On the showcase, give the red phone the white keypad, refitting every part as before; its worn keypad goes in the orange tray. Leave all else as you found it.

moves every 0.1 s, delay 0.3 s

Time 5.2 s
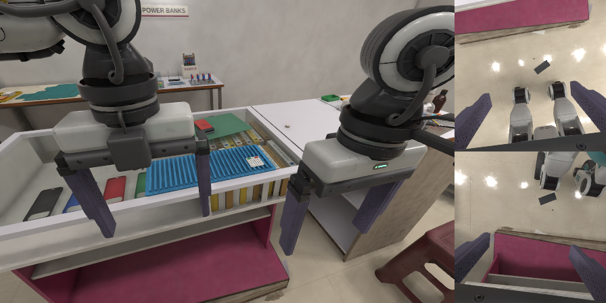C533 R540571298500600500403500474128e609488271 L475563300500600500597500526128e409502266 E485533

hold
B503500496
B510500486
B520500472
B529499458
R501501501 L501501502 B537498447
B543497438
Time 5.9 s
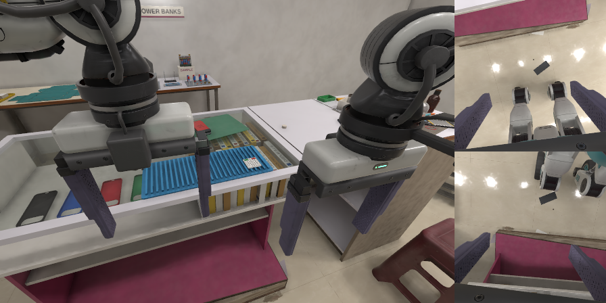C533 R540571298500600500403500474128e609488271 L475563300500600500597500526128e408502266 E485533

B548497431
B551497428
B551497427
B549497429
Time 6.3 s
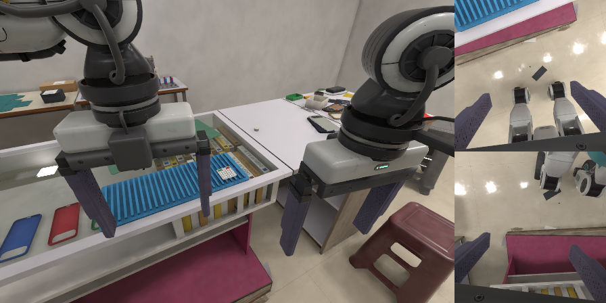C533 R541571298500600500403500474128e608489271 L476563300500600500597500526128e408502261 E485533

B545497434
B540497442
B533498452
B525499464
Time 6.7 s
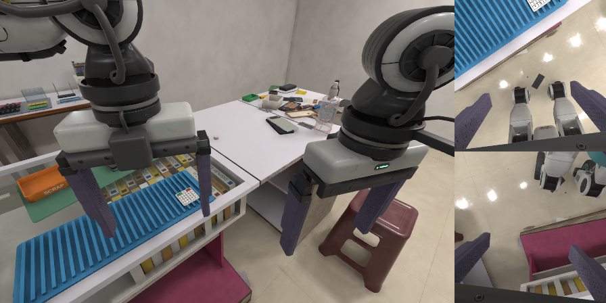C533 R541572298500600500403500474128e608489271 L476563300500600500597500526128e408502261 E485533

B516500477
B508500491
R499499499 L499499499 B510500504
B523500515
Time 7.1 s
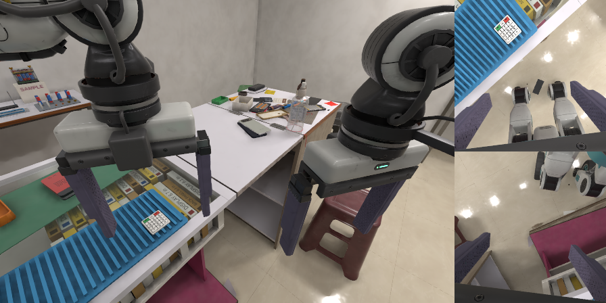C533 R541572298500600500403500474128e609489270 L476563300500600500597500526128e409502265 E485533

B537501523
B542501525
R499501502 L499501501 B537501521
B522500512
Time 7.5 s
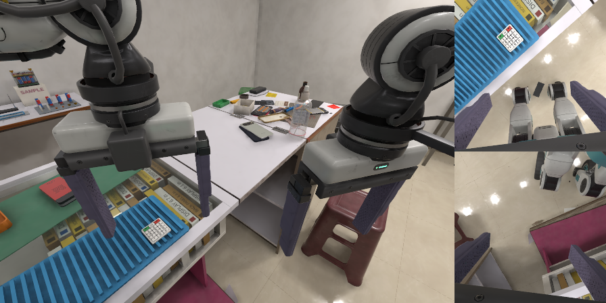C533 R540571298500600501403500474128e610489269 L475563300500600501597500526128e409502265 E485533

hold
hold
hold
hold
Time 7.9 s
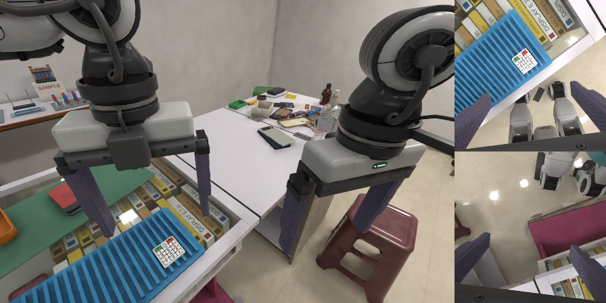C533 R540572298500600500403500474128e609488270 L475563300500600500597500526128e409502265 E485533

hold
hold
hold
E508501
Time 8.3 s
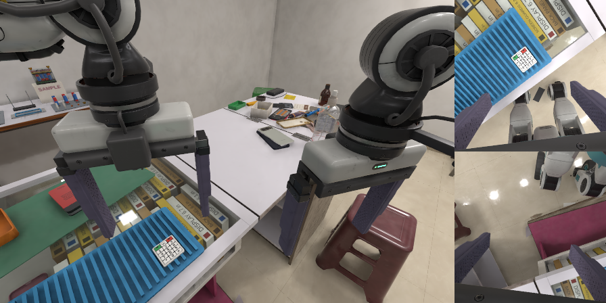C533 R540571298500600500403500474128e609488271 L475563300500600500597500526128e409502265 E485533

E532504
E565509
E596513
E612515
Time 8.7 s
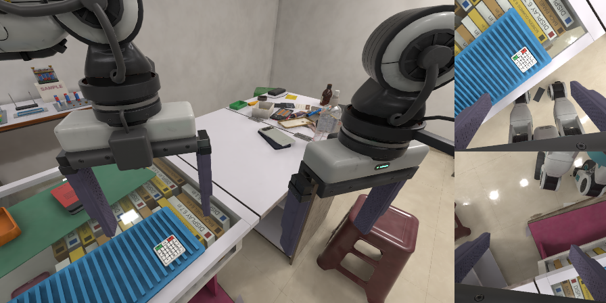C533 R543571296500600500402500478128e610488267 L478563301500600500598500522128e410502269 E487534

E609515
E588512
E554508
hold
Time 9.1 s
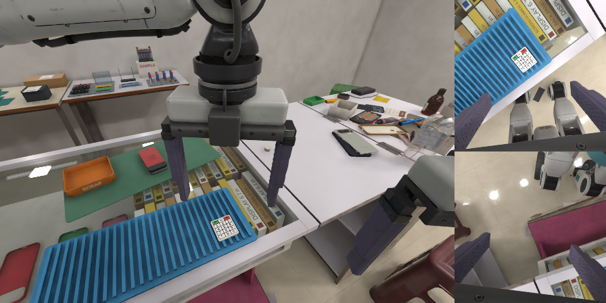C536 R565570277500600500401500515128e617487224 L506562304500600500599500485128e431501300 E509536

hold
hold
hold
hold
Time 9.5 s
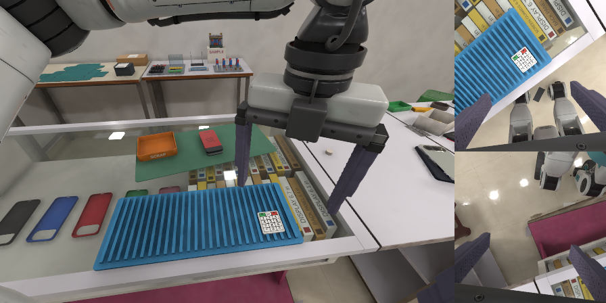C538 R575570260500600500408500539128e612486197 L524561301500600500592500461128e451500315 E523538

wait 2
R501500500500501500500
R504499501501504501500
R507497501503508501500
R510496501505512502500
R513496501506516503500e504510478
R515495501506519504500e504512475
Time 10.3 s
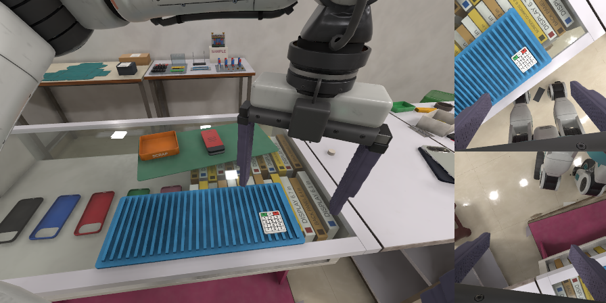C538 R576569260499600501410499543128e613488194 L525561301500600500592500461128e451500315 E523538

R515495502507521505500e506517473
R514496503508523507500e508522472
R513497503508524510500e509527472
R510498504508524512500e509531475
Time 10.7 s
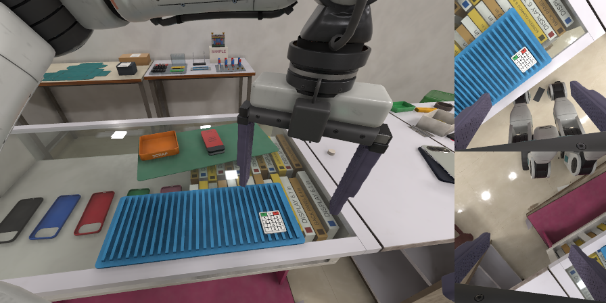C538 R582567261495599511424489564128e616494183 L525561301500600500592500461128e451500315 E523538

R506500506507524513500
R502501508507523515500
R497501510506521516500
R491501513505519517500e510539497
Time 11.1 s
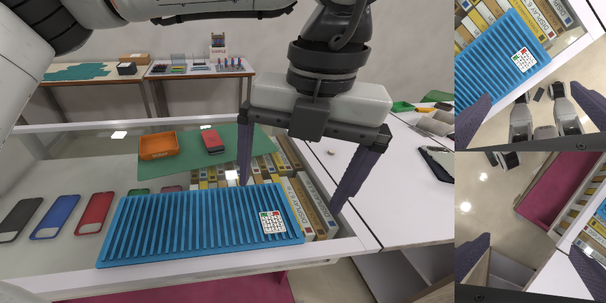C538 R586566262487596525450472582128e619504174 L525561301500600500592500461128e451500315 E523538

R486501515504516517500e511541504
R481500517503513517500e512541511
R477499517501511517500e510535517
R474498517500509516500e509532520
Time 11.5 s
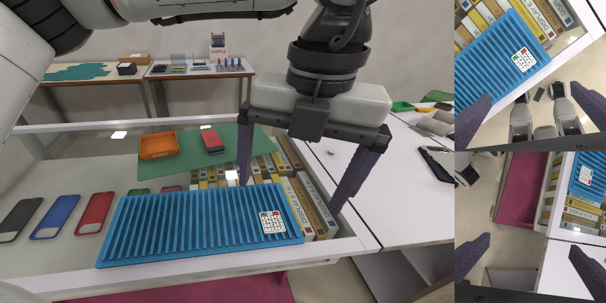C538 R584566267473587541492456589128e625526170 L525561301500600500592500461128e451500316 E523538

R473497516500506514500e509529525
R472495515499504512500e508520525
R472495513498503510500e506514528
R474495510498502508500e504509526
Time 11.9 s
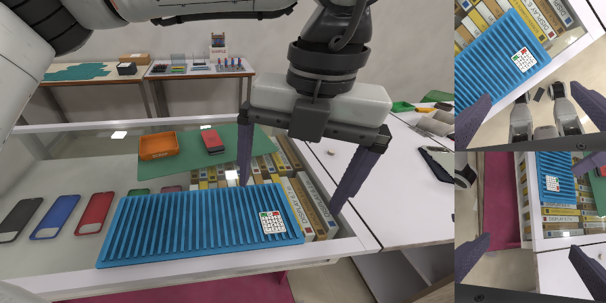C538 R574567275459578548517455588128e629542179 L525562301500600500592500461128e451501316 E523538

R476497507498501506500e503507523
R480497506499501505500e502505517
R485498505499500504500e501503514
R490498503e501501510
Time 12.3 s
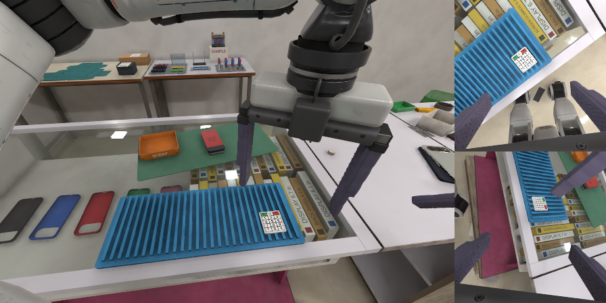C538 R563564279451574547526460588128e631545188 L525561301500600500592500461128e451500315 E523538

R494499501499500501500
hold
hold
hold
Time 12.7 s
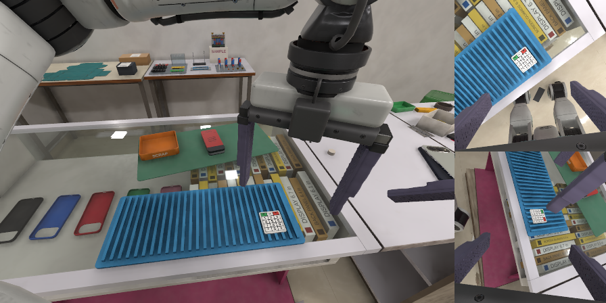C538 R556563282448572546528464589128e632547196 L525561301500600500592500461128e451500315 E523538

hold
L500501498499499500500
L500502496498497500500
L501502493497496499500
L501503489496494499500e499498499
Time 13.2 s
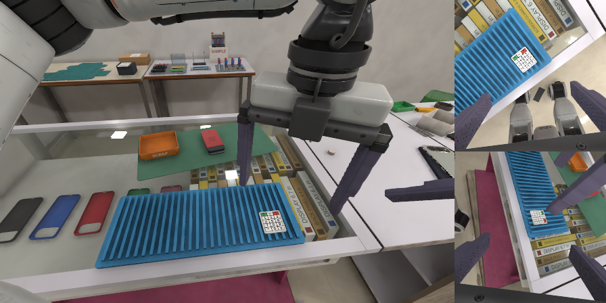C538 R556563281447572546529464589128e632547196 L525561301500600500592500462128e451500315 E523538

L501504485494491500500e499496498
L502505483493489500500e499497499
L503505480491488500500e498499500
L502505477490485500500e497499500
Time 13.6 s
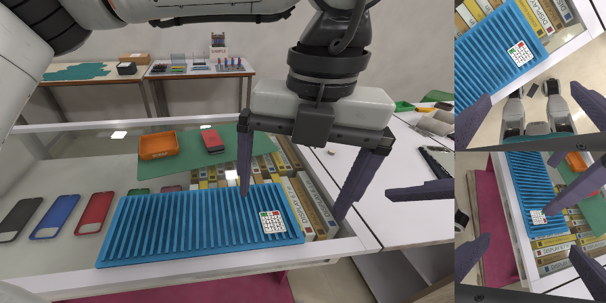C538 R556563281447572546529464589128e632547196 L525562296501600493596497471128e451500315 E523538

L502504474488483501500e497499500
L503503471487481502500e497499500
L504503470486478503500e497499499
L504501468484476505500e496499499
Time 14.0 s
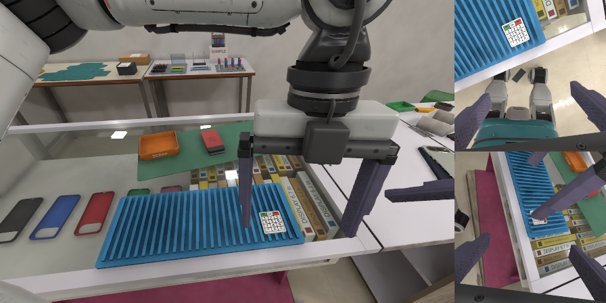C538 R556563281447572546529464589128e632547196 L526565288503598482599495490128e450499315 E523538

L504499467482473506500e496499499
L506497467481471508500e495498500
L508495467480469510500e496498500
R500500500 L509493469479467513500e496498499
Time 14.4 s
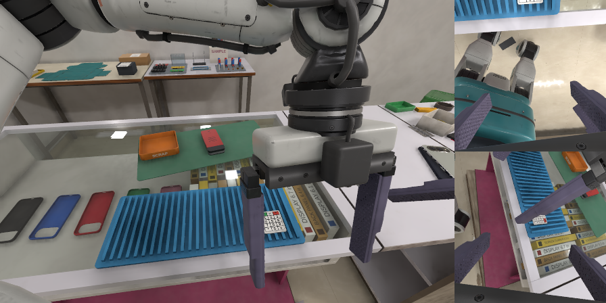C538 R556563281447572546529464589128e631547196 L528565272508591459595505530128e448498314 E523538

L511492471478465515500e495499499
L514490474476464517500e495499499
L516488478475462520500e495498499
L518488484473461523500e495498499
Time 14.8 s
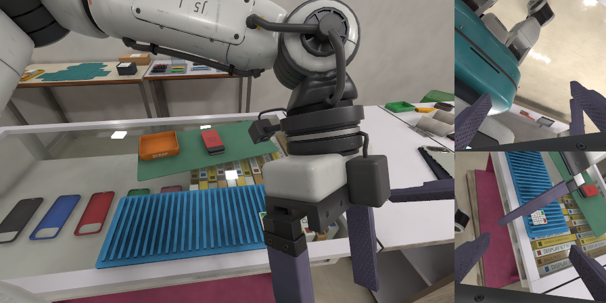C538 R556563281447572546529464589128e632547196 L532562259518577439566536565128e447497314 E523538

L521489490472460525500
L523491496471458527500
L523493502469457528500
L523495509467457529500
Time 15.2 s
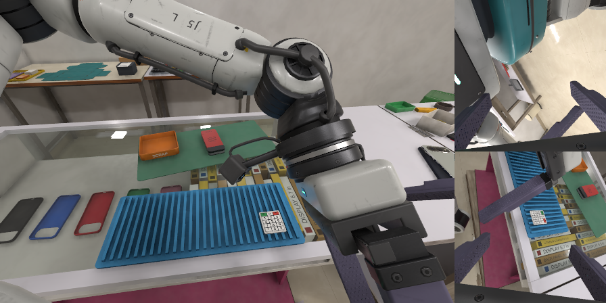C538 R556563282447572546529464589128e632547196 L540558251535559427505576564128e445496313 E523538

L524496516465457530500
L525494520463456530500
L525490520461457529500
L523483518460460525500
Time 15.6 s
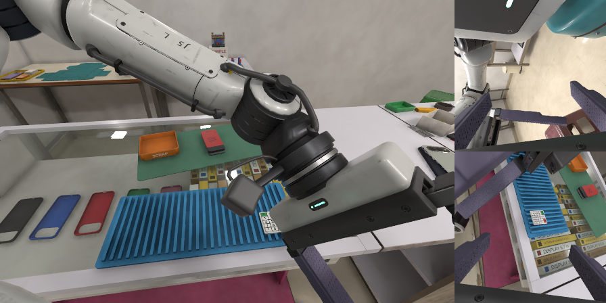C538 R556563281447572546528464589128e632547196 L550555255560545433442582503128e442495313 E523538

L521477515462464521500
L516476512463467518500
L512480512463468518500
L507486512462469518500
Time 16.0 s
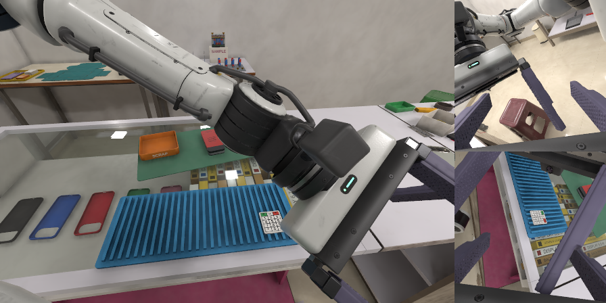C538 R556563281447572546529464589128e632547196 L560548263579538452440534428128e440492311 E523538

L502492511463470519500
L496499511463471520500e494492493
L491506511463470521500
L485515517464468523500
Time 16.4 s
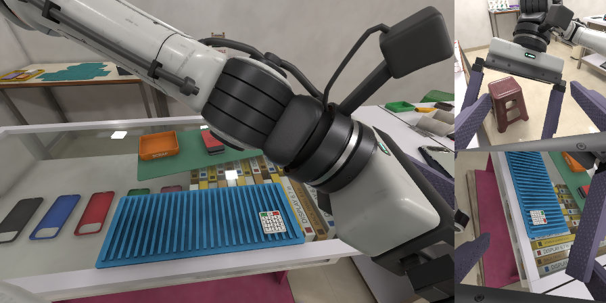C538 R556563282447572546529464589128e632547196 L564542267587539469475480405128e438491309 E523538

L479525527467465525500e494501501
L475532536473465525500e496506505
L471536542480468525500e498509506
L468535543485471524500e499510507
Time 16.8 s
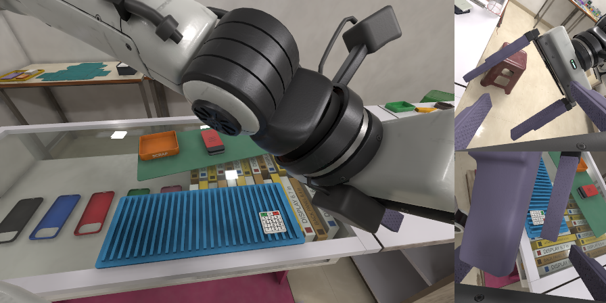C538 R556563282447572546529464589128e632547196 L559546274582555485532434432128e435488307 E523538

L466531540489474523500e500509507
L465526537492479521500e501508506
L467520533495484520500e502508506
L471513532498489518500e505507505
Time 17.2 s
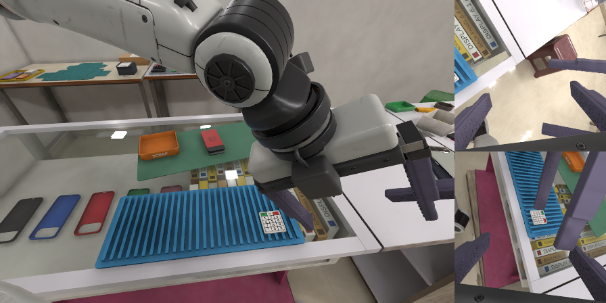C538 R556563281447572546529464589128e632547196 L544563294557582501581444483128e434493310 E523538

L476506531501495516500e507506505
L479501529502500515500e508505505
L481499526502503513500e508504504
L482497523501504512500e507504503
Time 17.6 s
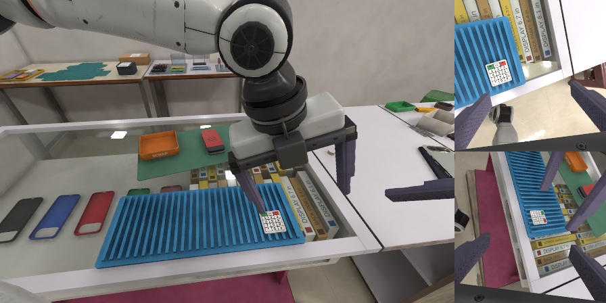C538 R556563281447572546529464589128e632547196 L531569308532595505595468501128e435496313 E523538

L483496520500504511500e507504503
L485496516499504510500e506504503
L486497513499504508500e506504503
L488497510499504507500
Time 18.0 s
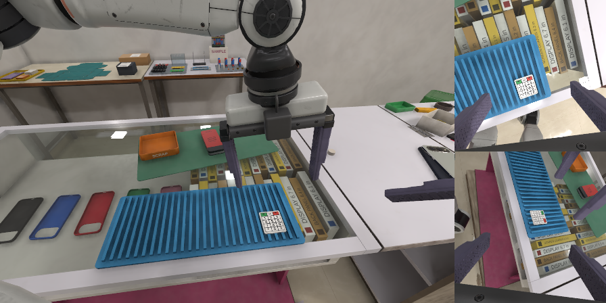C538 R556563281447572546529464589128e632547196 L523568317516599505599484496128e437498314 E523538

L490497508498503506500
L492497506498502505500
L494498504499502503500
L496499502500501502500
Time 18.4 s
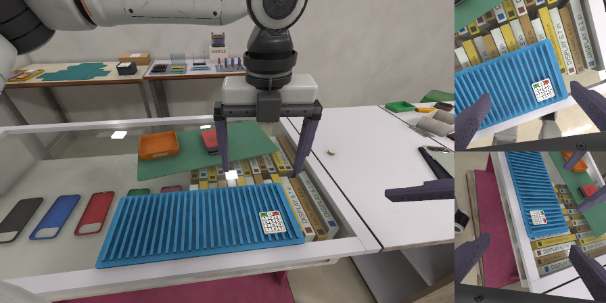C538 R556563282447572546529464589128e632547196 L517566323504600501599497490128e440500316 E523538

L497500501500500501500
hold
L500500500
hold
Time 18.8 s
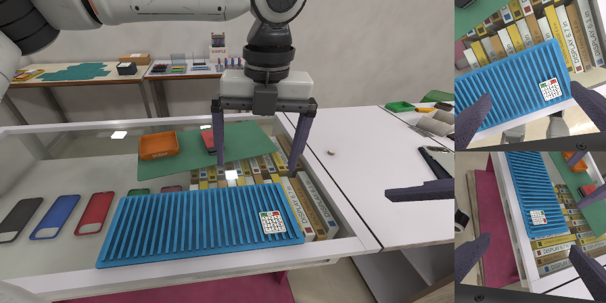C538 R556563282447572546529464589128e632547196 L515566324500600500599500488128e440500316 E523538

hold
R491502511501504502460 L496504511500498500460
R482505523501507505460 L491508522500495500460
R474508534500510507460 L486511532500493500460
R470509540500513509500 L485513537500492500500
R468509541501514509460 L484514539500491500460
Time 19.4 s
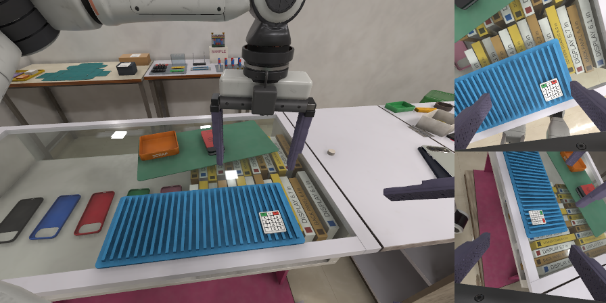C538 R554564284448571547531464588128e631548198 L515566326500600500599500489128e440501316 E523538

R468509542501514509460 L483514540500491500464
R468509542501514509467 L483514540500491500500
R469510542501515509500 L483515540501491500500
R469510542501515509500 L483515540501491500500
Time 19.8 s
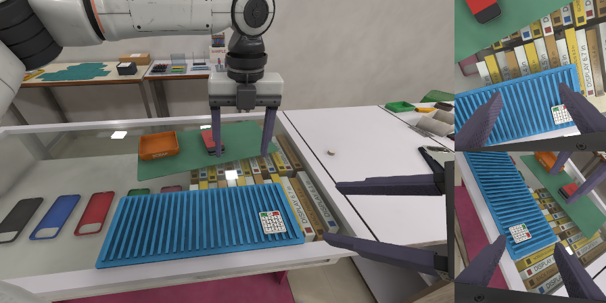C538 R542567299448565556550469581067e629555217 L508572341500600500600500501084e437506318 E523538

R469509542501514509500 L484514540501490500500e505509504
R469510542501514509500 L484514539501491500500e508508504
R470510542501514509500 L485513536501492500500
R470510542501514510500 L487511530501493500500
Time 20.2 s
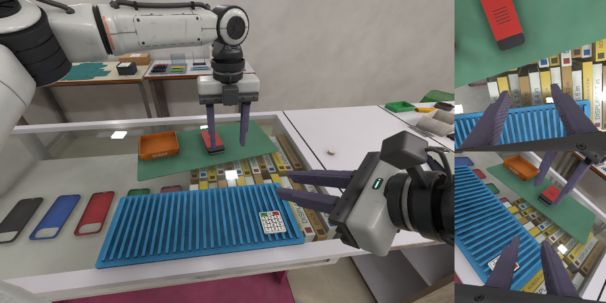C538 R526572320454557568571478566034e614567242 L500579361500600499599500517066e437513321 E523538

R470511542501515509500 L491508523501495500500
R470511541501515509500 L495504513
R471510540501514509500 L498501504500499500500
R476509533501511507500e463507515
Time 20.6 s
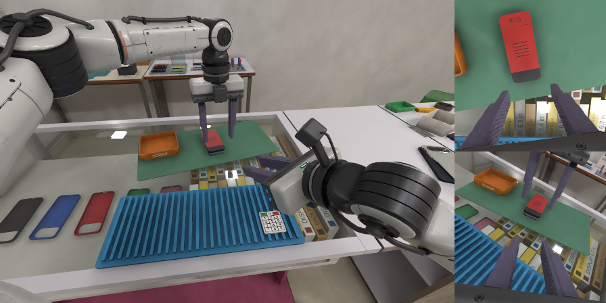C538 R513576338461550577586489550034e596576255 L494584375500600499596500529066e441517323 E523538

R484506524501508505500e479494513
R492503513501505503500e492492508 L501499500
hold
hold
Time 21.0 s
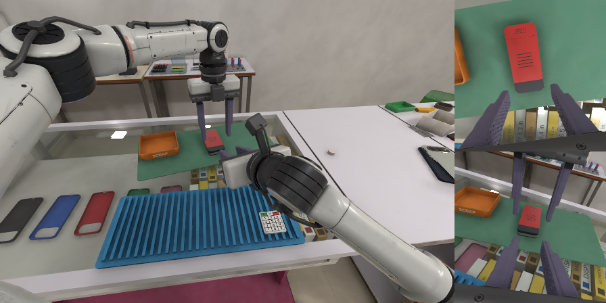C538 R502580353470546584594498535034e582579261 L493585377500600499595500530066e441518323 E523538

hold
L499512497
L499524495
L499528497500499500500
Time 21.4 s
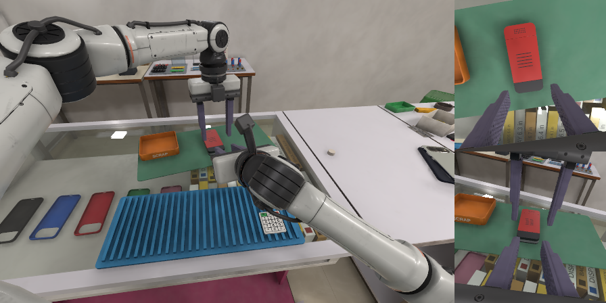C538 R500581356473544585595500531034e579577263 L493585377500600500595500530066e441518323 E523538

L499524500
L500515500
L500506500
hold
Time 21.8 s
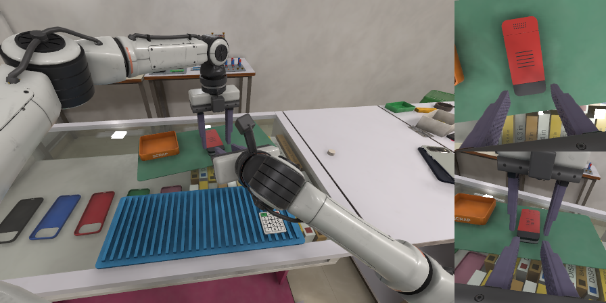C538 R500581356472544585595500531034e579577263 L493594376500600499595500531066e439522324 E523538

hold
L500500500500500500477
hold
hold
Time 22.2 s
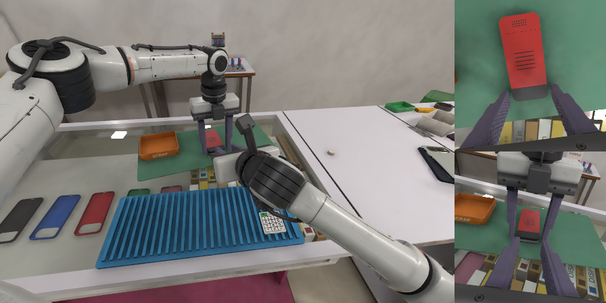C538 R500581356472544585595500531034e579577263 L493597376500600500595500531066e439523324 E523538

hold
L500500500500501500500
L499500499500505500500
L498500498500510500500
L496500498500514500500e495496498
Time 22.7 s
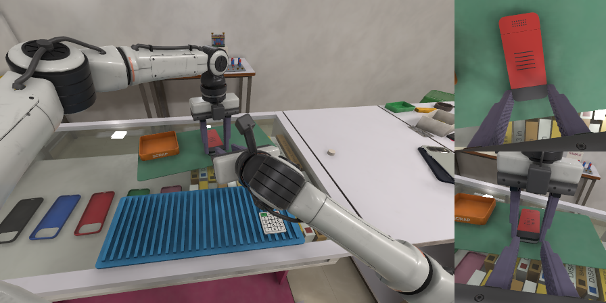C538 R500581356473545585595500531034e579577263 L493597376500600500595500531055e439523324 E523538

L495500497500517500500
L495500497500518500500
L496499497500518500500
L495499497500518500500
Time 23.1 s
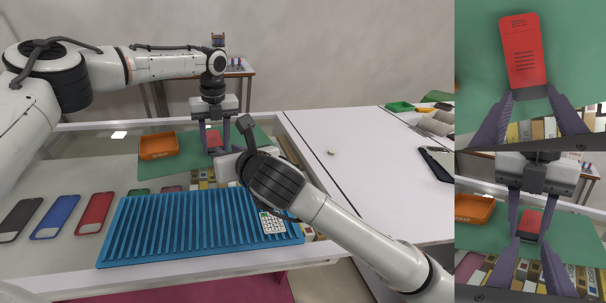C538 R500581356473545585595500531034e579577263 L492597375500600500598500518055e438522324 E523538

L495500496500519500500
L495500496501519500500
L495500497501518500500
L495499497500518500500
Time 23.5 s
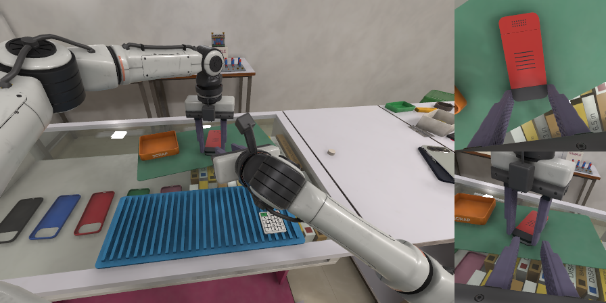C538 R500581356472544585595500531034e579577263 L490597374500600500600500490055e434522324 E523538

L496500496500518500500
L495500497500518500500e495497499
L495500497500518500500
L495499497500518500500
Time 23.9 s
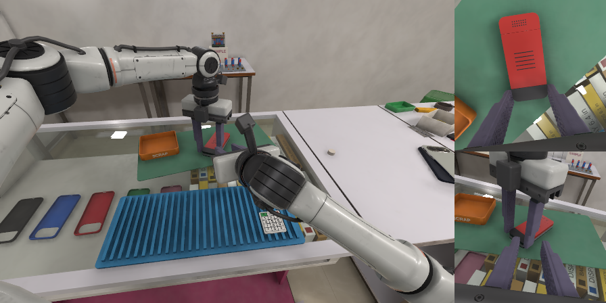C538 R500581356472544585595500531034e579577263 L488597372500600500593500462055e431523323 E523538

L496499497500518500500
L496500496500519500500
L495500496500519500500
L495500497500518500500
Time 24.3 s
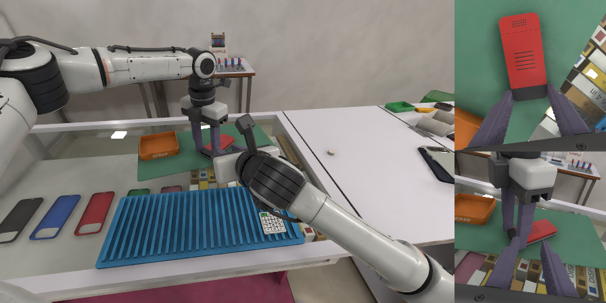C538 R500581356472544585595500531034e579577263 L485597371500600500579500438055e428523323 E523538

L495499497500518500500
L496499497500518500500
R500501502 L496500497500517500500e495498498
R497506510 L496500497500514500500
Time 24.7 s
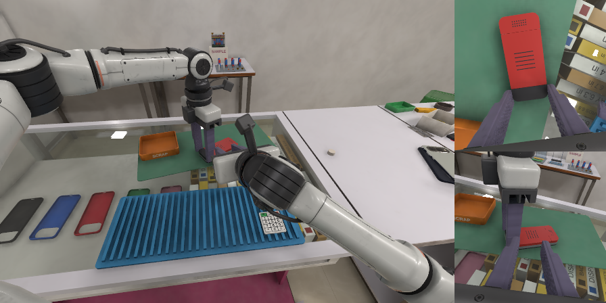C538 R500581356472545585595500531034e579577263 L483597369500600500555500417055e425524322 E523538

R493511518499500500500e492495506 L497499498501511500500
R490514524e488493509
R490515527e485494509
R490516527e483496507
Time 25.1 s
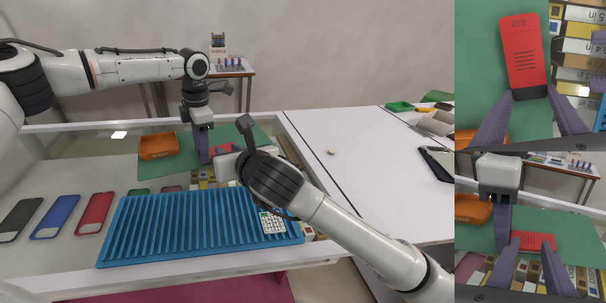C538 R500582358473545585595500531034e578577264 L481597368500600500536500407055e423523322 E523538

R491515525e483496506
R494514515e490496504 L500500500
R498514506e499495503
R499512501e503495502
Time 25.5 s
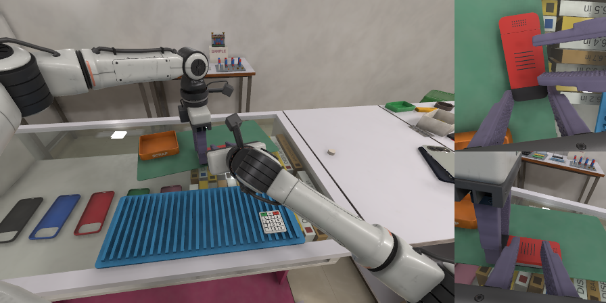C538 R495589371473545585595500531034e570574268 L481596368500600500531500405055e422523321 E523538

R501512500e504494502
L500496500
L500492500500501500500
R502512499 L500488500
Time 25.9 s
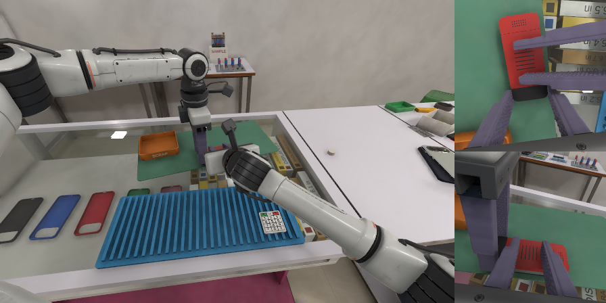C538 R493593374472544585595500531034e570572269 L481597368500600500531500405055e422523321 E523538

L500488500
L500493501
L500495501
L500497501
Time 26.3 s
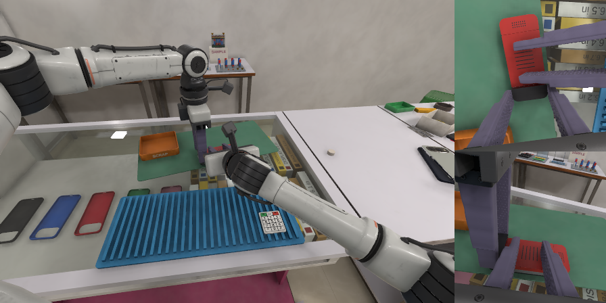C538 R493593374472543586595500531034e571572270 L481594368500600501530501405055e422522322 E523538

L500499501
hold
hold
hold
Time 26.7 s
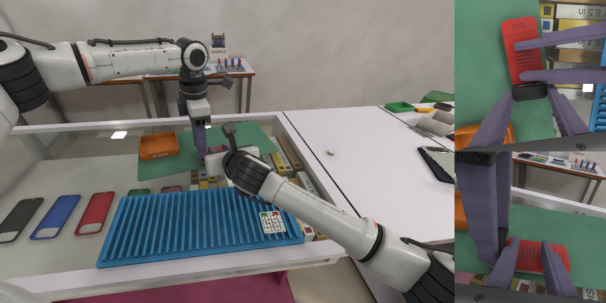C538 R493593374472543586595500531034e571572270 L481591368500600500531500405055e422522321 E523538

hold
hold
L500502502
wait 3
L491499502
L482499503
L479507497
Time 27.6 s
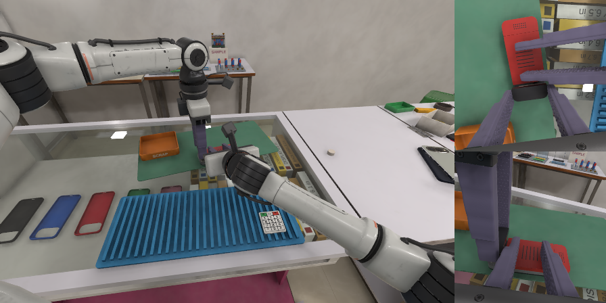C538 R493593374472543586595500531034e571572270 L481592368500600500531500405055e423522321 E523538

L481517491
L487521491
L494518496499500500500
L498512499e498501499
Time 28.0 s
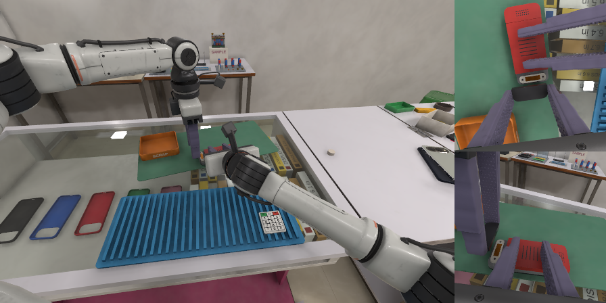C538 R493593374472543586595500531034e571572270 L475592368500600501530501405055e418522320 E523538

L500506500500500500511
hold
hold
hold
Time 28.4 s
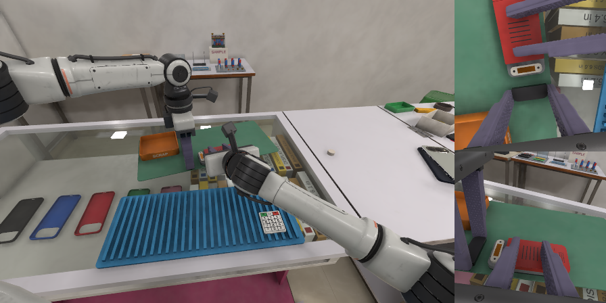C538 R493593374472543586595500531034e571571270 L471599365500600500531500405055e413525319 E523538

hold
hold
hold
hold
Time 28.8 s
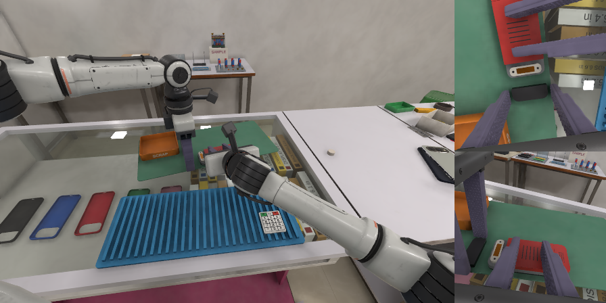C538 R493593374472543586595500531034e571571270 L472600365500600500531500405066e413525319 E523538

L501493502
L504486502500500500490
L513485505
L520488508
L520492508
L516496506
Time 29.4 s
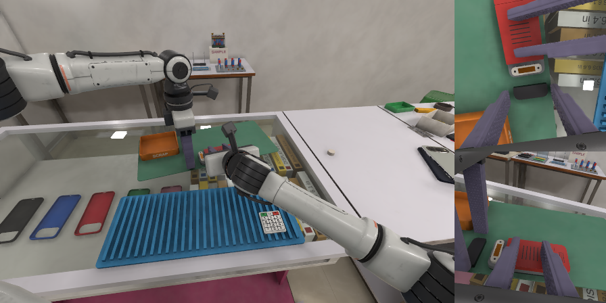C538 R493593374472543586595500531034e571571270 L472596365500600500531500405066e414524319 E523538

L508499504
hold
L500501501
hold
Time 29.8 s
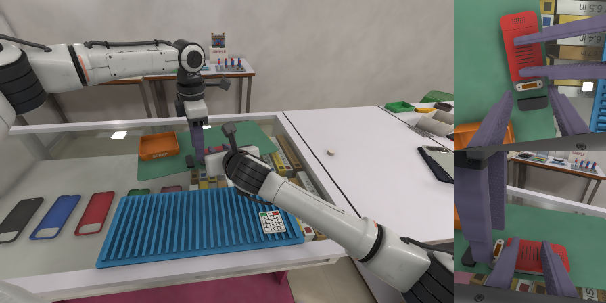C538 R493593374472543586595500531034e571571270 L480592368500600500530500405056e422522321 E523538

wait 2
L500506501
L500512501499499500500
L500514501
L501511501
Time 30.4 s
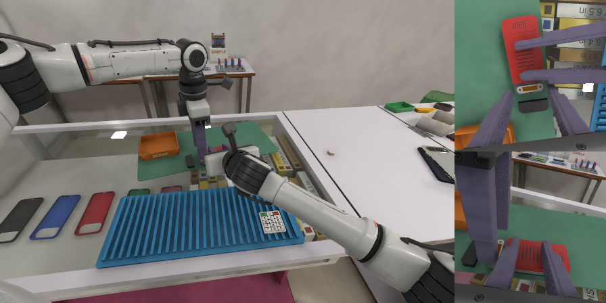C538 R493593374472543586595500531034e571571270 L481592368500600500531501405056e422522321 E523538

L501507501
L500504501
hold
L500501501500500500478
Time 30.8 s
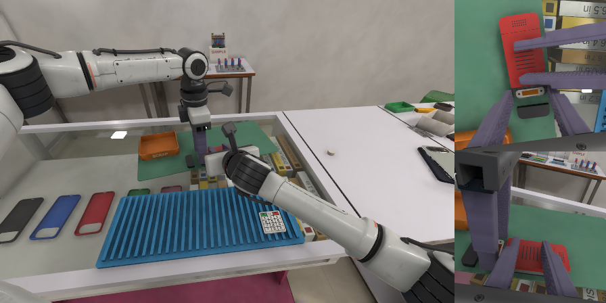C538 R493593374472543586595500531034e571571270 L481597368500600500531500405056e423524322 E523538

hold
L500501501
hold
hold
hold
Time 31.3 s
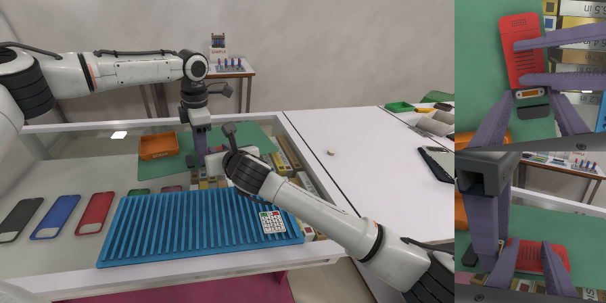C538 R493593374472543586595500531034e571571270 L481597368500600500531500405045e422524322 E523538

hold
L500498501
L500494501e499494498
L500490501
L500491500500500500500
L500493501
L500494501
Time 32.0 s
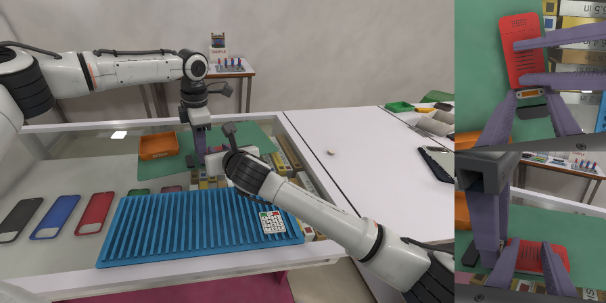C538 R493593374472543586595500531034e571571270 L481596368500600500531500405044e422523322 E523538

L500496501
hold
hold
hold
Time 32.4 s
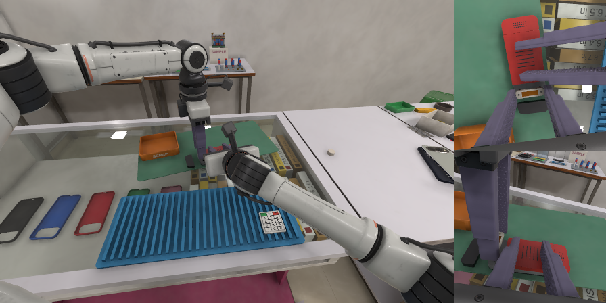C538 R493593374472543586595500531034e571572270 L481592368500600500531500405044e422522321 E523538

L492494498
L483487495
L470490491
L462501487
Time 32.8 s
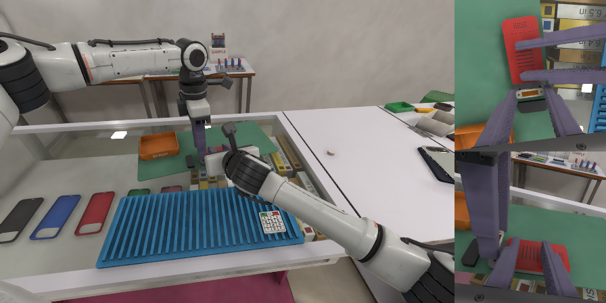C538 R493593374472543586595500531034e571571270 L480591367500600500531500405044e421521321 E523538

L470514490499501500500
L486524496e488507495
L496528500e498506500
L500524501
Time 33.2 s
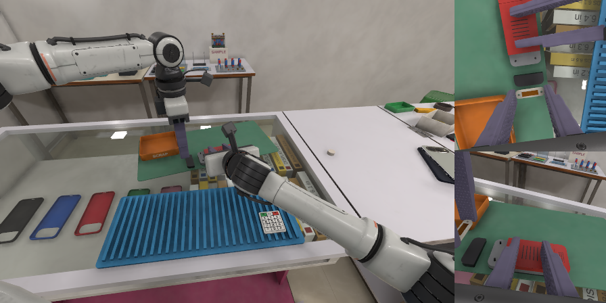C538 R493593374472543586595500531034e571572270 L468589363500600501531500405044e411522317 E523538

L500515501
L500506501500500500511
hold
hold
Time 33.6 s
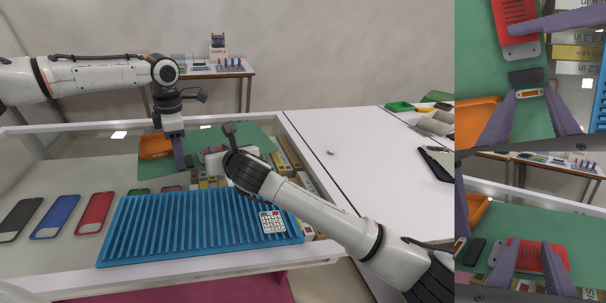C538 R493593374472543586595500531034e571571270 L466600363500600500530500405044e408525316 E523538

hold
hold
L500501501
hold
hold
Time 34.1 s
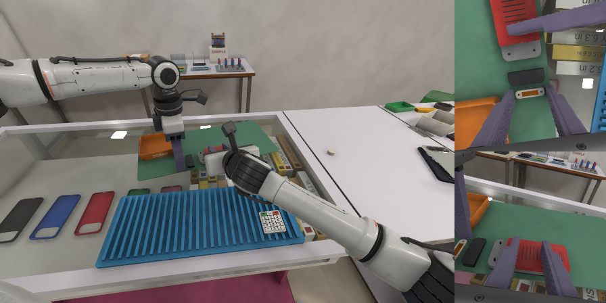C538 R493593374472543586595500531034e571571270 L465600363500600500531500405055e408525316 E523538

L500488501
L500474501
L501461501
L502455502500500500510e505481498
L513458506
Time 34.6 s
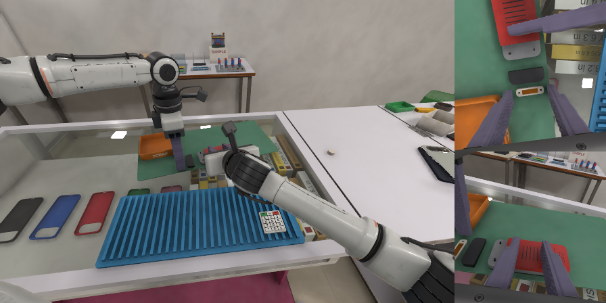C538 R493593374472543586595500531034e571571270 L466596363500600500530500405055e408524316 E523538

L526467510
L539483514
L546495517500499500500
L548501518
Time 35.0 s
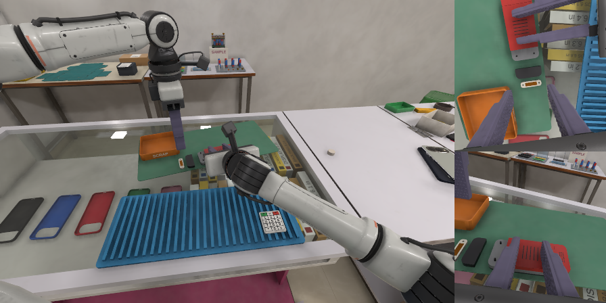C538 R493593374472543586595500531034e571571270 L471576365500600500531500405065e414516317 E523538

L548502518
L549505518
L546510517e556506502
L533525513e539511501
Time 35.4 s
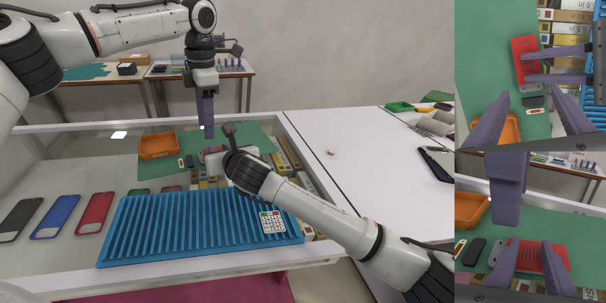C538 R493593374472543586595500531034e571571270 L492575371500600499531499405065e436515322 E523538

L519538509
L507539506
L502530503
L499516501
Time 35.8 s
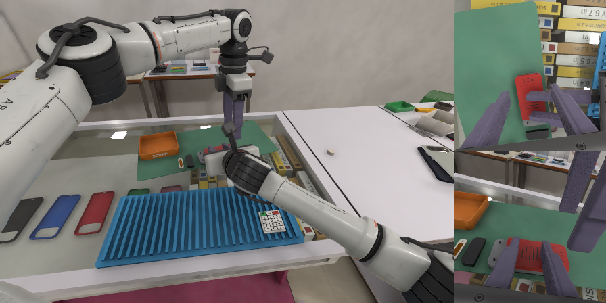C538 R493593374472543586595500531034e571571270 L507584376500600499531500405065e454521323 E523538

L499506501
hold
L500501501
L500502501
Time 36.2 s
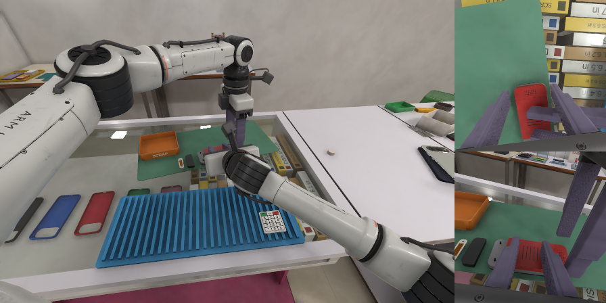C538 R493593374472543586595500531034e571571270 L507592377500600500531500405065e454524324 E523538

L500510501
L500517501
L500514501
L500506501
hold
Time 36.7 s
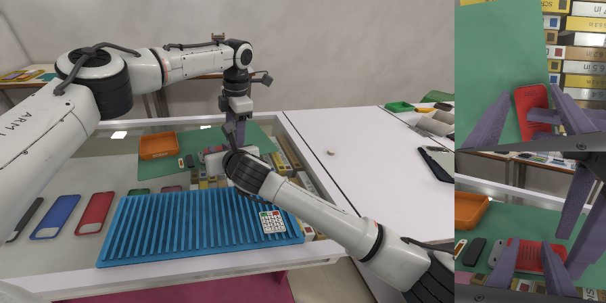C538 R493593374472543586595500531034e571571270 L507596377500600500531500405065e453526325 E523538

hold
L500501501500500500477
hold
hold
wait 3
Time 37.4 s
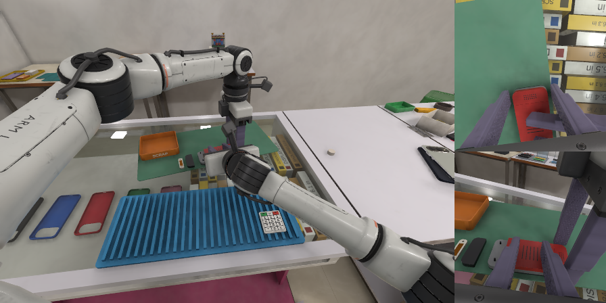C538 R493593374472543586595500531034e571571270 L507597377500600500531500405065e453527325 E523538

L500499501
L500496501
L500492501
L500488501
L500490501
L501494501
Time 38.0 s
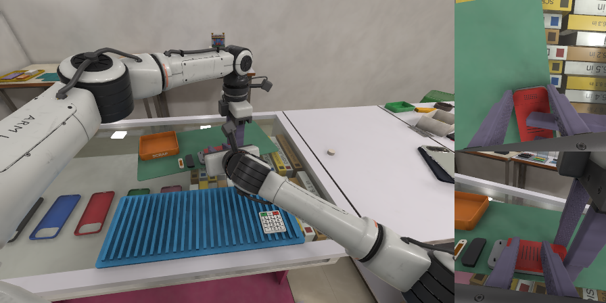C538 R493593374472543586595500531034e571571269 L507597376500600500531500405055e453526324 E523538

L500496501
hold
hold
L500501501
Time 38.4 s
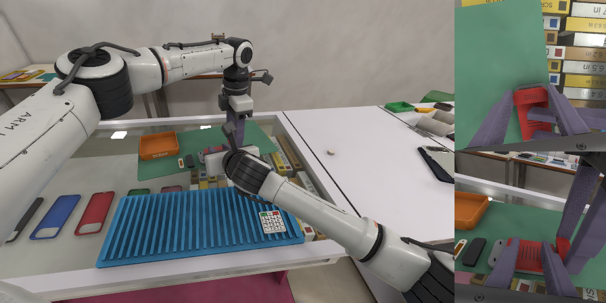C538 R493593374472543586595500531034e571571270 L507592377500600500531500405055e453525324 E523538

hold
L500494501
L500482501e504489498
L507474496e508484496
L521473487
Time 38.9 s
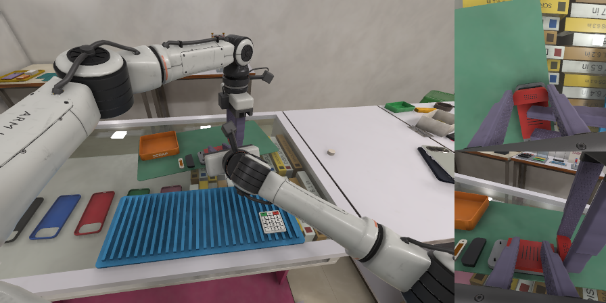C538 R493593374472543586595500531034e571571270 L507590377500600500531500405055e453524324 E523538

L532481480
L539492476
L542499474
L543502473e528498491
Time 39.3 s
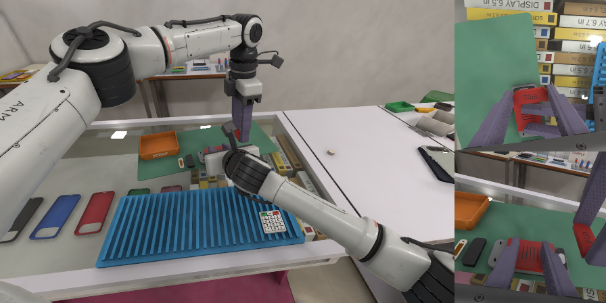C538 R493593374472543586595500531034e571571270 L513580373500600500531500405055e457519323 E523538

L541505474e528499491
L536510478e525504492
L526518484e516508495
L513525493
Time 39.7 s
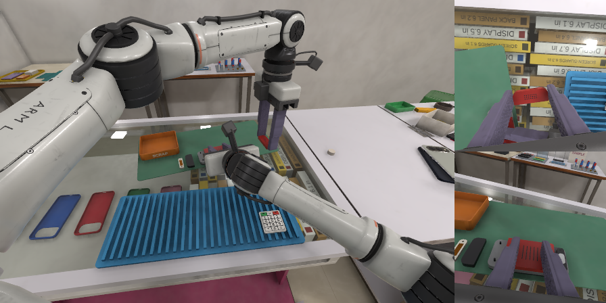C538 R493593374472543586595500531034e571571270 L533580360500600500531501405055e471518318 E523538

L504529499
L500529501
L499527501
L500525501
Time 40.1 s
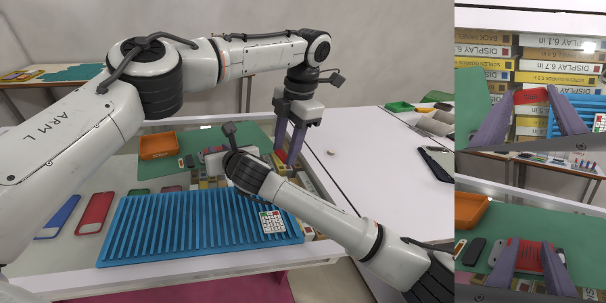C538 R493593374472543586595500531034e571571270 L540588355500600500531500405055e475521317 E523538

L500519501
L500510501
L500504501500501500511
hold
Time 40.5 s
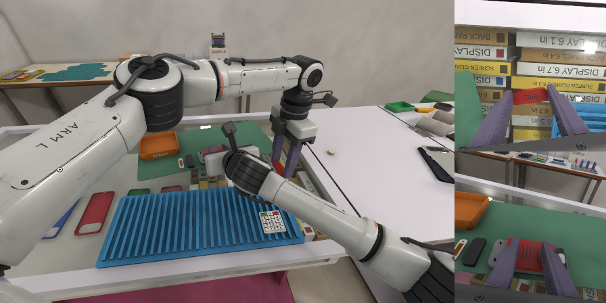C538 R493593374472543586595500531034e571571270 L540599355500600500531500405055e475527319 E523538

hold
hold
hold
hold
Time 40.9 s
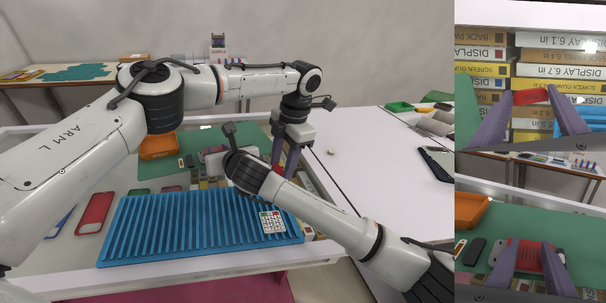C538 R493593374472543586595500531034e571571270 L540600355500600500530500405066e474528319 E523538

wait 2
L500488501
L499474502e501484497
L498461502
L495457504499500500490
L483467512
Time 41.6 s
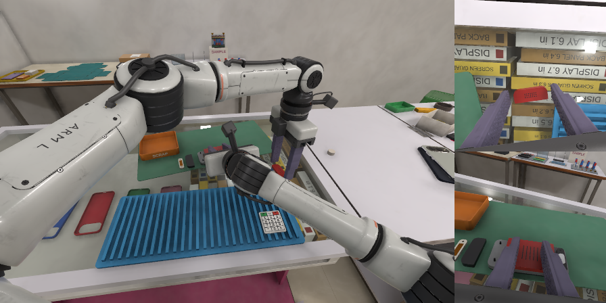C538 R493593374472543586595500531034e571571270 L540595355500600500530500405066e475525318 E523538

L469482522500499500500
L460493528
L458499529e473497508
L458502528e476497507
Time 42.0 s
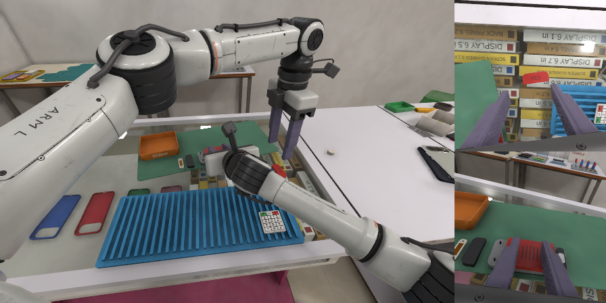C538 R493593374472543586595500531034e571571270 L533580360500600500531500405059e470519319 E523538

L459503528
L465514524
L473526519
L485529511
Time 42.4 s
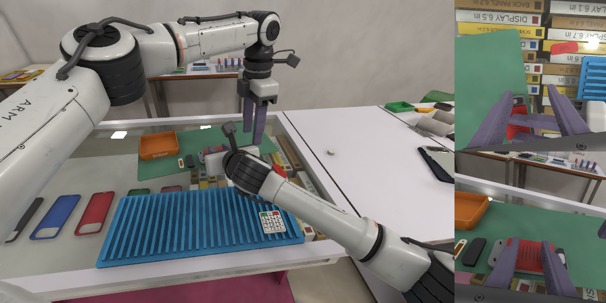C538 R493593374472543586595500531034e571571270 L517580370500600500531500405056e461518321 E523538

L495526505
L500516501
hold
hold
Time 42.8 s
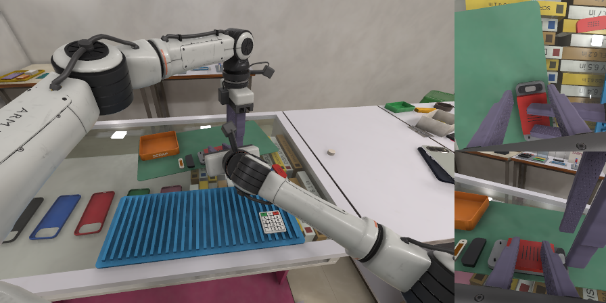C538 R493593374472543586595500531034e571571270 L507591377500600500531500405056e454524324 E523538

hold
L500506501
L501511501
L500513501
L500511501
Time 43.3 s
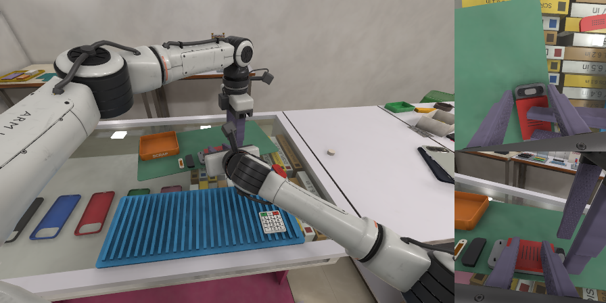C538 R493593374472543586595500531034e571571270 L507592377500600500531500405056e453525324 E523538

L500508501
hold
hold
L500501501500500500478
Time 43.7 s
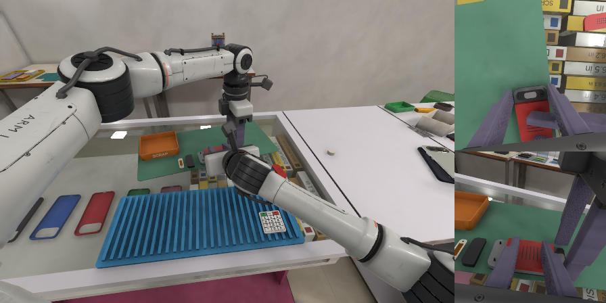C538 R493593374472543586595500531034e571571270 L507596377500600500531500405056e453527325 E523538

hold
hold
hold
hold
hold
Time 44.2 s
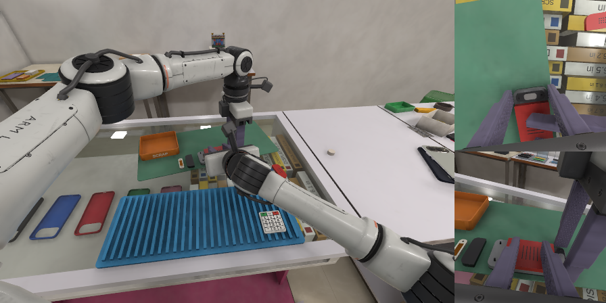C538 R493593374472543586595500531034e571571270 L507597377500600500531500405054e453527325 E523538

hold
L500498501
L500494501
L500490501
L500491501
L500493501
L500494501
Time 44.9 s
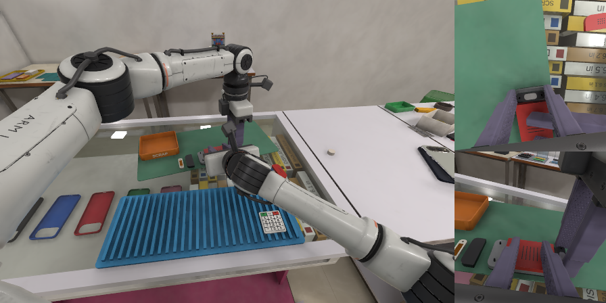C538 R493593374472543586595500531034e571571270 L507595377500600500531500405044e453527325 E523538

L500496501
hold
hold
hold
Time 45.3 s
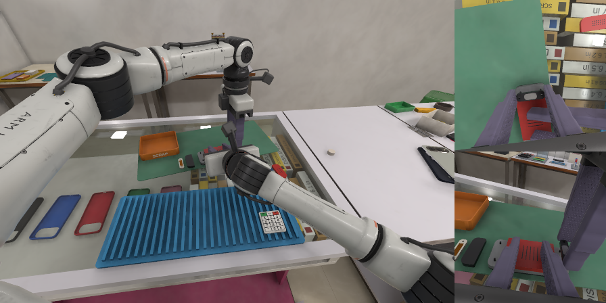C538 R493593374472543586595500531034e571571270 L507592377500600500531500405044e453525324 E523538

L504494501
L508488501e512492497
L510490500
L510497501
L511505501
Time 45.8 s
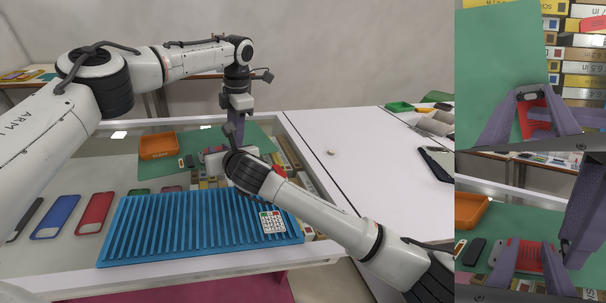C538 R493593374472543586595500531034e571571270 L509590377500600500531500405044e456523324 E523538

L512511501
L509517501
L504522501
L501523501
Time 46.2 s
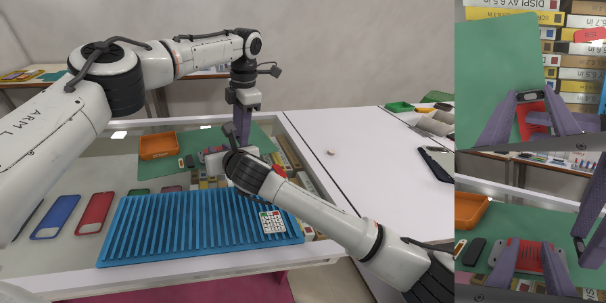C538 R493593374472543586595500531034e571571270 L512588377500600500531500405044e460524323 E523538

L500520501
L500513501
L500506501500501500511
hold
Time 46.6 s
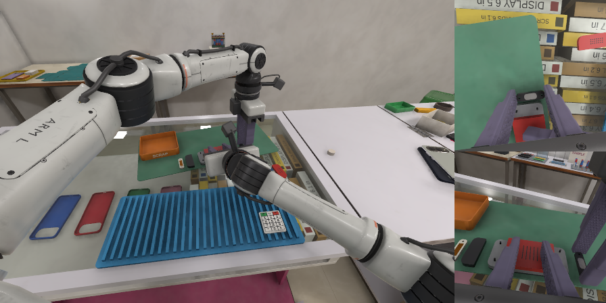C538 R493593374472543586595500531034e571571270 L515598376500600500531500405044e462529323 E523538

hold
hold
hold
hold
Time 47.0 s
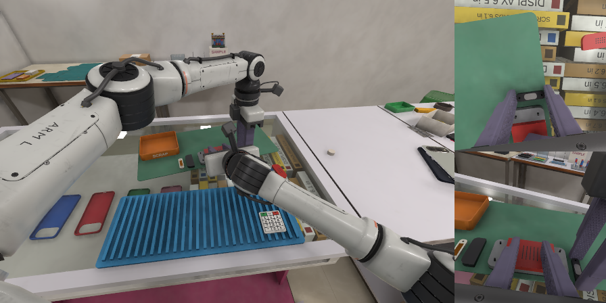C538 R493593374472543586595500531034e571571270 L515600377500600500531500405044e462530324 E523538

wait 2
R502504500 L500487501
R503496498497501499540 L500471501
R504494492498500499540 L500458501
R505495487499499500540 L499450500500500500510e509475493
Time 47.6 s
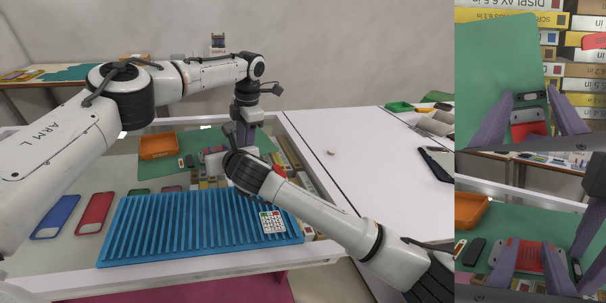C538 R493593374472543586595500531034e571571270 L515599376500600500531500405055e462529323 E523538

R504498490499500500540 L493448498
R502500496500500500540 L486453497
R499500500500500500539 L478470496
L474486495
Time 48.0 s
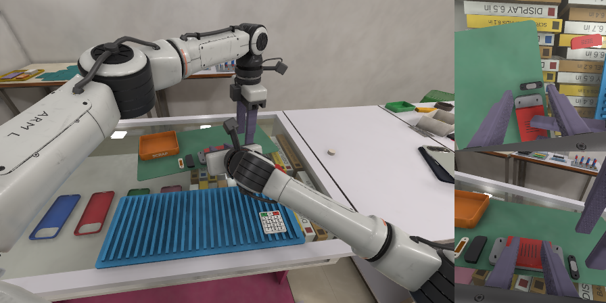C538 R495591370472545585595500531034e574570269 L515583376500600500530500405055e464522321 E523538

L478496495499499500500
L483501496
R501500500 L479512495
L473524495e464504502
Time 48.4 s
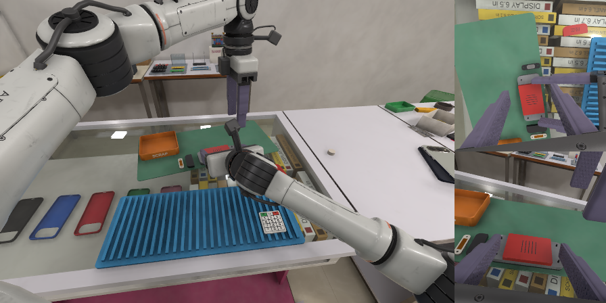C538 R495591369472545585595500531095e574571269 L506569375500600501530501405065e455514321 E523538

L478538496
L491546498
L498543499
L500532500
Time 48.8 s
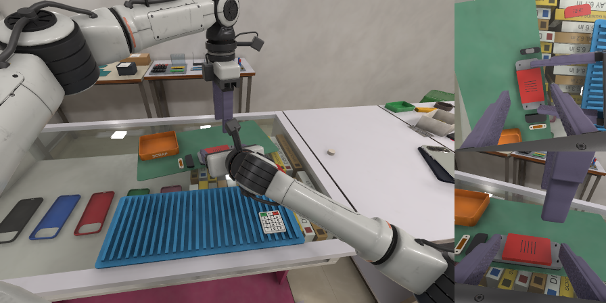C538 R495591369472545585595500531095e574571269 L497574373500600500531500405065e442515322 E523538

L500516500
L500505500
hold
hold
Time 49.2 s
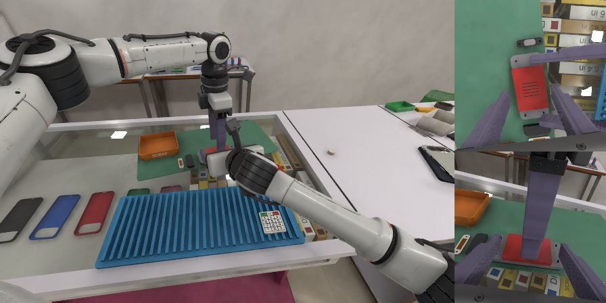C538 R495591369472546585595500531095e574571269 L494591372500600500531500405065e437522324 E523538

hold
hold
L500499500
L500499499
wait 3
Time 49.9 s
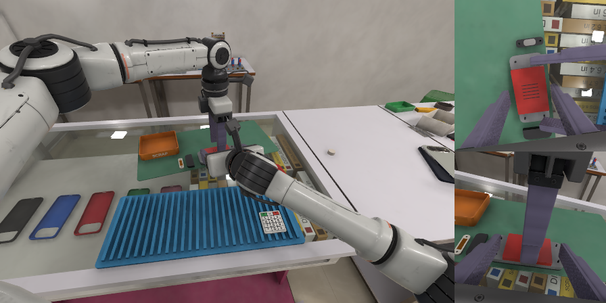C538 R495591369472545585595500531095e574571269 L494592372500600500531500405065e436523324 E523538

R500504500
R499508500 L500501500
R499510500e500500500 L500509500
R499509500e502496501 L500516500
R501509501e503494502 L500513501
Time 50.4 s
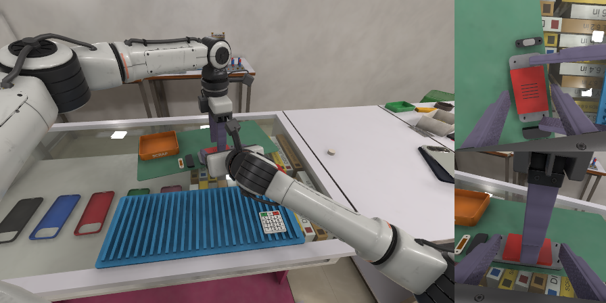C538 R495592369472545585595500531095e574571269 L494592372500600500531500405065e436522324 E523538

R500511501e502494502
Re501497501 L500502501
R501511500 L500501501500500500477
hold
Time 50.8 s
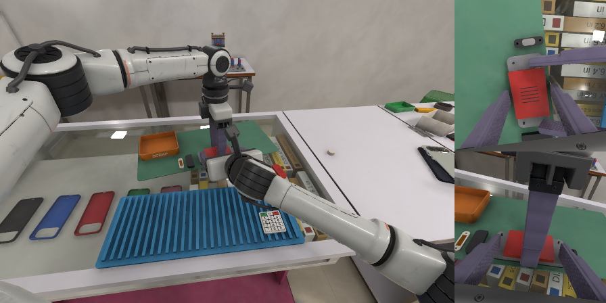C538 R495594370472544585595500531095e575570269 L494596372500600500531500405065e436525325 E523538

hold
hold
hold
L500501500
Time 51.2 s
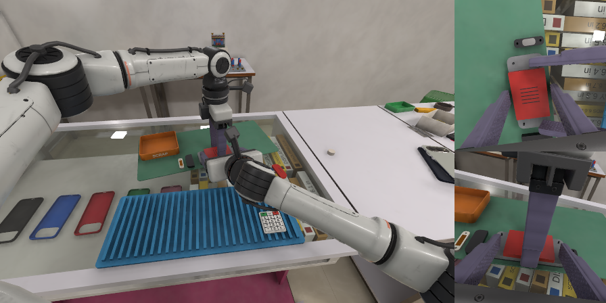C538 R495594370472543586595500531095e575569270 L494597372500600500531500405065e436525325 E523538

L500500500
L500497500
L500494500
L500490500
L500489500
L500493501
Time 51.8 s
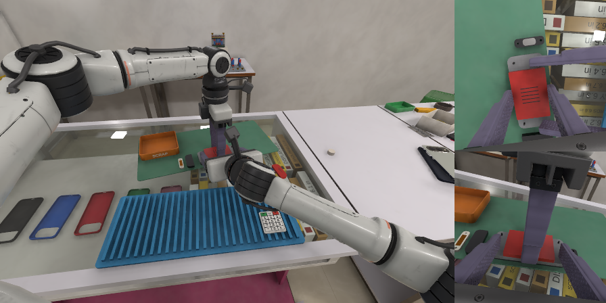C538 R495594370472543586595500531095e575569269 L494596372500600500531500405055e436525324 E523538

L500493502e503492499
Le502494499
hold
hold
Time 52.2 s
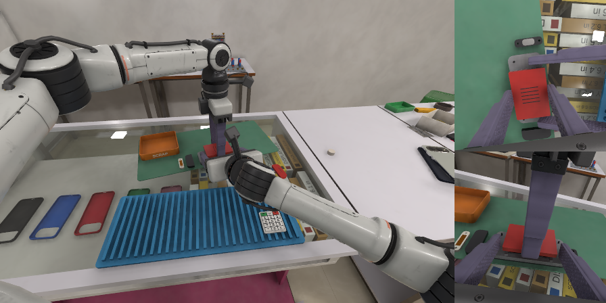C538 R495594370472543586595500531095e575569270 L494592372500600500531500405055e436523324 E523538

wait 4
L500502501
hold
hold
hold
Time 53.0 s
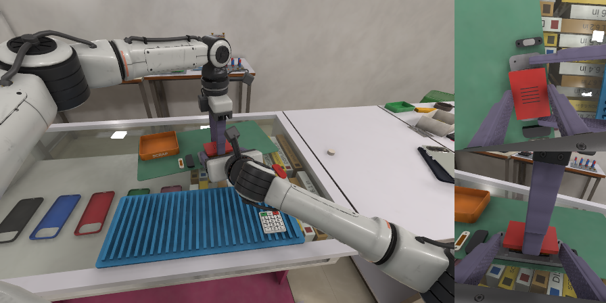C538 R495594370472543586595500531095e575569270 L494591372500600500531500405055e437522324 E523538

L497490505
L492480510
L481484520
L470495530
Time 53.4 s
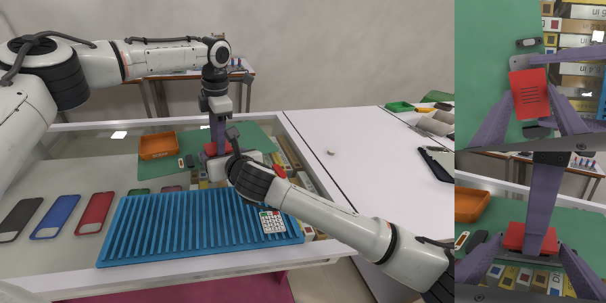C538 R495594370472543586595500531095e575569270 L494591372500600500531500405055e437522324 E523538

L467506532
L472513528
L484520517501501501500
L495525507e500508502
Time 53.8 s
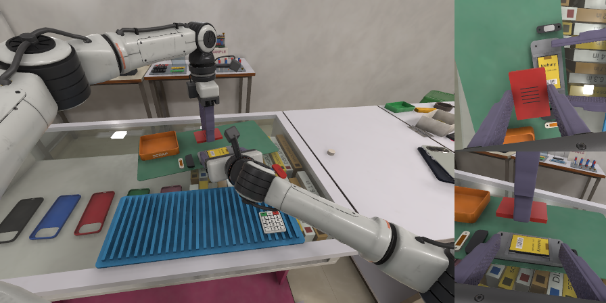C538 R495594370472543586595500531095e575569269 L483586384501600499531499405055e437522324 E523538

L499526502
L500523501
L500515501
L500507501500500500511
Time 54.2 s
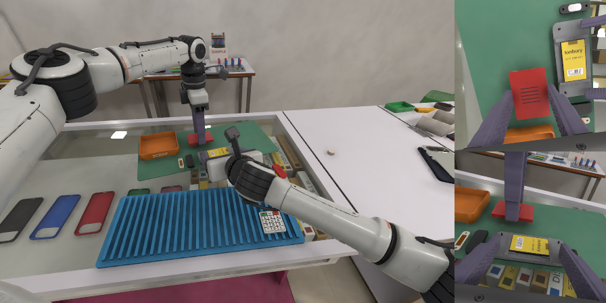C538 R495594370472543586595500531095e575569270 L479596388500600500530500405055e438527325 E523538

hold
hold
hold
hold
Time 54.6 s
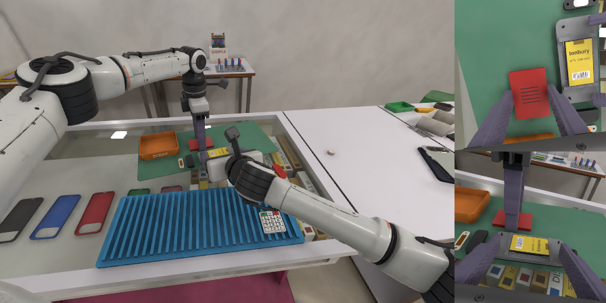C538 R495594370472543586595500531095e575569270 L479599388500600500530500405055e437528325 E523538

hold
L500489501
L502477499
L510475492
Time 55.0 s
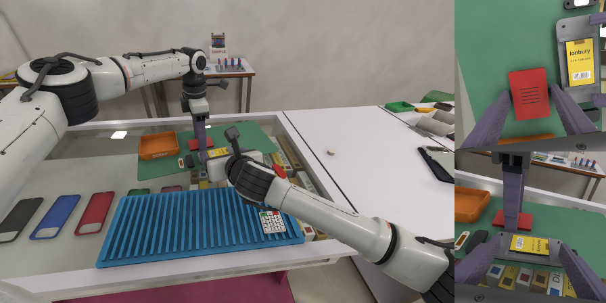C538 R495594370472543586595500531095e575569270 L478600388500600500530500405066e437529325 E523538

L519482483
L526494475e498489498
L529504472499499500500
L526508476
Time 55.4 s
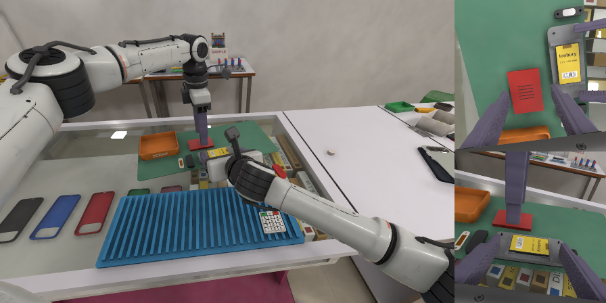C538 R495594370472543586595500531095e575569270 L481591385500600501530501405066e437525325 E523538

L519507482
L510504491
hold
hold
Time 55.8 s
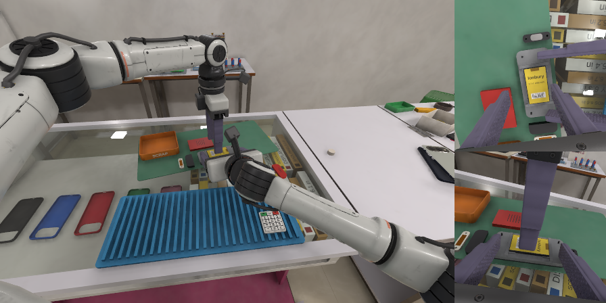C538 R495594370472543586595500531095e575569270 L493592373500600500531500405066e437522324 E523538

hold
L500508501
L500514501
L499516501
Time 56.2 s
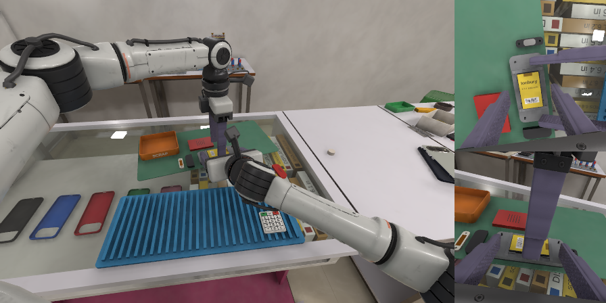C538 R495594370472543586595500531095e575569270 L494592373500600500531500405066e437522324 E523538

L500514501
L500509501
L500504501
hold
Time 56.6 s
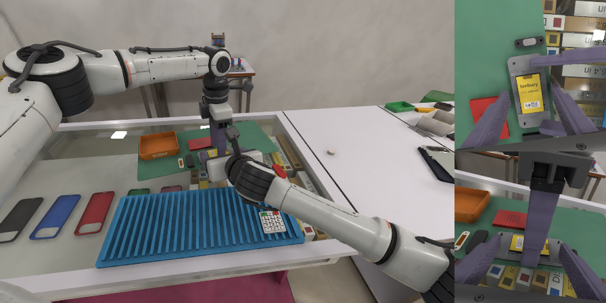C538 R495594370472543586595500531095e575569270 L494597373500600500531500405066e437524325 E523538

L500501501500500500480
L500501501
hold
hold
hold
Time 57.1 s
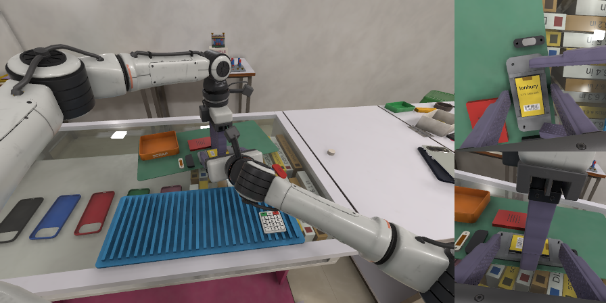C538 R495594370472543586595500531095e575569270 L494599372500600500531500405066e437526325 E523538

hold
L500500501
L500497501
L500495501
L500492501
L500491501
R501511500
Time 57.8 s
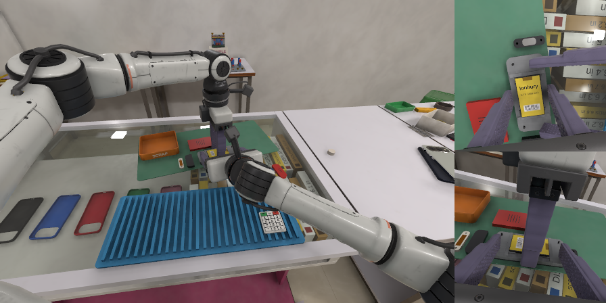C538 R495594370472543586595500531095e575569269 L494599372500600500531500405055e437525325 E523538

hold
hold
hold
R502507499 L501498500
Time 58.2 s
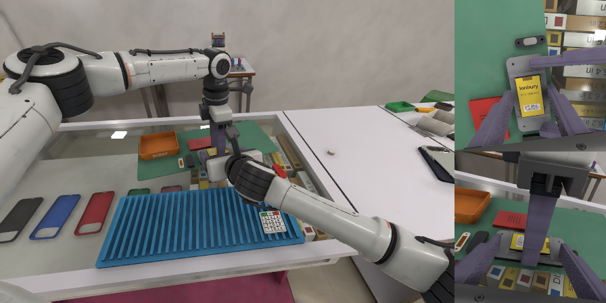C538 R495594370472543586595500531095e575569269 L494597372500600500531501405055e436525324 E523538

R502502499 L501500500e502498500
R502492497 Le500497499
R502481493 L499500500
R505472485 L498499499
R508469476 L499496499
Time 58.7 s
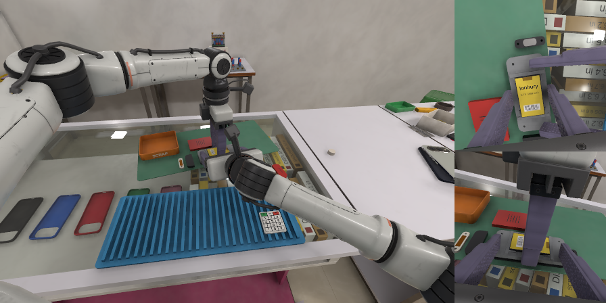C538 R495593369472545585595500531095e576567270 L495597373500600500531500405055e437524324 E523538

R511467469 L500493499
R512468465e522486496 L500493499
R510474470 L500496500
R507481478
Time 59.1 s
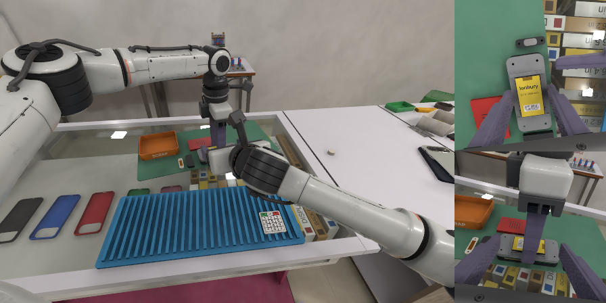C538 R498579360472545585595500531095e583563269 L494595372500600500531500405055e437524324 E523538

R504490488 L500500500
hold
hold
hold
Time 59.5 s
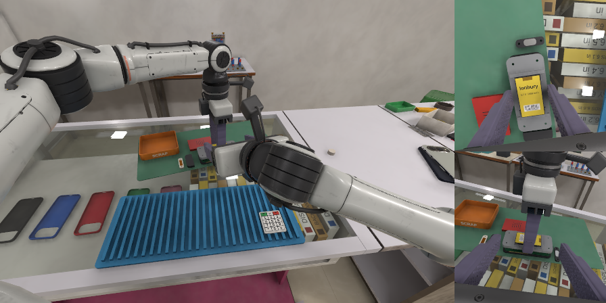C538 R502571350472545585595500531095e589559268 L494594372500600500531500405055e437523324 E523538

hold
R500500500
L500499499
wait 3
R502500496498496497469 L501497499
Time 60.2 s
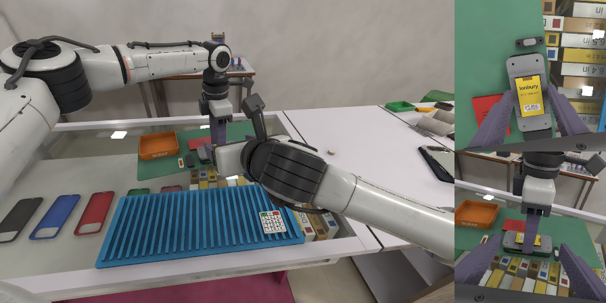C538 R502571349472545585595500531095e589559268 L494594372500600500531500405055e437523324 E523538

R504501491496493494500 L503493497
R507501486495490491500 L504491495
R508501483494488490500 L504492494
R509501483493487489500 L506495491
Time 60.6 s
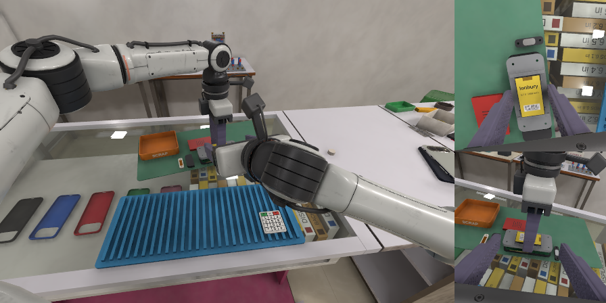C538 R502571349471547583594499533095e590558267 L494593372500600500531500405055e437523324 E523538

R508502482492486489500 L509497488
R508502482492486489500 L512498486
R509502482493487490500 L513499485e503495499
R509503482493487490500 L512500485e503495499
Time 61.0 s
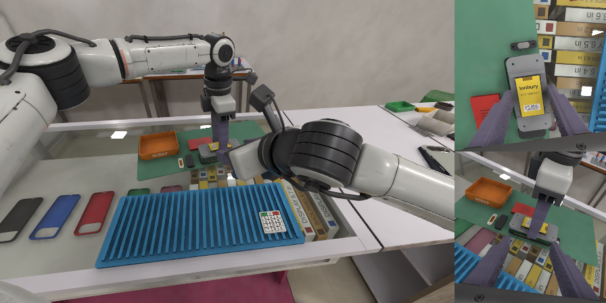C538 R506571341465560572585488551064e597548265 L497590368500600500531500405055e437521323 E523538

R510503482493487489500 L512501485e502497499
R510504483493487489500 L512502485e504498500
R510504483493487489500 L512501485
R510504482493487489500 L510503487
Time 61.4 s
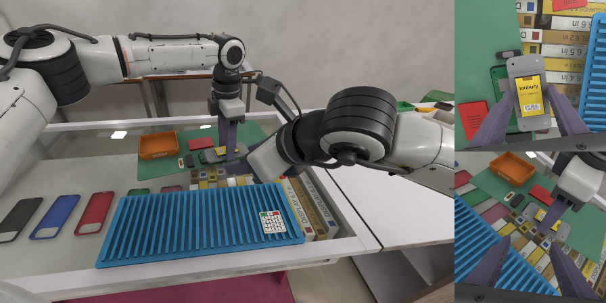C538 R509572334462571559572483567064e600543264 L502590363500600500531500405055e438519323 E523538

R511504482493487489500 L508505490
R511505482492486489500 L505509494
R511506482492487489500 L503511497
R511506482493487489500 L501511499
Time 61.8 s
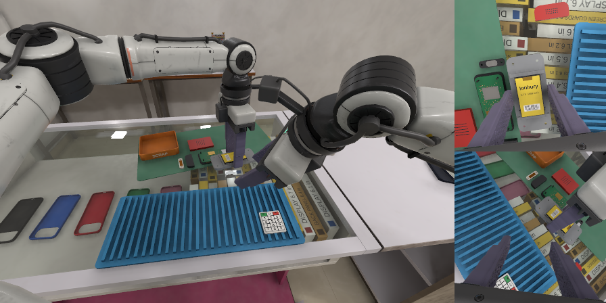C538 R513574326465583544554480582064e601538263 L507591357500600500531500405055e439519323 E523538

R511506482493487489500 L501510499
R511507482493487489500 L500509499
R512507482493487489500 L500509500
R512508482493487489500 L500508500
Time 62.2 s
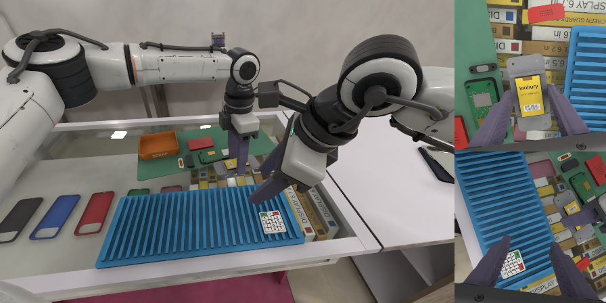C538 R518576318472592528533482593064e600534264 L508595355500600500531500405055e440521324 E523538

R512508483493487489500 L500507500
R512508483493487489500 L500504500
R512508483493487489500 L500502500
R510508486495490491500
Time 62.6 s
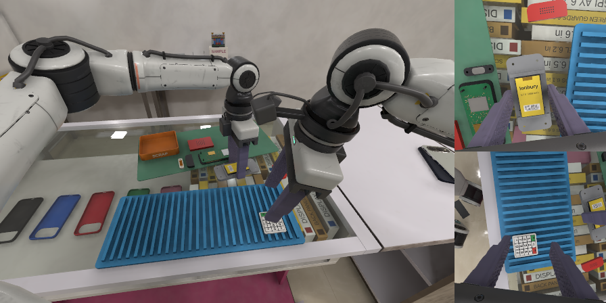C538 R524580309485598511509490599064e597531266 L508599354500600500531500405055e440523324 E523538

R507506490496493494500 L500501500500501500511
R504504495498496497500
R502501499
hold
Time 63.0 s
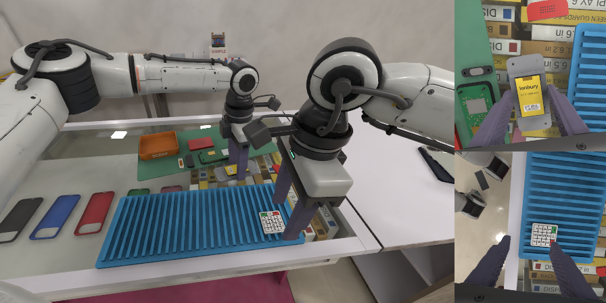C538 R528583304497600502492498600064e595530267 L508600355500600500531500405055e440523324 E523538

hold
hold
L499490500
L498482503500499500492
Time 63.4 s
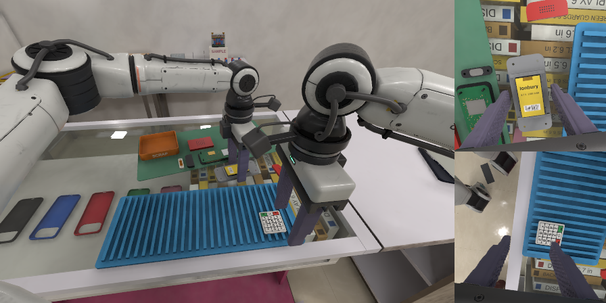C538 R529584302500600500488500599064e595530267 L508600355500600500530500405066e440523324 E523538

L494482516e501492498
L489488528e503496499
L486493535e505501500
L486496535
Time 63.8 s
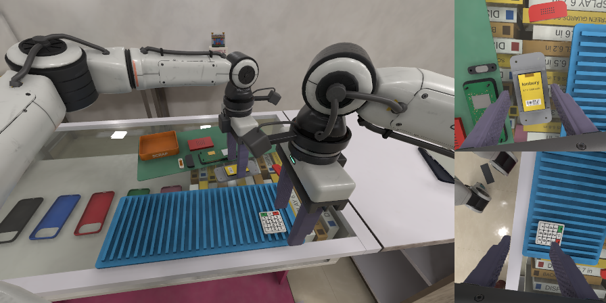C538 R529583302500600500488500599064e595530267 L508595356500600500531500405066e440522324 E523538

L488497528
L492498520
L496499510
L499500503
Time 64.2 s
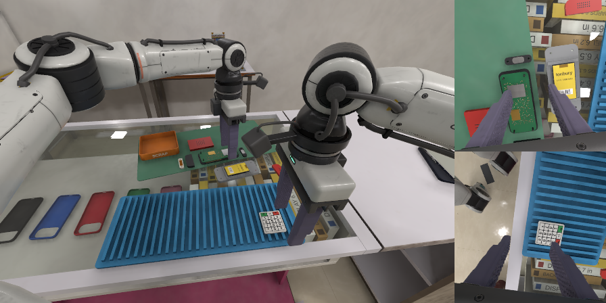C538 R529583302500600500488500599064e595530267 L501592371500600499531499405058e443522324 E523538

hold
L500500500
L500501500
L500507501
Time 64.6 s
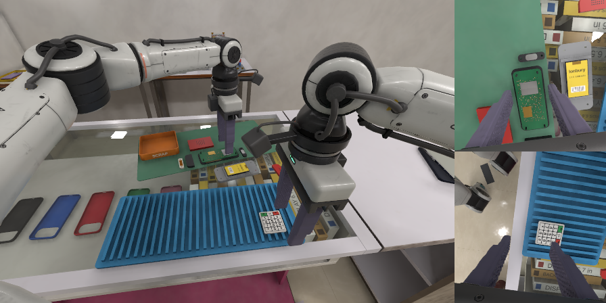C538 R529583302500600500488500599064e595530267 L500592374500600500531500405058e444523324 E523538

L501513502
L501515501
L501513500
L500509500
hold
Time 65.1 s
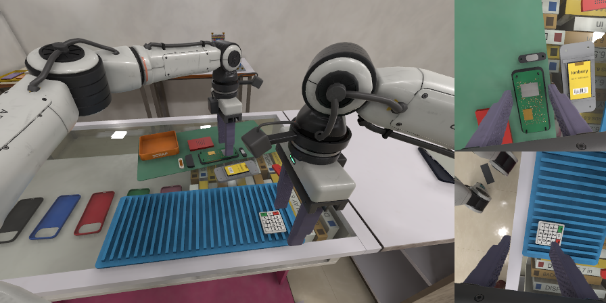C538 R529583302500600500488500599064e595530267 L500596374500600500531500405058e445525325 E523538

hold
L500500500500500500489
hold
hold
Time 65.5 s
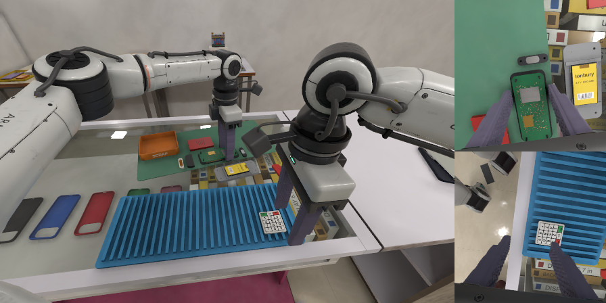C538 R529583302500600500488500599064e595530267 L500599374500600500531500405058e444526325 E523538

hold
L500499500
L500496500
L500492500500500500497
L500490500
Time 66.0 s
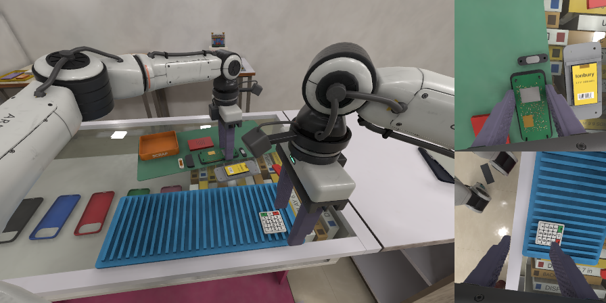C538 R529583302500600500488500599064e595530267 L500599375500600500531500405049e444526325 E523538

L500491500
hold
hold
L500500500
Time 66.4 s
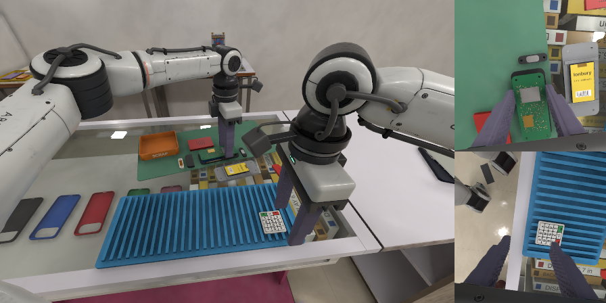C538 R529583302500600500488500599064e595530267 L500596375500600500531500405049e444525325 E523538

hold
L501498499
L504492495
L508486488e500488498
L517489476
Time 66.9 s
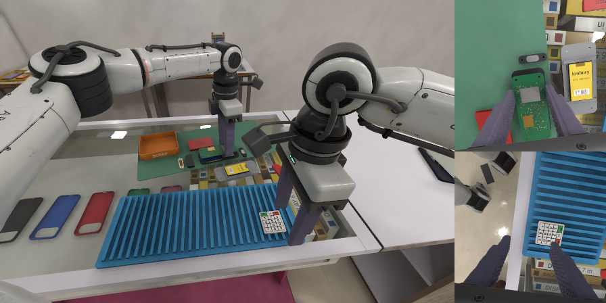C538 R529583302500600500488500599064e595530267 L500595375500600500531500405049e445525325 E523538

L524497466
L525504464
L521509469
L513515482
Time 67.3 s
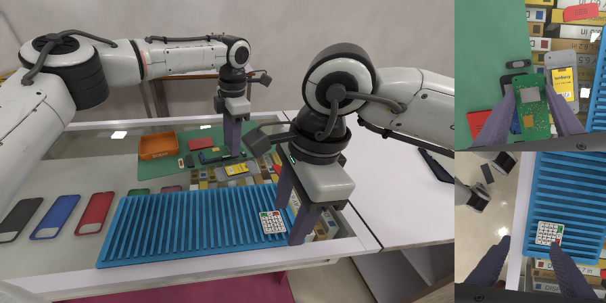C538 R529584302500600500488500599064e595530267 L506591367500600500531500405049e444521324 E523538

L505518494e502506501
L500513499e501504501
L500505500500501499509e498500500
L500501500
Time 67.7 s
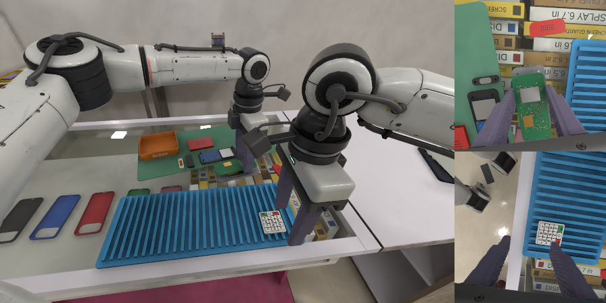C538 R529584302500600500488500599064e595530267 L513597356500600500531500405049e446522324 E523538

hold
hold
hold
hold
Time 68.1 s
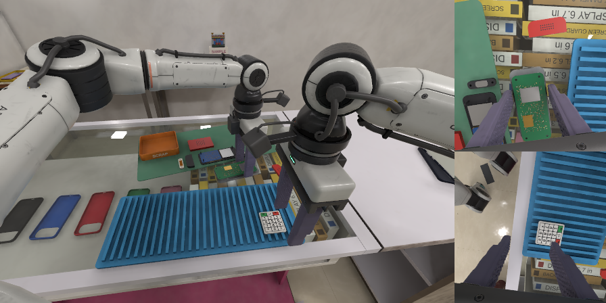C538 R529584302500600500488500599064e595530267 L513598356500600500530500405058e446522324 E523538

L500487500
L497476501500500500495
L485477506
L470486510
L459495514
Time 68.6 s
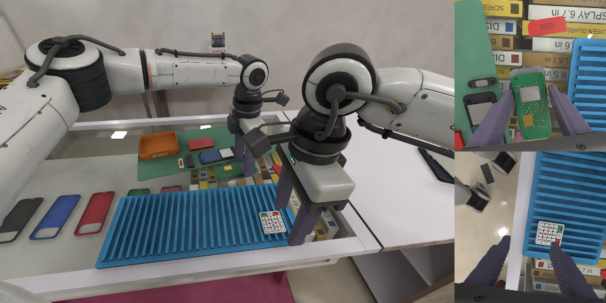C538 R529584302500600500488500599064e595530267 L513596356500600500530500405058e445521324 E523538

L455502516e468501497
L454506516500499501500e468502495
L456506515e471504495
L464505512e477504495
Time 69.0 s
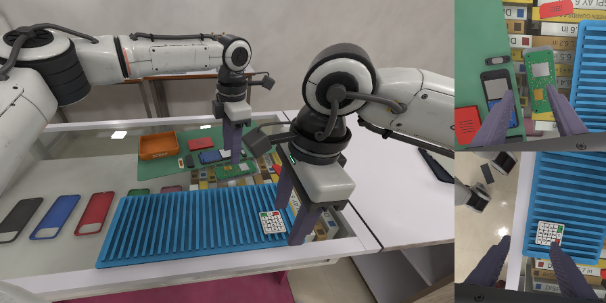C538 R529584302500600500488500599064e595530267 L499589361501600500531500405053e432520323 E523538

L474504509e484503496
L487501505
hold
L500500500
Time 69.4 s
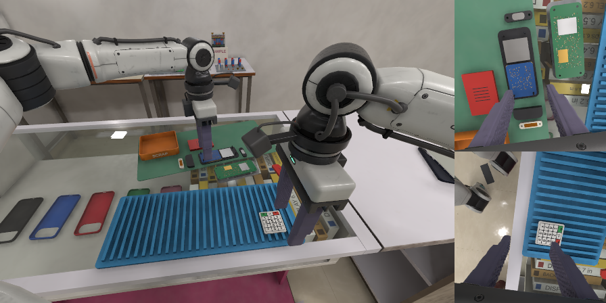C538 R529583302500600500488500599064e595530267 L484591366500600500531500405053e424521321 E523538

hold
L500501500
L500507500
L500514500
L500517500
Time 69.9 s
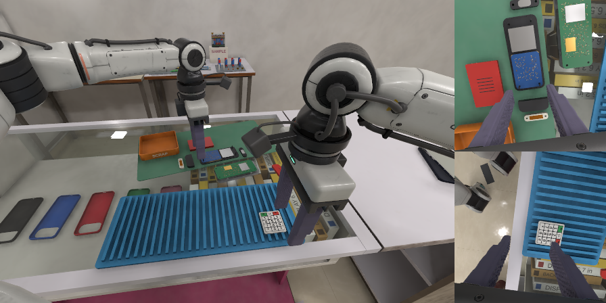C538 R529584302500600500488500599064e595530267 L480592368500600500531500405053e421521321 E523538

L500515500
L500509500
L500504500
hold
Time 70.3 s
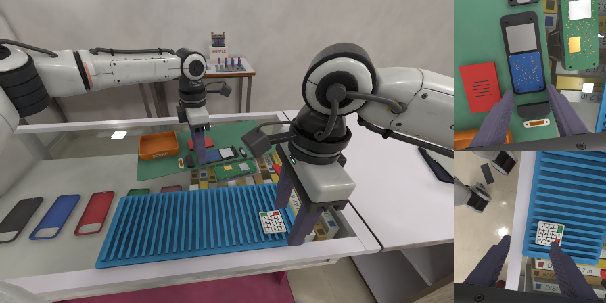C538 R529584302500600500488500599064e595530267 L480598368500600500531500405053e421523321 E523538

hold
L500500500500500500493
hold
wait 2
L500498500500500500497
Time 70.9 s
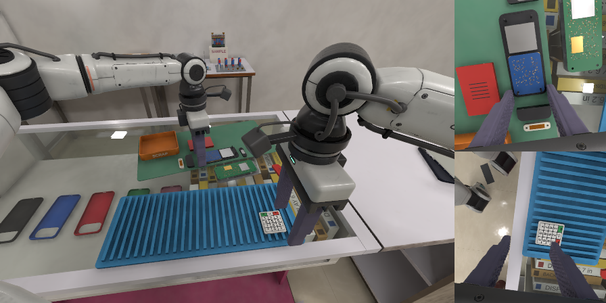C538 R529584302500600500488500599064e595530267 L480599368500600500531500405053e421525321 E523538

L500494500
L500491500
L500490500
L500492500
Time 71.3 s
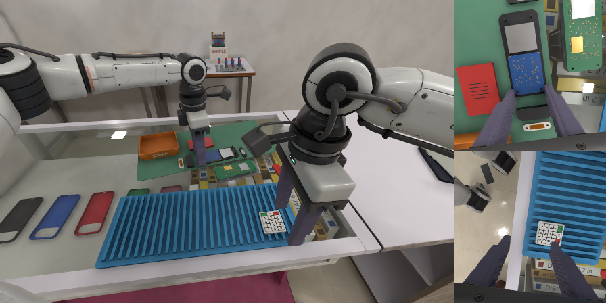C538 R529584302500600500488500599064e595530267 L480599368500600500531500405047e421524321 E523538

hold
hold
hold
L495492505
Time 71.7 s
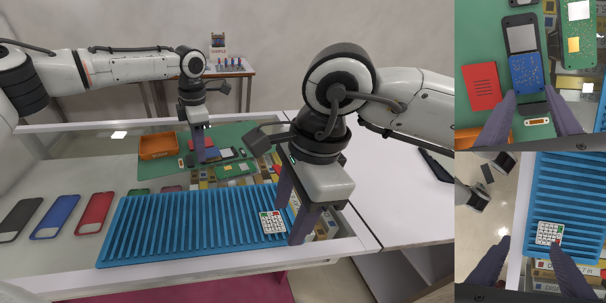C538 R529584302500600500488500599064e595530267 L480595368500600500531500405047e421523321 E523538

L489485511
L480488521e500495499
L473498529500501500500
L472506531
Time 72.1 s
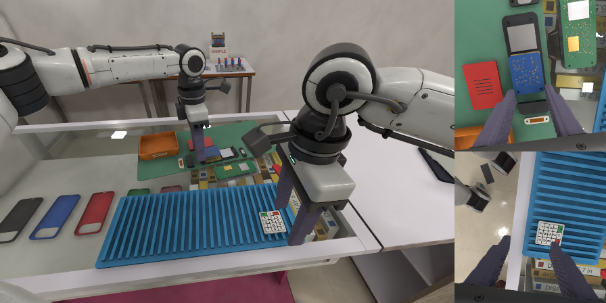C538 R529584302500600500488500599064e595530267 L478593369500600500531500405047e421522321 E523538

L476511526
L486516515
L496518505
L499512501
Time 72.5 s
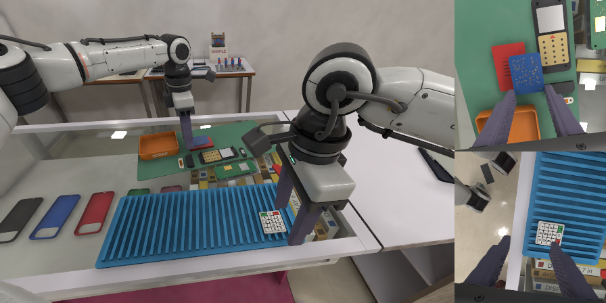C538 R529583302500600500488500599064e595530267 L469592379500600500530500405047e422523321 E523538

L500505500500500500509
hold
hold
hold
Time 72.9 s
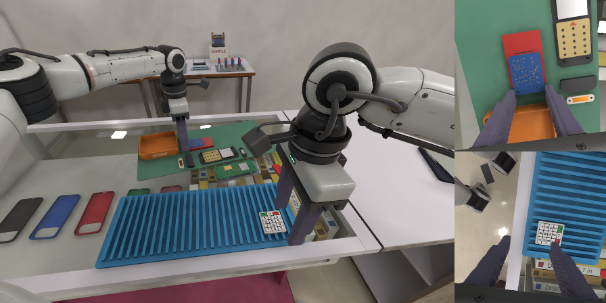C538 R529583302500600500488500599064e595530267 L465598383500600500530500405047e422527322 E523538

hold
hold
hold
hold
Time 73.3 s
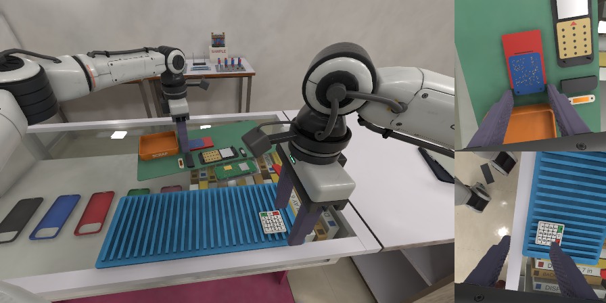C538 R529583302500600500488500599064e595530267 L465598383500600500530500405056e422527322 E523538

R496508510 L500487500
R493516519 L503474498500500500497
R493518522 L516476492e506485499
R494515519500500499500 L531487484
R496509512 L541498478
L543505477500499500500
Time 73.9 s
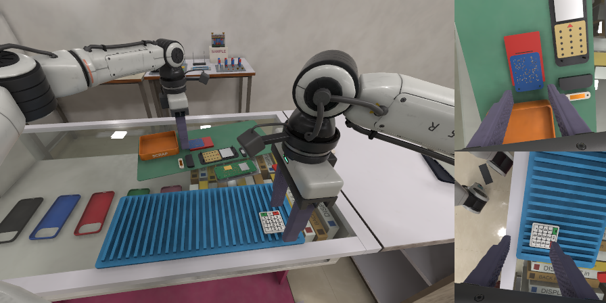C538 R528587306500600500488500599064e592531269 L466593383500600500530500405056e422525322 E523538

L537506481
L528504486e513498502
L515503492
hold
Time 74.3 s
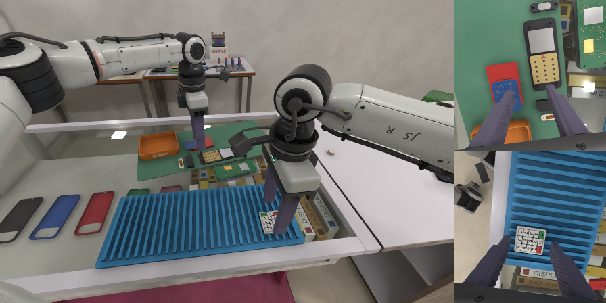C538 R526591312501600500488500599064e588533271 L482591375500600500531500405053e428522322 E523538

hold
hold
R501507500 L500507500
R501513500 L500514500
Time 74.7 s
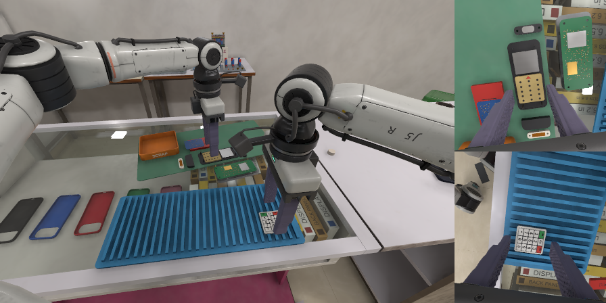C538 R526591312500600500488500599064e588533271 L489592371500600500531500405053e431522323 E523538

R500515500 L499517501
R500513500 L499515500
R500509499 L500509500
L500504500
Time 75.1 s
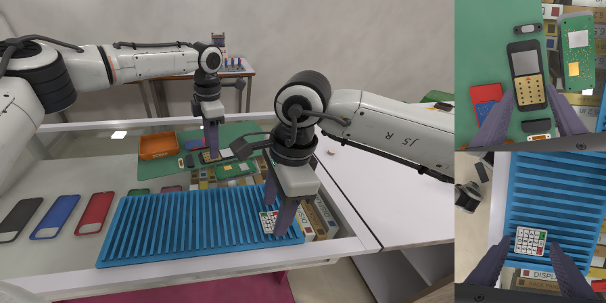C538 R526594312501600500488500599064e589534271 L489595371500600500531500405053e431523323 E523538

hold
hold
R500500501500500500484 L500500500500500500492
hold
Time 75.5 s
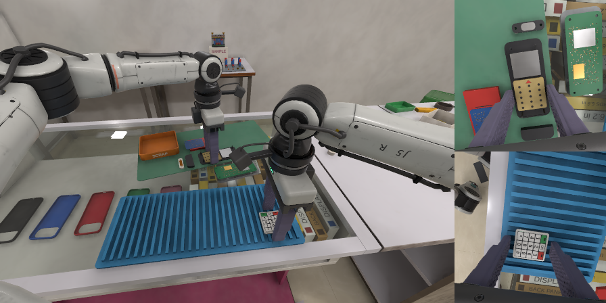C538 R526598312500600500488500599064e589536271 L489599371500600500531500405053e431525324 E523538

hold
hold
hold
hold
R500499500
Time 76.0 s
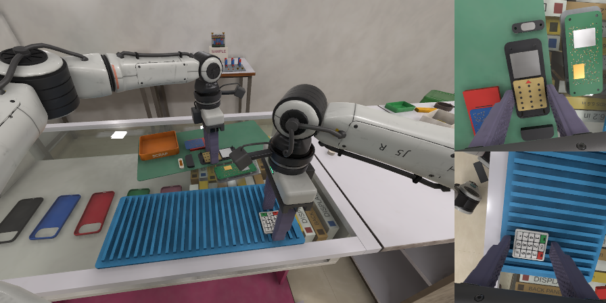C538 R526598312500600500488500599064e589536271 L489599371500600500531500405053e431525324 E523538

R500494500500500500495 L500495500500500500497
R500489500 L500490500
R500487499 L500487500
R499488499 L500488500
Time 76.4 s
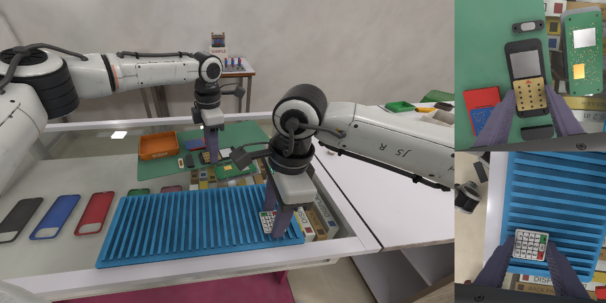C538 R526597312500600500488500599051e589536271 L489599371500600500531500405047e431525324 E523538

R499492500 L500492500
hold
hold
hold
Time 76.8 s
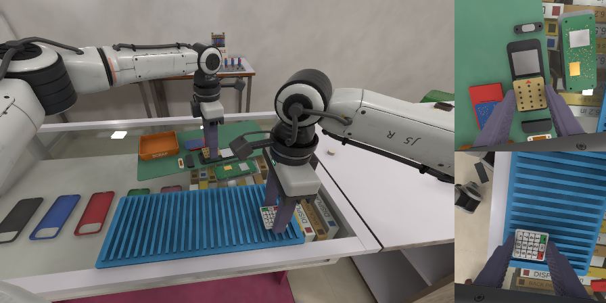C538 R526592312500600500488500599051e588533271 L489594371500600500531500405047e431523323 E523538

L500489500e502492499
L496479501
L481481505
L464491509
L456499512
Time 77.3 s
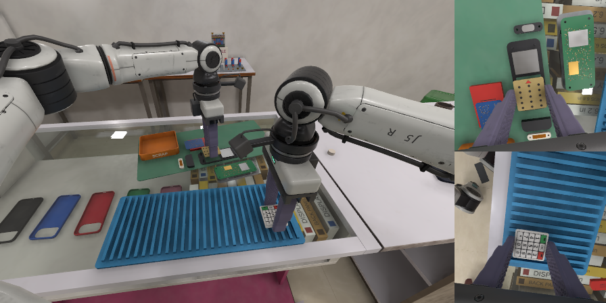C538 R526592312500600500488500599051e588533271 L489592371500600500531500405047e431522323 E523538

L455503512e475502493
L455504512
L454504512
L454505512
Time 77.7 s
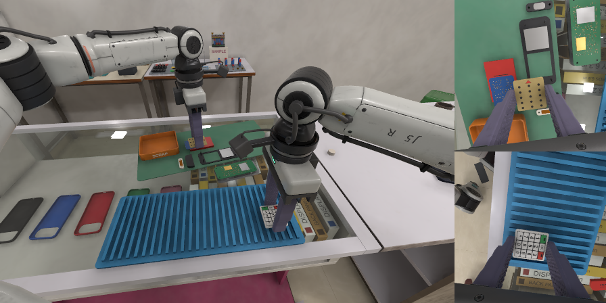C538 R526592312500600500488500599051e589533271 L476587374500600500531500405047e423521321 E523538

L457505511500500501500
L465503509
L475502507e493501497
L486501504e497498498
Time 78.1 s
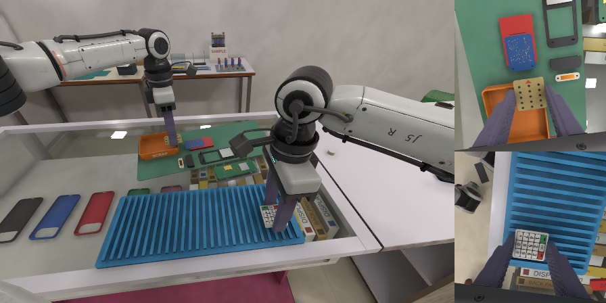C538 R526592312500600500488500599051e588533271 L456589380501600500531500405047e413523318 E523538

hold
hold
hold
hold
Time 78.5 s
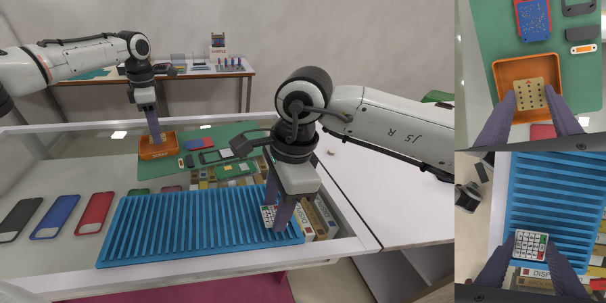C538 R526592312500600500488500599051e588533271 L445590383500600500531500405047e409524316 E523538

L501508500
L501516500
L500519500
L500517500
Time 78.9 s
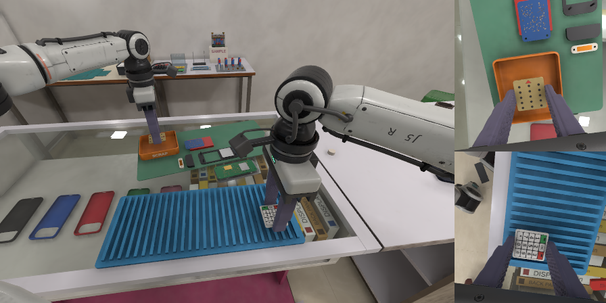C538 R526592312500600500488500599051e588533271 L445590383500600500531500405047e409524316 E523538

L500511500
L500504500500501500509
hold
hold
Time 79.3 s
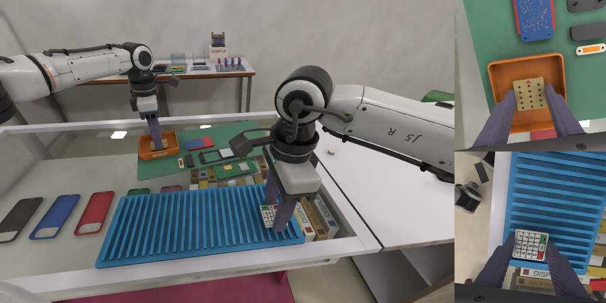C538 R526592312500600500488500599051e588533271 L445598383500600500531500405047e409527317 E523538

hold
hold
hold
R500494501502499505500 L500489500
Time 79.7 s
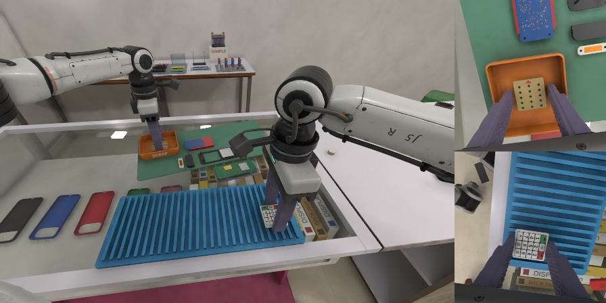C538 R526592312500600500488500599051e588533271 L445598383500600500530500405056e409527317 E523538

R499488502505499509500 L501479499500499499506
R499485502507499513500 L509475493499499496500
R498484503508498515500 L516477487497500493500
R498485503509498516500 L522480482495500491500e496492496
R498486503509498516500 L526483479494500489500
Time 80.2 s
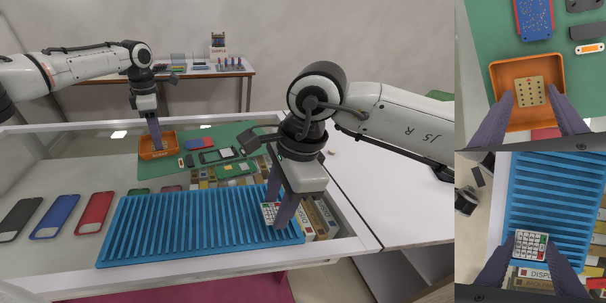C538 R526588312491599505488494599051e595534267 L445592382501600500531499405056e408525316 E523538

R498486503509498516500 L529485476494500488500
R497486503509498516500 L530486475494499487500
R498487503510498516500 L531486474494499486500
R499487503510498516500 L531486474494499486500
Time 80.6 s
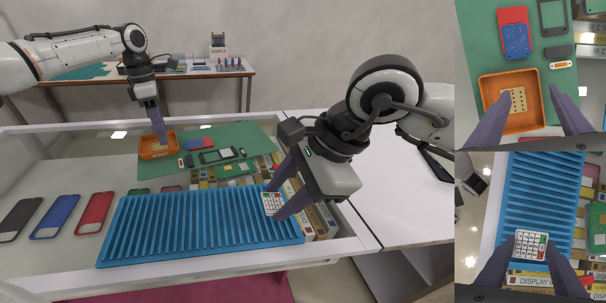C538 R525583313471594517488479597051e604538260 L454585375513599494530490405062e407523315 E523538

R499487503509498516500 L531486475493500487500
R498487502509498516500 L531487475493500487500e494501496
R499487502509497516500 L531486475494499486500
R499487502509497516500 L530485475494499486500
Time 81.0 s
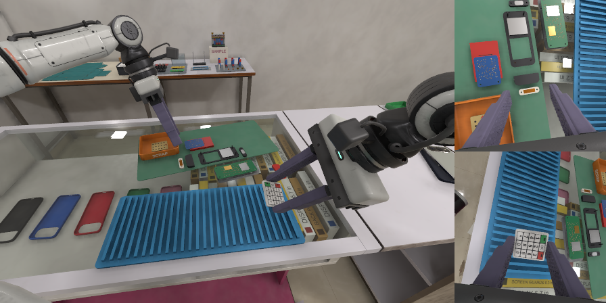C538 R525576315449581529492462592051e614546250 L467579364533593486528476407062e402525313 E523538

R499487502509498516500 L530485475494500487500
R499487502509498516500 L530485476494500487500
R500487501510498516500 L530485475493500486500
R500487501510498516500 L529485475493500486500e494504496
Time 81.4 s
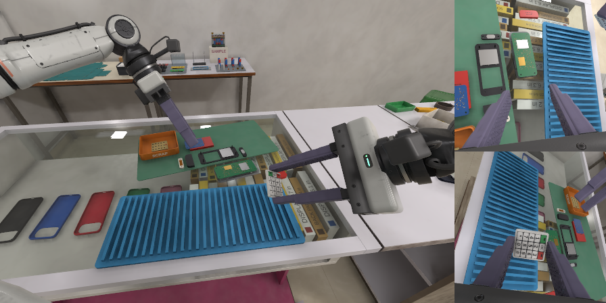C538 R524570316428559537501448585051e620558238 L482572352553582477522461411062e398527310 E523538

R500487501509498516500 L530485475494499487500
R501487501509498516500 L530484476494499487500
R501487501509498516500 L529484476494500486500
R501486501509497516500 L529484476494500486500
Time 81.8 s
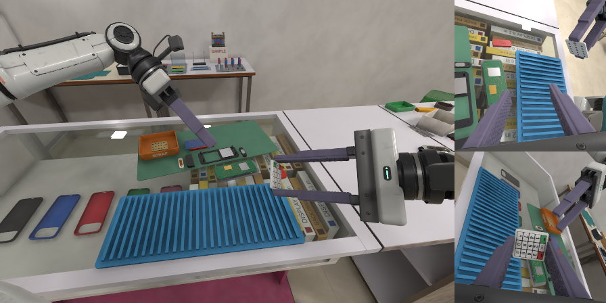C538 R524565316417538541511438578051e621566231 L494566342566569471514450414062e397529309 E523538

R501486501510498516500 L529484476494499486500
R502487500510498516500 L528484476494499487500
R502487500509498516500 L526485477494500488500
R502487500509498516500 L525486479495500488500e502513503
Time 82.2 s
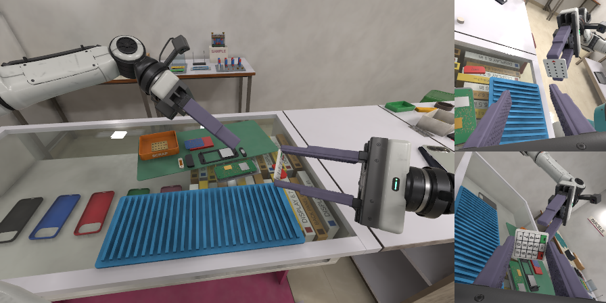C538 R525559317410511541524432570051e617578226 L507559331578552466504441419062e395532308 E523538

R502489500508498513500e484516498 L521489483496499490500e503517503
R502492500506499510500e484514500 L515491487496500492500e503515502
R501496500e488511500 L508495493e502508501
hold
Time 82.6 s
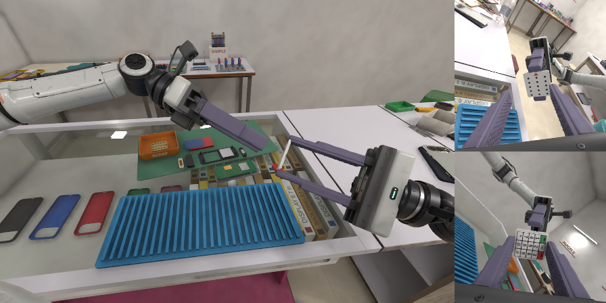C538 R526553317410480538540431560051e605592223 L520552320587532463492434425062e396538309 E523538

hold
L500500500
R500500500 L501500500
L506501498500499500500
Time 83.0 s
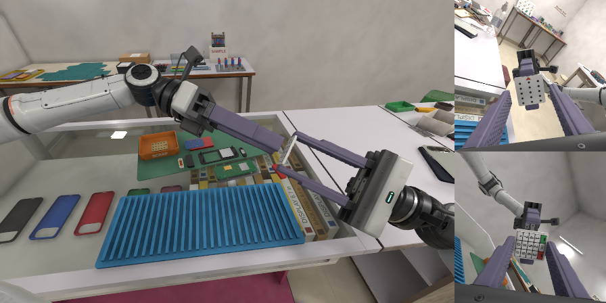C538 R526551317411473537544431557051e602595223 L523550318589526462489433427062e396540310 E523538

L511503496e506507504
L509503496e506509504
L505501498e503506502
Le500502500
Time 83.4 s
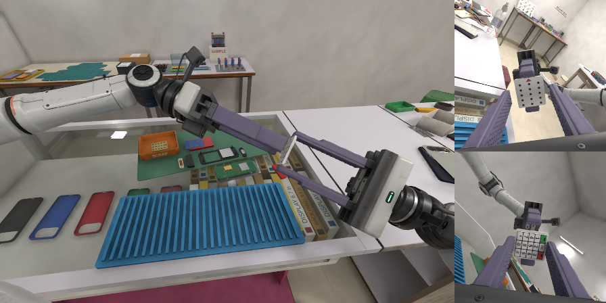C538 R526551317411473537544431557051e602595223 L525550317589526463489433427062e397540310 E523538

hold
hold
L500501500500500500483
hold
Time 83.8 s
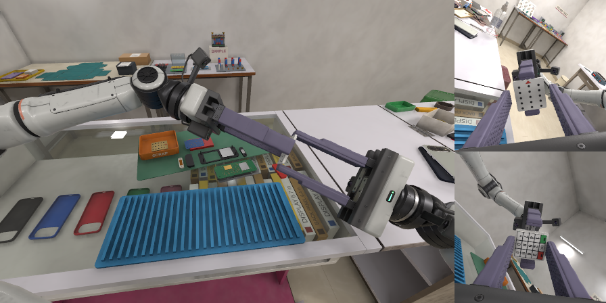C538 R526551317411473537544431557051e603595223 L527550316589526463489433427062e398543311 E523538

hold
hold
L500500500500500500497
hold
hold
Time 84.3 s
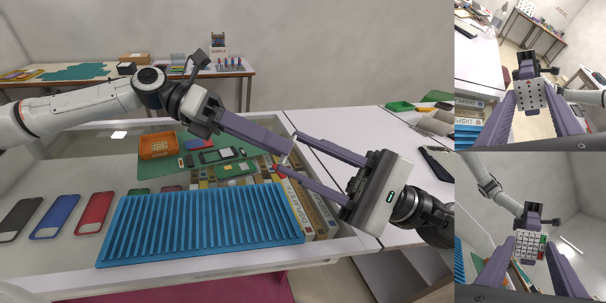C538 R526551317411473537544431557051e602595223 L527551316589526463489433427047e398543311 E523538

R500500500501500500513
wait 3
R505501498500500500516
R514504494
R524506489 L498503504501500502500
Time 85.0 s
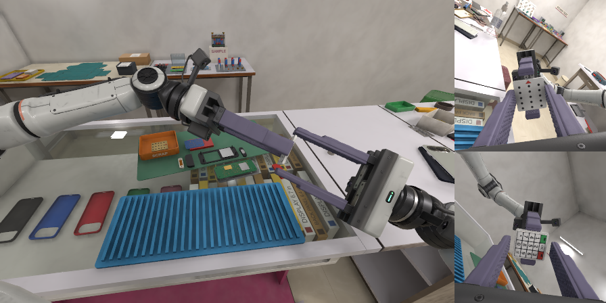C538 R526551317411473536544430557064e602595223 L527551316589526463489433427047e398543311 E523538

R533506485 L494508510503500506500
R537504481 L490513516505500511500
R537501478 L487517520506501514500
R536497477 L485520524507501516500
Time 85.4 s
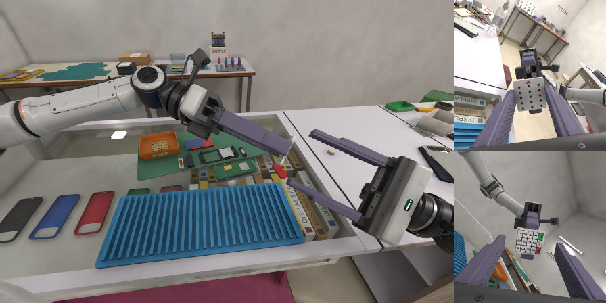C538 R536553312411473537544431557080e605595217 L526552318588530463492434426047e399542311 E523538

R535494476 L483521525507501516500
R530494478e511489479 L483521525507500516500
R522495483e509490484 L483520525508500517500
R514497490 L483520526508501517500
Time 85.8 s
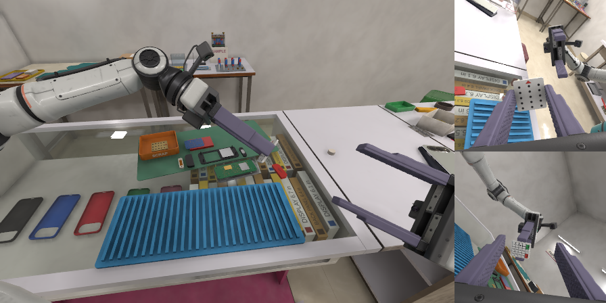C538 R550552304411473537544431557080e609593208 L520559327580550466503440420047e401539313 E523538

L483520525507501516500
R501499500 L482520525507500516500
L482519526508500517500
L482519526508501517500
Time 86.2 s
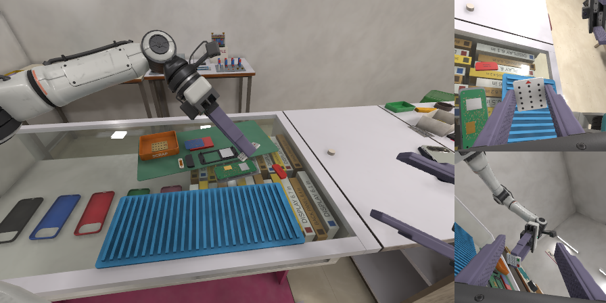C538 R559551297411473537544430557080e613589201 L512568338565571472516452414047e406534316 E523538

L482519526508501516500e517487506
L482519526507501516500e517489505
L482517526507500516500
L482517526508500517500
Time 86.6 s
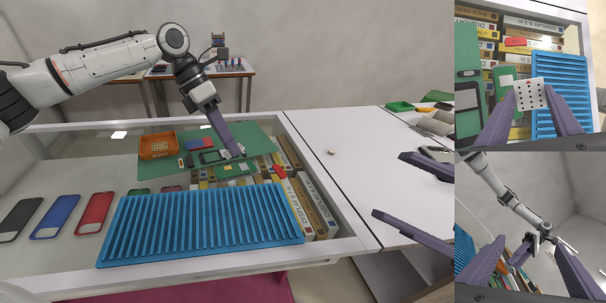C538 R559551297411473536544431557080e613589201 L503578351542589481526469409047e415529320 E523538

L481517526508501517500
L481518526508501516500
L482519526508500516500
L485521520506500513500
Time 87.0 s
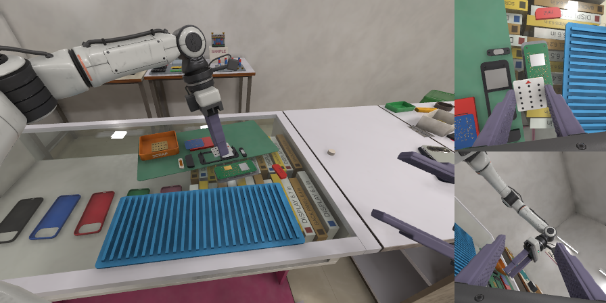C538 R559551297411473536544431557080e613589201 L496585361522597490530484406047e421527322 E523538

L492523511503500507500
L497519504
L500509501
hold
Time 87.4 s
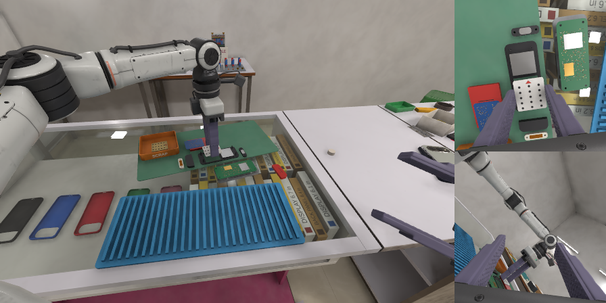C538 R559551297411473536544431557080e613589201 L489595371500600499532499405047e430527324 E523538

hold
L500500500
L500501501502500499500e496497499
L501503501505500498500e491496498
L501503501505500496500
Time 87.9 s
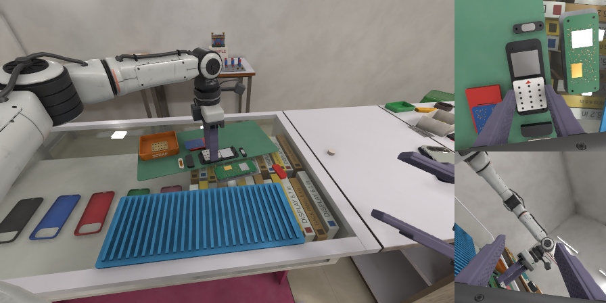C538 R559551297411473536544431557080e613589201 L489597371500600500532500405047e430529324 E523538

L500502501504500496500
L500502500
L501501499501500499500
L500500499
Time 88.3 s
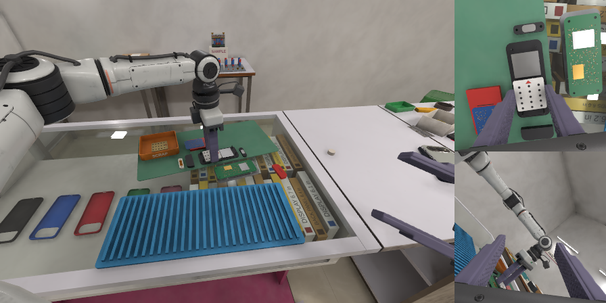C538 R559551297411473536544431557080e613589201 L489598371503600505532504405047e427528323 E523538

L498500498
L498500498
hold
L500501499498500501500
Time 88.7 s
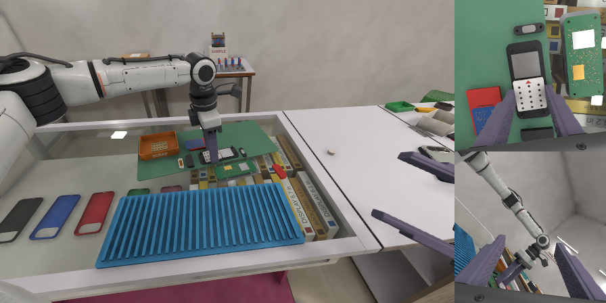C538 R559551297411473536544431557080e613589201 L490599371506600507532505405047e424528323 E523538

L500501500496500503500
L501502500496500504500
L501502500496501504500
L500501500497500502508
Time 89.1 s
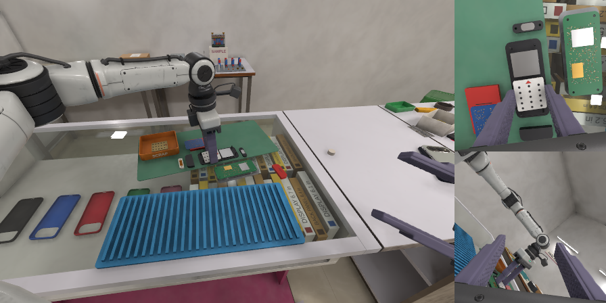C538 R559551297411473536544431557080e613589201 L489599370505600505532504405047e426528323 E523538

hold
L500501500500500500500
hold
hold
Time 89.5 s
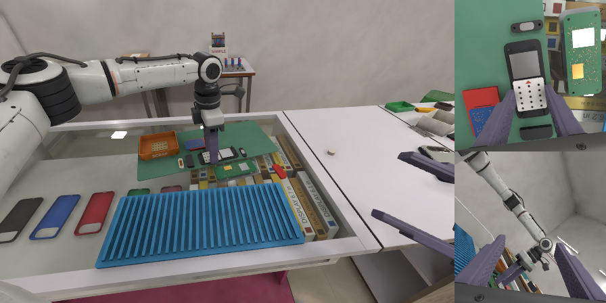C538 R559551297411473536544431557080e613589201 L489599370500600500532500405047e430528324 E523538

hold
L500487501
L497476502
L482479509
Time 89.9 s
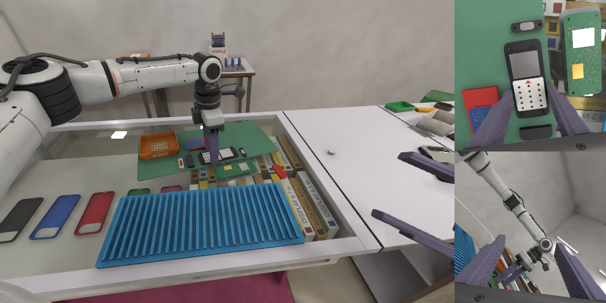C538 R559551297411473536544431557080e613589201 L489599370500600500532500405055e430529324 E523538

L466491518
L458501523e485500497
L458505523
L465505519
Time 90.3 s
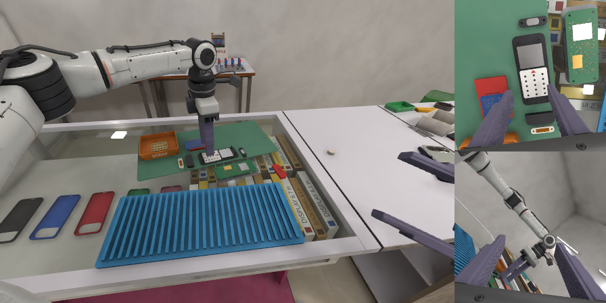C538 R559551297411473536544431557080e613589201 L484592373500600500532500405055e428526324 E523538

L473505513500501501500
L486503507
hold
hold
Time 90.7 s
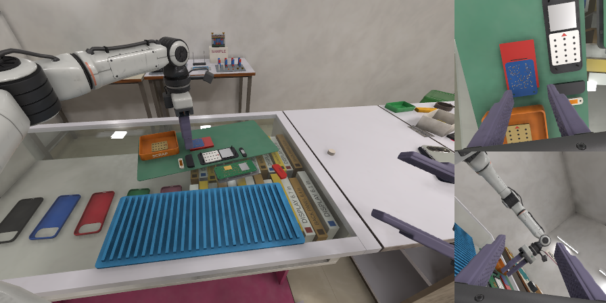C538 R559551297411473536544431557080e613589201 L468594382501600500531500405055e423527322 E523538

L500500500
L500501500
L500507500
L500513500
L500511500
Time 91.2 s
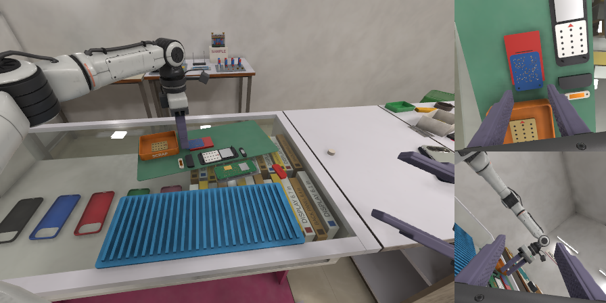C538 R559551297411473536544431557080e613589201 L465594383500600500531500405055e422528322 E523538

L500505500
hold
hold
L500501500500500500491
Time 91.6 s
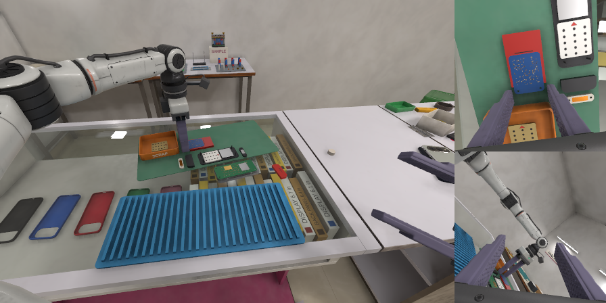C538 R559551297411473536544431557080e613589201 L465598383500600500531500405055e422530322 E523538

hold
L500500500
hold
hold
L500500500500500500497
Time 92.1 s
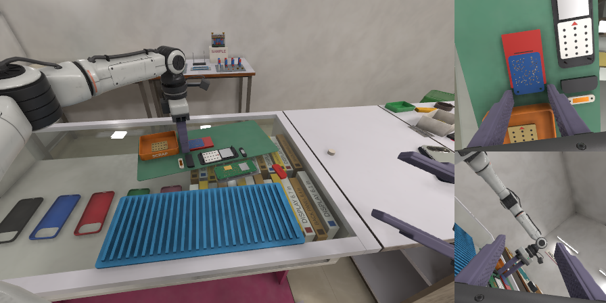C538 R559551297411473536544431557080e613589201 L465599383500600500531500405055e422530322 E523538

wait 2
L500493500
L501482500
L508478492
L519484478500499500500e495489497
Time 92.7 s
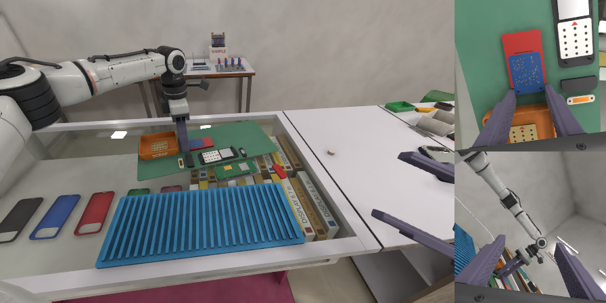C538 R559551297411473536544431557080e613589201 L465598383500600500531500405047e422530322 E523538

L528492469e495491497
L531499466e499495499
L525507472
L514515484
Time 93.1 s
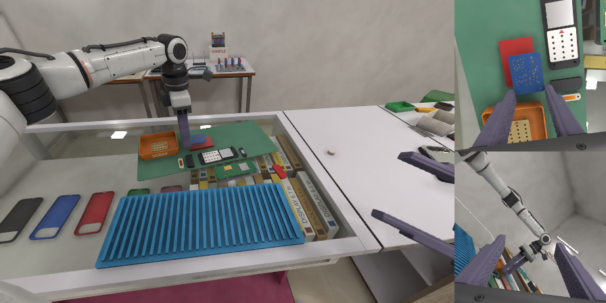C538 R559551297411473536544431557080e613589201 L469591379500600500531500405047e421526321 E523538

L505516494
L501509499
hold
hold
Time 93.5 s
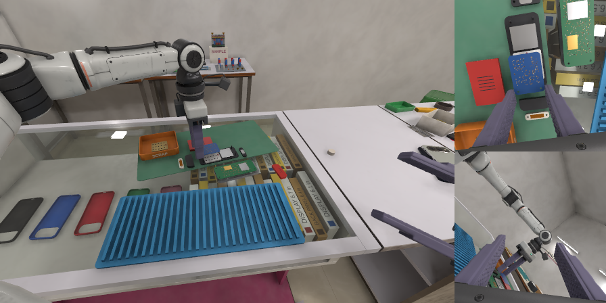C538 R559551297411473536544431557080e613589201 L480595367499600500532501405047e420527321 E523538

hold
L500501500
L500502500
L500502500
L500502500
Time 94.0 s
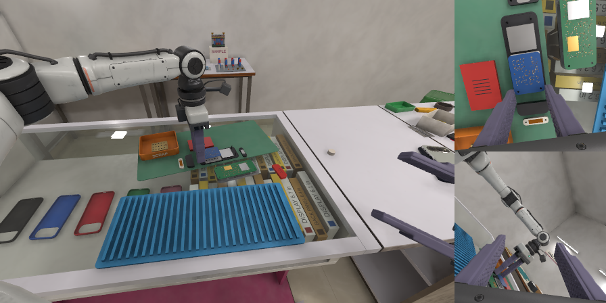C538 R559551297411473536544431557080e613589201 L480596367500600500532500405047e420527321 E523538

L500502500
L500502500
L500503500
hold
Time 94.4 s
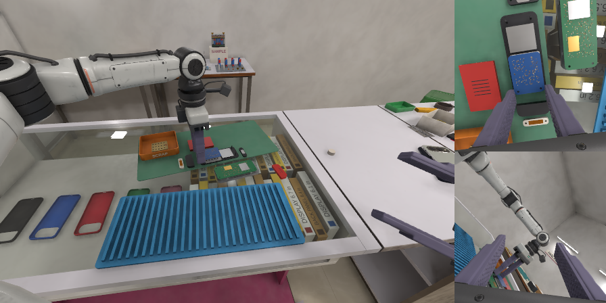C538 R559551297411473536544431557080e613589201 L480597367500600500532500405047e420528321 E523538

L500501500
hold
hold
L500503500
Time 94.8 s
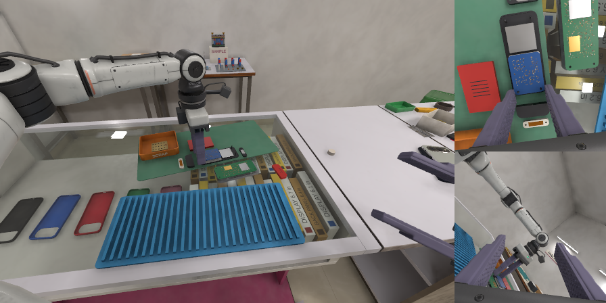C538 R559551297411473536544431557080e613589201 L480598367500600500532500405047e420528322 E523538

L500505500
L500505500
L500502500500500500509
hold
hold
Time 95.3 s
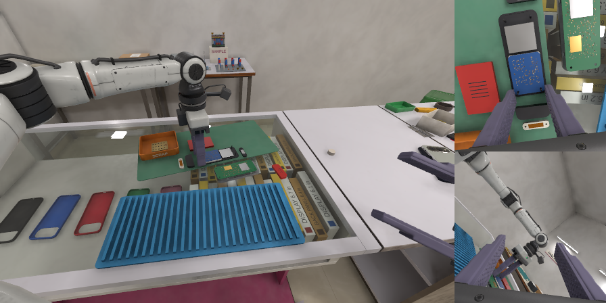C538 R559551297411473536544431557080e613589201 L480599367500600500532500405047e420528322 E523538

hold
hold
hold
L500498500
L500488500
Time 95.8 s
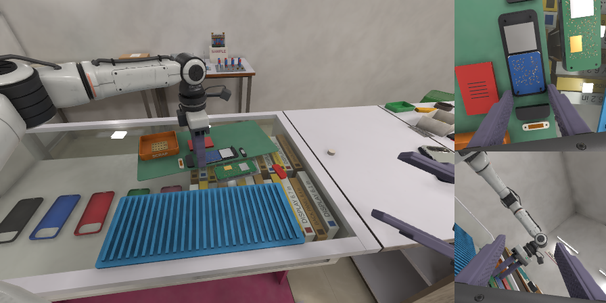C538 R559551297411473536544431557080e613589201 L480599367500600500531500405056e420529322 E523538

L502477499
L516478495
L531485490e521490504
L541495487e527492505
L545502485e530497505
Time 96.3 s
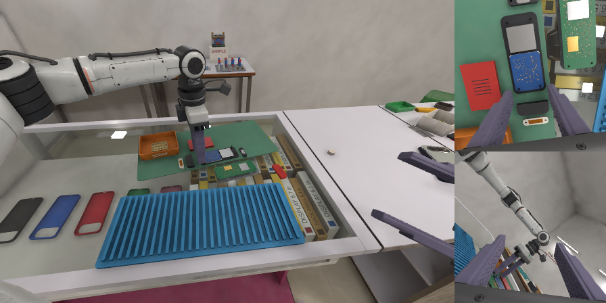C538 R559551297411473536544431557080e613589201 L481593367500600500532500405056e422526322 E523538

L547506484500501500500e534500505
L545506485e535501504
L537505488e529502502
L526503491e521502501
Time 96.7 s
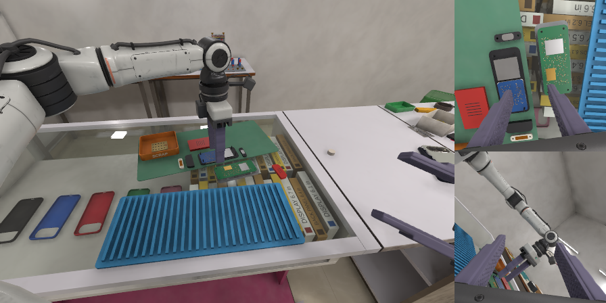C538 R559551297411473536544431557080e613589201 L496591362500600500532500405056e432524324 E523538

L514501496e511500500
hold
hold
hold
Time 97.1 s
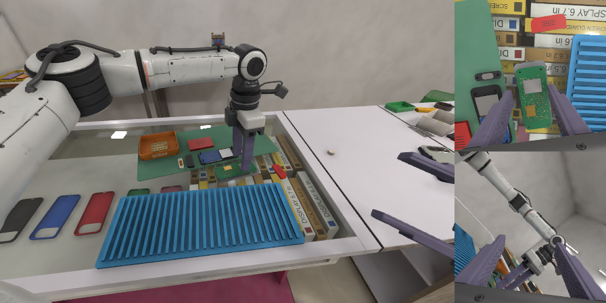C538 R559551297411473536544431557080e613589201 L513593356499600500531500405056e446524325 E523538

hold
L500509500
L500516500
L499513500
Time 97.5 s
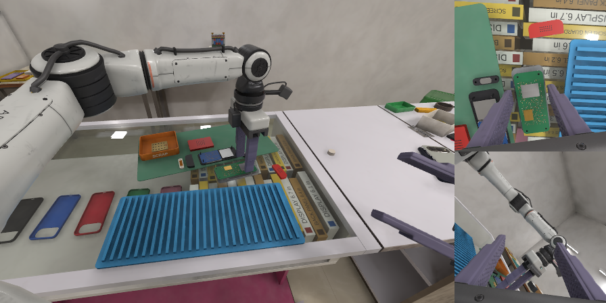C538 R559551297411473536544431557080e613589201 L514593356500600500531500405056e446524325 E523538

L500505500
hold
hold
L500500500500500500491
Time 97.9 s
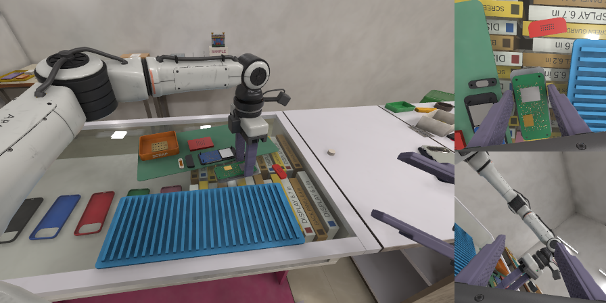C538 R559551297411473536544431557080e613589200 L513598356500600500531500405056e445527325 E523538

hold
hold
hold
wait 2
L499499500
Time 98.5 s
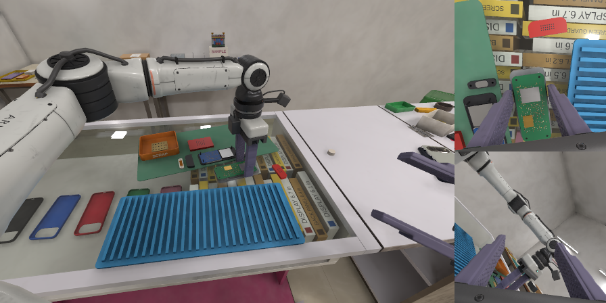C538 R559551297411473536544431557080e613589201 L514598356500600500531500405049e445527325 E523538

L498491502500500500497
L495484507
L487486519
L479493530500499500500
L474498534
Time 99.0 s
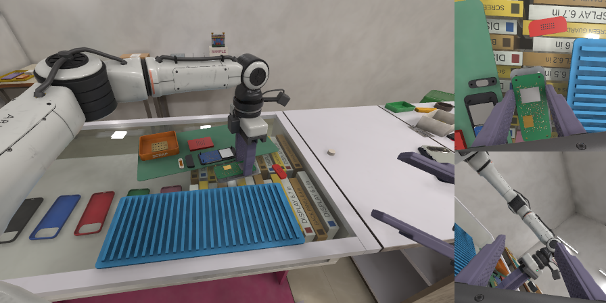C538 R559551297411473536544431557080e613589201 L513597356500600500531500405049e445526325 E523538

L475501532500499500500
L483506523e500501500
L491512512
L497509505
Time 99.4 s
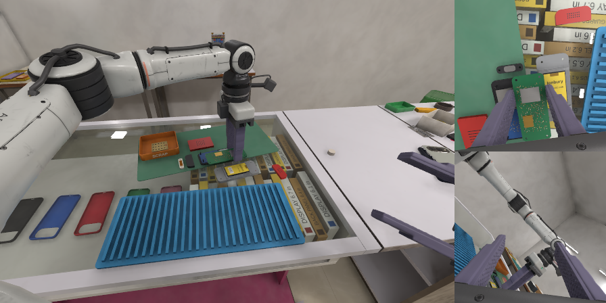C538 R559551297411473536544431557080e613589201 L505593367500600500531500405049e443526325 E523538

hold
hold
hold
L501500500
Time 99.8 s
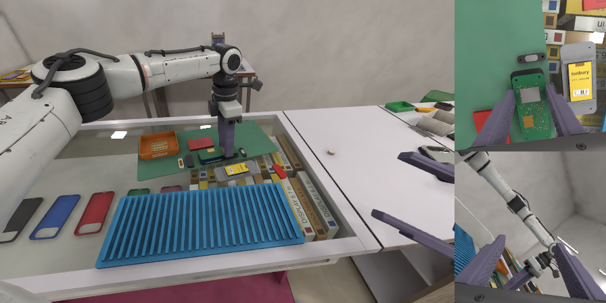C538 R559551297411473536544431557080e613589201 L500596374500600500532500405049e443527325 E523538

L501501501500499500500
hold
L500502500
L500502500
L500502500
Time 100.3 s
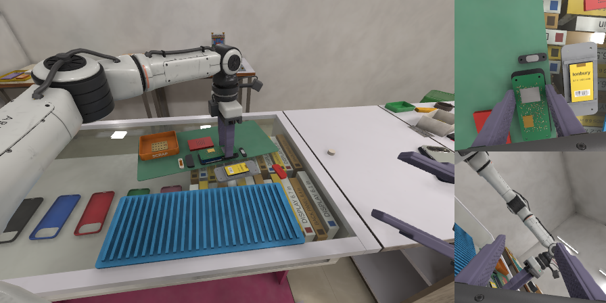C538 R559551297411473536544431557080e613589201 L500596374500600500532500405049e444528325 E523538

L500502500
L500503500
hold
hold
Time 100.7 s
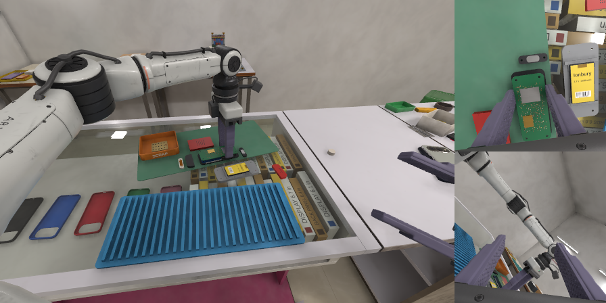C538 R559551297411473536544431557080e613589201 L500597374500600500533500405049e444528325 E523538

hold
L500502500
L500504500
L500504500
L500502500500500500509
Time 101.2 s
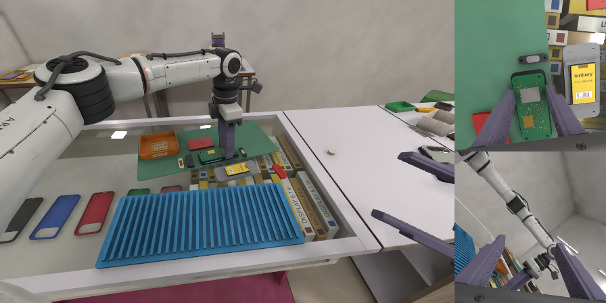C538 R559551297411473536544431557080e613589201 L500598374500600500533500405049e444528325 E523538

hold
hold
hold
L500499500
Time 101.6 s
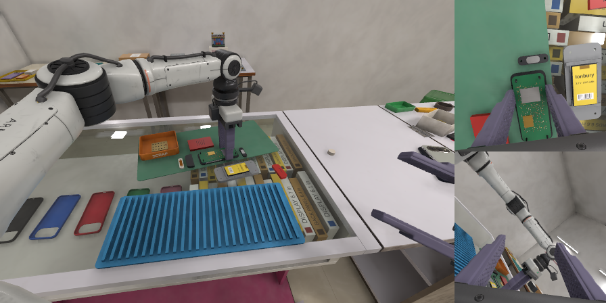C538 R559551297411473536544431557080e613589201 L500599374500600500533500405049e444529325 E523538

L500490500
L501480498500500500508
L505480486
L510488473500501500500
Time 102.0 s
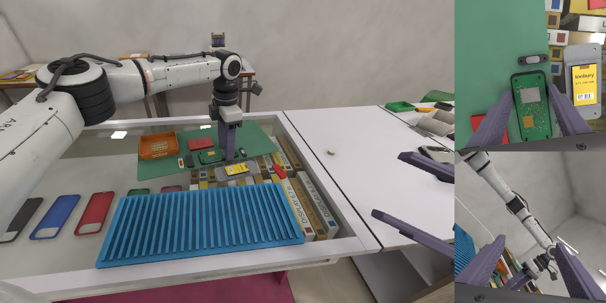C538 R559551297411473536544431557080e613589201 L500598374500600500533500405058e444528325 E523538

L514497466
L515504464500501500500
L512507469e495497499
L509505477499501500500
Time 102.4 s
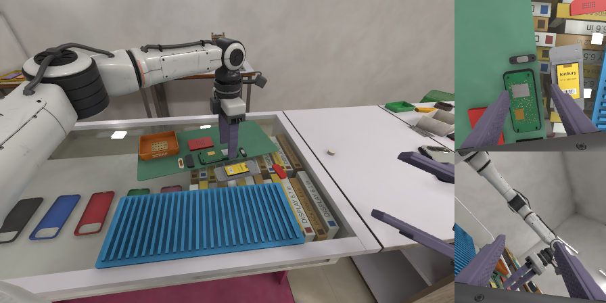C538 R559551297411473536544431557080e613589201 L503592368500600500532500405066e441525325 E523538

L505502488
hold
hold
hold
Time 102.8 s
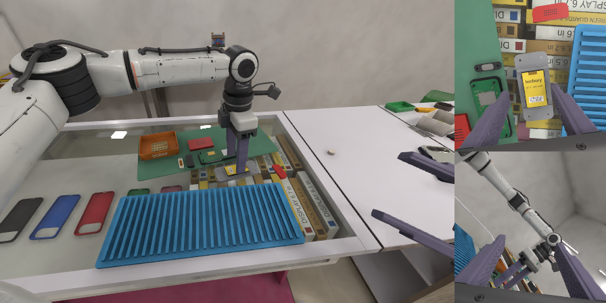C538 R559551297411473536544431557080e613589201 L508594355500600501531501405066e439524324 E523538

L500507500
L500513500
L500514500
L500512500
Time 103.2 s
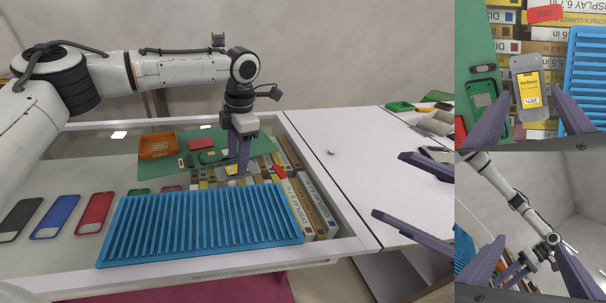C538 R559551297411473536544431557080e613589201 L508594354500600500531500405066e439525325 E523538

L500508500
hold
L500501500
L500500500500500500480
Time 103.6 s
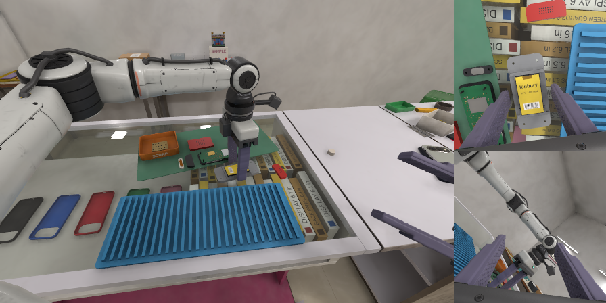C538 R559551297411473536544431557080e613589201 L508600354500600500531500405066e439527325 E523538

hold
L500500500
hold
hold
hold
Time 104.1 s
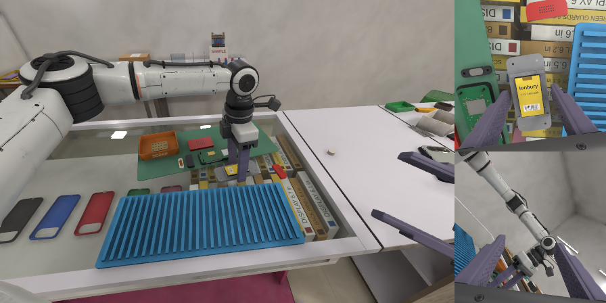C538 R559551297411473536544431557080e613589201 L508600354500600500531500405066e439528325 E523538

L500498500
L500488501
L498478503
L488479515
L477486529500499500500e494494499
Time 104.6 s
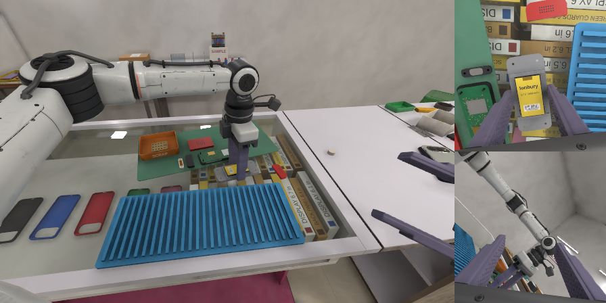C538 R559551297411473536544431557080e613589201 L508598354500600500531500405055e439527325 E523538

L472494536
L473500535500499500500
L481509524501499500500
L491516512
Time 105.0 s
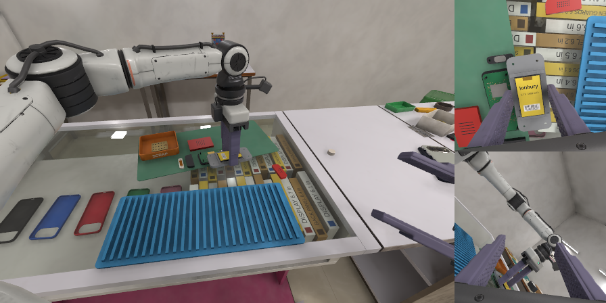C538 R559551297411473536544431557080e613589201 L500592365500600499531499405055e437525324 E523538

L497513504
hold
hold
hold
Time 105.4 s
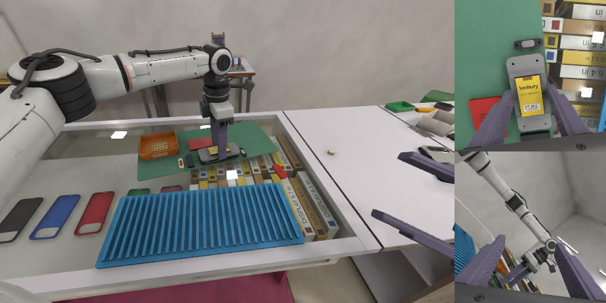C538 R559551297411473536544431557080e613589201 L495596372500600500532500405055e436527325 E523538

L500500501
L499501501
L499502501
L499502501
L500502500
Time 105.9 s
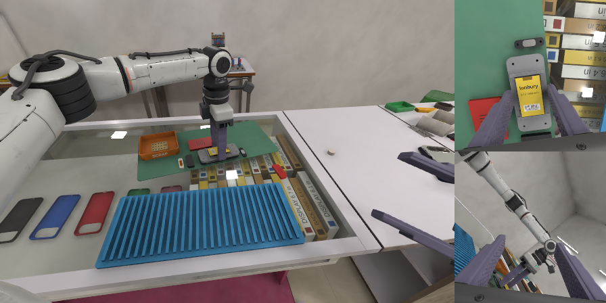C538 R559551297411473536544431557080e613589201 L495596372500600500532500405055e436528325 E523538

L500502500
L500502500
L500501500
L500501500
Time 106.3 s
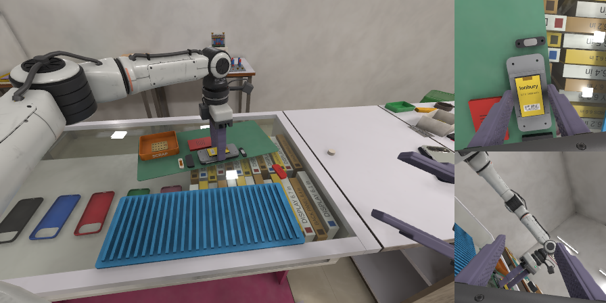C538 R559551297411473536544431557080e613589201 L494597372500600500532500405055e436528325 E523538

hold
hold
hold
L500505500
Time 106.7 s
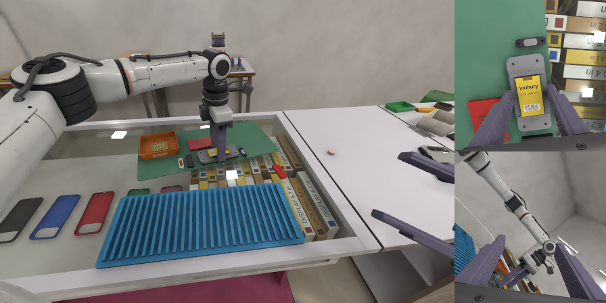C538 R559551297411473536544431557080e613589201 L494598372500600500532500405055e436529325 E523538

L500511500
L500516500
L500521500
L500522499
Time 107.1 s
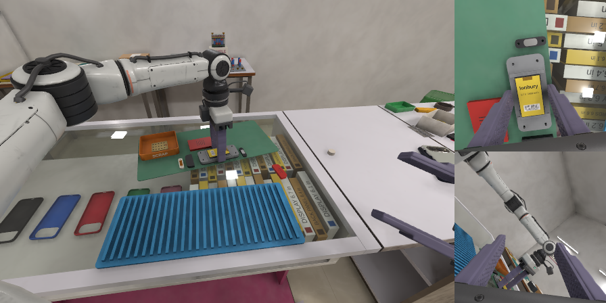C538 R559551297411473536544430557080e613590201 L494599373500600500532500405055e436529325 E523538

L499521499
L500515500
L500508500e501499500
L500502500
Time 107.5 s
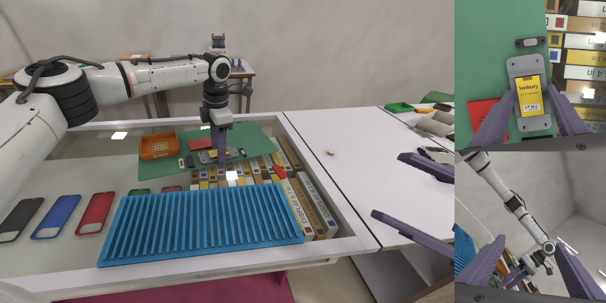C538 R559551297411473536544430557080e613590201 L495599373501600501532501405055e436530326 E523538

L500498500
L500496500
hold
hold
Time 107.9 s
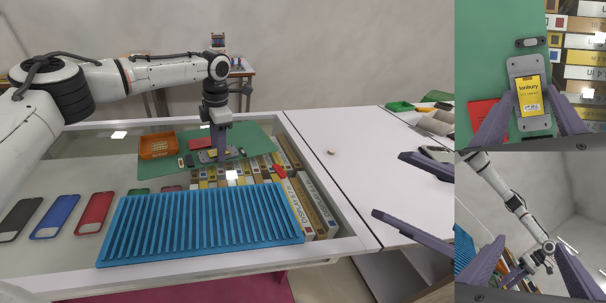C538 R559551297411473536544431557080e613589201 L494598372501600501532500405055e435528325 E523538

L500500500
hold
L500502500
L500503500
hold
L500501500500500500511
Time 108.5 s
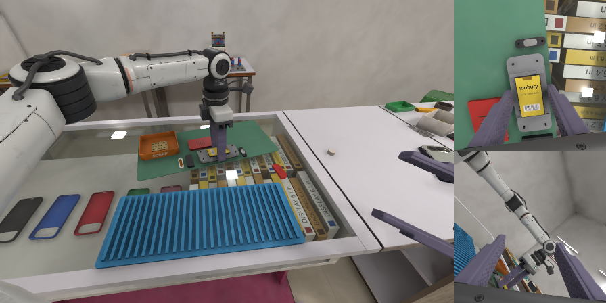C538 R559550297411473536544431557080e613589201 L494598372500600500532500405055e436528325 E523538

hold
hold
hold
hold
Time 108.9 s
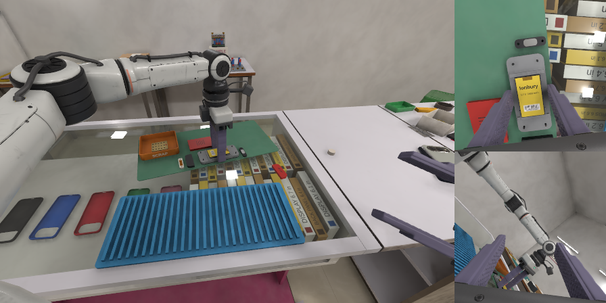C538 R559551297411473536544431557080e613589201 L494599372500600500532500405055e436528325 E523538

hold
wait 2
L500490500
L498480502
L489481511
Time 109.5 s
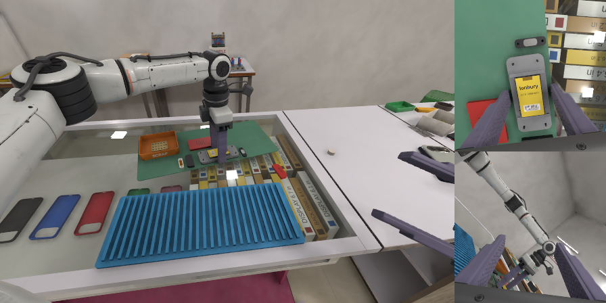C538 R559551297411473536544431557080e613589201 L494599372500600500532500405066e436528325 E523538

L478490521500501500500
L471500527
L471506527500501500500
L476506522
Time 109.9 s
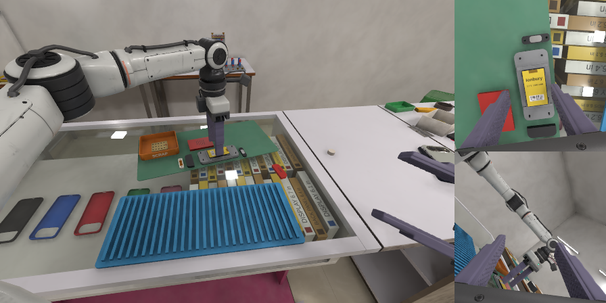C538 R559551297411473536544431557080e613589201 L490592377500600500532500405066e435527325 E523538

L483505516500501501500e505500500
L491502509
hold
hold
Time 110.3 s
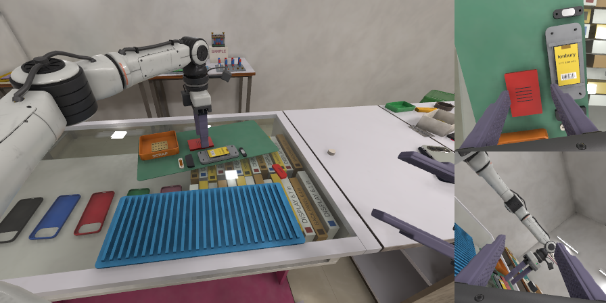C538 R559551297411473536544431557080e613589201 L480594386501600499531499405066e436529325 E523538

hold
L500509500
L501517500
L500514501
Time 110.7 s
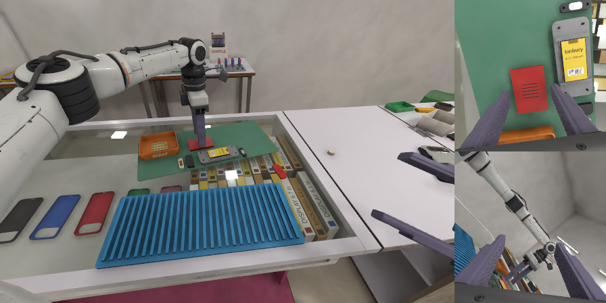C538 R559551297411473536544431557080e613589201 L478594387500600500530500405066e437528325 E523538

L500505500
L500501500
hold
L500500500500500500477
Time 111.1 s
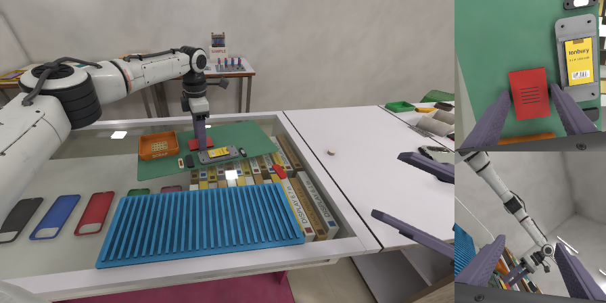C538 R559551297411473536544431557080e613589201 L479599387500600500530500405066e437531325 E523538

hold
hold
hold
hold
hold
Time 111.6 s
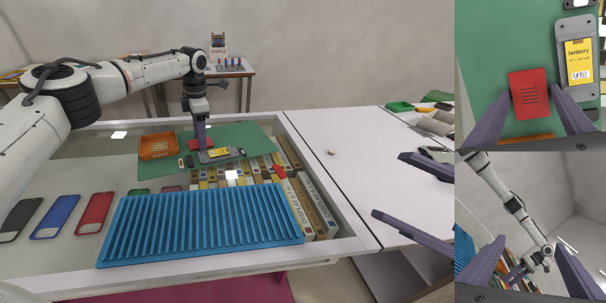C538 R559551297411473536544431557080e613589201 L479599387500600500530500405066e437531325 E523538

L500498500
L500489500
L503480498
L513482487
L525488476500499500500
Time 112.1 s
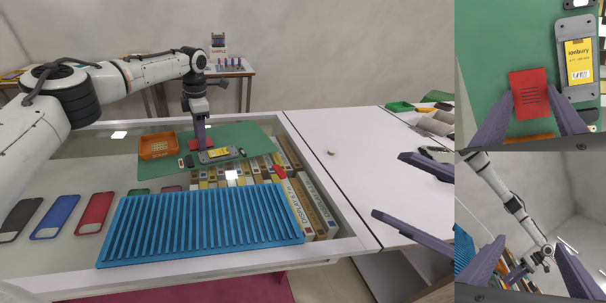C538 R559551297411473536544431557080e613589201 L479599387500600500530500405055e437530325 E523538

L530494470
L530498470e500495499
L523505478499499500500e502498499
L514510488e502501499
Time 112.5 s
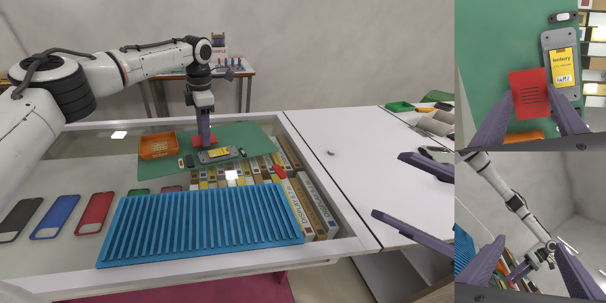C538 R559551297411473536544431557080e613589201 L486592381500600501531501405055e436527325 E523538

L506509495
L501504499500500499500
hold
L500500500
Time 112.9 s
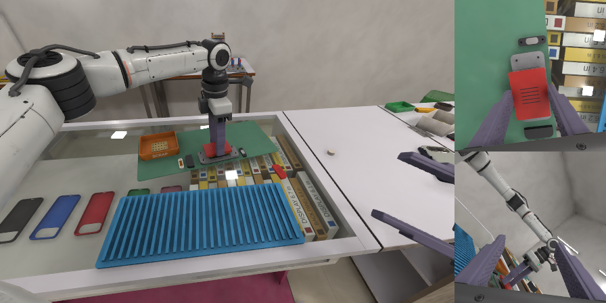C538 R559551297411473536544431557080e613590201 L494594373499600500532500405055e437526325 E523538

hold
L500501499503500500500
L499502499506500499500
L499503499
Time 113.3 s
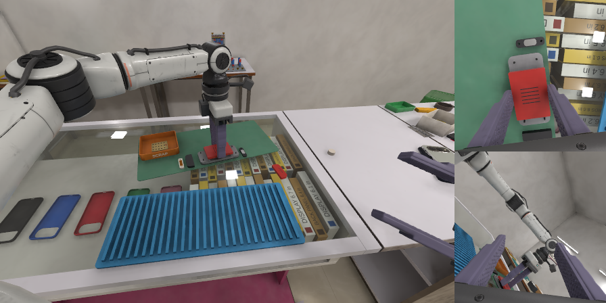C538 R559551297411473536544431557080e613589201 L495595372500600500532500405055e436527325 E523538

L500503500501500499500
hold
L501500500
L501500500500500502500
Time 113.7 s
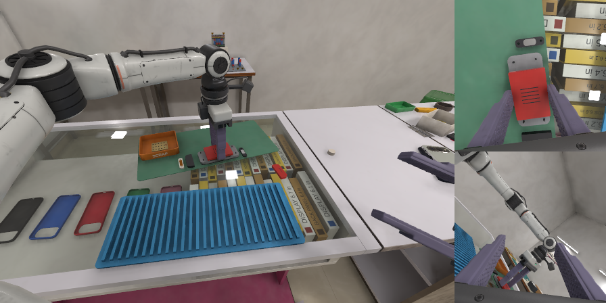C538 R559551297411473536544430557080e613589201 L494595372501600506532505405055e433526324 E523538

L501501500499500503500
L500501501
L499501502
L499501501498500500500
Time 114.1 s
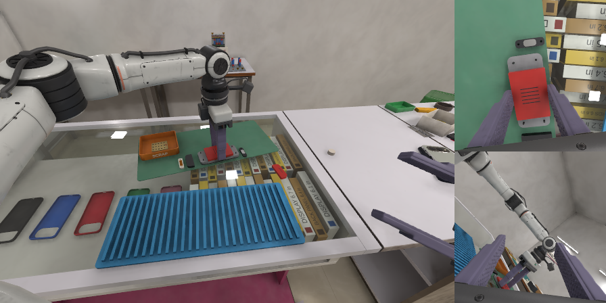C538 R559551297411473536544431557080e613589201 L495596372501600506532505405055e433527324 E523538

L500501500496500499500
L500501500
L500501500
L500501500499500500500
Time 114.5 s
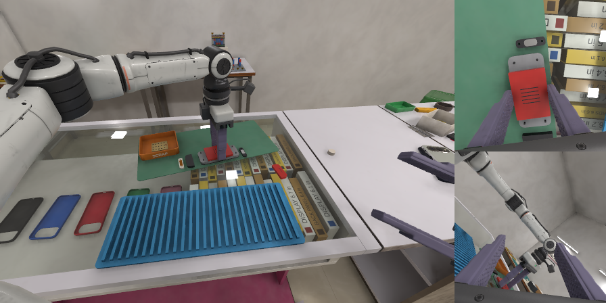C538 R559551297411473536544431557080e613589201 L494596372499600503532503405055e435527325 E523538

hold
hold
L500506500
L500511500
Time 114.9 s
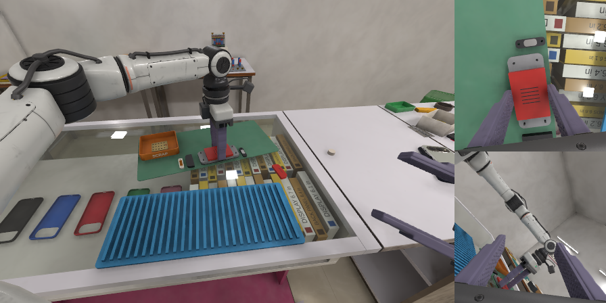C538 R559551297411473536544431557080e613589201 L495596372500600500532500405055e436528325 E523538

L500516500
L500520500
L500521500
L499520500
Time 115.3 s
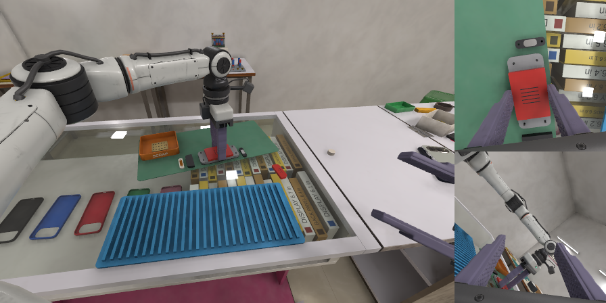C538 R559551297411473536544430557080e613590201 L495597373500600500532500405055e436528325 E523538

L499515500
L500508500
L500502500
L500497500
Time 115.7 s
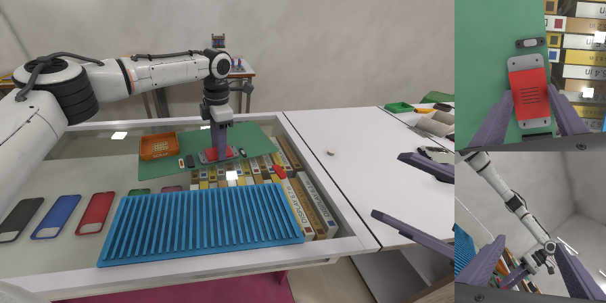C538 R559551297411473536544430557080e613590201 L495597373500600501532501405055e436529326 E523538

hold
L500497500
hold
hold
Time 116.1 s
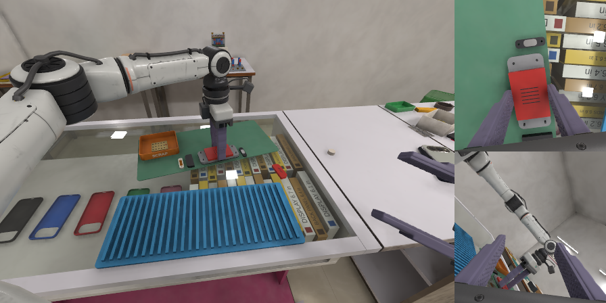C538 R559551297411473536544431557080e613589201 L494596372500600500532500405055e436528325 E523538

hold
L500501500
L500503500
hold
L500501500500500500511
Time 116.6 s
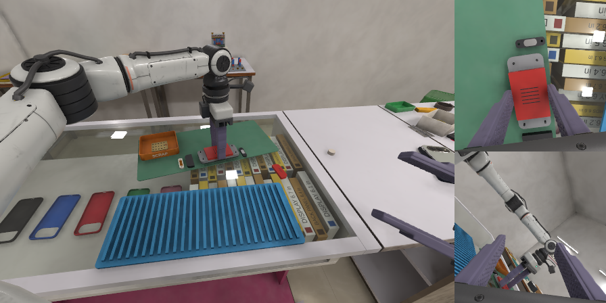C538 R559551297411473536544431557080e613589201 L494596372500600500532500405055e436528325 E523538

hold
hold
hold
L500499500
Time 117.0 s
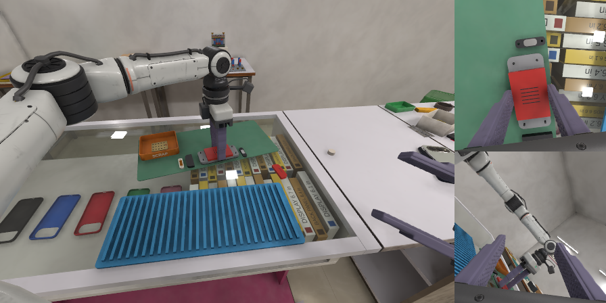C538 R559551297411473536544431557080e613589201 L494597372500600500532500405061e436528325 E523538

L501491500e502492499
L504483501500500500490
L517487503
L530496505500501500500
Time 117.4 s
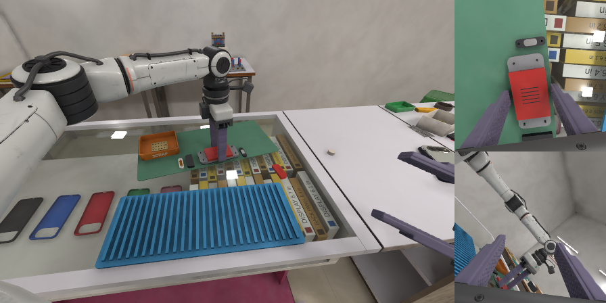C538 R559551297411473536544431557080e613589201 L494596372500600500532500405066e436528325 E523538

L537504507
L536506507501501500500
L529506505
L520504504
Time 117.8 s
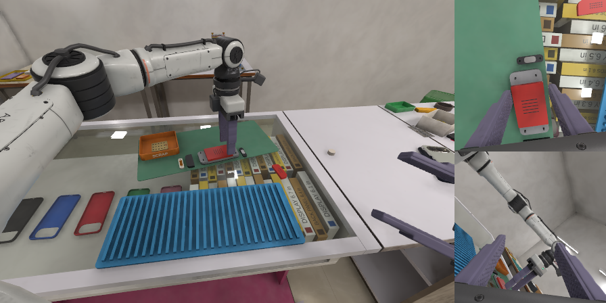C538 R559551297411473536544431557080e613589201 L505592374500600499531500405056e450527325 E523538

L510502503
L503501501
hold
hold
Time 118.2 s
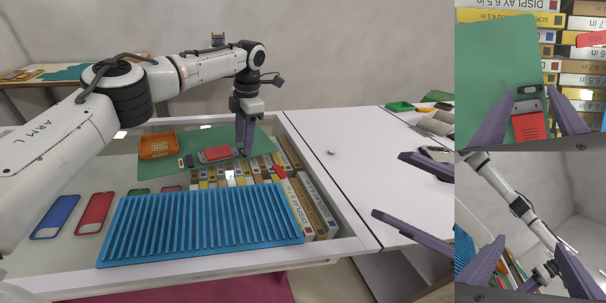C538 R559551297411473536544431557080e613589201 L515594376500600500531500405056e460529323 E523538

L500505500
L500510500
L500512501
L500509501
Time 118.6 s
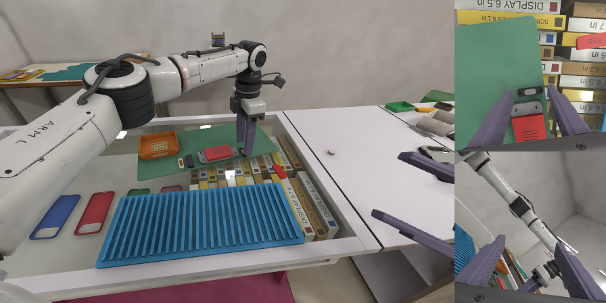C538 R559551297411473536544431557080e613589201 L515594376500600500531500405056e461529323 E523538

L500506500
L500503500
L500501500
hold
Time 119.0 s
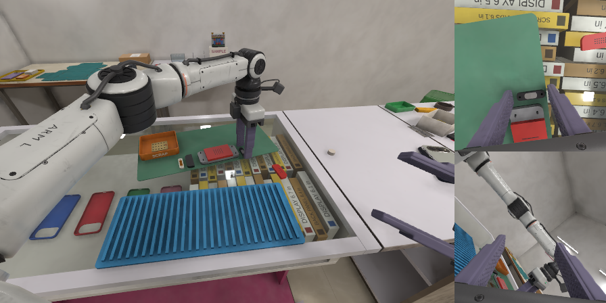C538 R559551297411473536544431557080e613589201 L515599376500600500531500405056e461531323 E523538

L500500500500500500478
hold
hold
hold
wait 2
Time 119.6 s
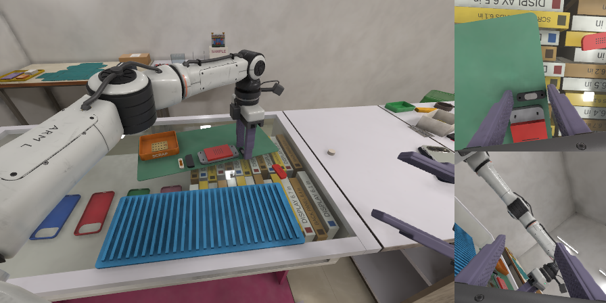C538 R559551297411473536544431557080e613589201 L515599376500600500531500405049e461532323 E523538

L500499500
L500492499
L498483500
L488482501e489487501
L480486502499499500500
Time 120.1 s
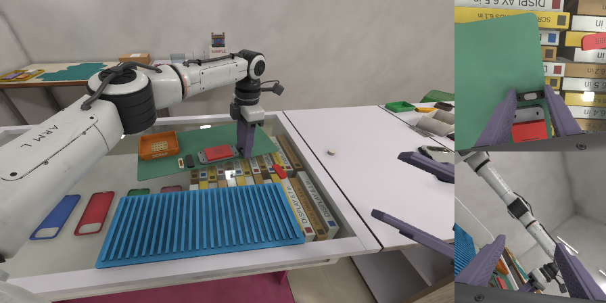C538 R559551297411473536544431557080e613589201 L515599376500600500531500405044e461532323 E523538

L482498501
L489508501500499500500
L495509500
L499503500
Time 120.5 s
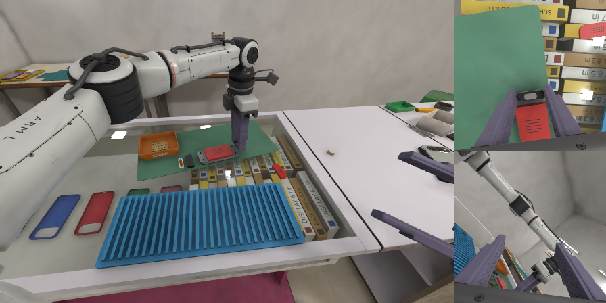C538 R559551297411473536544431557080e613589201 L509593377500600500531500405044e455527324 E523538

hold
hold
L500501500
L500502500
L500502500
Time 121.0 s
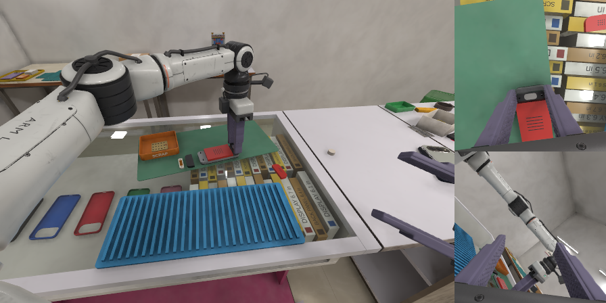C538 R559551297411473536544431557080e613589201 L507595377500600500532500405044e453528325 E523538

L500502500
L500502500
L500502500
L500502500
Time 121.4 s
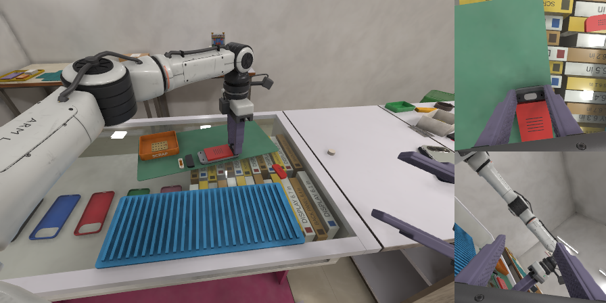C538 R559551297411473536544431557080e613589201 L507596377500600500532500405044e453528325 E523538

hold
L500501500
hold
hold
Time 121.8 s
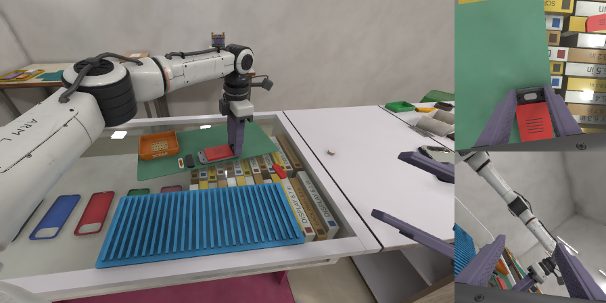C538 R559551297411473536544431557080e613589201 L508596377500600500532500405044e453529325 E523538

hold
L500506500
L500511500
L500516500
L500520500
L500521500
L500520500
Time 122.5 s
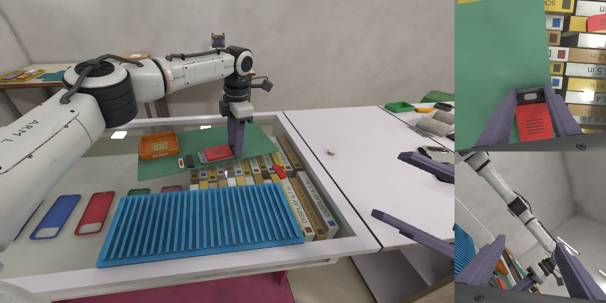C538 R559551297411473536544430557080e613590201 L508597377500600501532501405044e453529325 E523538

L500515500
L500509500
L500503500
L500498500
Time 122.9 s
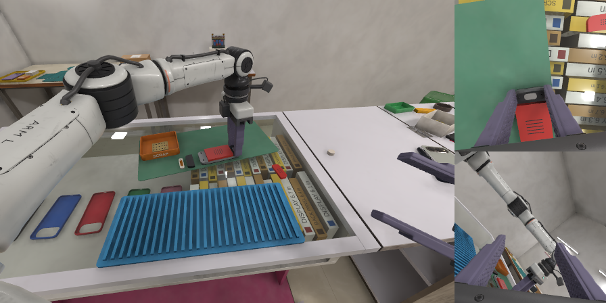C538 R559551297411473536544430557080e613590201 L508597378500600501532501405044e453530325 E523538

L500497500
L500497500
hold
hold
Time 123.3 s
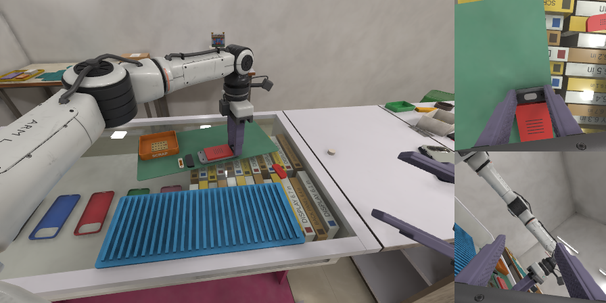C538 R559551297411473536544431557080e613589201 L507596377500600500532500405044e453529325 E523538

L500501500
L500503500
hold
L500501500500500500511
hold
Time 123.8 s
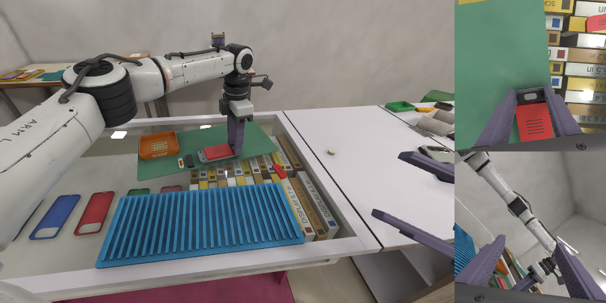C538 R559551297411473536544431557080e613589201 L508596377500600500532500405044e453529325 E523538

hold
hold
hold
hold
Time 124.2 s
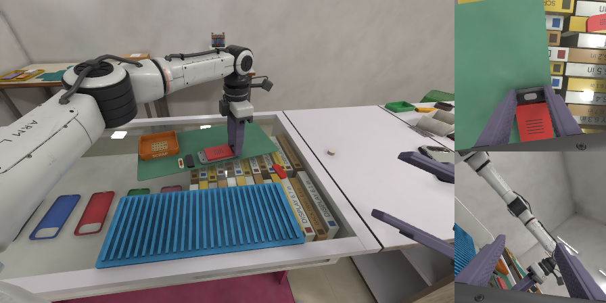C538 R559551297411473536544431557080e613589201 L508597377500600500532500405048e453530325 E523538

L501498500500500500510
L502488498
L507479495
L521485486e511490497
L535497477e519494496
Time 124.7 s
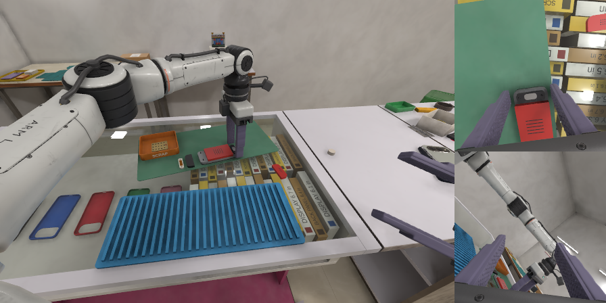C538 R559551297411473536544431557080e613589201 L508596377500600500532500405065e453529325 E523538

L541504472e523499496
L541505472500501500500e525501495
L541505472e528502494
L540506473e528502492
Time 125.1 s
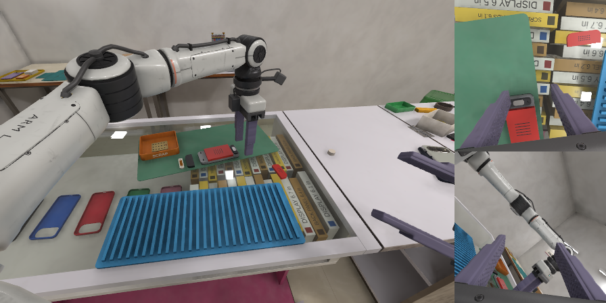C538 R559551297411473536544431557080e613589201 L519591369500600500532500405065e460526323 E523538

L533505478
L523503484
L512501492499501500500
hold
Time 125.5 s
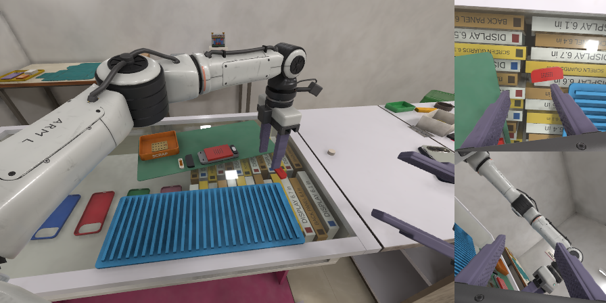C538 R559551297411473536544431557080e613589201 L536594357500600501531501405065e472527320 E523538

L500500500
hold
L500501500
L500506500
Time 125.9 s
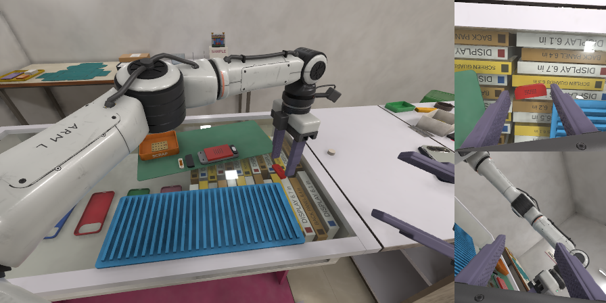C538 R559551297411473536544431557080e613589201 L540594354499600500530500405065e475527318 E523538

L500511500
L500512500
L499511500
L499507501
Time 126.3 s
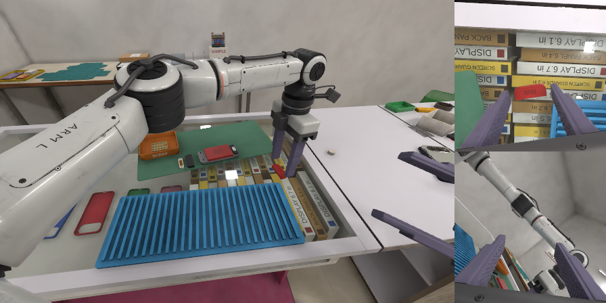C538 R559551297411473536544431557080e613589201 L540595354500600500530500405065e475528319 E523538

L500503501
hold
hold
L500500500500500499477
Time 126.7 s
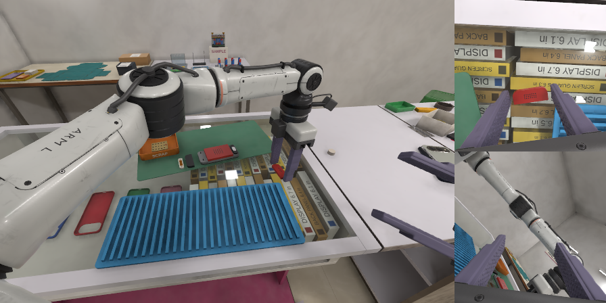C538 R559551297411473536544431557080e613589201 L540600354500600500530500405065e474530319 E523538

hold
hold
hold
hold
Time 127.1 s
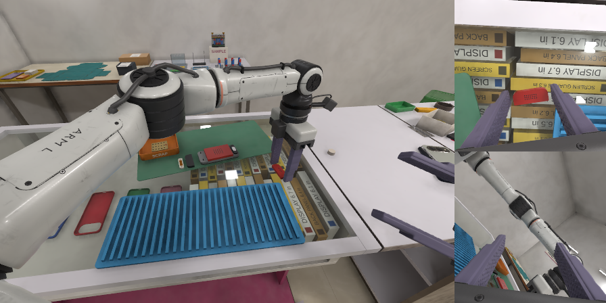C538 R559551297411473536544431557080e613589201 L540600354500600500530500405065e474530319 E523538

hold
L500498500
L499486500
L496475503
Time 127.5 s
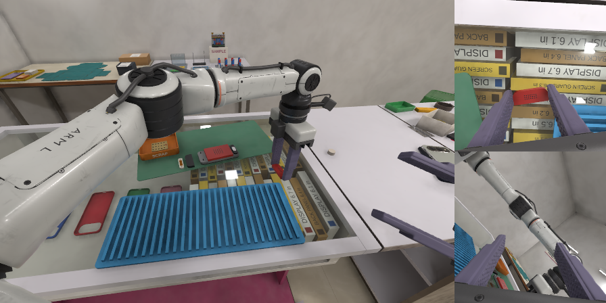C538 R559551297411473536544431557080e613589201 L540600354501600500530500405055e474530319 E523538

L481479513
L464490524500499501500e475491507
L456496530
L455498530500499500500
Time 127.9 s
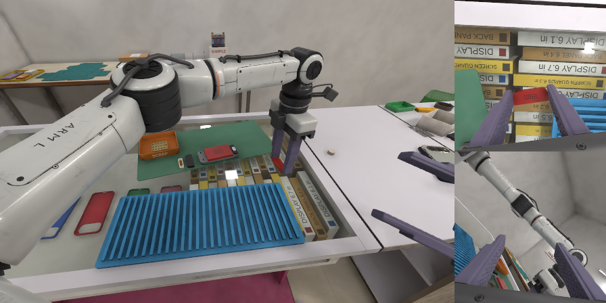C538 R559551297411473536544431557080e613589201 L537592357500600500530500405055e471527320 E523538

L456499530
L458500529
L468506522
L479511514
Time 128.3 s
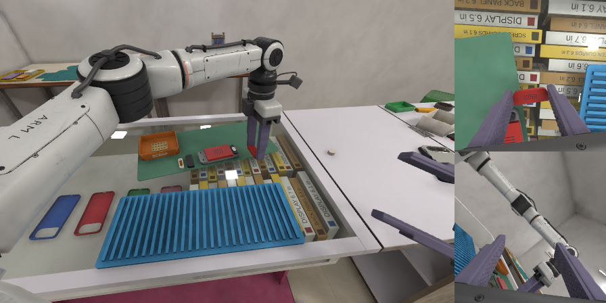C538 R559551297411473536544431557080e613589201 L520591368500600500532500405055e461526323 E523538

L490508507
hold
hold
hold
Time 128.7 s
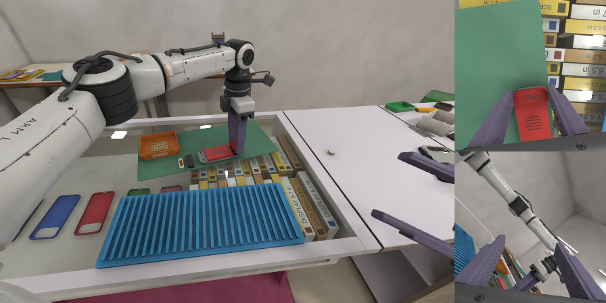C538 R559551297411473536544431557080e613589201 L508594377500600500531500405055e453529324 E523538

L501503500
L501506500
L500505500
L499504499
L499507499
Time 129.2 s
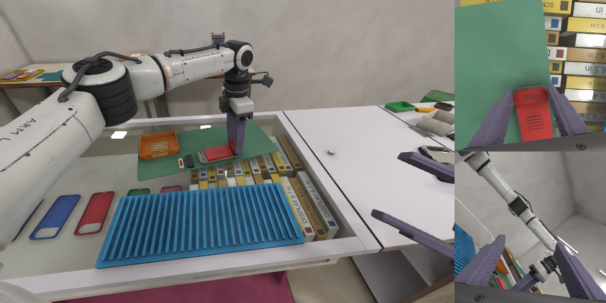C538 R559551297411473536544431557080e613589201 L508595377500600500532500405055e454529325 E523538

L499511500e499502500
L500516500e501503500
L499521500
L499521500
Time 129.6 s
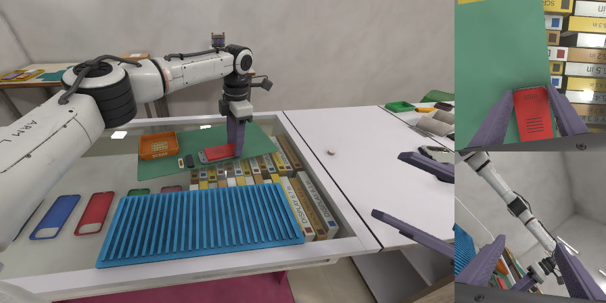C538 R559551297411473536544430557080e613589201 L507597377500600500532500405055e453530325 E523538

L499520500
L499515500
L499509500
L499503500
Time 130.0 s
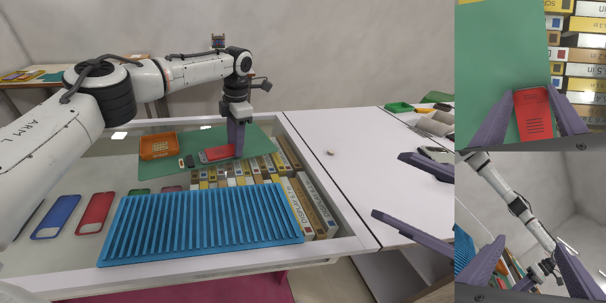C538 R559551297411473536544430556080e613590202 L508597378501600501532501405055e453529326 E523538

L499498499
L499497499
L500497500
L501498500
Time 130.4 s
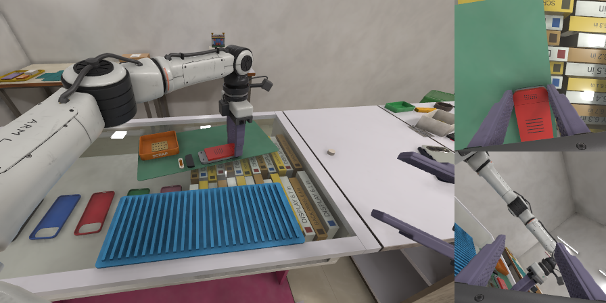C538 R559551297411473536544431557080e613589201 L507597377500600500532500405055e453529325 E523538

hold
hold
hold
L500501500
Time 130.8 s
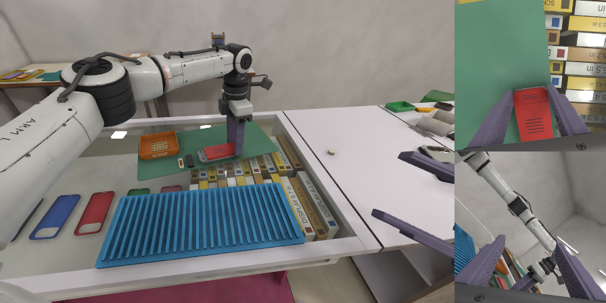C538 R559551297411473536544431557080e613589201 L507596377500600500532500405055e453529325 E523538

L500503500
hold
L500501500500500500511
hold
hold
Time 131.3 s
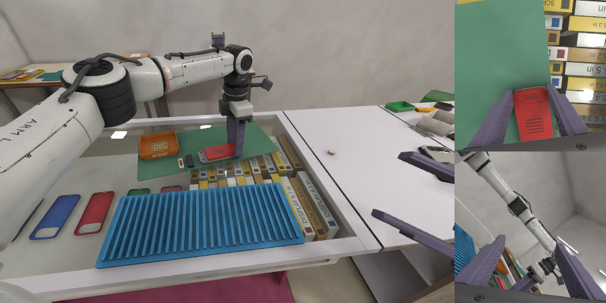C538 R559551297411473536544431557080e613589201 L507597377500600500532500405055e453529325 E523538

hold
hold
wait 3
L500498500
L500486500
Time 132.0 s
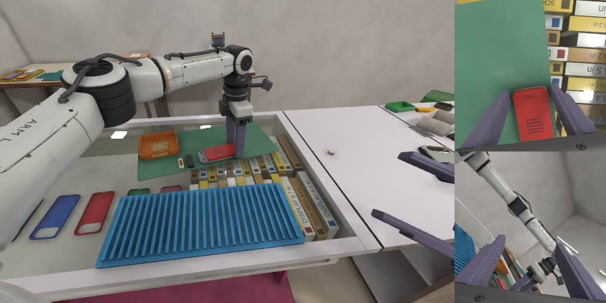C538 R559551297411473536544431557080e613589201 L507597377500600500532500405066e453529325 E523538

L497474499500500500490
L482473493
L465480488
L454489485e445490497
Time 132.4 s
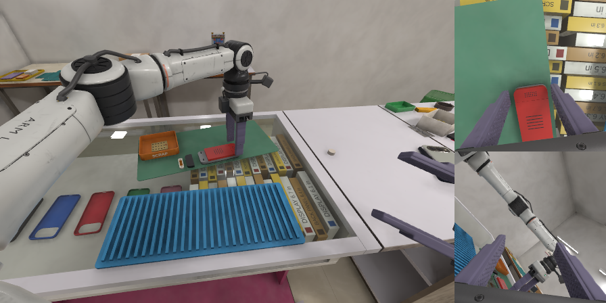C538 R559551297411473536544431557080e613589201 L507593377500600500531500405066e453528324 E523538

L451496483e444494493
L450500481e446498490
L449502482499501500500
L450506483
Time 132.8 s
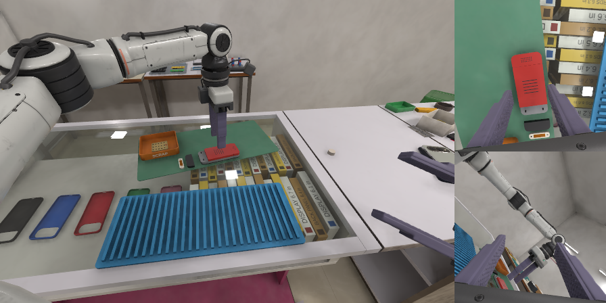C538 R559551297411473536544431557080e613589201 L492585371500600501532501405056e437523324 E523538

L456511484
L473519490
L490524496
L498517500
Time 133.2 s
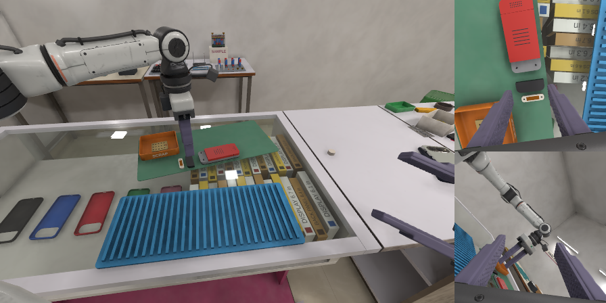C538 R559551297411473536544430557080e613589201 L468588363501600501531500405056e409525316 E523538

hold
L500500500
hold
hold
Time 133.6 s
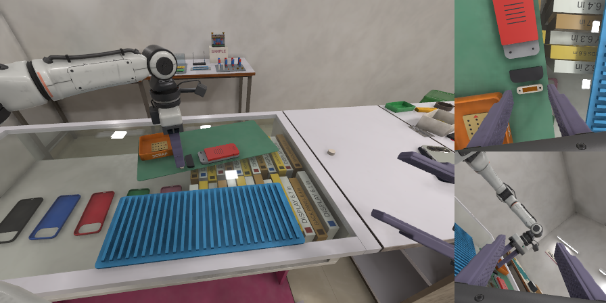C538 R559551297411473536544431557080e613589201 L465595362500600500531500405056e406528315 E523538

hold
L500505500
L500510500
L500511500
L500509500
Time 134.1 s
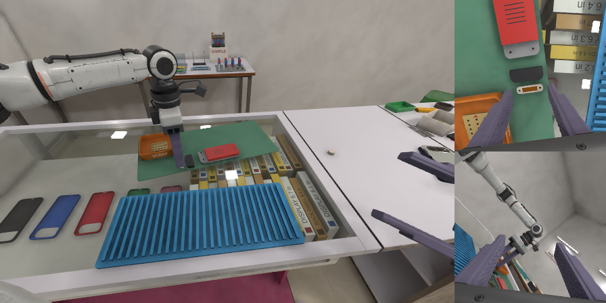C538 R559551297411473536544431557080e613589201 L466595362500600500531500405056e406528315 E523538

L500506500
L500503500
hold
L500501500500500500478
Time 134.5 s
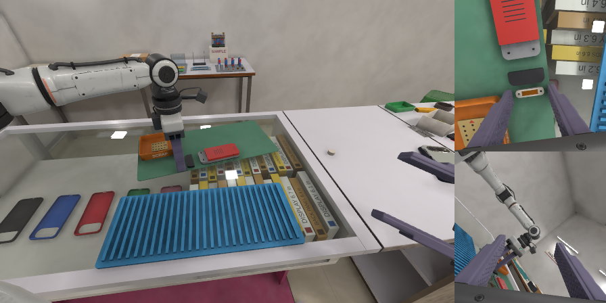C538 R559551297411473536544431557080e613589201 L466599362500600500531500405056e406529316 E523538

hold
hold
hold
hold
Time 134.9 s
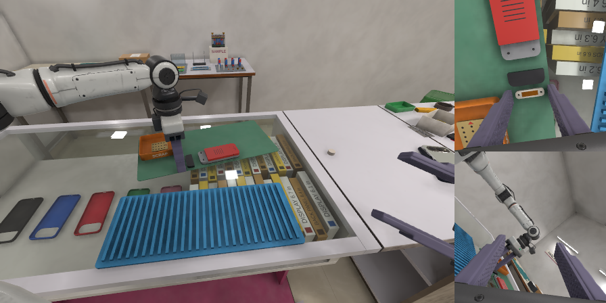C538 R559551297411473536544431557080e613589201 L466600362500600500531500405056e406530316 E523538

hold
L500498500
L500489500e502491500
L502479501e503489500
L512476505
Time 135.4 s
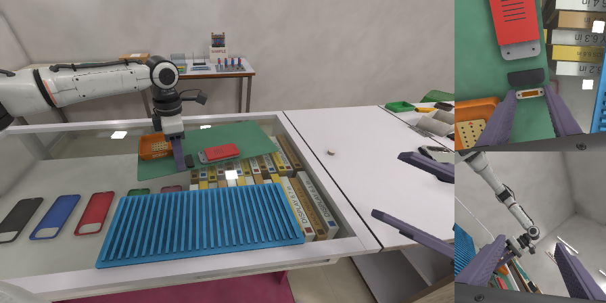C538 R559551297411473536544431557080e613589201 L466600362500600500531500405044e406530316 E523538

L524480509
L534491512500499501500
L536501513
L524512509
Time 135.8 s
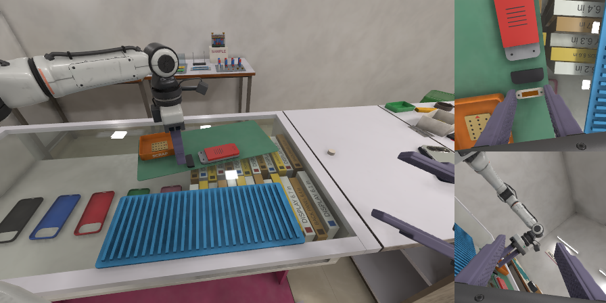C538 R559551297411473536544431557080e613589201 L469591364501600500531500405044e412525318 E523538

L510517504
L501512501
L500504500
hold
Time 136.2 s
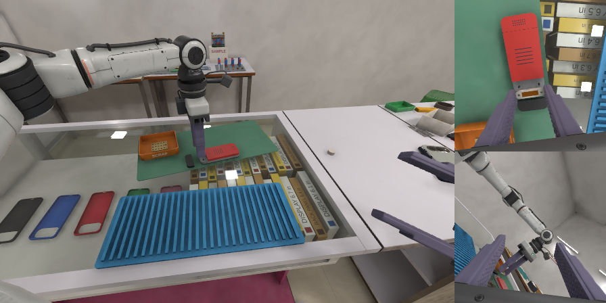C538 R559551297411473536544431557080e613589201 L481592368499600500532500405044e422526322 E523538

hold
L500501500
hold
L500502500
L500502500
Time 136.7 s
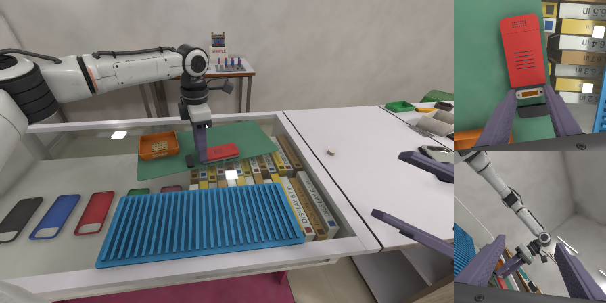C538 R559551297411473536544431557080e613589201 L481595368500600500532500405044e422527322 E523538

L500502500
L500502500
L500502500
L500503500
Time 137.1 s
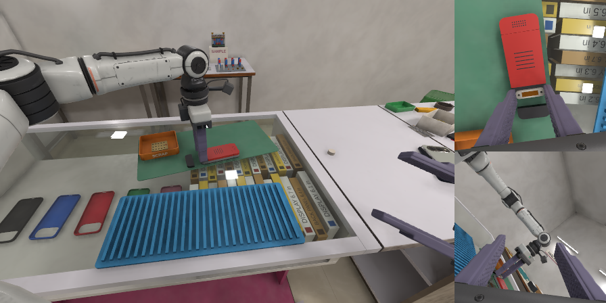C538 R559551297411473536544431557080e613589201 L481596368500600500532500405044e422527322 E523538

hold
hold
hold
L500505500
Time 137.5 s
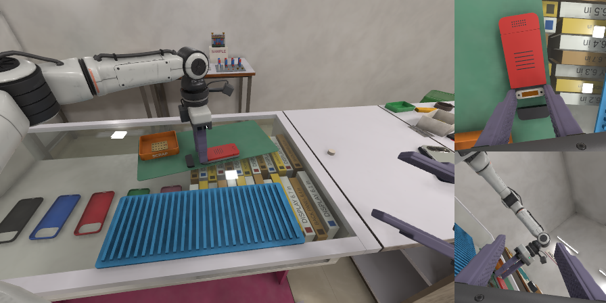C538 R559551297411473536544431557080e613589201 L481597368500600500532500405044e422528322 E523538

L500511500
L500516500e500502500
L500519500e501505501
L499520500e500507501
L499519500
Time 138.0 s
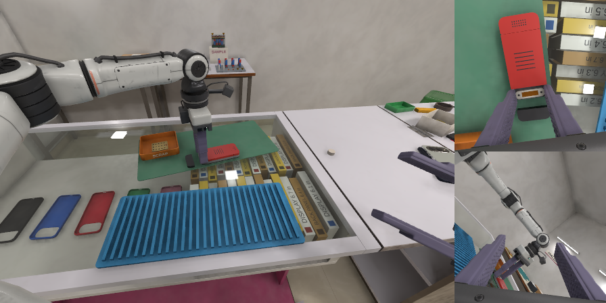C538 R559551297411473536544430557080e613590201 L482597369500600501532500405044e422528323 E523538

L499514500
L500508500
L500502500
L500497500
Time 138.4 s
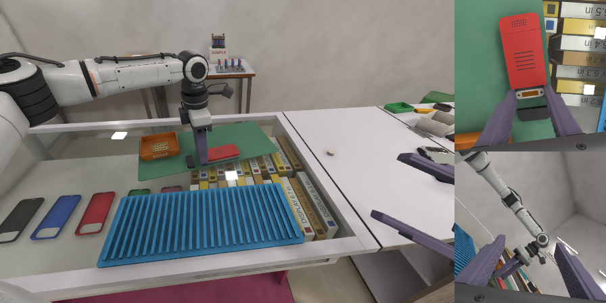C538 R559551297411473536544430557080e613590201 L482598369500600501532501405044e422528323 E523538

L500496500
hold
hold
hold
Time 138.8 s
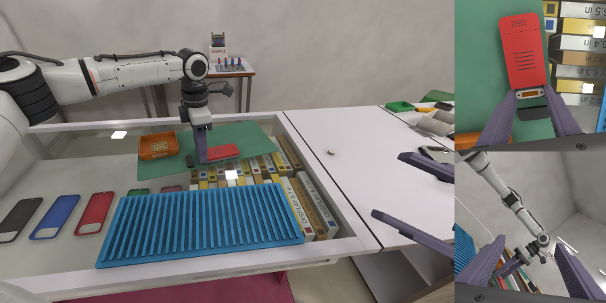C538 R559551297411473536544431557080e613590200 L481597368500600500532500405044e422528322 E523538

L500501500
L500503500
hold
L500501500500500500511
hold
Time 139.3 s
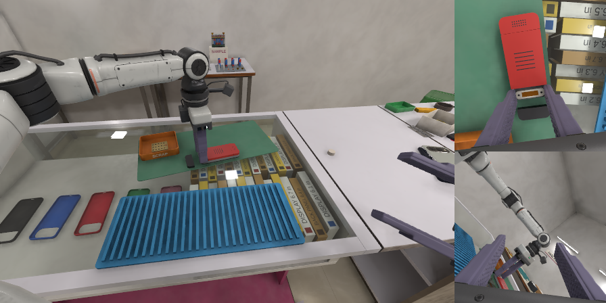C538 R559551297411473536544431557080e613589201 L481597368500600500532500405044e422528322 E523538

hold
hold
L500499500
L500491500
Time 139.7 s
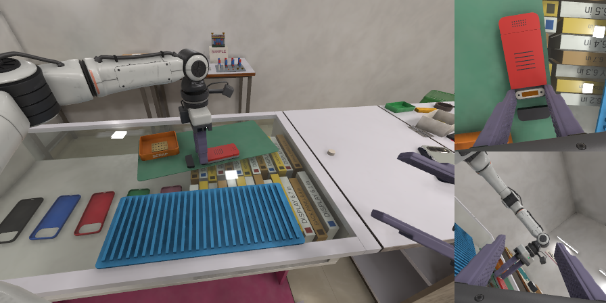C538 R559551297411473536544431557080e613589201 L481597368500600500532500405055e422528322 E523538

L498484499500500500510
L487489495
L477498492500501500500
L477503492
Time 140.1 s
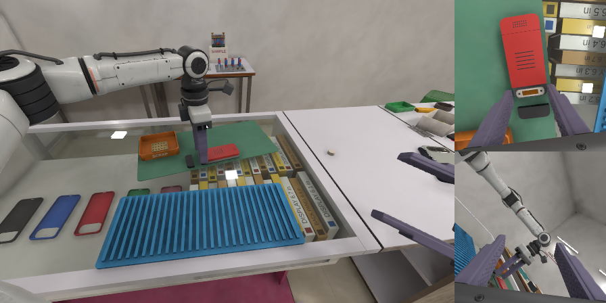C538 R559551297411473536544431557080e613590201 L481594368500600500532500405065e422527322 E523538

L483505494e483501493
L492504497e492499496
Le499498499
hold
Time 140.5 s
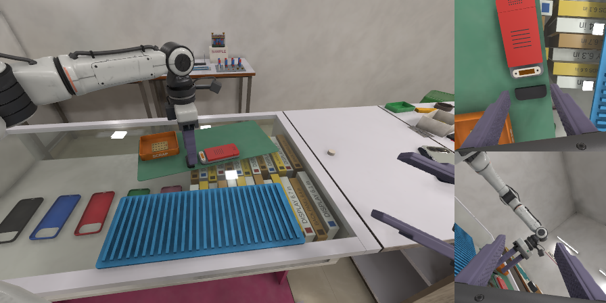C538 R559551297411473536544431557080e613590201 L473594365500600500531500405065e415527319 E523538

L500500500
L499502500
L500509500500501500500
L500516500
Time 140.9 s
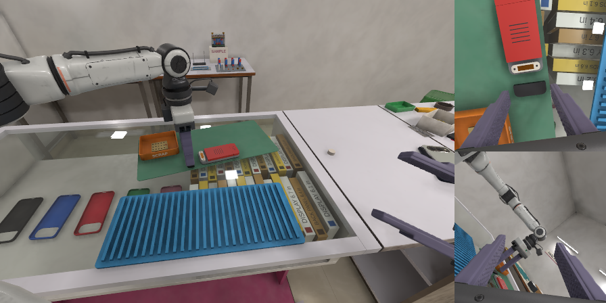C538 R559551297411473536544431557080e613589201 L472594365500600500531500405065e413526318 E523538

L500513500
L500506500
hold
hold
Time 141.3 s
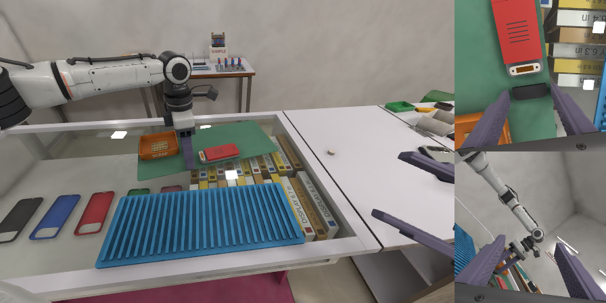C538 R559551297411473536544431557080e613589201 L472599365500600500530500405065e412528319 E523538

L500500500500500500477
hold
hold
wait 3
L500498500
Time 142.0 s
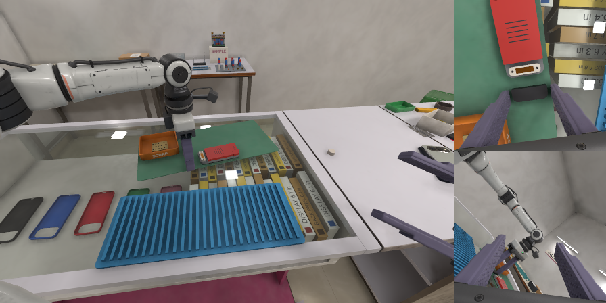C538 R559551297411473536544431557080e613589201 L472599365500600500530500405065e412528319 E523538

L500490500
L503481501
L514481505500499500500
L525487509
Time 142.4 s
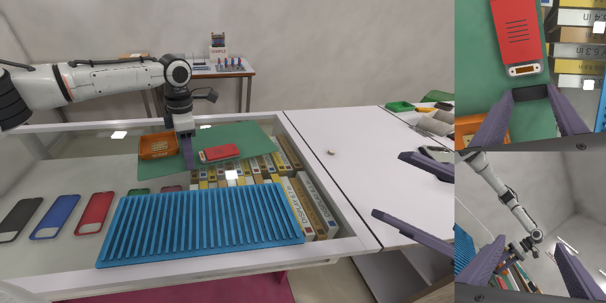C538 R559551297411473536544431557080e613589201 L472599364500600500530500405055e412528318 E523538

L523498508500499500500
L514508505
L506508503
hold
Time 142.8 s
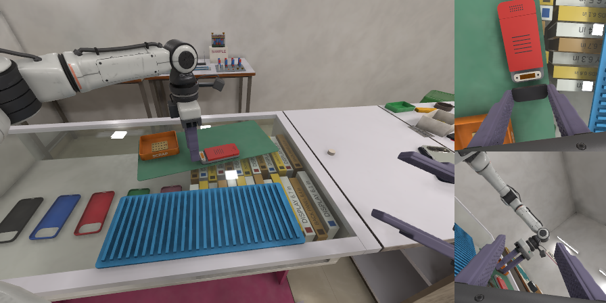C538 R559551297411473536544431557080e613589201 L477592367500600500531500405055e418526320 E523538

hold
hold
L499503500
L500506499
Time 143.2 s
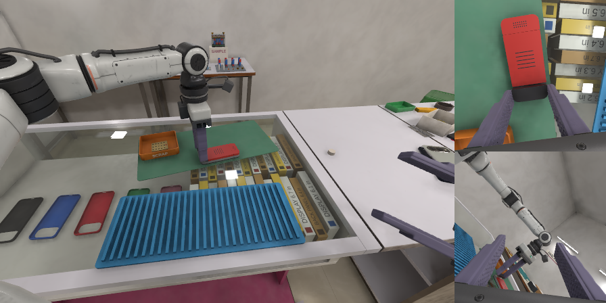C538 R559551297411473536544431557080e613589201 L481594368500600500531500405055e422527322 E523538

L500505499
L501504500
L501507501
L500512501
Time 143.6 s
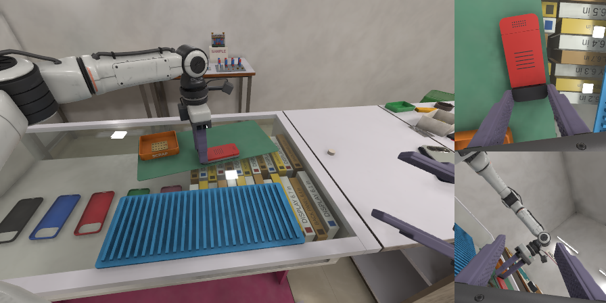C538 R559551297411473536544431557080e613589201 L481596368500600500531500405055e422527322 E523538

L500515500e501503501
L500520500e501504501
L500520501
L500519501
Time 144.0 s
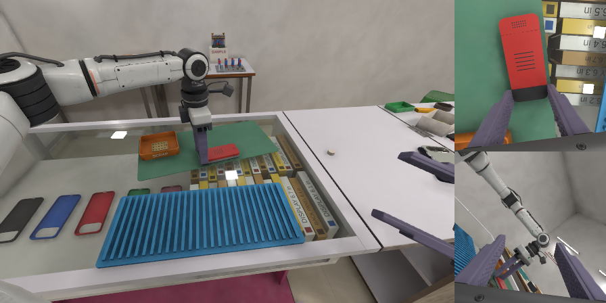C538 R559551297411473536544430557080e613590201 L482597369500600501532501405055e422528323 E523538

L500514501
L500508501
L500502501
L500497501
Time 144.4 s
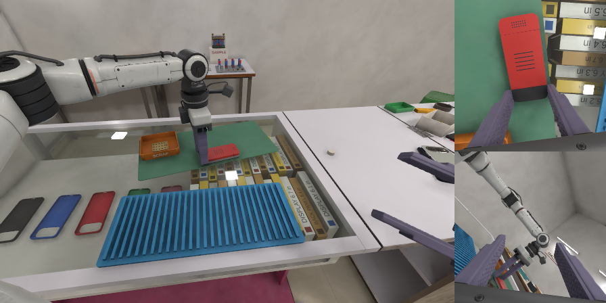C538 R559551297411473536544430557080e613590202 L482597369501600501531501405055e422528323 E523538

L500496500
hold
hold
hold
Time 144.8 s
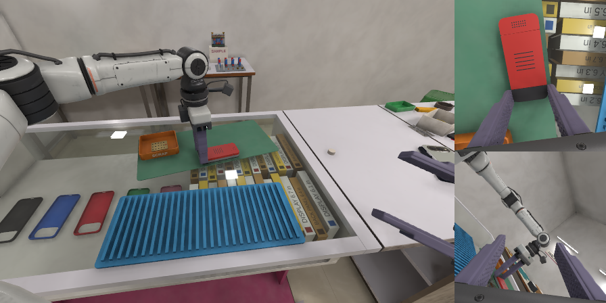C538 R559550297411473536544431557080e613589201 L481596368500600500531500405055e422527322 E523538

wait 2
L501501501500496500500
L503503502500490500500
L504503503500486500500
L504501503500483500500
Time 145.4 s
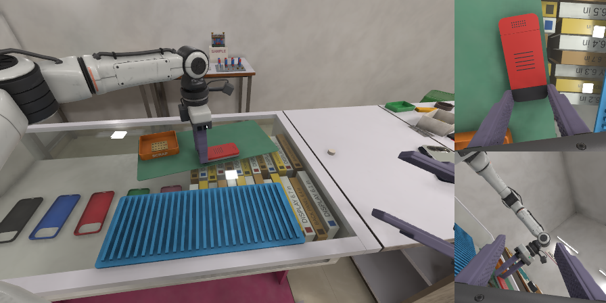C538 R559550297411473536544431557080e613589201 L482596368500600500531500405055e422527322 E523538

L504500504500481500500
L504500504500481500500e507498502
L504501503500482500500e506496501
L504500503500482500500
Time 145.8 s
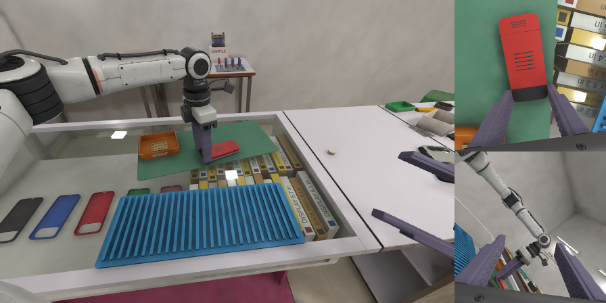C538 R559550297411473536544431557080e613589201 L483597369500600500552500415055e425527323 E523538

L505500503500482500500
L505500504499481500500
L504500504500481500500
L504501503500482500500
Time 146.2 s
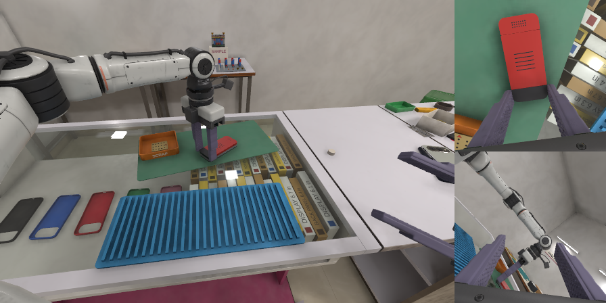C538 R559551297411473536544431557080e613589201 L485597371500600500571500430055e426527323 E523538

L504501503500482500500
L504500503500482500500
L504500503499481500500
L505500503499481500500e509497501
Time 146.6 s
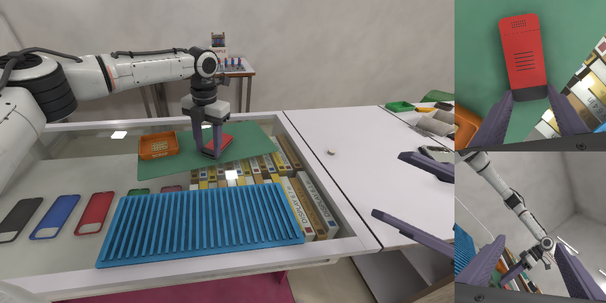C538 R559551297411473536544431557080e613589201 L487597372500600500588500453055e429527324 E523538

L505500503500482500500
L504500503500482500500
L504501503500482500500
L504500503500482500500
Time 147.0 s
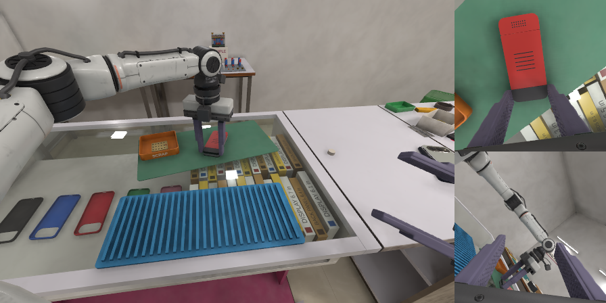C538 R559551297411473536544431557080e613589201 L489597374500600500599500483055e433526324 E523538

L504500503499482500500
L505500503499482500500
L504500503500485500500
L502500502500489500511
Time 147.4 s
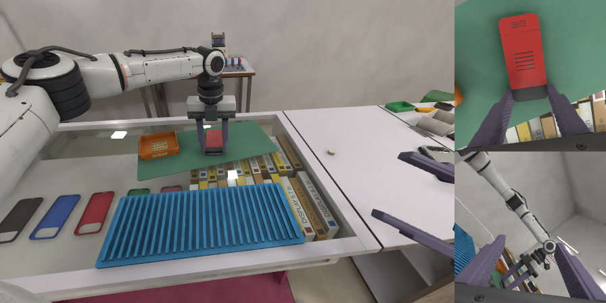C538 R559551297411473536544431557080e613589201 L491597375500600500600500507055e435526324 E523538

L501500501500494500500
hold
hold
hold
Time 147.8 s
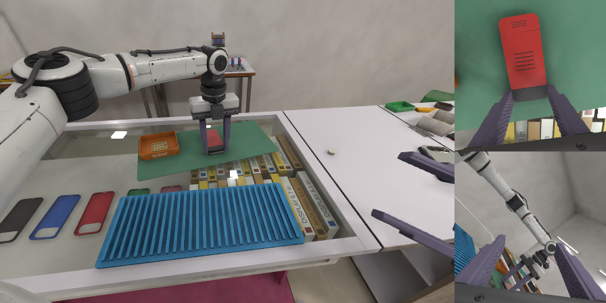C538 R559551297411473536544431557080e613589201 L493597376500600500595500530055e438527325 E523538

hold
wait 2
L499487499500500500514e499490498
L497473498500500500540
L489464491500500500540
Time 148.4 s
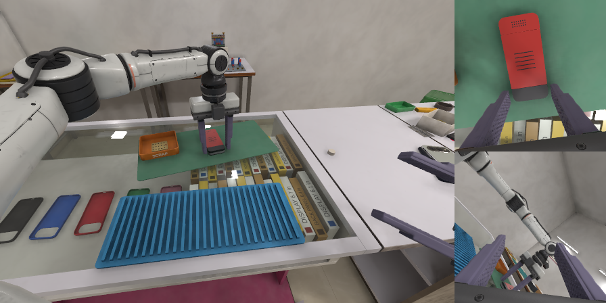C538 R559551297411473536544431557080e613589201 L493597376500600500595500530066e438527325 E523538

L479462483500500500540
L472462479500500500529
L471465478
L477472482
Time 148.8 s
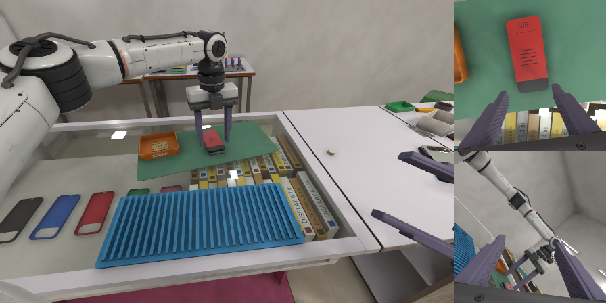C538 R559551297411473536544431557080e613589201 L490587374500600500595500531081e435521323 E523538

L483480487e482491491
L491490492
L497497497499500500500
hold
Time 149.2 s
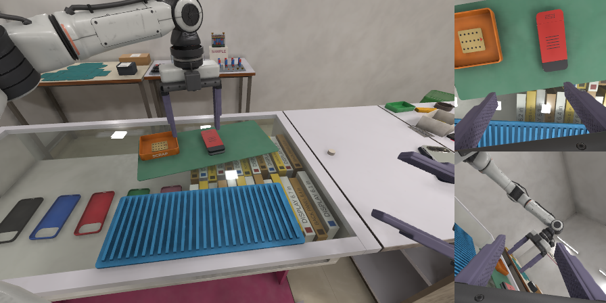C538 R559551297411473536544431557080e613589201 L478571365500600501595500530110e419515318 E523538

hold
hold
hold
hold
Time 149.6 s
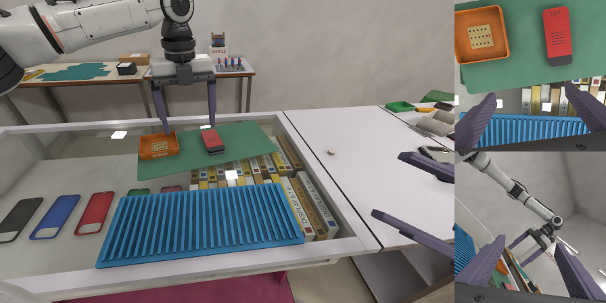C538 R559551297411473536544431557080e613589201 L477569364500600500595500531110e419514318 E523538

hold
hold
hold
hold
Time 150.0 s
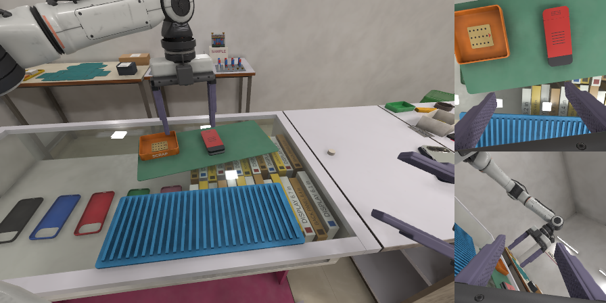C538 R559551297411473536544431557080e613589201 L477569364500600500595500530110e419514318 E523538

hold
hold
hold
hold
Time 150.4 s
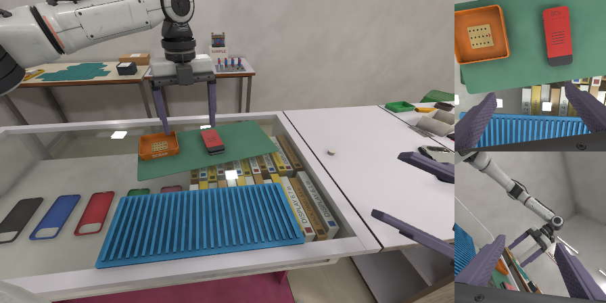C538 R559551297411473536544431557080e613589201 L477569364500600500595500531110e419514318 E523538

done
